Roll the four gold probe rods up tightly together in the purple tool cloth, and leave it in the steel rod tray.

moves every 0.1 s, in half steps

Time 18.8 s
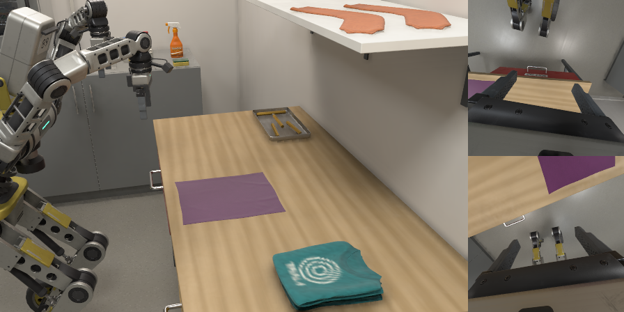C525 R426618591500600500507500400110e377576540 L381601650500600500493500600110e338573701

hold
B503500496
B510500486
B520500473
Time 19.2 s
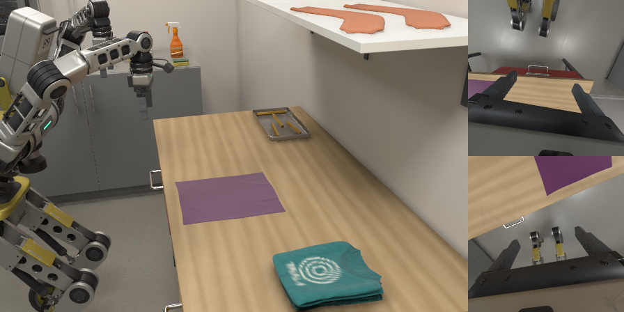C525 R428617588500600500504500400110e377576539 L385601649501600500495500600110e341573701

B530499460
R503502497 B539498449
L503500497 B545497440
B550497434
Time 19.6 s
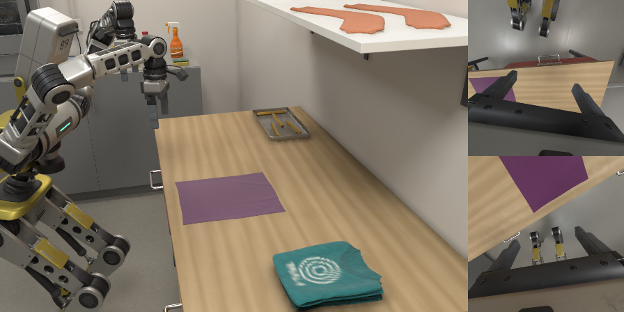C525 R443618568500600500488500401110e383576530 L410601635500600500512500599110e372573695

B553497429
B554497427
B554496428
B551496432
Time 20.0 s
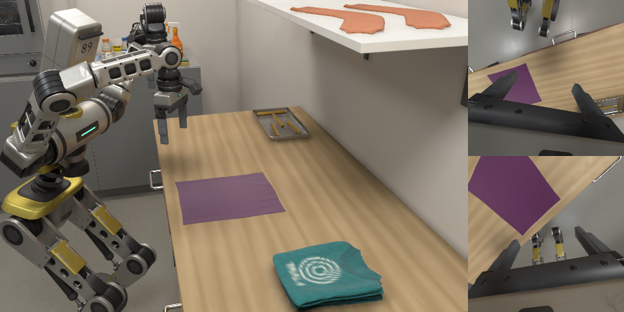C525 R456618538500600500466500406110e389576514 L439601611500600500534500594110e415573678

B547497437
B540498445
B533499455
B524499467
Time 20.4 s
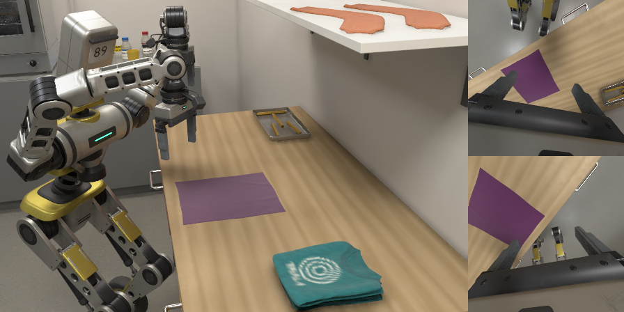C525 R461618518500600500453500412110e391576502 L455601592500600500547500588110e445573658

B515499480
B505500491
R499498504 L499500504 B500500488
L499500504 B500500474
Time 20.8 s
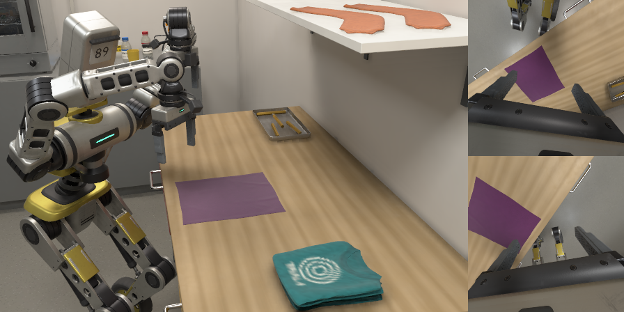C525 R459617511500600500448500415110e390576499 L458601586500600499552500585110e452573653

R500500497 L500500497 B501500465
B501500470
B500500485
R502500504 L500500503
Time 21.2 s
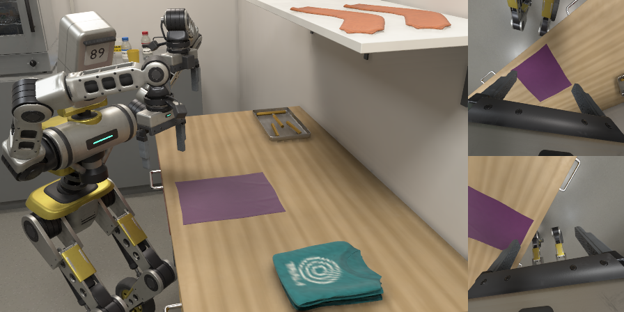C525 R453618504500600500441500419110e383576498 L457601579500600500558500581110e457573646

hold
hold
hold
hold
L509506508500494500500
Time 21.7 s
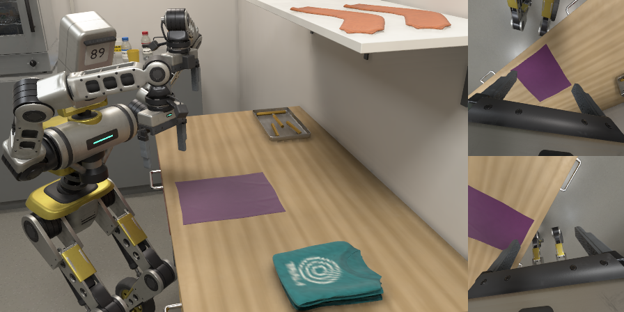C525 R454618505500600500442500419110e383576498 L458601579500600500558500581110e457573646

L524514518500488500492
L544526534500478500500e527534530
L561536548500468500487
L576544558500462500500
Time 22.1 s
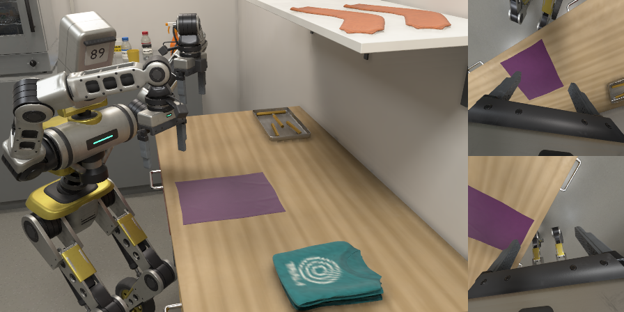C525 R454618505500600500442500419110e383577498 L467606586500600499544501590095e461580653

L582548564500458500492
L584550565500456500500
L585550566500456500493
L587548565501458498500
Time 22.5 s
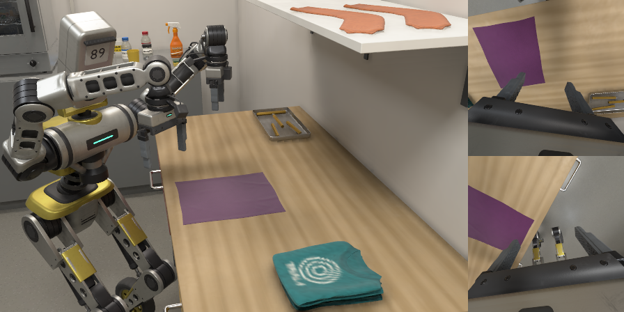C525 R454618505500600500442500419110e383576498 L486617601500600499512501599080e466592664

L587548565503458500492
L584550565501456498500e514556527
L583550566501456498492e511554525
L579548574500454500500
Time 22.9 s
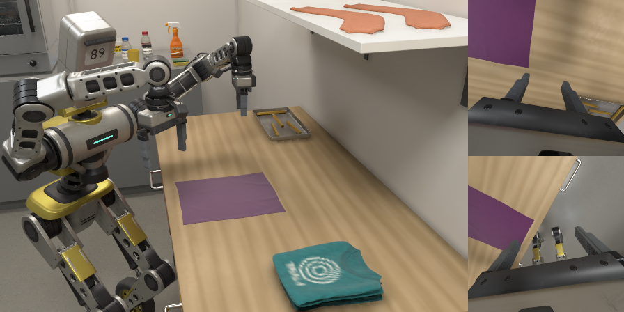C525 R454618505500600500442500419110e383576498 L504629615500600500479500598064e469604670

L574548577500454500493
L567548579501452498500
L558544580501450498493
L549540582501446498500
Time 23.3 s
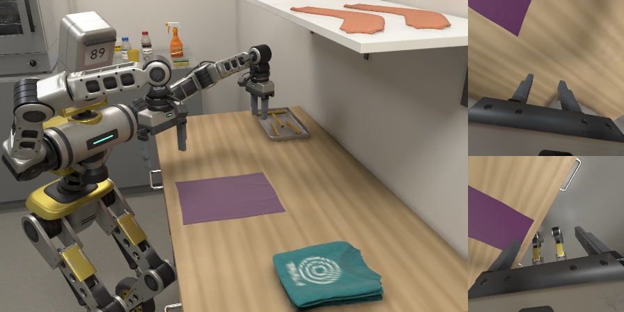C525 R454618505500600500442500419110e383577498 L519639633499600499444500583050e468613675

L543538583501444498493
L536538585501442498500
L532538587501442498493
L527538590501442498500
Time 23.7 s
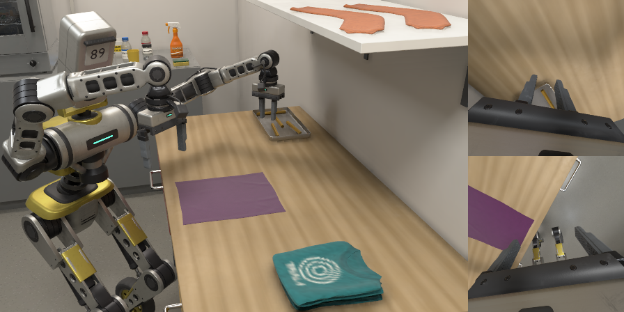C525 R454618505500600500442500419110e383577498 L527648652500600500414500551036e466621679

L525536591500442500493
L524536593500442500500
L522538592501442498496
L520542585501452498500
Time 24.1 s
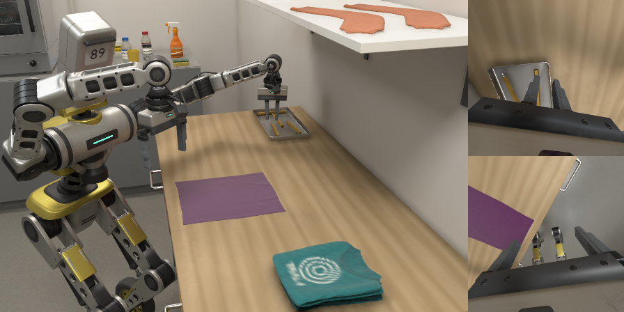C525 R454618505500600500442500419110e383577498 L532657673499600499400499508025e465625681

L521544575501464498500
L517544558501480498500
L510538537
L506522518
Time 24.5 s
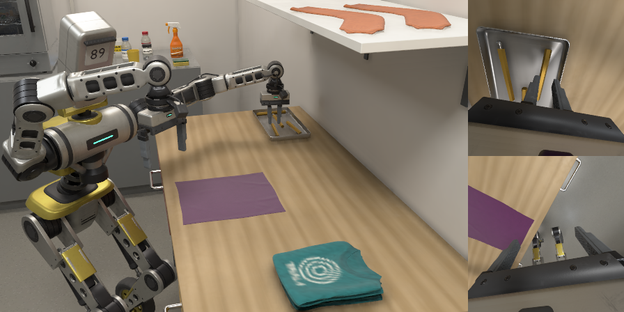C525 R454618505500600500442500419110e383577498 L536666686500600500400500491025e465626681

hold
hold
hold
hold
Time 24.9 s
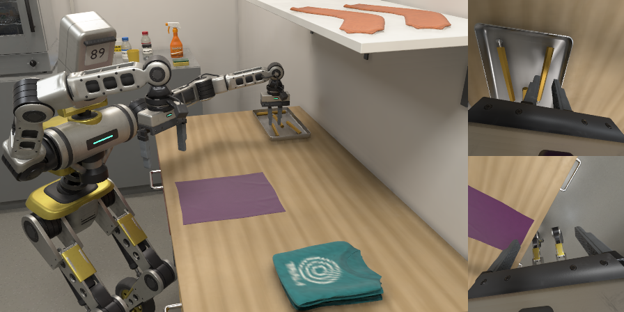C525 R454618505500600500442500419110e383577498 L536667687500600500400500491025e465626681

L506512505500498500500
L511524509500496500500
L506530508
L503530503
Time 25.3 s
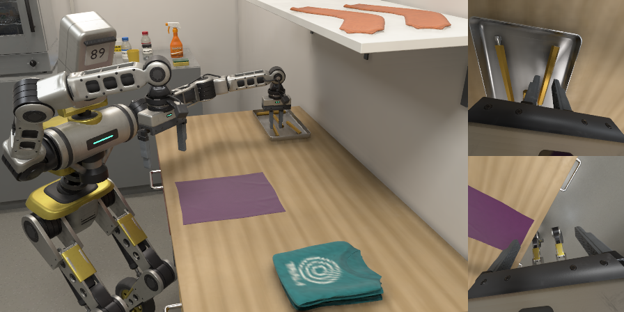C525 R454618505500600500442500419110e383577498 L537672688500600500401500489025e466626680

L500526500
L500518500
L500510500
L500506500
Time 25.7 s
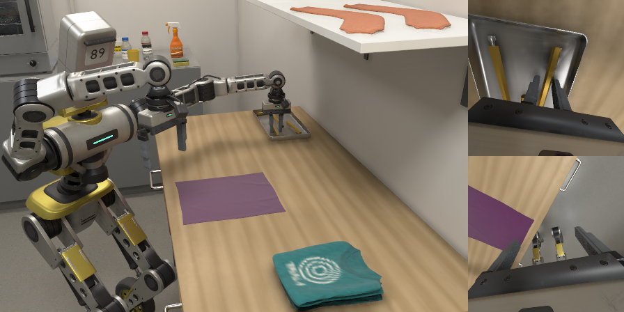C525 R454618505500600500442500419110e383577498 L537676688500600500401500489025e466627680

L500502500
hold
L500500500500500500475
hold
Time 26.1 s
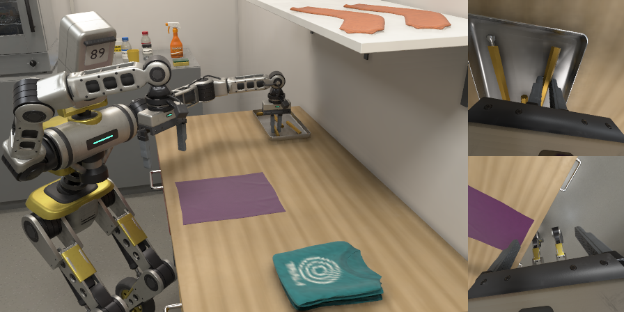C525 R454618505500600500442500419110e383577498 L537676688500600500401500489015e466627680

hold
L500502500
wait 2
L500476500
L498452496
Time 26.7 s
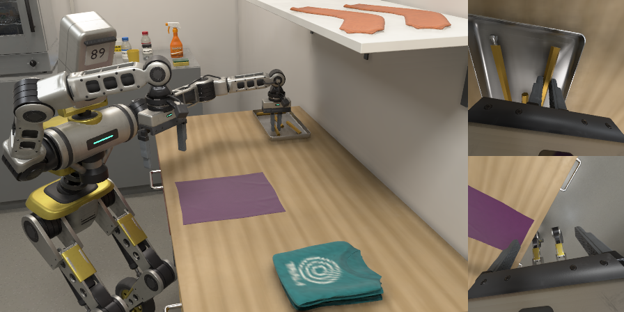C525 R454618505500600500442500419110e383577498 L537673688500600500401500489014e466627680

L493436474
L487438447
L480462421
L476488407499498502500
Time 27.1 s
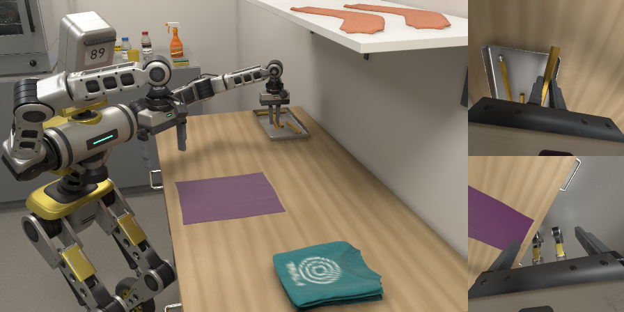C525 R454618505500600500442500419110e383577498 L534662674501600500401501489014e465627681

L474500403499496502500
L474502400
L472502399499498502500
L474500397
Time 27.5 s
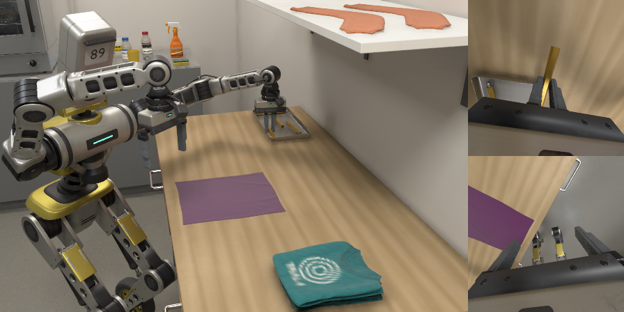C525 R454618505500600500442500419110e383577498 L529662655500600501401500487014e465627681

L475500399499498502500
L475502399499496502500
L474502397
L472500399498498499500
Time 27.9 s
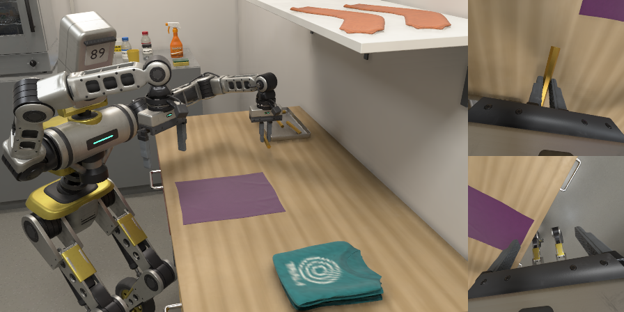C525 R454618505500600500442500419110e383577498 L522662630500600501401500485014e469623677

L474500400498498499500
L474500400499498502500e526464459
L474500400499498502500
L474500400498496499500
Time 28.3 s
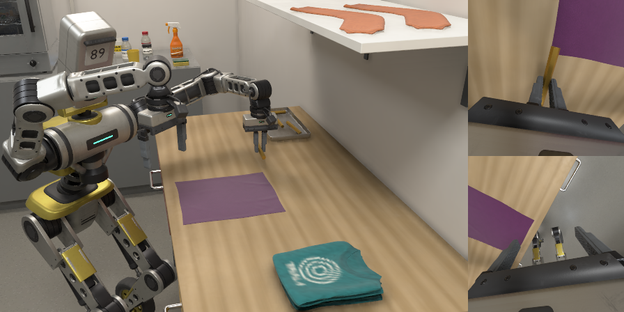C525 R454618505500600500442500419110e383577498 L517662608500600500401500483014e475616668

L474500400
L474500400499498502500
L474500400499498502500e525468430
L476502401
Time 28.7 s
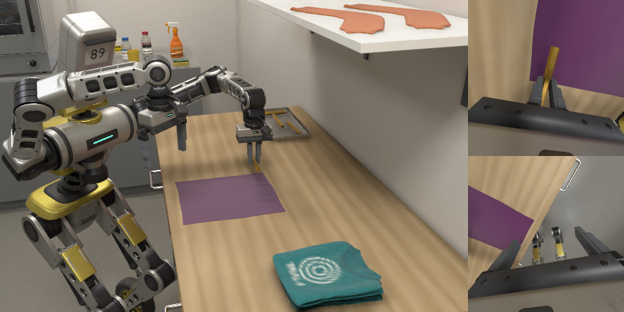C525 R454618505500600500442500419110e383576498 L511662588500600500402500482014e481610653

L477504403498498499500
L476514407
L479530420500498500500
L484544437
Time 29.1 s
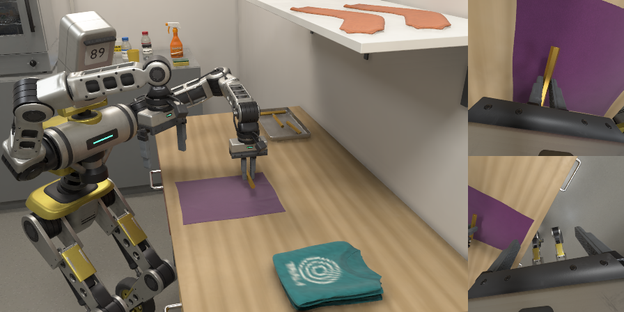C525 R454618505500600500442500419110e383576498 L506667566500600501402500480014e485607637

L491548461
L495542481
L498532493e502506494
L498522499498500499510
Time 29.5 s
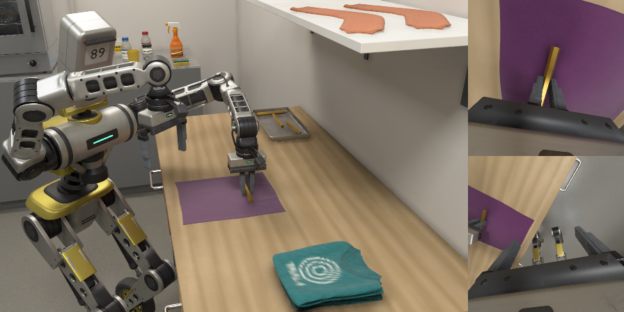C525 R454618505500600500442500419110e383576498 L505676562500600500402500480014e486610631

L500510500500500500506
L500506500
L500502500
hold
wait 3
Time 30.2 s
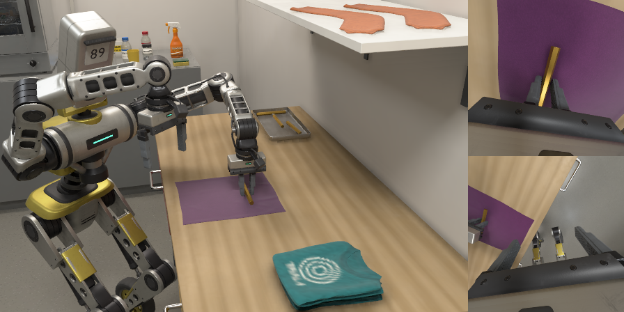C525 R454618505500600500442500419110e383576498 L505677562500600500402500480020e486610631

L501474506
L506450515
L518446544
L532458574501500496500
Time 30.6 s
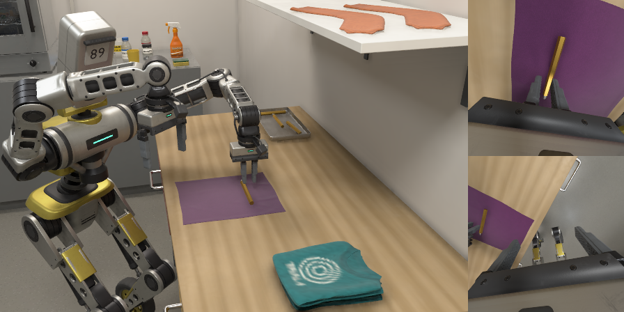C525 R454618505500600500442500419110e383576498 L507668567500600500402500480020e485608636

L538478592502498494500
L540494599504498495500e482510574
L542500603504498495500e481512570
L543500601504498495503e479518566
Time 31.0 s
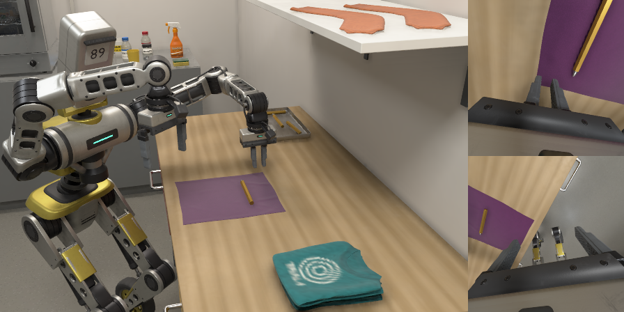C525 R454618505500600500442500419110e383576498 L517665591505600502402505479020e481610652

L542500600504498495500e478522560
L542500600505498494500e478522555
L542500603505496494500
L542500603504496495500
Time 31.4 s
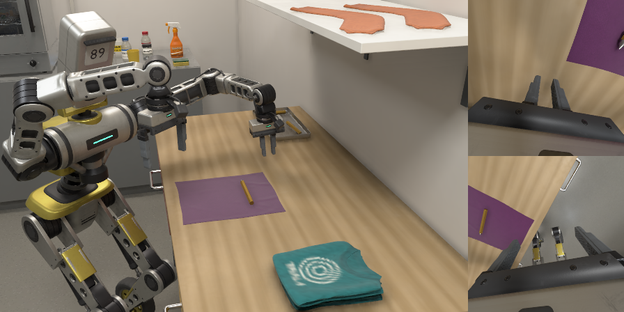C525 R454618505500600500442500419110e383576498 L526666614508600505403509477023e476615665

L542500603504498495500
L542500600505498494500
L542500600505498494500
L543500601504498495500
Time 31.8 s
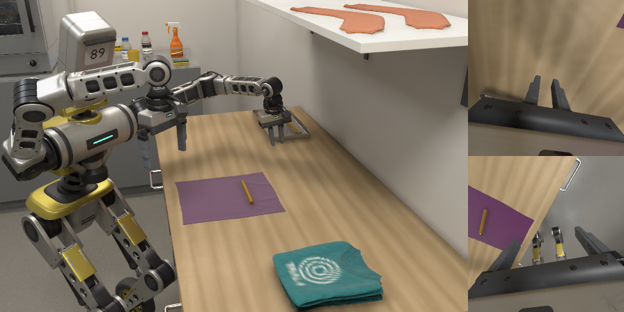C525 R454618505500600500442500419110e383576498 L536666637512599508404514476023e471621674

L543500601504498495500
L542500600505498494500
L542500600504498493500
L543500601504498493503
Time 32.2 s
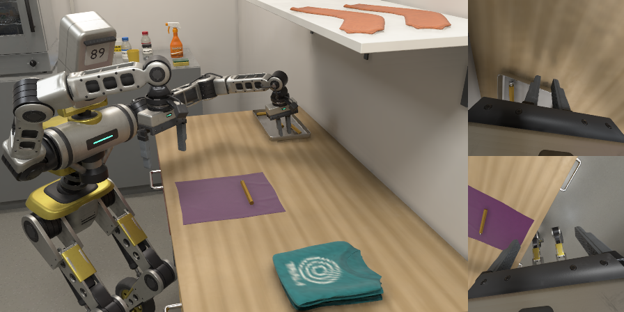C525 R454618505500600500442500419110e383576498 L545666660516598510405518475023e469624677

L543500601505498494500e504492495
L542500600505498494500
L541500597504498493500
L541506591502498494500
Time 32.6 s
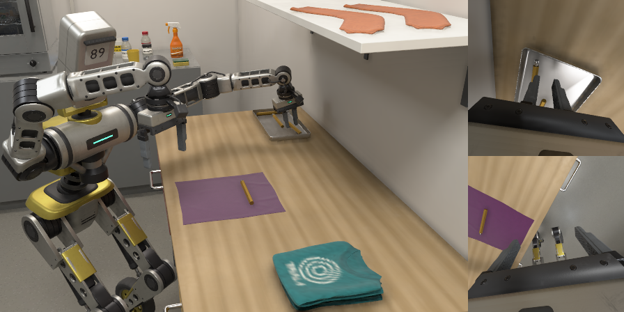C525 R454618505500600500442500419110e383576498 L554666682520597513406522474026e471623675

L535510574503498497500
L526512553
L517506527
hold
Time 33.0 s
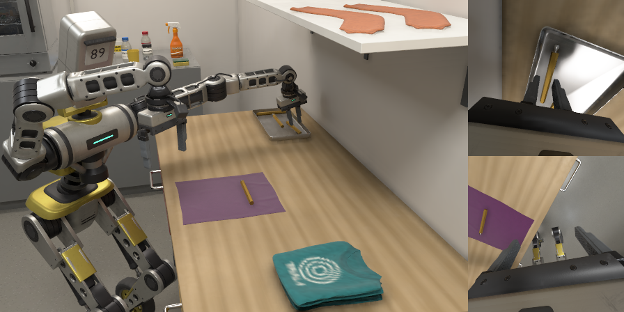C525 R454618505500600500442500419110e383576498 L558668692520597514406523473026e478621665

hold
hold
L497518503503498503500
L494534508505494507500
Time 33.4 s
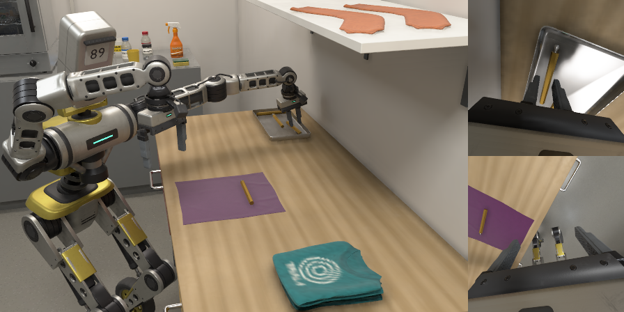C525 R454618505500600500442500419110e383576498 L558671692519597516407522472026e478622665

L495534506
L499524502
L500514500
L501506498500500500474
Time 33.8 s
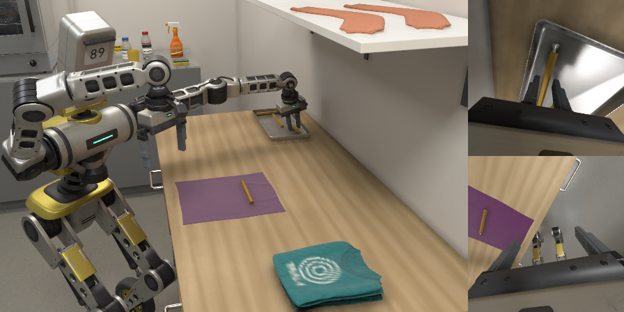C525 R454618505500600500442500419110e383576498 L557675693517597517407521471025e478624665

L501508498
hold
hold
hold
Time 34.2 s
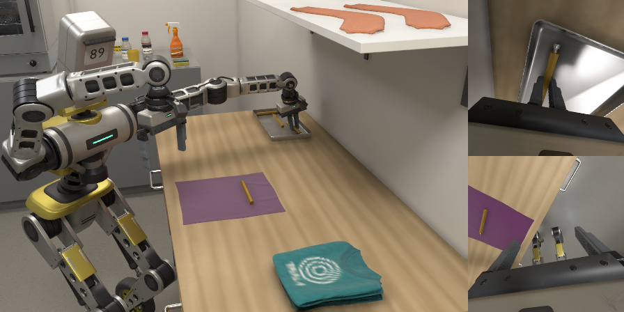C525 R454618505500600500442500419110e383576498 L557675693517597517407522471012e478624665

hold
L500480500
L498454496
L490442478
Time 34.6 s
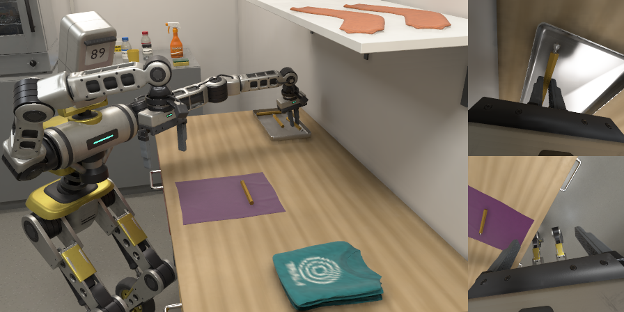C525 R454618505500600500442500419110e383576498 L557668692517597516407521471012e479622664

L480444462
L471458447502500501500
L465480426502502501500
L458496413
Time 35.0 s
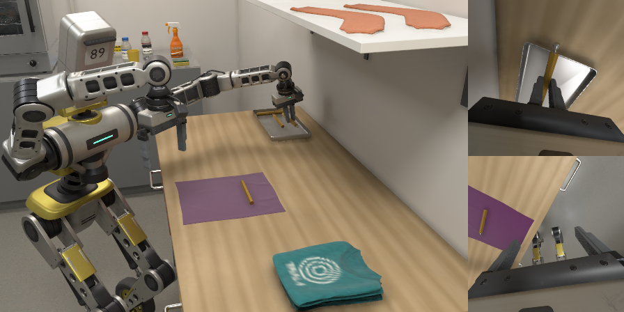C525 R454618505500600500442500419110e383576498 L550661678517597518406522472012e471621674

L453500406499502502500
L450500404
L451500402499502502500
L451502402499502502500
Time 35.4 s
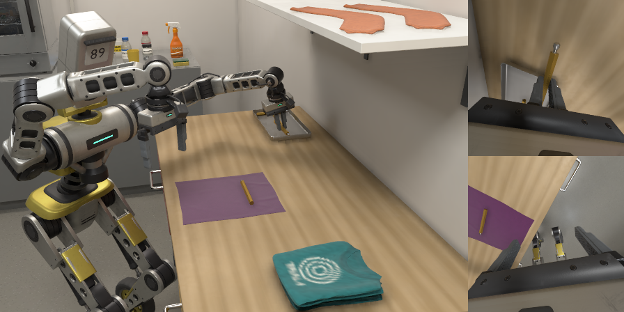C525 R454618505500600500442500419110e383576498 L540661657518597517406522474012e467625679

L450502401499504502500
L451502399
L453502401499502502500e515480482
L453500401499502502500e516472477
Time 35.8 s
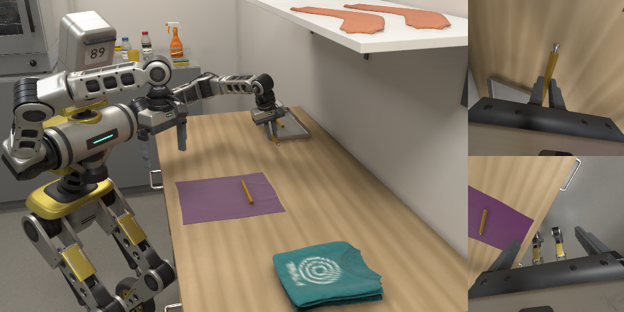C525 R454618505500600500442500419110e383576498 L529661635518597517406522475012e469623677

L450500401499502502500e519468471
L451502402499502502500
L453500401499504502500
L453500401
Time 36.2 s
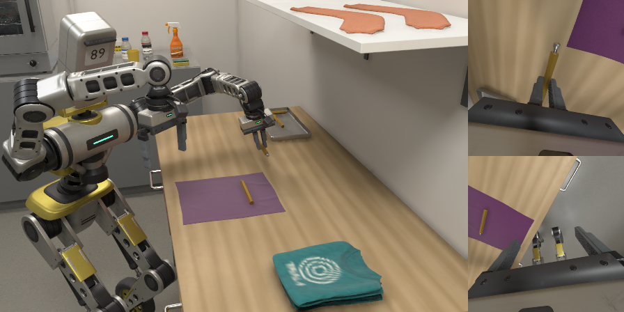C525 R454618505500600500442500419110e383577498 L518661613519597516405522477012e474616669

L451500402499502502500
L451502402499502502500
L451500402e524462431
L454500402500502500500e521462421
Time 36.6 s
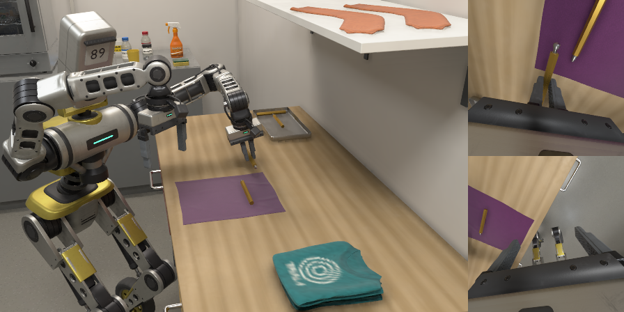C525 R454618505500600500442500419110e383576498 L507661591518597516405522478012e480608655

L453500403500504500500e518468419
L451502402e515476413
L453502403497502500500e509480411
L455512407e505486413
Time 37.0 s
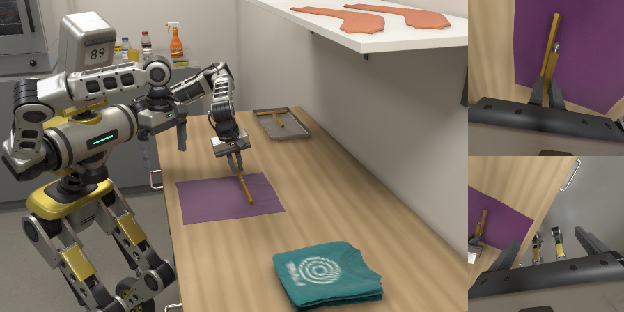C525 R454618505500600500442500419110e383577498 L498661572519597516404522480012e483602635

L462530421500502500500
L470546439
L481550461
L491544480
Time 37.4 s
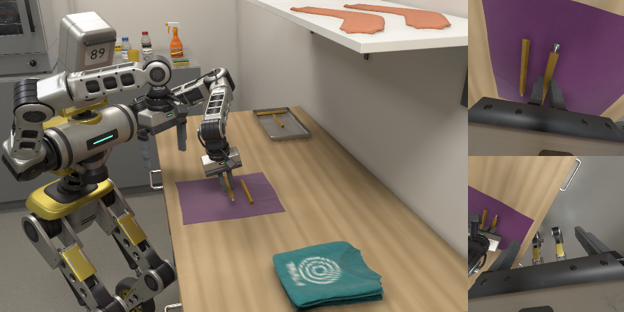C525 R454618505500600500442500419110e383577498 L491671558519597516404522481012e484604620

L496532492
L498520499499500502510
L500510500499500502507
L502504501
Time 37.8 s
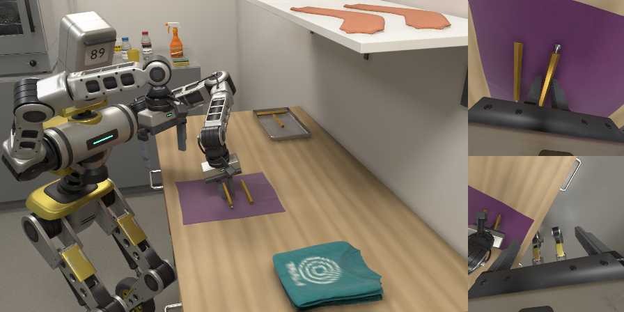C525 R454618505500600500442500419110e383577498 L490675557518597515404521481019e485606619

hold
hold
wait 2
L503474505
L506450515
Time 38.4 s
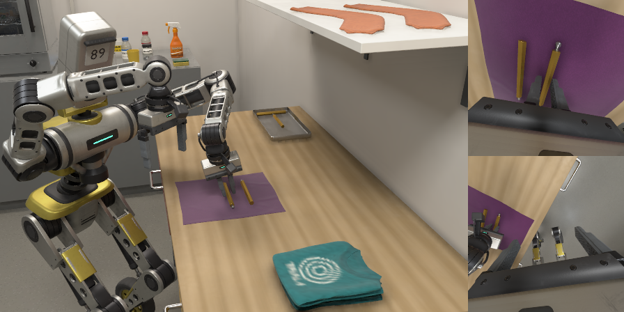C525 R454618505500600500442500419110e383577498 L491672558518597515404521481019e485605620

L514448543
L527460574502500501500
L534478594503500503500e494498589
L535494602505500504500
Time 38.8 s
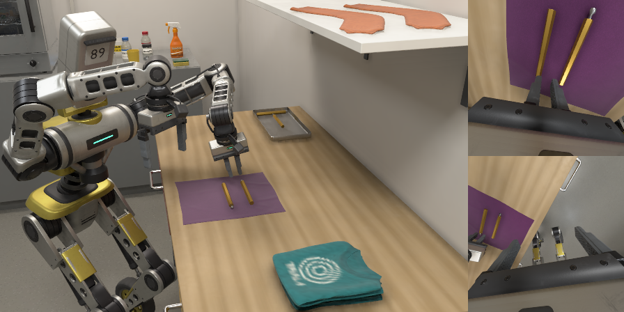C525 R454618505500600500442500419110e383576498 L497664575517597516404520481019e484603635

L535498602505500504500
L535500602505500504503
L536500603506498502500
L536500603505498504500
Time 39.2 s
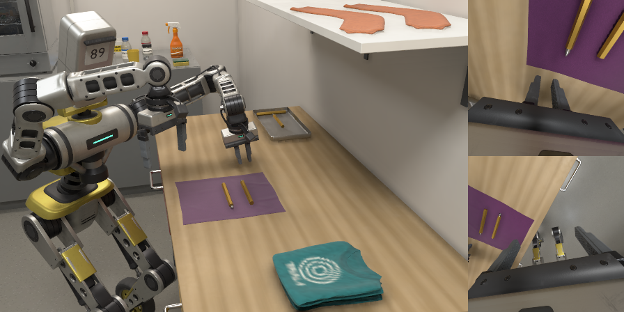C525 R454618505500600500442500419110e383576498 L504664595515597519404518481022e480609655

L535500602505500504500
L535500602505500504500e468532567
L537500602e467532558
L537500602504498501500e469534550
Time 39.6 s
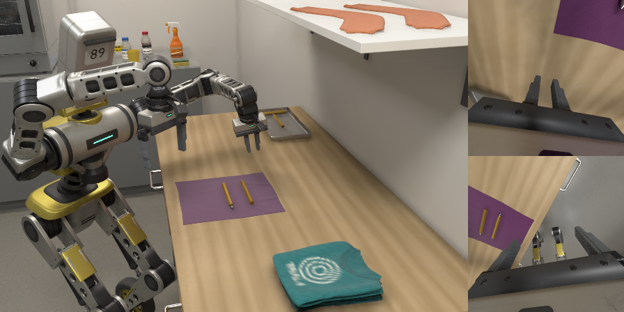C525 R454618505500600500442500419110e383576498 L513664621511597521403516481022e473617671

L535500602506498502500
L535500602505500504500
L536500603505500504500
L537500602506498502500
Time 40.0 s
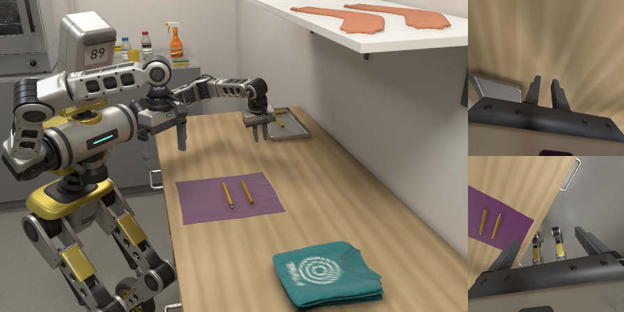C525 R454618505500600500442500419110e383576498 L520665641509597524403513481022e466626680

L537498602506498502500
L537498602
L536498603504500501500
L536498603506500502500
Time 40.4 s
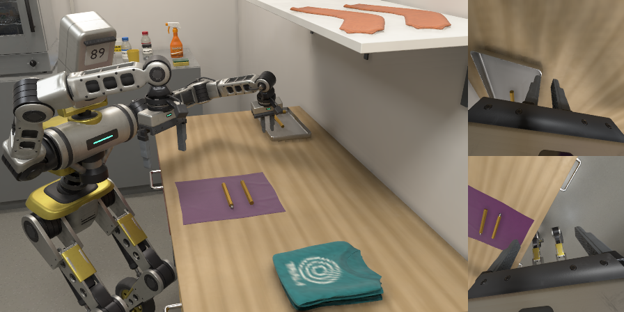C525 R454618505500600500442500419110e383576498 L528665664506596526403512481022e463630683

L537500602505500504500
L540498601505500504503
L540498601506500502500
L539498600
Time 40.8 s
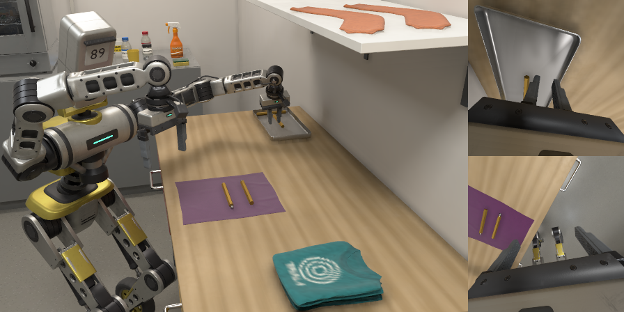C525 R454618505500600500442500419110e383576498 L537665690502596529402508481025e465628682

L537502593504500501500e527466471
L536504588e537462458
L531504573504500498500e537480455
L523514553
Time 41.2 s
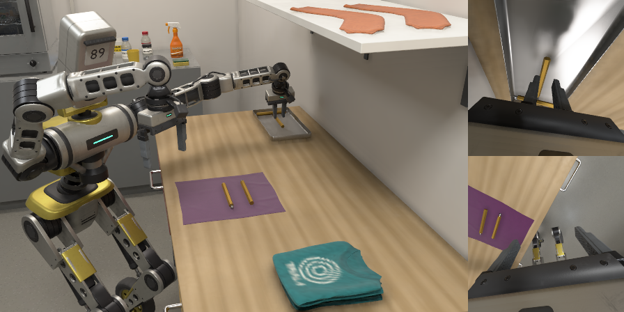C525 R454618505500600500442500419110e383576498 L542667708501595531402507481025e472623674

L517514533
L511504512
hold
hold
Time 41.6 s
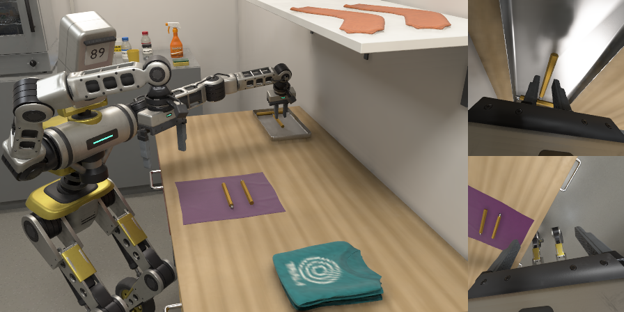C525 R454618505500600500442500419110e383576498 L544668711502595531402508481025e476623668

L503500500
hold
hold
L496514505498500499500
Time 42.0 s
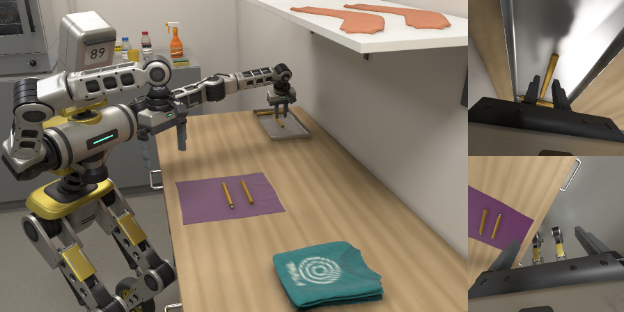C525 R454618505500600500442500419110e383576498 L544668711502595531402508481025e476623668

L492530509497500500500
L492534509
L499526502
L500516500
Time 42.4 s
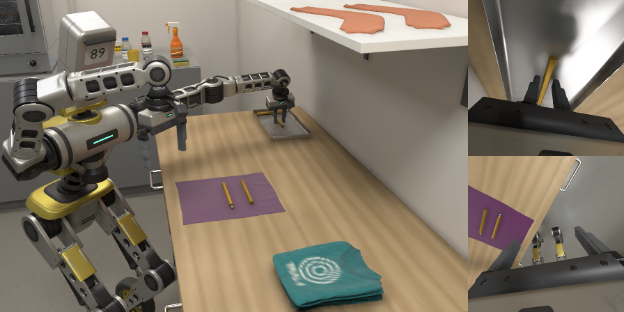C525 R454618505500600500442500419110e383576498 L543675712502595530402508481025e475625670

L500506500498500499475
L500502500
L500504500500500500500
hold
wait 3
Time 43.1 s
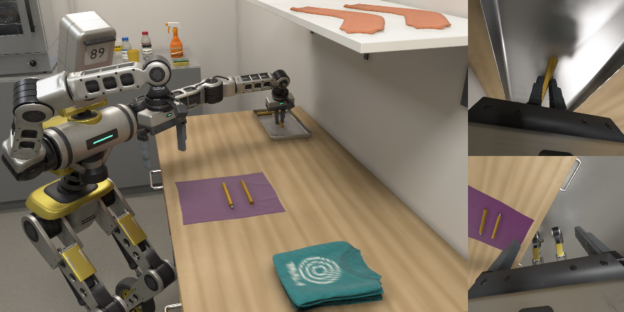C525 R454618505500600500442500419110e383576498 L543675712502595530402508481014e474625671

L500478500
L498452496
L492442475
L488446456
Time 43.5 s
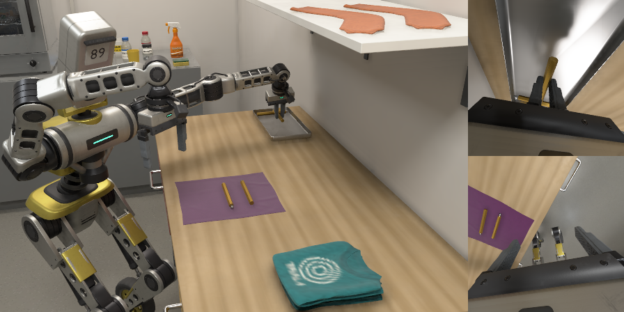C525 R454618505500600500442500419110e383576498 L542667710502595530402508481014e473623672

L482460438
L474482413
L468496401
L468500398
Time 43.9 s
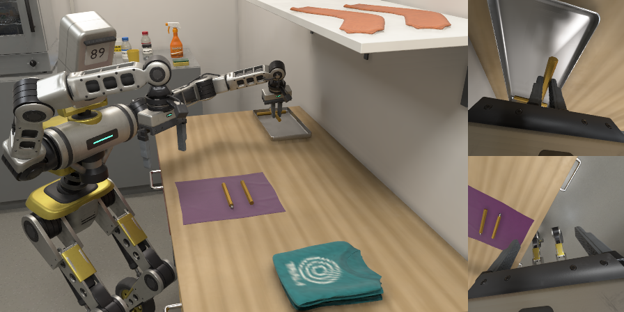C525 R454618505500600500442500419110e383576498 L537661692503595531402509481014e466626680

L469500396
L468502395
L469502393
L471502395
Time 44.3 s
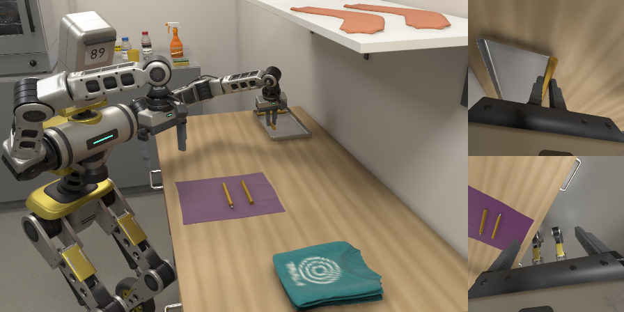C525 R454618505500600500442500419110e383576498 L530661669503595530402509481014e465627681

L471502395
L468502395e519474477
L468502395e523470472
L471500395e525468466
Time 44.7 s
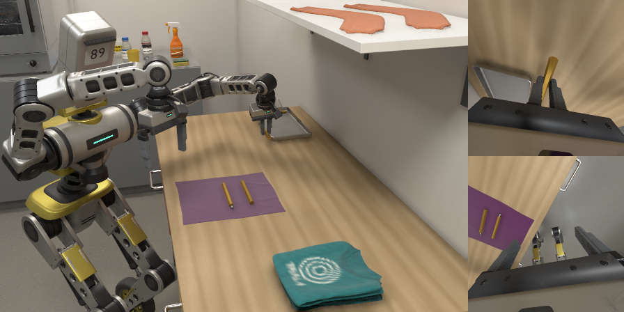C525 R454618505500600500442500419110e383576498 L524661646503595530402509481014e469623676

L471502395
L469502393
L469502393
L469502396
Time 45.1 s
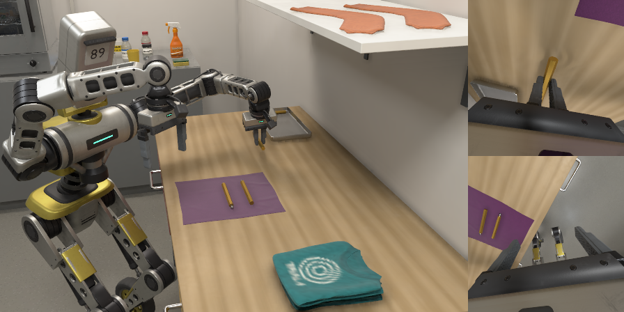C525 R454618505500600500442500419110e383576498 L517661623503595530402509481014e476616666

L469502396e530466433
L469500396e528466427
L469500396e524470421
L469500396
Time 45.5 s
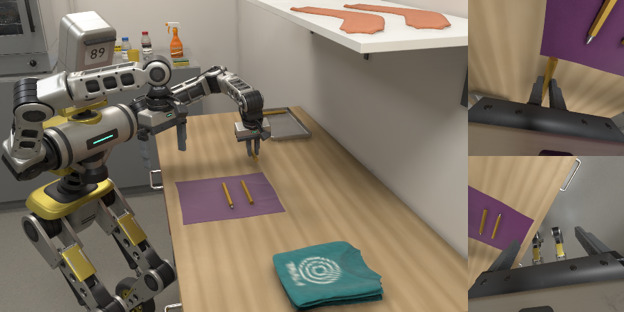C525 R454618505500600500442500419110e383576498 L511661603502595530402508481014e482609650

L469500396
L471500398
L471502398
L471506398
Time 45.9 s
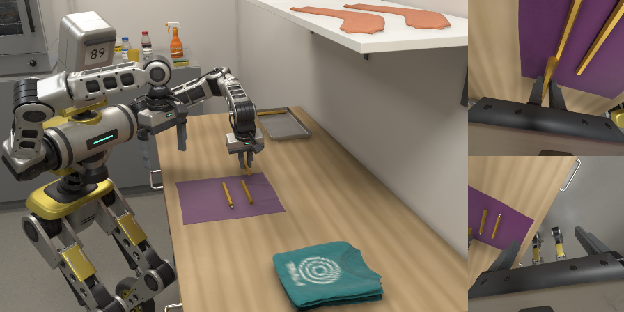C525 R454618505500600500442500419110e383576498 L504661580502595530402508481014e485606630

L472518406
L477538421
L484550445
L490548468e500516466
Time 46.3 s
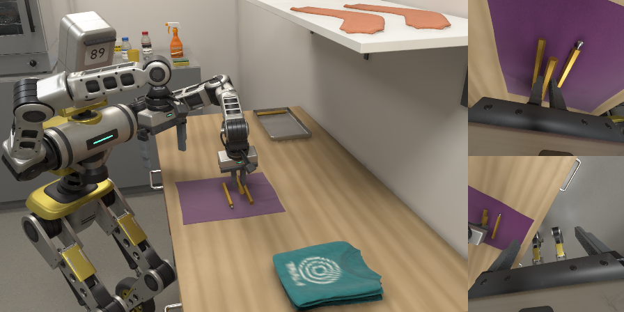C525 R454618505500600500442500419110e383576498 L498669559502595530402508481014e485609614

L494540485e500510482
L499528494
L500518500500500500510
L502508501500500500506
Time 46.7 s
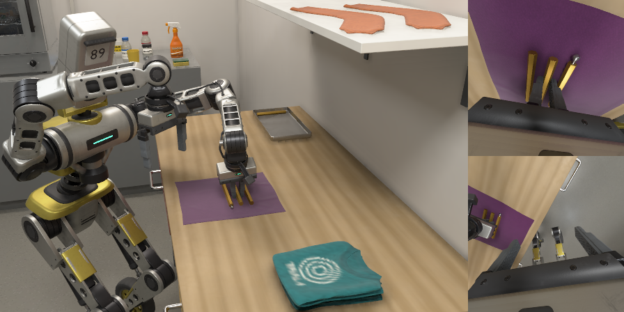C525 R454618505500600500442500419110e383577498 L498676557502595530402508481022e485611611

hold
hold
hold
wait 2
L500484500
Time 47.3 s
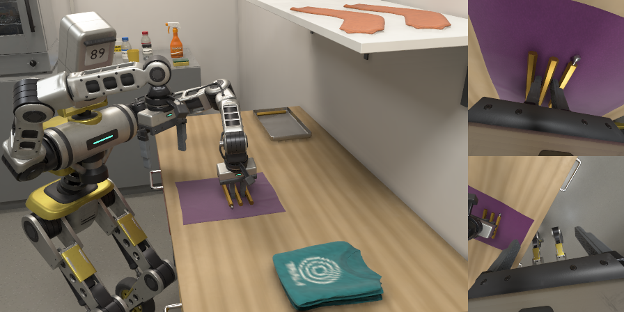C525 R454618505500600500442500419110e383577498 L498676557502595530402508481020e485611611

L500468500497500500524
L499476502489500501500
L497494503480500502540
L499500504475500502540
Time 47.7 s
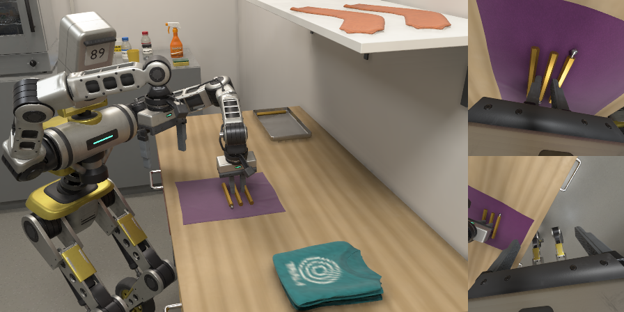C525 R454618505500600500442500419110e383577498 L497671558501598522402506480020e486609617

L499500504472502503540
L497500503472502503540
L499500502476500501535
L499500502486500501500
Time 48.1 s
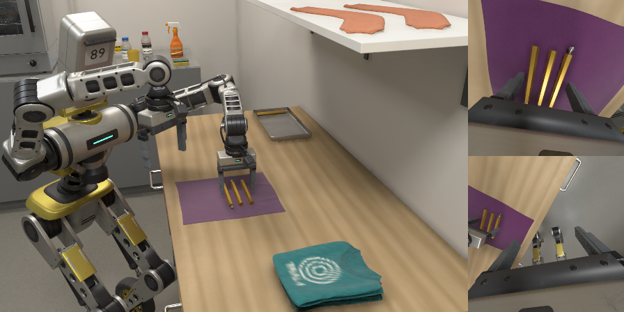C525 R454618505500600500442500419110e383577498 L497671559500600502402501480093e487611629

L500502500
L500512500
L500524500
L500524500
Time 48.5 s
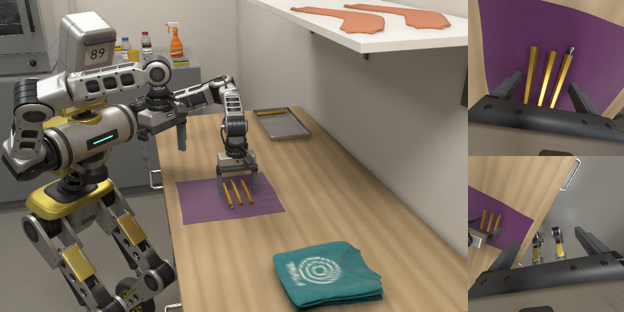C525 R454618505500600500442500419110e383577498 L497673559500600500402500481093e487613630

L500518500500500500485
L500510500
L502506501500500500482
L506500502
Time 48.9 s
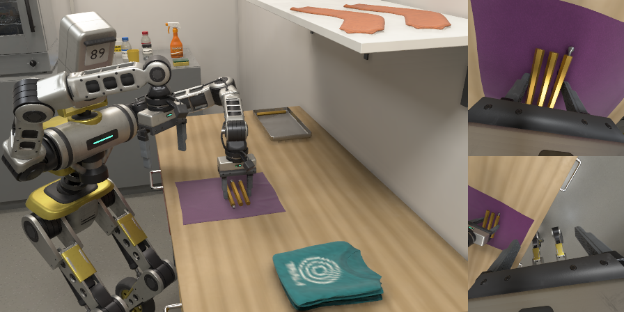C525 R454618505500600500442500419110e383577498 L497677559500600500402500481060e487614630

L509498502500500500485
L509500502
L507502501
hold
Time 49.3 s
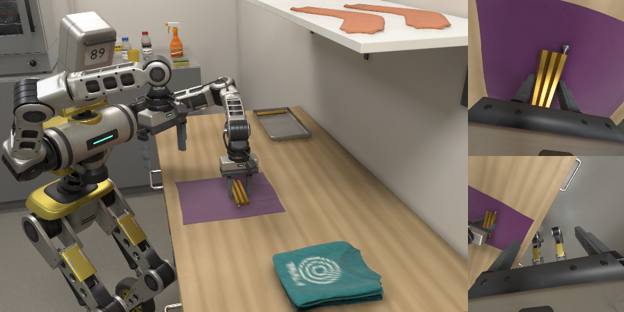C525 R454618505500600500442500419110e383577498 L499677559500600500402500481045e488614630

L502500501500500500508
L502498501
L500494500
hold
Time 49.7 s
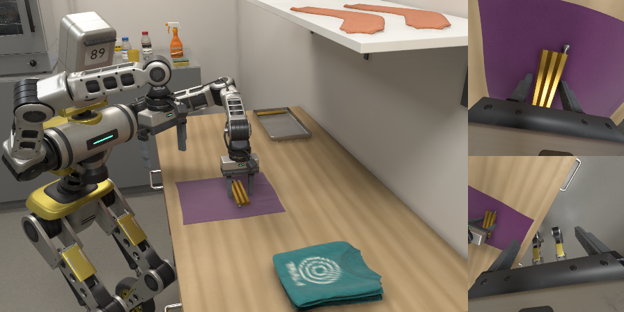C525 R454618505500600500442500419110e383577498 L499676559500600500402500481053e487614630

hold
hold
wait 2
L502474504
L503450515500498500500
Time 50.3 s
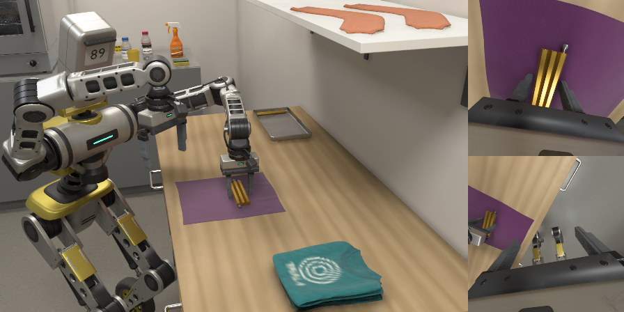C525 R454618505500600500442500419110e383577498 L499674559500600500402500481053e487613631

L507446545500492497500
L514458577498486496496e484484575
L519478596497480495500
L519494602495474493497
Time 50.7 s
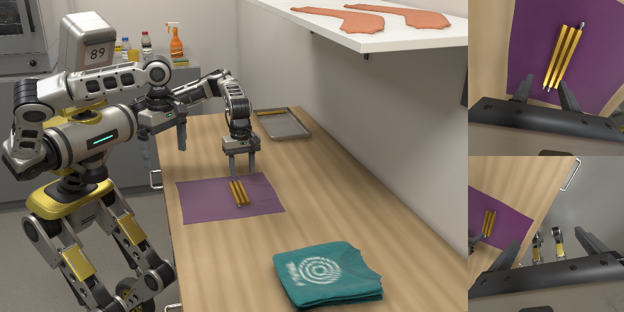C525 R454618505500600500442500419110e383576498 L502665574503600498404502471049e484611646

L519500605495472493500
L519500605495472493500
L519500605498472493500
L519500605498474493496
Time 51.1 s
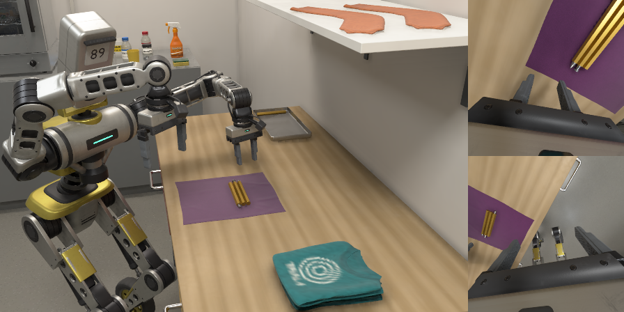C525 R454618505500600500442500419110e383576498 L506665598509599495413506451047e476618667

L519500605496474492500
L519500605495472493500
L519500605495472493500
L519500605496472492495
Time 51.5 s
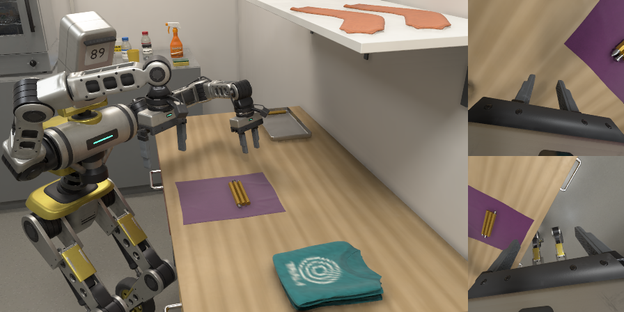C525 R454618505500600500442500419110e383576498 L511665621516599493426507433043e463630683

L518500606498472493500
L521500606496472492500e447548532
L521500606496472492500e455548522
L519500605495472493496
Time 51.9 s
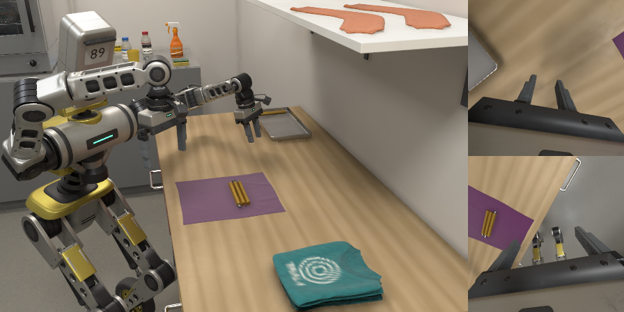C525 R454618505500600500442500419110e383576498 L515665645523597494443509419038e452640690

L519500605495474493500
L518500606498474493500
L518498606498472493500e474524507
L521498606496472492495e479524503
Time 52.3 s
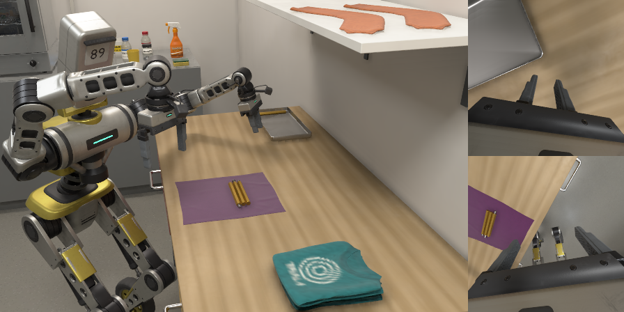C525 R454618505500600500442500419110e383576498 L519664669529596496461508408034e444647693

L521500606496472492500e485514503
L521498606496472492500e489504504
L521498606496472492500e496500502
L521498606496472492496e503498500
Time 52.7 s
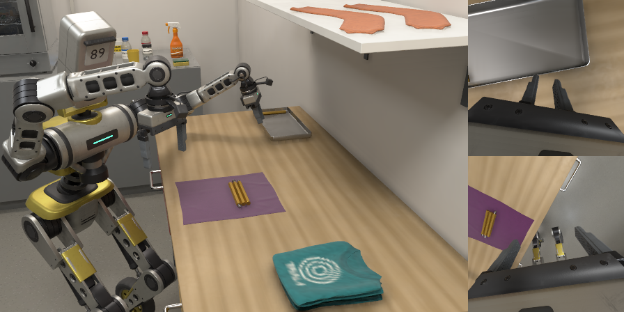C525 R454618505500600500442500419110e383576498 L523665693535594499482506402029e441648694

L521498606496472492500e507494498
L521498606496472492500e513486497
L521496606496472492500e521482494
L521496606496472492496
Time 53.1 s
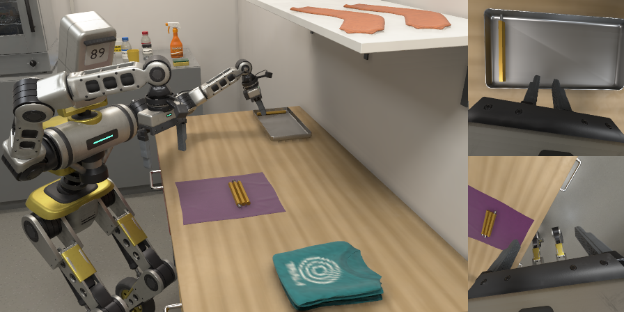C525 R454618505500600500442500419110e383576498 L527665717539592504504502400025e445646693

L522502602496476492500
L520506595499482492500
L517512577501488496500
L514514558
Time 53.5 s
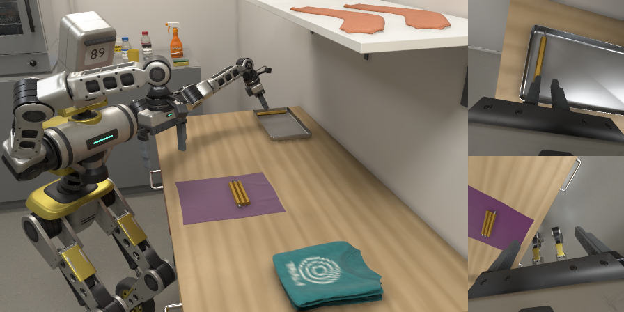C525 R454618505500600500442500419110e383576498 L531667737542590507518499402021e453636690

L510510532
hold
hold
hold
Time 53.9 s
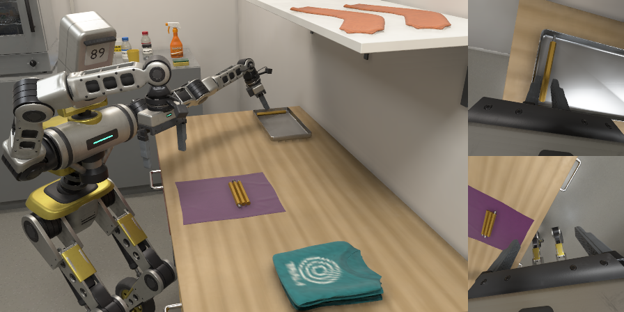C525 R454618505500600500442500419110e383576498 L531668741542590507518499402021e458631687

hold
hold
L503516497
L504532493500500503500
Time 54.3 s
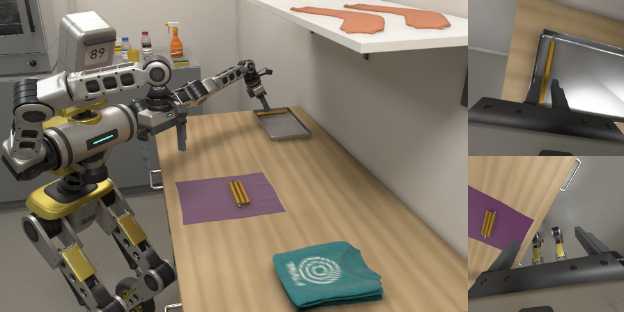C525 R454618505500600500442500419110e383576498 L532669741543590508518500402021e458632687

L501534496
L501522498
L500514500
hold
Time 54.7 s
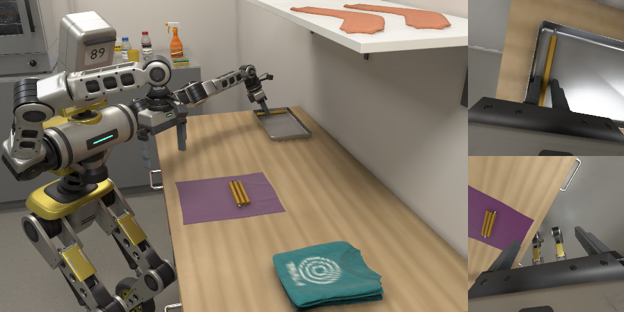C525 R454618505500600500442500419110e383576498 L532675740541591508518500402021e457634688

hold
L500500500500500500479
L500502500
hold
hold
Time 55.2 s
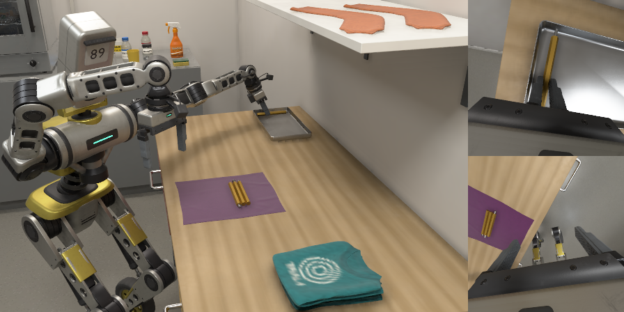C525 R454618505500600500442500419110e383576498 L532675740542591508518500402014e456634688

hold
hold
L500476500
L500452497
L498446477500502500500
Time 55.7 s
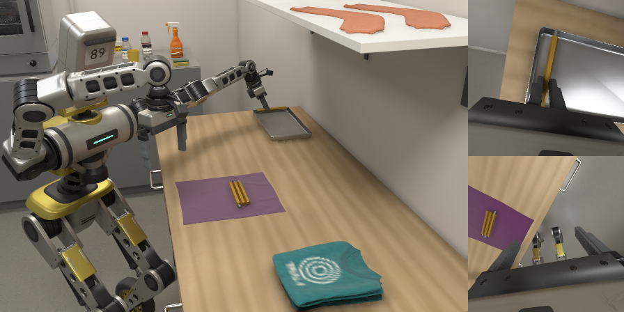C525 R454618505500600500442500419110e383576498 L532669739542591507518500402014e457632687

L495452459500504500500
L490460447500508500500e469532518
L486476423500518500500e463546516
L482494399500528500500e455552517
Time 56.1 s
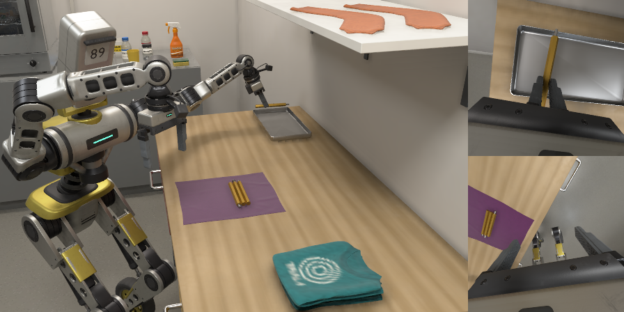C525 R454618505500600500442500419110e383576498 L530661728542591506511501401014e450640691

L480502390497530500500e458546512
L480500390496530502500e468532507
L480500390497532500500e476528504
L480502390499532502500e480524502
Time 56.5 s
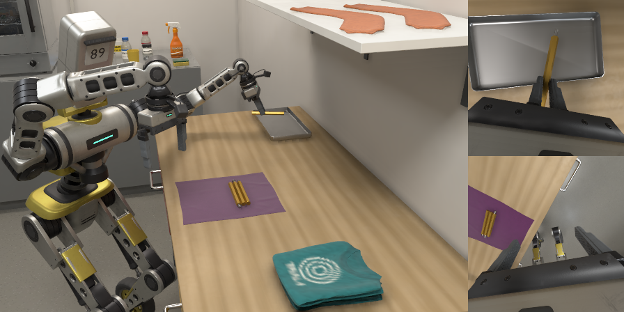C525 R454618505500600500442500419110e383576498 L526661704542591496488501401014e442649693

L480502390499532502500e486516501
L480502390499532502500e490512499
L480500390497532500500e496510499
L480500390497532500500e501506498
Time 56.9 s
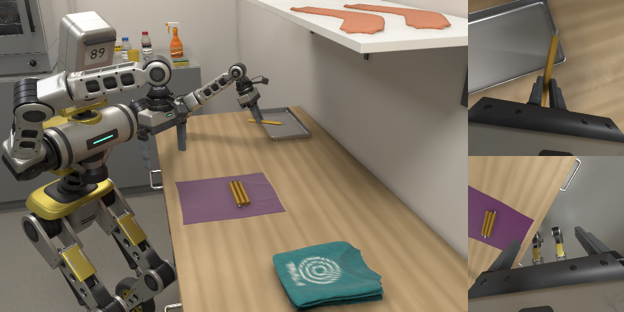C525 R454618505500600500442500419110e383576498 L521662680540591486466501406014e439652693

L479500391499530502500e504502498
L480498390497530500500e511496496
L480500390497532500500e517492496
L480500390497532500500e518488497
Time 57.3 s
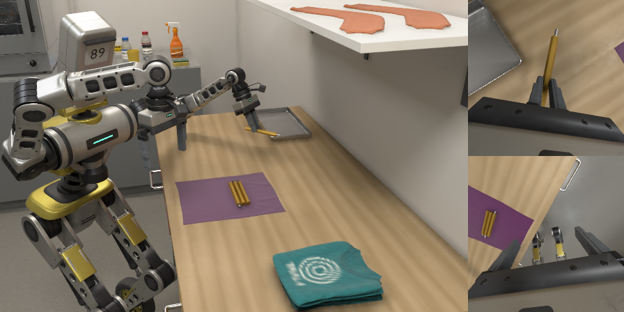C525 R454618505500600500442500419110e383576498 L516662653535591476443500418014e442651693

L477500390499532502500e525482495
L477500390499530502500e533474491
L479500391498530499500e535470490
L479500391498532499500e539464488
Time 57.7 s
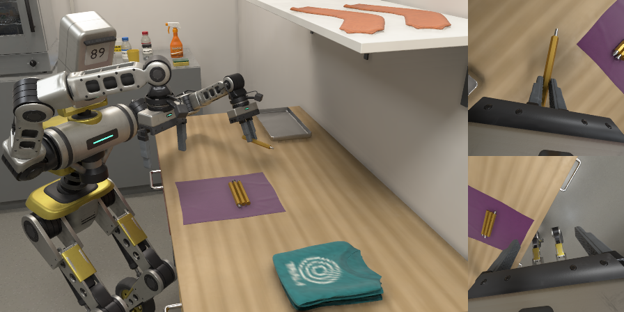C525 R454618505500600500442500419110e383576498 L511662629528591469425501433014e448646691

L477498390499532502500e544456485
L476500391499530502500e549448479
L478498393497530500500
L478500393497530500500
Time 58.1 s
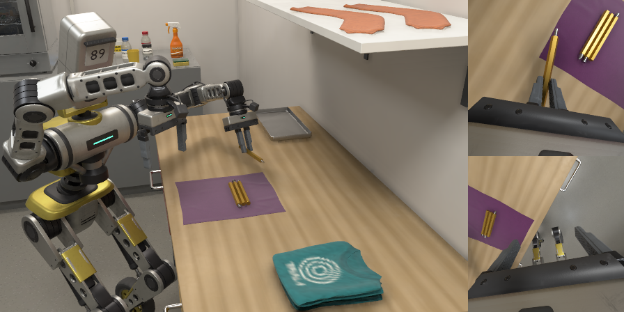C525 R454618505500600500442500419110e383577498 L506662609521591464414500450014e459635686

L479498391497530500500
L479498391499532502500e555436447
L478500393500532500500e553432437
L478502395498528499500e549440429
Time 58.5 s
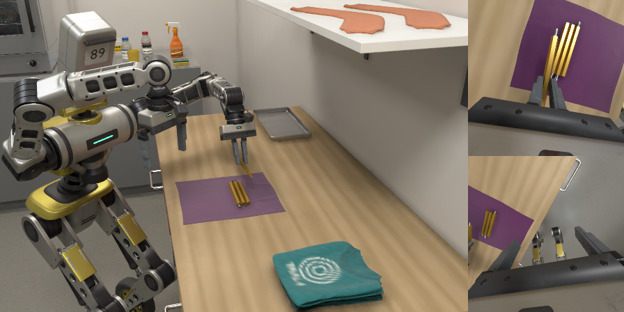C525 R454618505500600500442500419110e383576498 L501662582511591460403500474014e471621674

L481516404497518500500e542456431
L487530419497510500500
L492538447
L496538471
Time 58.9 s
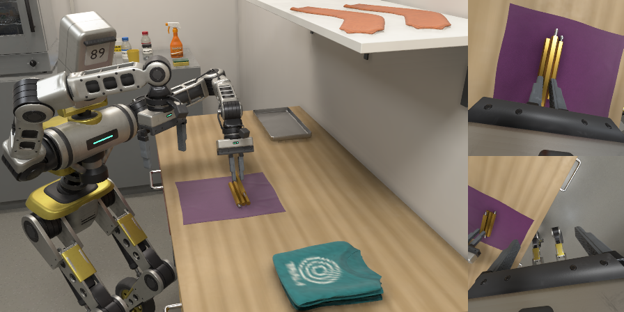C525 R454618505500600500442500419110e383576498 L498669567508591459402500481014e478614661

L497530487
L500522497500500500510
L501512498500500500506
hold
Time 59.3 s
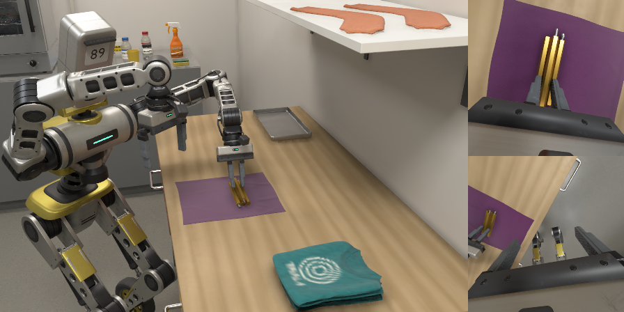C525 R454618505500600500442500419110e383576498 L498673566508591459402500481020e480615659

L500502500
hold
hold
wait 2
R505512488500512500494 L500488500
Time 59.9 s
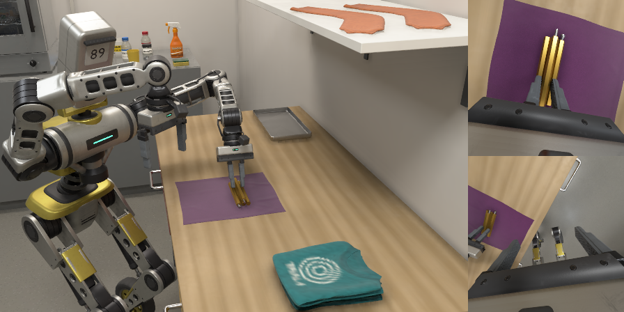C525 R454618505500600500442500419110e383576498 L498673566508591459402500481020e480615660

R509528474500524500480 L503474503
R513546459500538500500 L510474513506500499500
R518558447500552500486 L518482525513500503500
R520566441500558500500 L526492537517500504500
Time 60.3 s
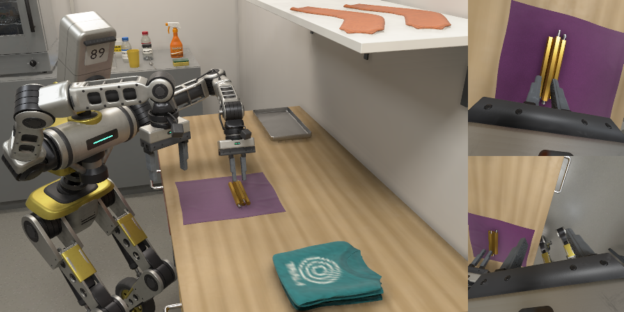C525 R457627496500600500421500439076e385580495 L500668570507593463402500480020e479614660

R522566440500558500485e517536473 L532500545522500505503e499488494
R523564441500558500500e520546467 L534502549525500505500
R522566440498558499486e521550468 L533502548523500504500
R520566441498558499500e520552473 L533504548523500504500
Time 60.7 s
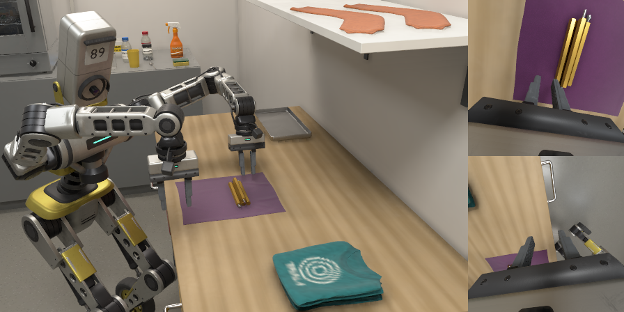C525 R462642483500600500402500480047e390590488 L507668580504598479402500481023e479612659

R520564441500558500486e524552478 L533502548525500505500
R522566440500558500500e526550485 L533500548525500505500
R522568440498556499491e529556487 L531504544522500502500
R522566443498548499500 L521514531514500502500
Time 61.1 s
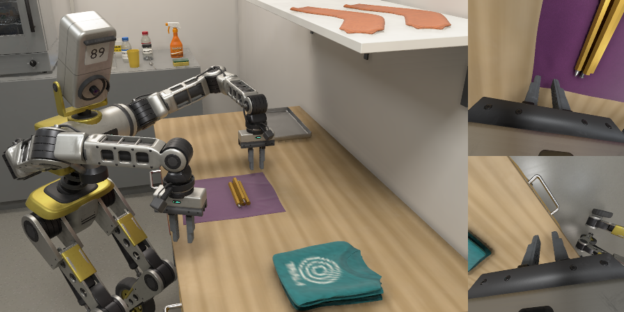C525 R466657470500600500403500524024e396602484 L514669591500600496402500481023e480610656

R519562446500536500500 L508518515507500501500
R516554456500520500500 L503514505
R510544466
R505522481
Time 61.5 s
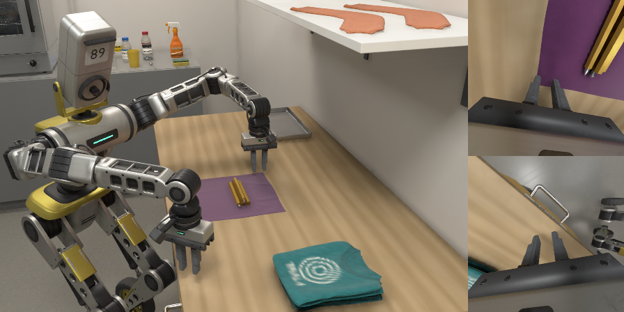C525 R469669460500600501409499541024e403613486 L516671593500600500402500481023e480611656

R502506494
hold
hold
hold
L500500497 B500500501
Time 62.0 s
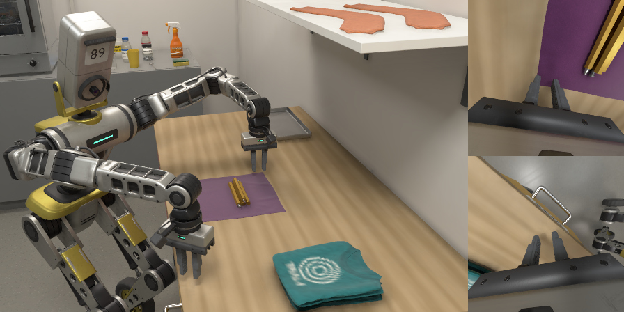C525 R470670459500600500409500541024e403614486 L516671592500600500402500481023e480611656

R503500503 B500500502
R505500504 L500500497 B500500504
R505500504500498500500 L501500496502502501500 B500500505
R505500504 L501500493 B500500506
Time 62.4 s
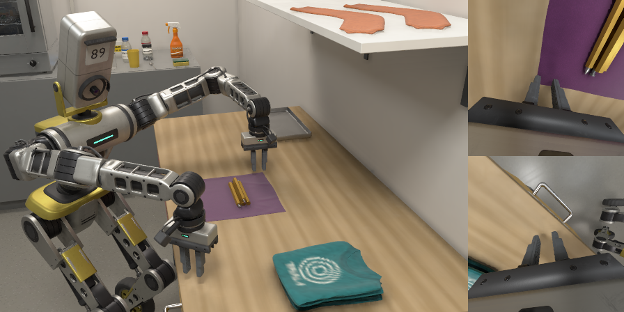C525 R472670461500600500408500539024e405614487 L516671593500600500402500480023e480611656

R506500502 L499500489500502500500 B500500508
R506500505 L500500487 B500500509
R505500507500498500500 L502500486500502500500 B500500511
R505500504 L500500482500504500500 B500500512
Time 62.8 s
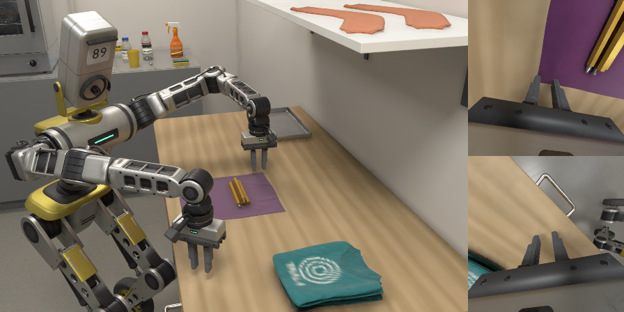C525 R476670464500600500407500537024e409615489 L516671594500600500402500479023e479610656

R506500505 L500500479500506500500 B500500513
R506500505500498500500 L502500476 B500500514
R505500504 L502500473500504500500 B500500515
R505500504 L502500473500506500500 B500500517
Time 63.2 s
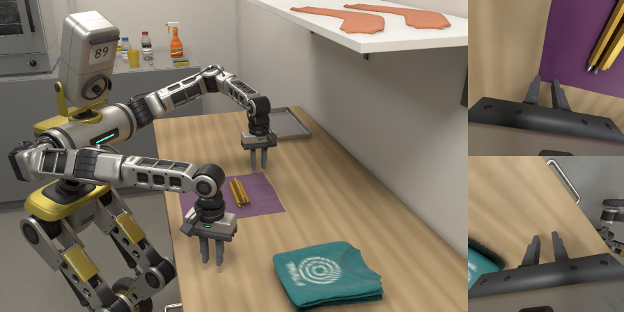C525 R482670469500600500405500531024e414616492 L515671595500600500402500478023e478610656

R505500504 L500500472500508500500 B500500518
R505500504 L501500467498506499500 B500500519
R503500503500498500500 L501500464498506499500 B500500519
R503500503 L501500464500508500500 B500500520
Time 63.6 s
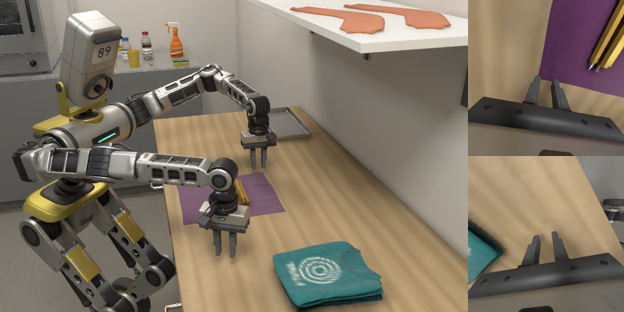C525 R491670477500600500403500525024e421617496 L515671597500600500403500477023e476609657

R503500503 L502500463500508500500 B500500521
R503500505 L502500460500508500500 B500500522
L503500459500508500500 B500500522
R502500501 L502500457500508500500 B500500523
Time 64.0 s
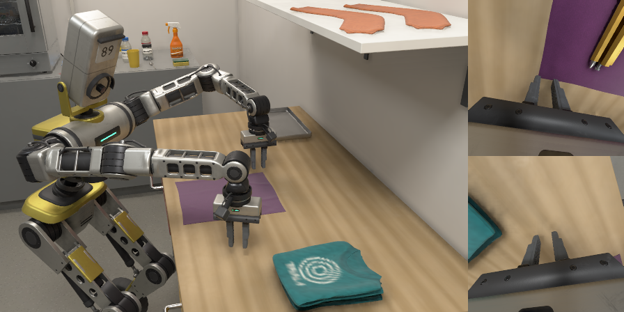C525 R498670487500600500402500518024e428617501 L515671597500600500403500477023e474609656

R502500501 L500500456500508500500e509492461 B500500523
R503500503500498500500 L502500454500510500500 B500500524
R502500501 L504500454500510500500 B500500524
L503500456500510500500 B500500524
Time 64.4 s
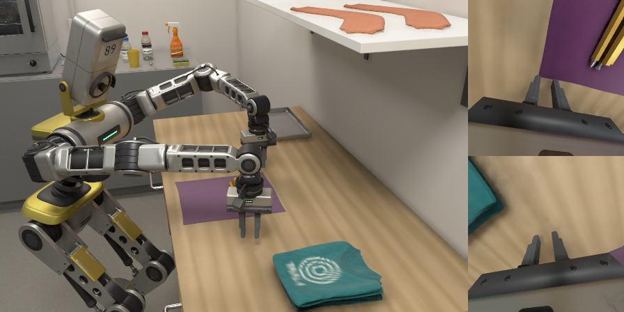C525 R506670496500600500400500509024e435618506 L515671598500600500403500477023e471608654

L501498452498510499500 B500500524
L501500452498508499500 B500500524
L503502453500508500500 B500500524
L503500453500510500500 B500500524
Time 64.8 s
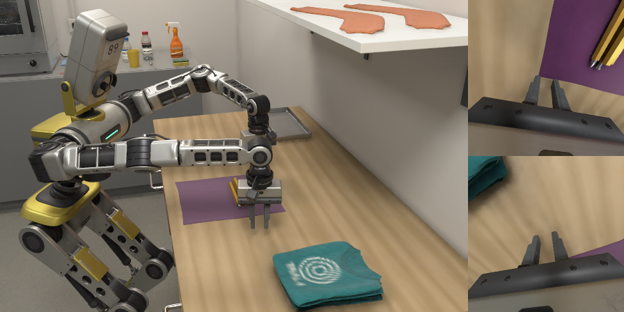C525 R512670505500600500400500503024e440618511 L515671598500600500403500476023e469608652

L503500453500510500500 B500500523
L503500453500510500500 B500500523
L503500453500510500500 B500500523
R498500499 L502500454500508500500 B500500522
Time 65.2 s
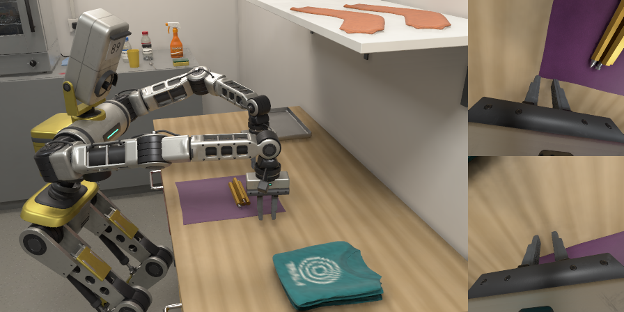C525 R518670517500600500400500495024e446618516 L515671598500600500403500477023e466610650

R498500496 L503500456498508499500 B500500521
R499500494500502500500 L502500457498510499500 B500500520
L502500457500510500500 B500500520
R498502499 L501500459500508500500 B500500519
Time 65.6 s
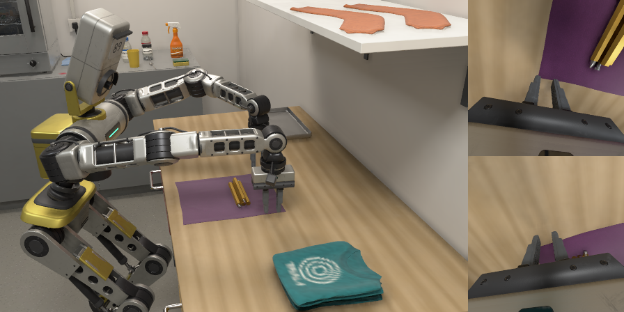C525 R522670526500600500401500489024e450617520 L515671597500600500403500478023e464611647

R497500497 L501500462500506500500 B500500518
R498498496 L502500463500508500500 B500500517
R499500494 L502500463500508500500 B500500516
R498500496500502500500 L503500466500506500500 B500500515
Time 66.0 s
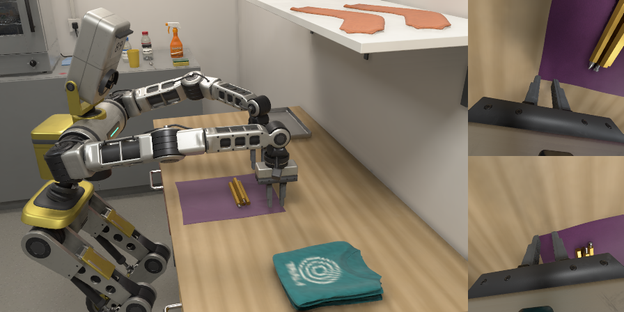C525 R524670532500600500401500484024e453617523 L515671597500600500402500478023e461613644

R498500496 L503500469500506500500 B500500514
R499500494 L500500472500506500500 B500500513
R498500493 L500500472500506500500 B500500511
R498500493 L501500474500506500500 B500500510
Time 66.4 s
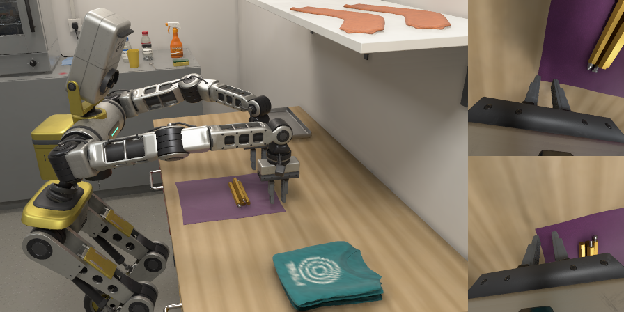C525 R526670538500600500402500481024e456616525 L515671595499600500402499478023e460614641

R498500493500502500500 L501500477 B500500509
R498500496 L503502481498504499500 B500500507
R498500493 L501500483 B500500506
R496500492500502500500 L502500486500502500500 B500500504
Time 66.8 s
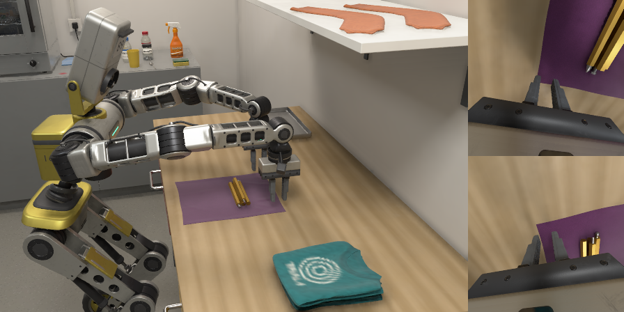C525 R527670540500600500402500479024e457615525 L515671594500600499402500479023e458615639

R498500493 L500500487500502500500 B500500503
R498500493 L499500489
R497500495 L501498493500502500500
R498500493500502500500 L501500496
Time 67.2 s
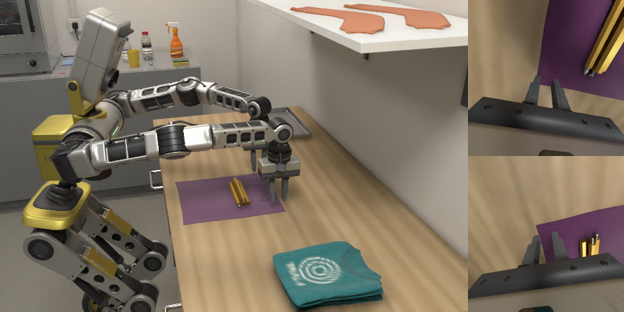C525 R527670540500600500402500480024e457614523 L516671593500600499402500480023e458615636

R499500494 L501502496
hold
hold
R500502500 L500502500
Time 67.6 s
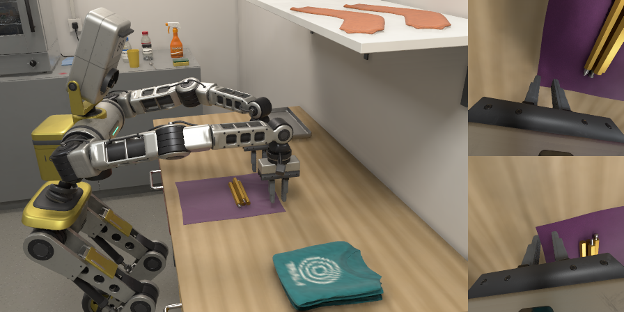C525 R527670539500600500402500481024e457614522 L516671592500600500402500480023e458616635

R502512501 L500508500
R500522503 L500516500
R502526504 L500520503
R500526503 L500518503501500498500
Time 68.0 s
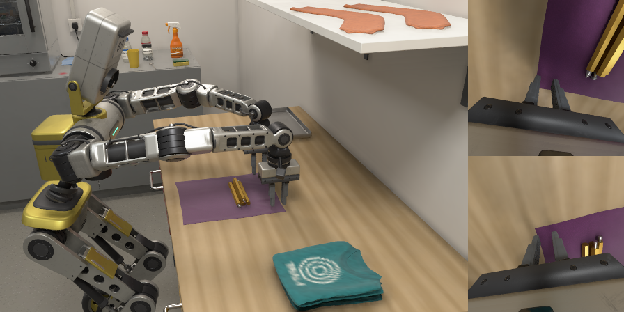C525 R527674539500600500402500481024e457616522 L516674592500600500402499480023e458617636

R500522503 L500516500
R500516500 L498514499
R501510498 L500512500
R500506500500500500494 L500508500500500500493
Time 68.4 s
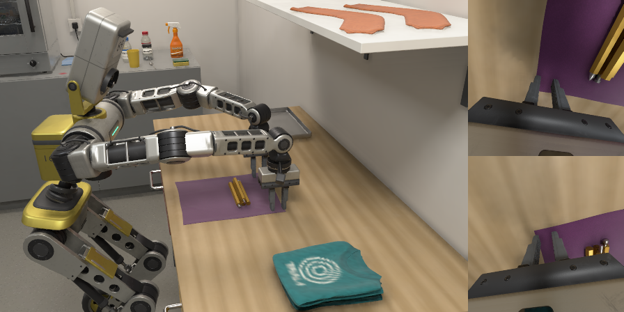C525 R527677540500600500402500481024e457617522 L516677592500600500402500480023e459618636

R497506500 L497508500
R496506499500500500491 L494510501500500500494
R494506498500500500491 L493510499
R494506498500500500497 L493510499500500503497
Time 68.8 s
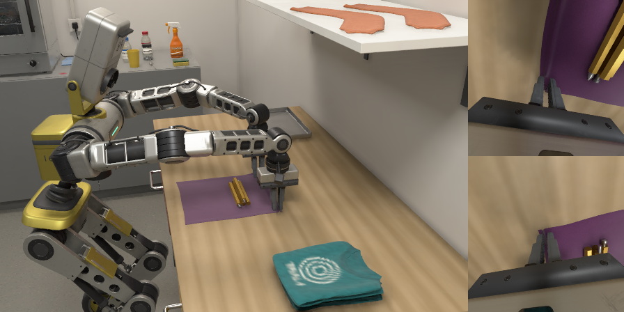C525 R526677540501600500402501480008e457616520 L515677592501600500402501480010e459617638

R493506496 L493510499
R493506496499500502495 L493510499500500503495
R493506496 L490510499
R494506498 L491510498
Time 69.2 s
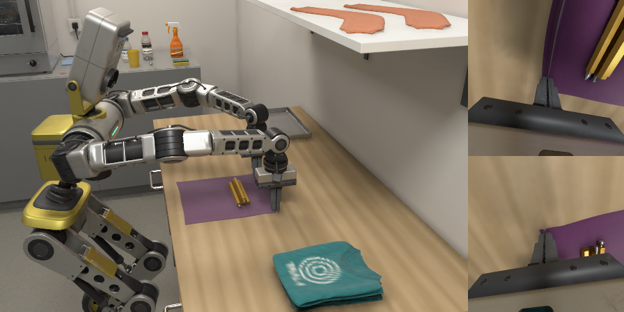C525 R525677539501600500402501480002e456615518 L513677592500600500402500480001e459617639

R494506498
hold
L497510500
hold
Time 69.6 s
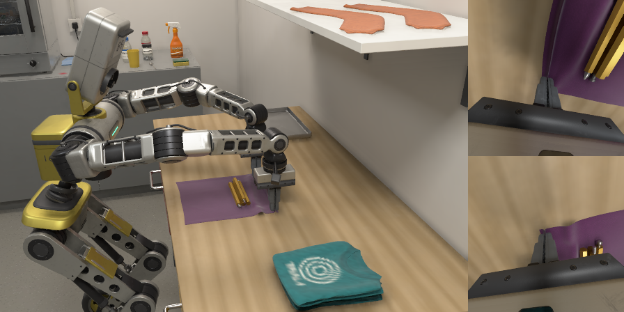C525 R524677539501600500402501480002e456614517 L513677592501600500402500480001e458617639

hold
hold
R494492498 L490496499
R485478496500500500500 L484480497500502500500
R480464493501500493500 L480466496502500494500
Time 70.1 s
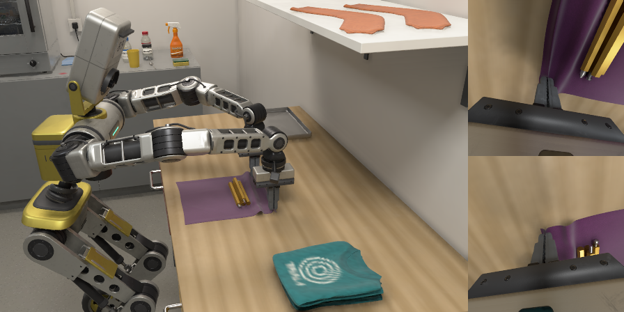C525 R523676539500600500402500480002e455612515 L512676592500600500402500480001e458615640

R472460493503500487500 L473462495503500487500
R461466491504500483500 L462470492504500480500
R452474489505500478500e446464415 L454476493505500478500
R445484488505500475500e441476414 L447486492505500478500
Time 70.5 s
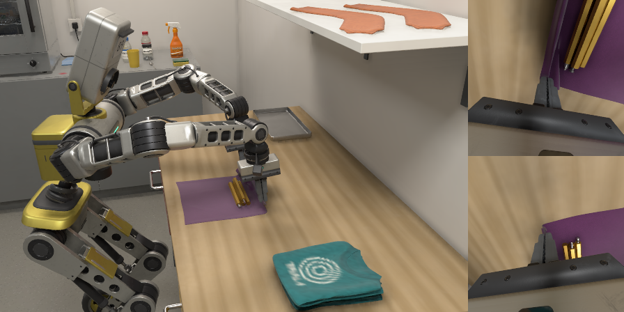C525 R514668537514599502403514480002e445602499 L503668590514599503403514481001e455605647

R444496489505500475500e440486422 L445496491505500475500
R445508488505500475500e444506424 L446506489505500475500
R448516488505500475500e448518431 L451514490506500477500
R461522491505500478500e458520447 L462522492505500478500
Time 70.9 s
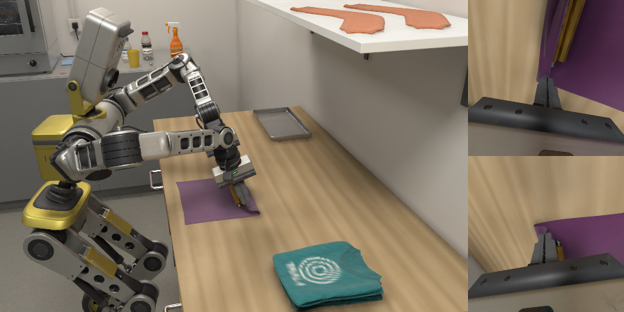C525 R502668534533594506408534481002e432603483 L492669587533594506408533482001e451597650

R473528495505500481500e471524463 L474526497504500480500
R486532498502500488500e486528476 L487528500
R494528498500500497511e499524489 L496526499501500498512
R497518497 L497518500
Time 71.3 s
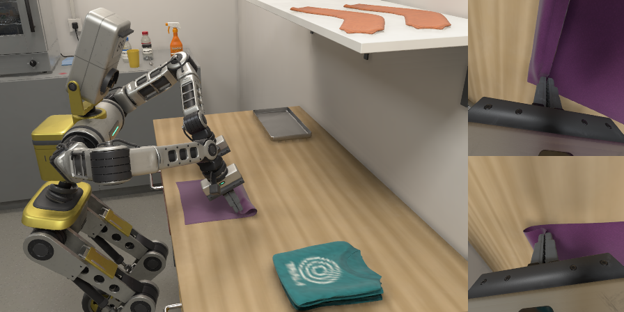C525 R498675534542591508411542482010e429608477 L488675587541591508411542483013e451596647

L496506499500500500500
R497502500
hold
hold
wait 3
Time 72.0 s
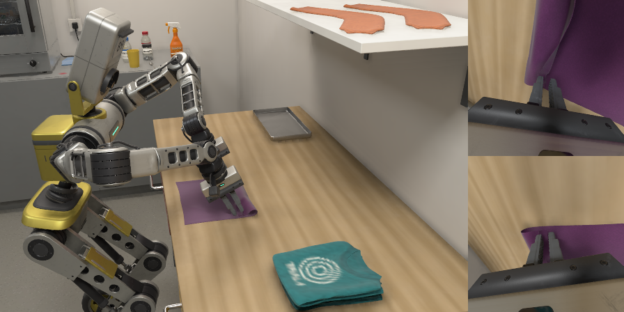C525 R497675534541591508411542482013e428608477 L488675587542591508411542482013e451596647

R486488498499500507500 L484490497499500507500
R468474494497500516504 L467478493497500516503
R449474489495500522500 L449476489494500523500
R433486486494500529504 L433484486494500529504e497494510
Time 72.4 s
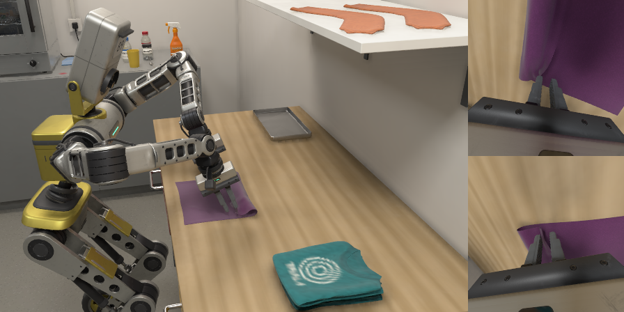C525 R491671532532595506407532482017e426607476 L481671585532595506407532482016e451596649

R425494484494500532500 L422492484494500532500
R418498483493500533503 L416496482494500532504
R418500483493500533500 L415500483494500532500
R422500484494500529500e484496492 L422502484494500529500
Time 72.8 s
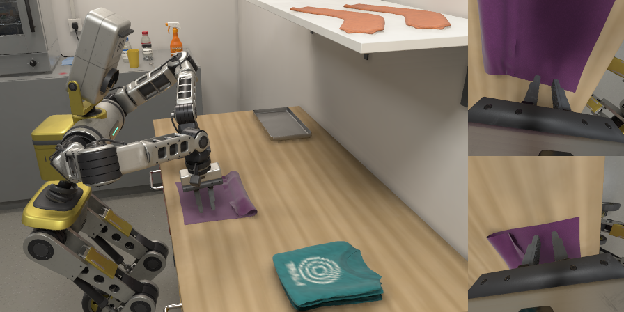C525 R473670529508600502402508480024e423606473 L463670582509600501402509481024e451596650

R438506487496500517500e481498489 L437508489497500519500
R455512491 L455512491
R475510495 L475508495
L494502498
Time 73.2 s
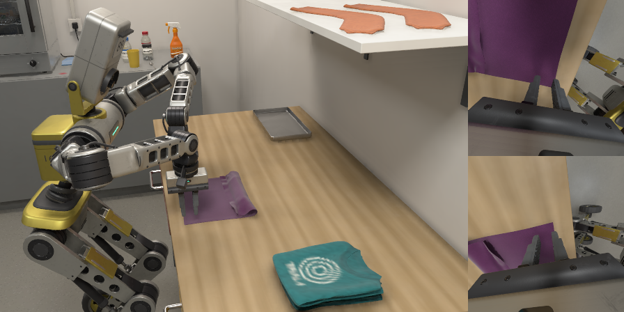C525 R463672527501600500402501480024e419607471 L452672580500600501402501481024e452597649

hold
hold
R500508500 L498508499
R503514500 L497514500
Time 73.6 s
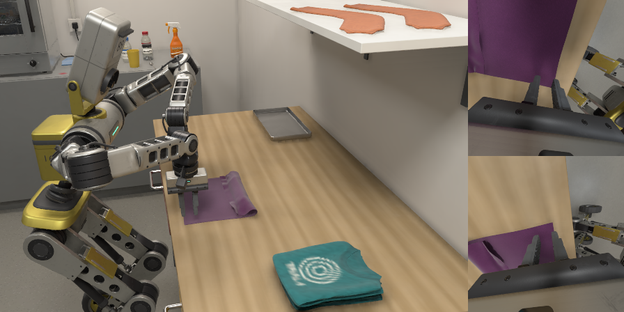C525 R463673527500600500402500480024e419607471 L452673580500600500402501481024e452597649

R503516500 L497516500
R502516501 L500516500
R500516500 L500516500
R500514500 L500514500
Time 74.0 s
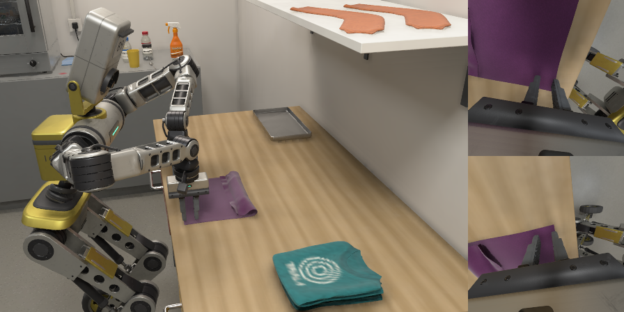C525 R463676527500600500402500480024e420608471 L452676580500600500402500481024e453599648

R500510500 L500510500
R502506501500500500495 L500508500500500500490
R503508500502500501492 L503510500499500502490
R506508499502500501490 L506510502500500500491
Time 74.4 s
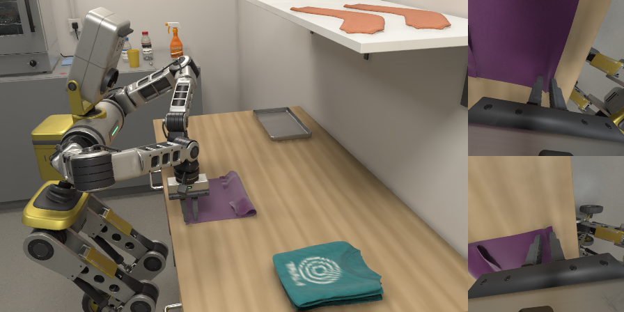C525 R463677527500600500402500480016e420608471 L452677580500600500402500481014e453600648

R510508501500500500500 L509510502
R510508501500500500494 L510510503502500501497
R509508502500500500494 L510510503
R507508501500500500495 L509510505500500500495
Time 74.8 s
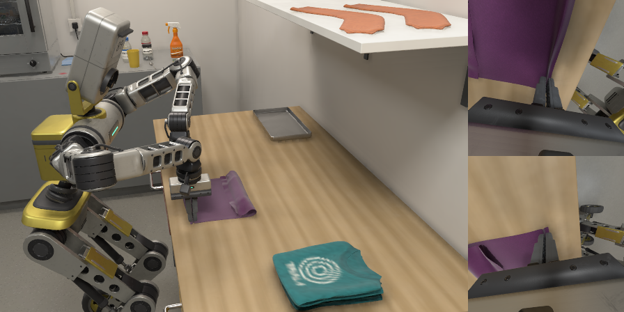C525 R465677527500600500402500480003e421608472 L453677580500600500402500481004e453600649

R507508501 L509510505
R509508502 L509510502
R507508501
hold
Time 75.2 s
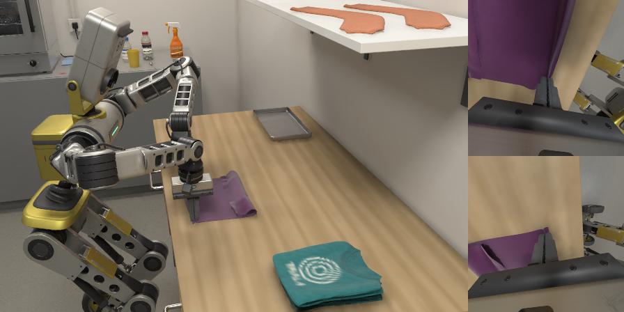C525 R466677528500600500402500480002e422608472 L454677580500600499402500481002e453600649

L503510503
hold
R503504500 L503506503
R507488501 L510490503
R514470502 L515470504
R520452504 L520450504
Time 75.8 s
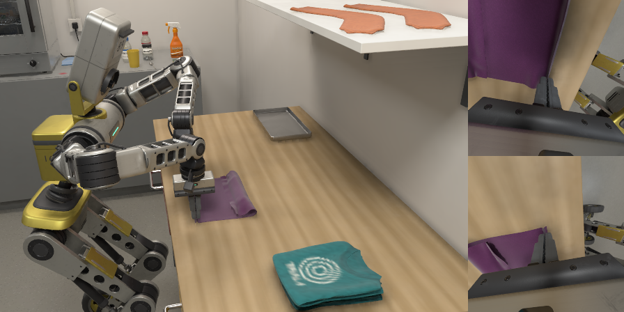C525 R468674528500600500402500480002e422607473 L456674581500600500402500481002e453600650

R526444506e507472516 L529442506e488476508
R536438507e512468523 L538438508
R543434507e518470528 L545432509
R551436511e524472533 L554434511
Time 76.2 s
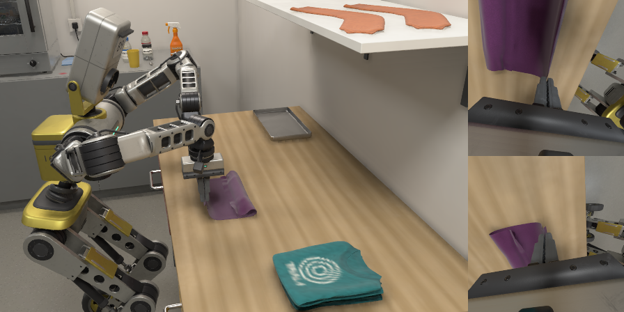C525 R475660529500600500402500480002e425601477 L464660582500600499402500481002e450595652

R559442513e531474541 L561440512
R569450514 L571450515
R577458514 L578458516
R582472517 L585472517
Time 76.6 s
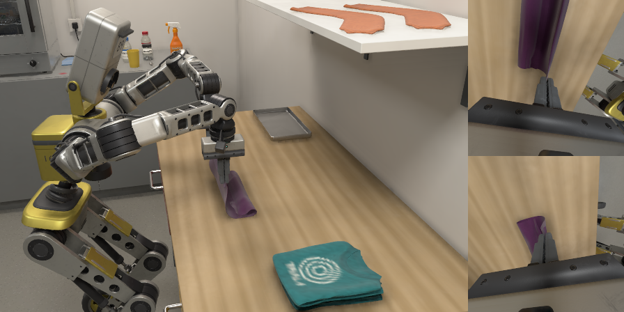C525 R490648532500600500402500480002e433596488 L480648585500600500402499481002e450595651

R587486518500500497500 L590486518501500498500
R588506519499500494500 L590506518501500496500
R587524518501500493500 L587524518
R578538513501500493500 L578540516501500496500
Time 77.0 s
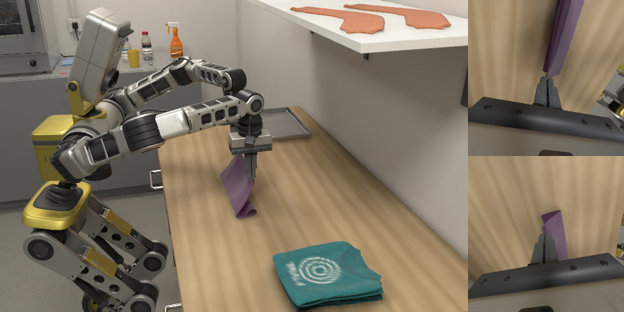C525 R509649536502600501402502480002e445600502 L499648589501600500402501481002e453600645

R566546511501500493500 L568548512
R554552511501500493500 L555552509501498496500
R543556507 L542558509
R535556505 L532558506
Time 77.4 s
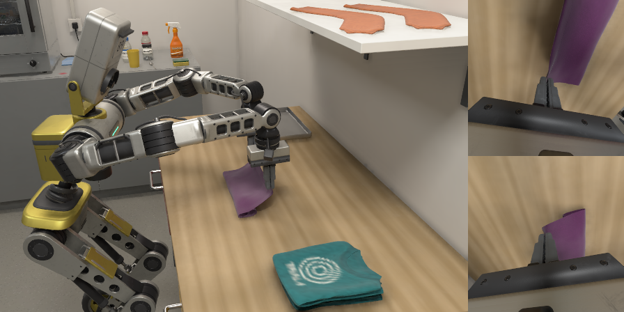C525 R522660539505600501402506480002e452608511 L512660592502600501402503480002e456609639

R527556505500500497500e513526519 L527556505
R516548503 L519550503
R509540502501500498500 L510542501
R507536501 L506536502
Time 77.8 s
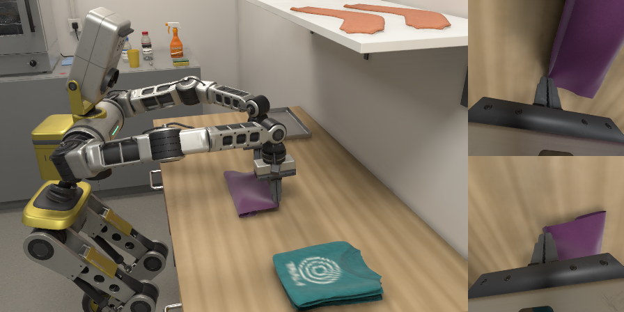C525 R526671539507600501402507480002e455613514 L516671592503600501402503480002e458615637

R504532501500500500511 L504532501500500497511
R504518501 L504522501
R504506501 L506506502500500500500
hold
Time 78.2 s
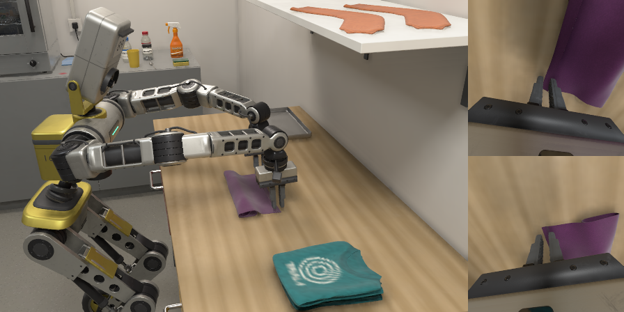C525 R527675540507600501402507480013e455616515 L517675593504600501402504480013e459618637

L501500498
hold
hold
hold
hold
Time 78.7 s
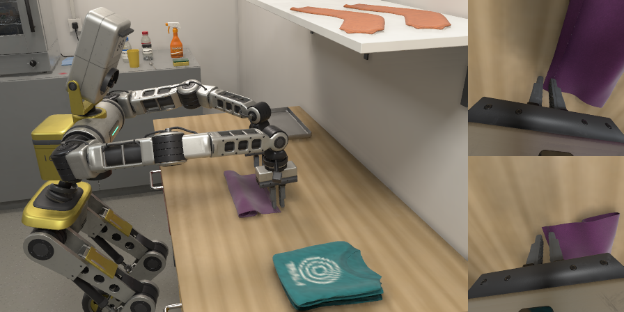C525 R527675540507600501402507480013e455616515 L517675593504600501402504480013e459618637

R507482501 L504486501
R510462498 L507472501
R500450482 L499462494
R486448457500500503500 L486458486499500502500
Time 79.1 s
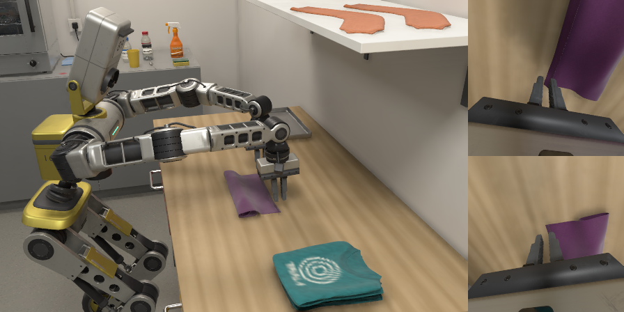C525 R527667537506600501402507480013e455613516 L518669592503600500402503480013e458616635

R476446438499500504500 L468458473500500503500
R472446430498500506500 L455462463499500504505
R469444425499500507500 L451472449499500504500
R468446423499500507512 L455482439500500503514
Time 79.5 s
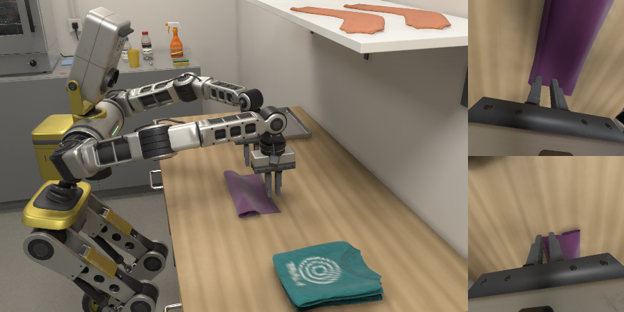C525 R521654521502600501402502480013e450607507 L508662582501600500402501480029e457611634

R463452422 L463498432
R458458423499500504529 L468510432499500502509
R455462423e457478448 L473518433
R455468429499500502537e453478450 L476516438500500500504
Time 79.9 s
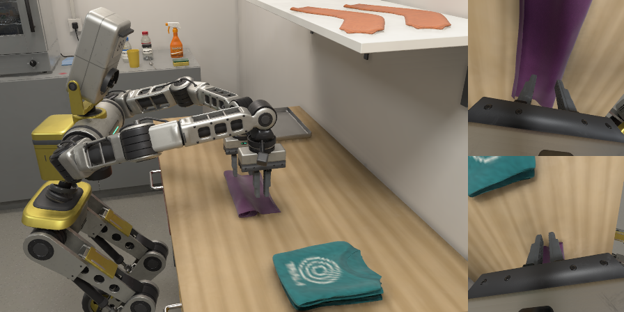C525 R512645504500600500402500480018e442602495 L501664568500600500402500480042e455612624

R462476445 L483512452
R474484463 L490508468
R487492481 L494506485
hold
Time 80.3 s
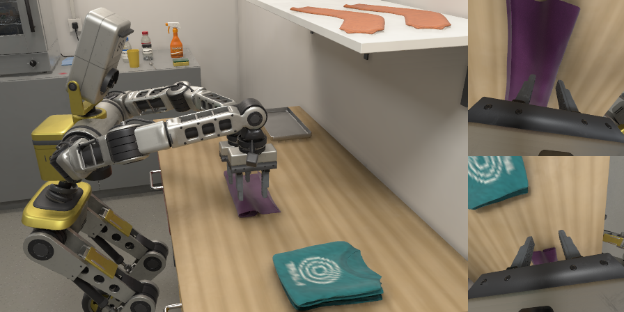C525 R507642497500600500402500480050e436600489 L499665561500600500402500480042e453614617

hold
hold
L500516497
L499532494
L501538496
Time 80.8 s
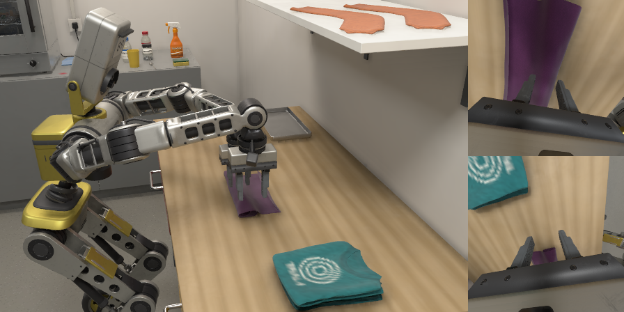C525 R507642497500600500402500480050e436600489 L499669561500600500402500480042e453615617

L500534500500500500491e503508500
L500520500
L500506500500500500494
L500508500
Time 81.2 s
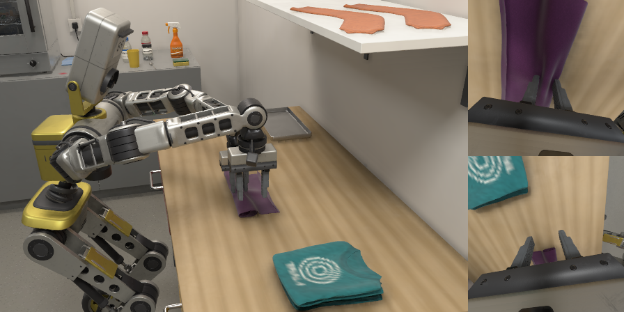C525 R507642497500600500402500480050e437600489 L499673561500600500402500480028e453616617

R501502498 L499510502500502500491
hold
L499510504502500501490
L499510504502500501490
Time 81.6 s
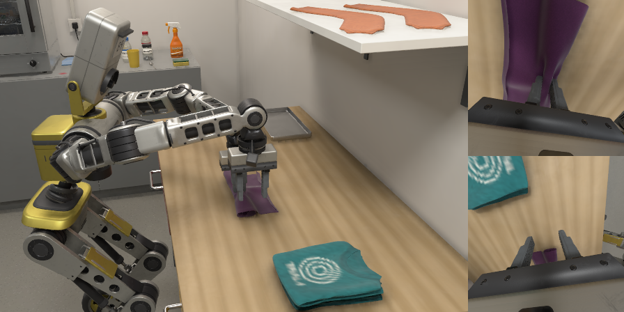C525 R507642497500600500402500480050e437600489 L499673561501600500402501481017e454616618

L499510504502500501492
L497510503502500501492
L499510502502500501492
hold
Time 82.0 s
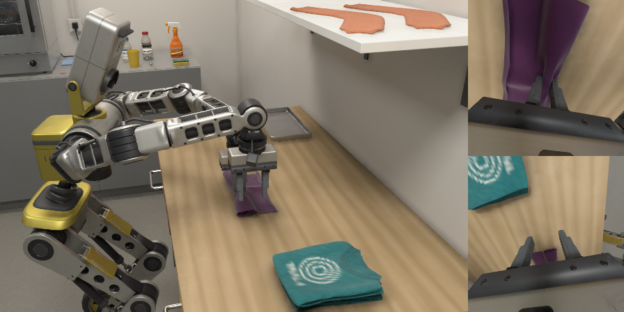C525 R507642497500600500402500480050e437601489 L499673561501600500402501480017e454616618

hold
hold
hold
L497490500
L497470500
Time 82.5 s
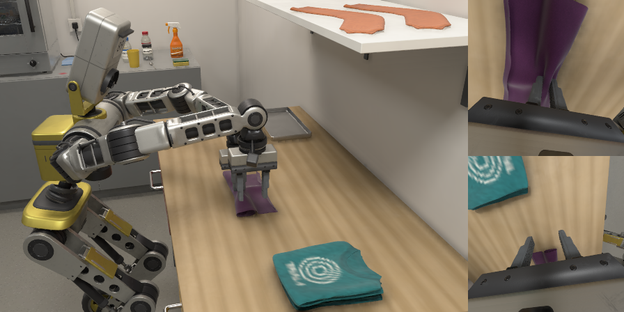C525 R507642497500600500402500480050e437601489 L499672561500600500402500480015e454615618

L499452502500500500492
L499442504500500500492
L498434514500500500492
L497428526
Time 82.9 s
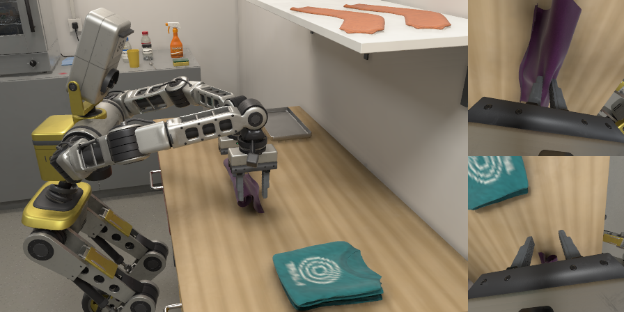C525 R507642497500600500402500480050e437600489 L498658564500600500402500481015e452610618

L500432547
L501442564
L503456578500500500500
L506466586501500498500
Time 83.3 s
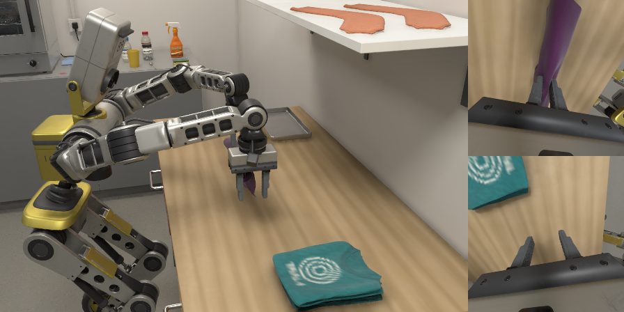C525 R507642497500600500402500480050e437600489 L499647579501600500402501481015e453602631

L513480594501500496500
L514494598501500496500
L518500601501500496500
L519498599501500496500
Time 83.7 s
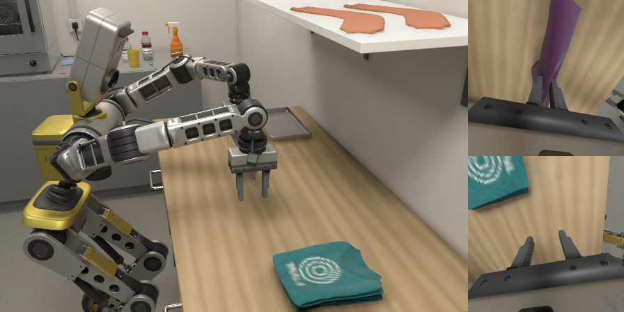C525 R507642497500600500402500480050e437601489 L503645600505600500402505481015e452599651

L516498599501500496500e484492572
L516498599502500494500
L518498601502500494500
L518498601501500496500
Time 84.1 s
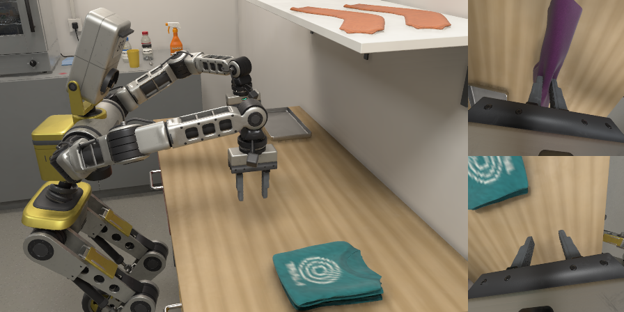C525 R507642497500600500402500480050e437600489 L506645620509600501402509481015e448599667

L518498601501500496500
L517498598502498494500
L517498598502498494500
L518498601502500494500
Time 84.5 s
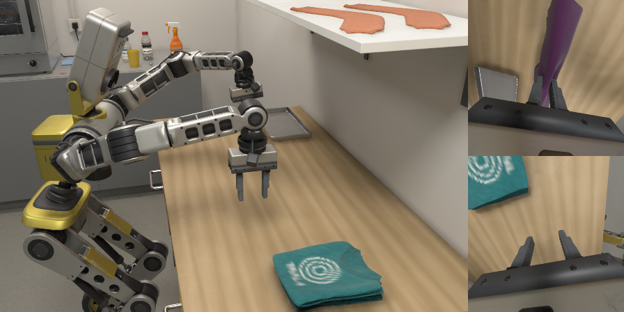C525 R507642497500600500402500480050e437600489 L510645645513599502403513480015e443601680

L518498601502500494500
L517498598502500494500e479506535
L517498598502500494500e480506530
L518498601501500496500e485510524
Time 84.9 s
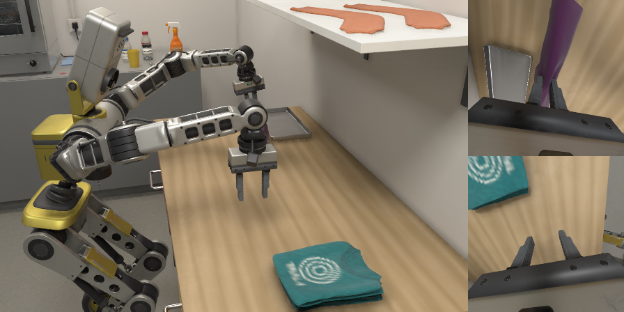C525 R507642497500600500402500480050e437600489 L514645667517598503403517481015e438604688

L518500601501500496500e489512519
L517498598502500494500
L517498598502500494500
L519498596501500493500
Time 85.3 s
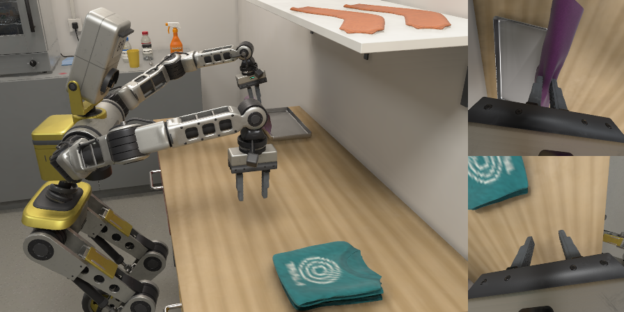C525 R507642497500600500402500480050e437600489 L518645690521598504404521481015e437606692

L515498585502498494500
L510498566
L508496543503500497500
L505498525
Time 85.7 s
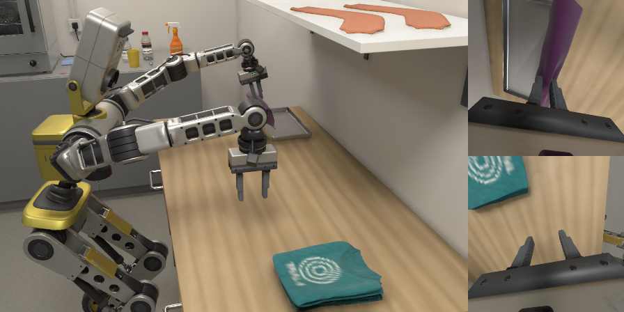C525 R507642497500600500402500480050e437600489 L520645702523597505405523481015e438608691

L501498511
hold
hold
hold
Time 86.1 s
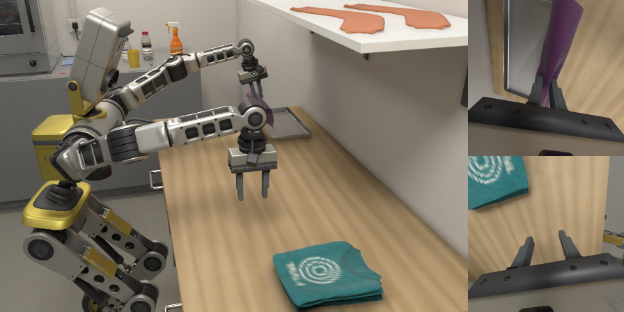C525 R507642497500600500402500480050e437600489 L521645704523597505405524481015e438609691

L500498500
hold
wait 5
L499498502
R498500499 B500500498
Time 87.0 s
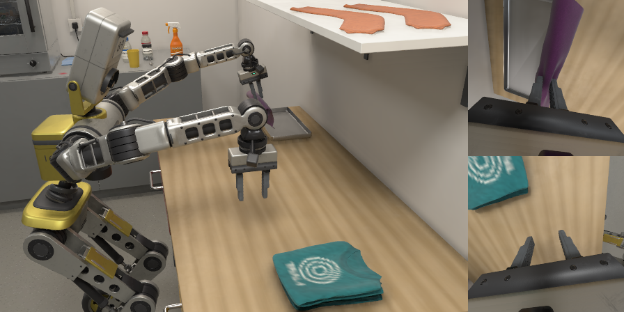C525 R507642497500600500402500480050e437600489 L521645704523597505405524481015e438609691

R497500495500502500500 L497498503 B500500496
R495498493 L496498505 B500500495
R495498493 L494498508498498499500 B500500494
R497500495 L491498511 B500500492
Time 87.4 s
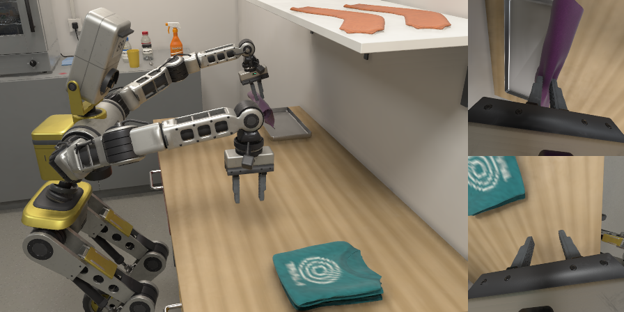C525 R505642494500600500402500482050e434600487 L521645703524597504405524482015e439609691

R495500493501502498500 L488498514500498500500 B500500490
R495500493 L487498515502496501500 B500500489
R495500493500502500500 L485498518500496500500 B500500488
R495500496 L484498523500496500500 B500500486
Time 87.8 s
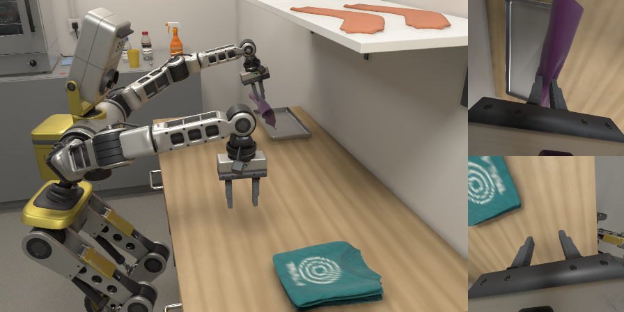C525 R500642487500600500401500488050e430601483 L523645701524597504405524483015e440609691

R495500496 L481498526501494498500 B500500485
R495500493500502500500 L477496528501494498500 B500500484
R497500495 L474498531500494500500 B500500483
R497500495 L473498532499494502500 B500500482
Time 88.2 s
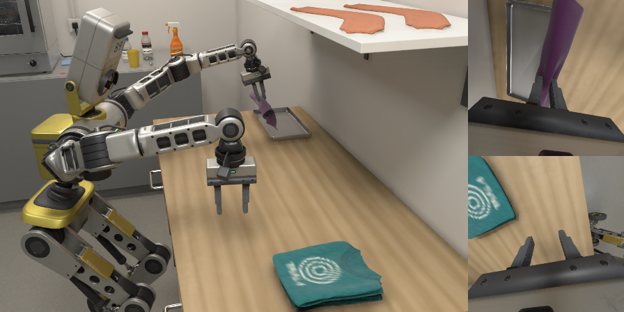C525 R494642480500600500400500494050e423601480 L524645700524597504405524483015e440609693

R497500495 L473498535500494500500 B500500481
R495500496 L472498537500494500500 B500500480
R495500496500502500500 L471498538500492500500 B500500479
R495500496 L469498540500492500500 B500500478
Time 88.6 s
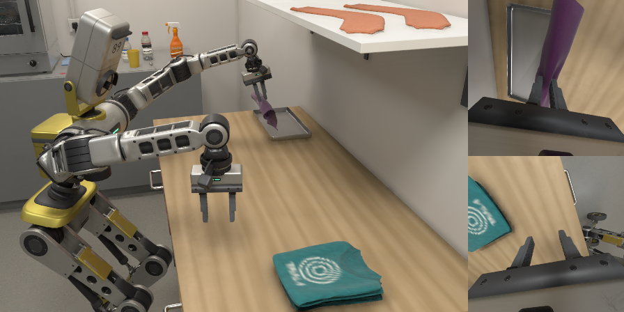C525 R485642471500600500400500501050e416601476 L525645699524597504404524484015e442611694

L467498543500492500500 B500500477
R498500499 L466498544500492500500 B500500477
R498500499 L464498546502490501500 B500500477
R498500499 L463498547500490500500 B500500477
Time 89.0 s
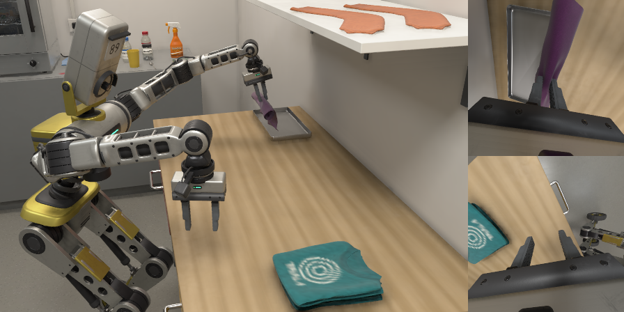C525 R476642463500600500400500508050e407601473 L525645698524597504404524484015e443613695

R498500499 L462498549500492500500 B500500476
L462498549500492500500 B500500476
R498500499 L463498547500490500500 B500500476
L463498547500490500500 B500500476
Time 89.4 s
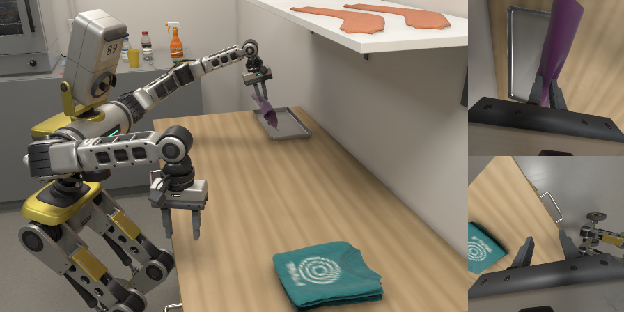C525 R466642456500600500401500516050e398601471 L525645698524597503404524484015e444616696

L463498550502490501500 B500500476
L463498550502490501500 B500500477
R502500501 L462498549500490500500 B500500477
L462498549500492500500 B500500478
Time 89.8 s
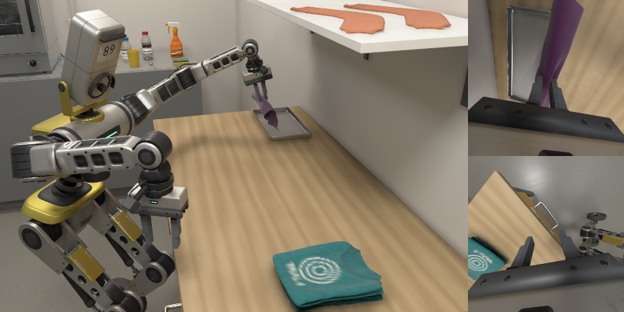C525 R457642449500600500403500523050e390601469 L525645698524597504404524484015e446620696

R502500501 L463498547500492500500 B500500478
R502500501 L464500546500490500500 B500500479
R502500501 L466498544500490500500 B500500479
R504500501 L468498544500492500500 B500500480
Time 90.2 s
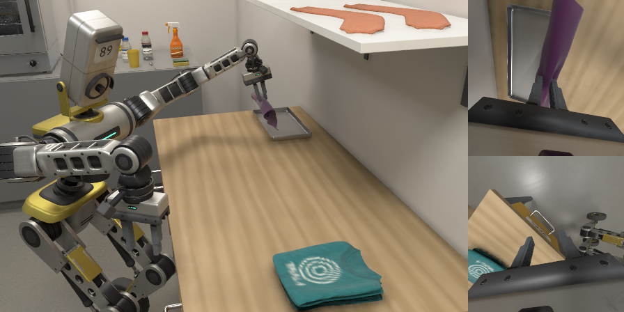C525 R449642445500600500404500528050e382601468 L525645698524597503404524484015e448625695

R504500501 L468498541502492501500 B500500481
R503500503500498500500 L468498541502492501500 B500500483
R503500503 L469498540501492498500 B500500484
R506500502 L472500537500494500500 B500500485
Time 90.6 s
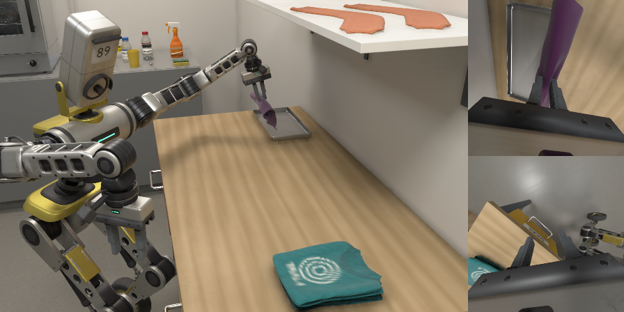C525 R442642441500600500406500533050e376601468 L524645699524597504404524483015e450630694

R504500501 L475498534500494500500 B500500486
R504500501 L477498530500494500500 B500500487
R504500501500498500500 L477498528500494500500 B500500488
R506500502 L479500525502494501500 B500500490
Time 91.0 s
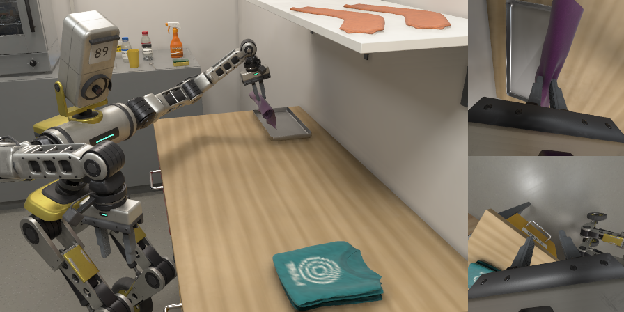C525 R436642439500600500407500536050e372601469 L523645700524597504404524483015e451633692

R506500502 L482498524500496500500 B500500491
R507500504 L484498523500496500500 B500500493
R507500504500498500500 L485498518 B500500494
R507500504 L488498514501496498500 B500500496
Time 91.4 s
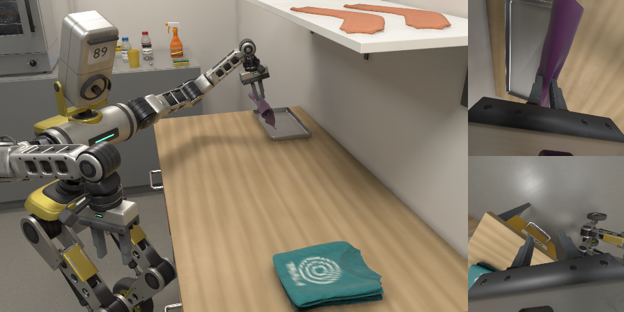C525 R435642438500600500407500537050e371601469 L522645702524597504405524482015e452635692

R506500502 L491498511 B500500497
R506500502500498500500 L492498509500498500500
R506500502 L494498508
R507500504 L494498508
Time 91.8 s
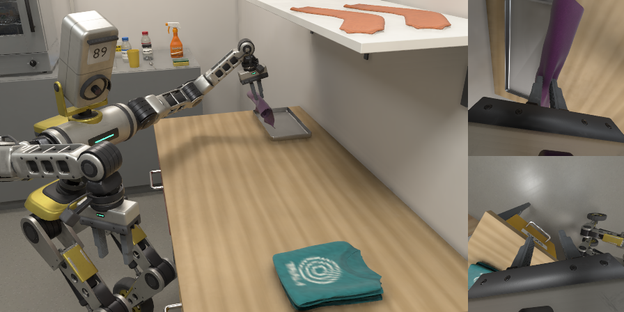C525 R436642439500600500407500537050e372601470 L521645703524597505405524481015e452636692

hold
R500500500
hold
hold
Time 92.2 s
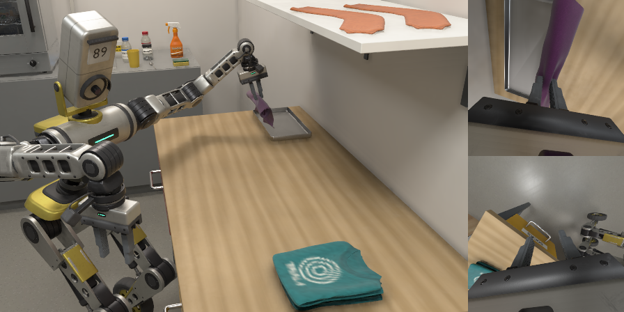C525 R436642439500600500407500537050e372601470 L521645704524597505405524481015e451636692

hold
hold
hold
L520502504
L540508508
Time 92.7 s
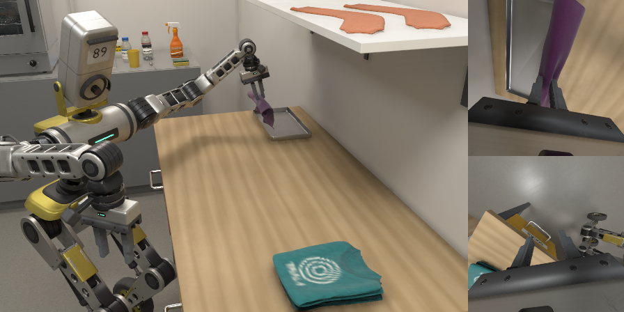C525 R436642439500600500407500537050e372601470 L522645704524597504405524481015e452635691

L548520509
L545532509
L540540508501498498500
L538542508
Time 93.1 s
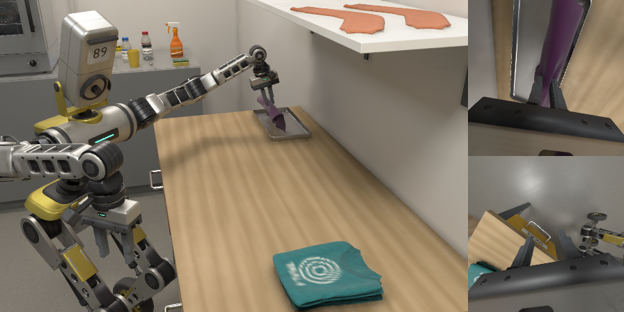C525 R436642439500600500407500537050e372601470 L533653706524597505405524480015e456630689

L536540507
L533538507
L530534507
L530530507
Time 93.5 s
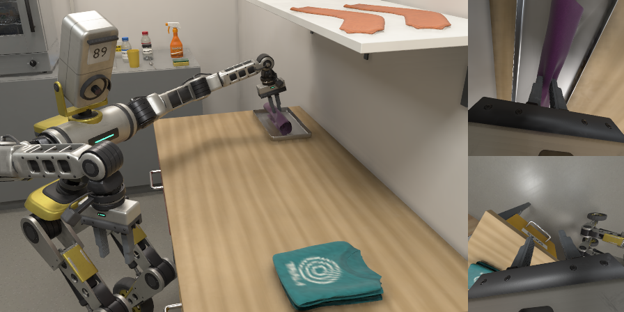C525 R436642439500600500407500537050e372601470 L541662708524597505405524480015e460627686

L529528506
L525528505
L517524504
L510518501
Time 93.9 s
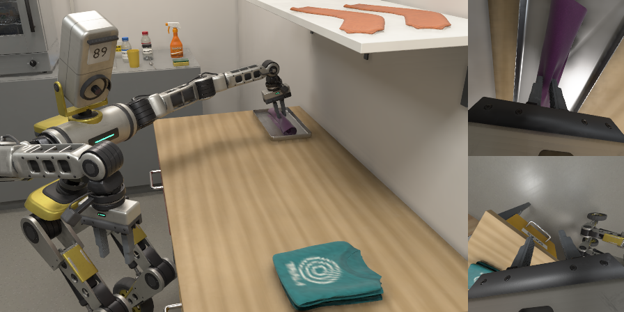C525 R436642439500600500407500537050e372601470 L546668709524597505405524480015e466625681

L503516500
L500516500
L500510500
L500506500499500502510
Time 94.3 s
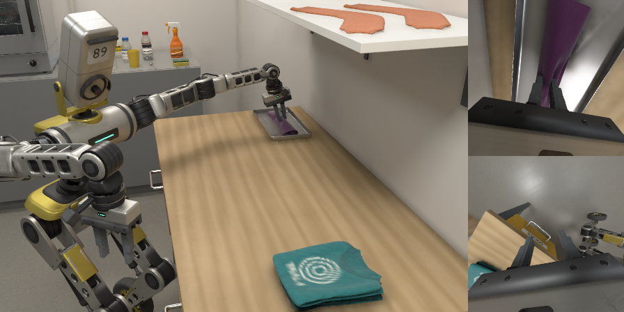C525 R436642439500600500407500537050e372601470 L546671709524597505405525480015e466626681

L500504500499500502504
L500504500500500500506
L500502500
L499500502
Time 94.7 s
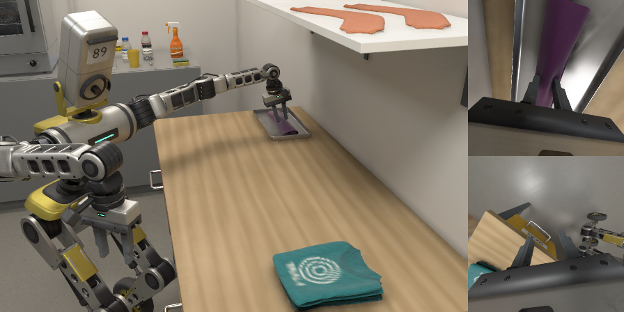C525 R436642439500600500407500537050e372601470 L546671709524597505405524480027e466626680

hold
hold
hold
L497478500500500500505
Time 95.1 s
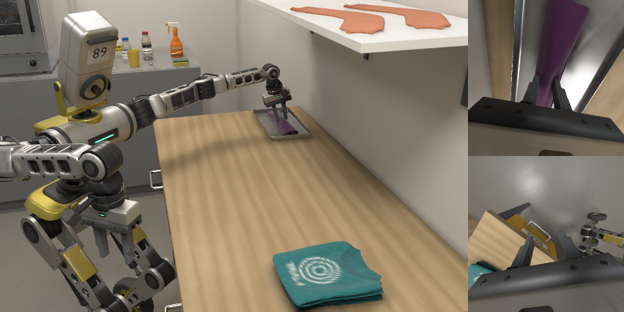C525 R436642439500600500407500537050e372601470 L546671709524597505405524480027e466626680

L493454496500500500519
L480436486
L465426479500500500517
L458418475
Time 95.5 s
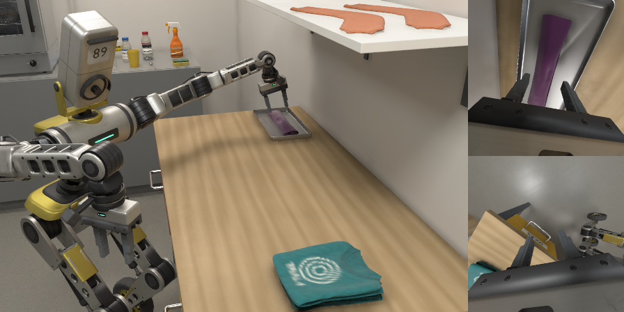C525 R436642439500600500407500537050e372601470 L540655706524597505405525480063e462625684

L455418473502500501507
L464434478
L474456484
L488478490
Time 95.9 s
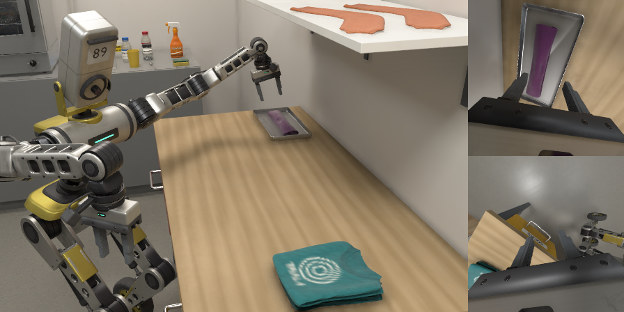C525 R436642439500600500407500537050e372601470 L533642701524597505405525480070e459626686

hold
L500500500
hold
hold
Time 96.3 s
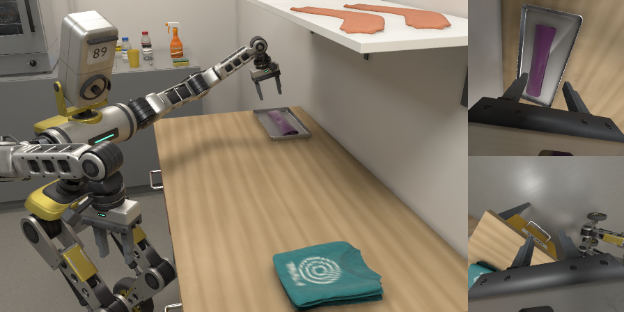C525 R436642439500600500407500537050e372601470 L533642701524597505405524481070e459626686

hold
hold
hold
hold
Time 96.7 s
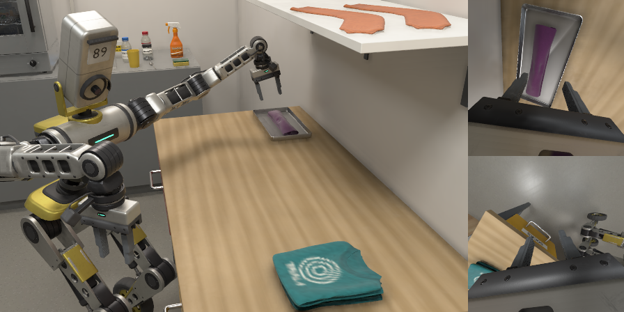C525 R436642439500600500407500537050e372601470 L533642701524597505405524481070e459626686

done
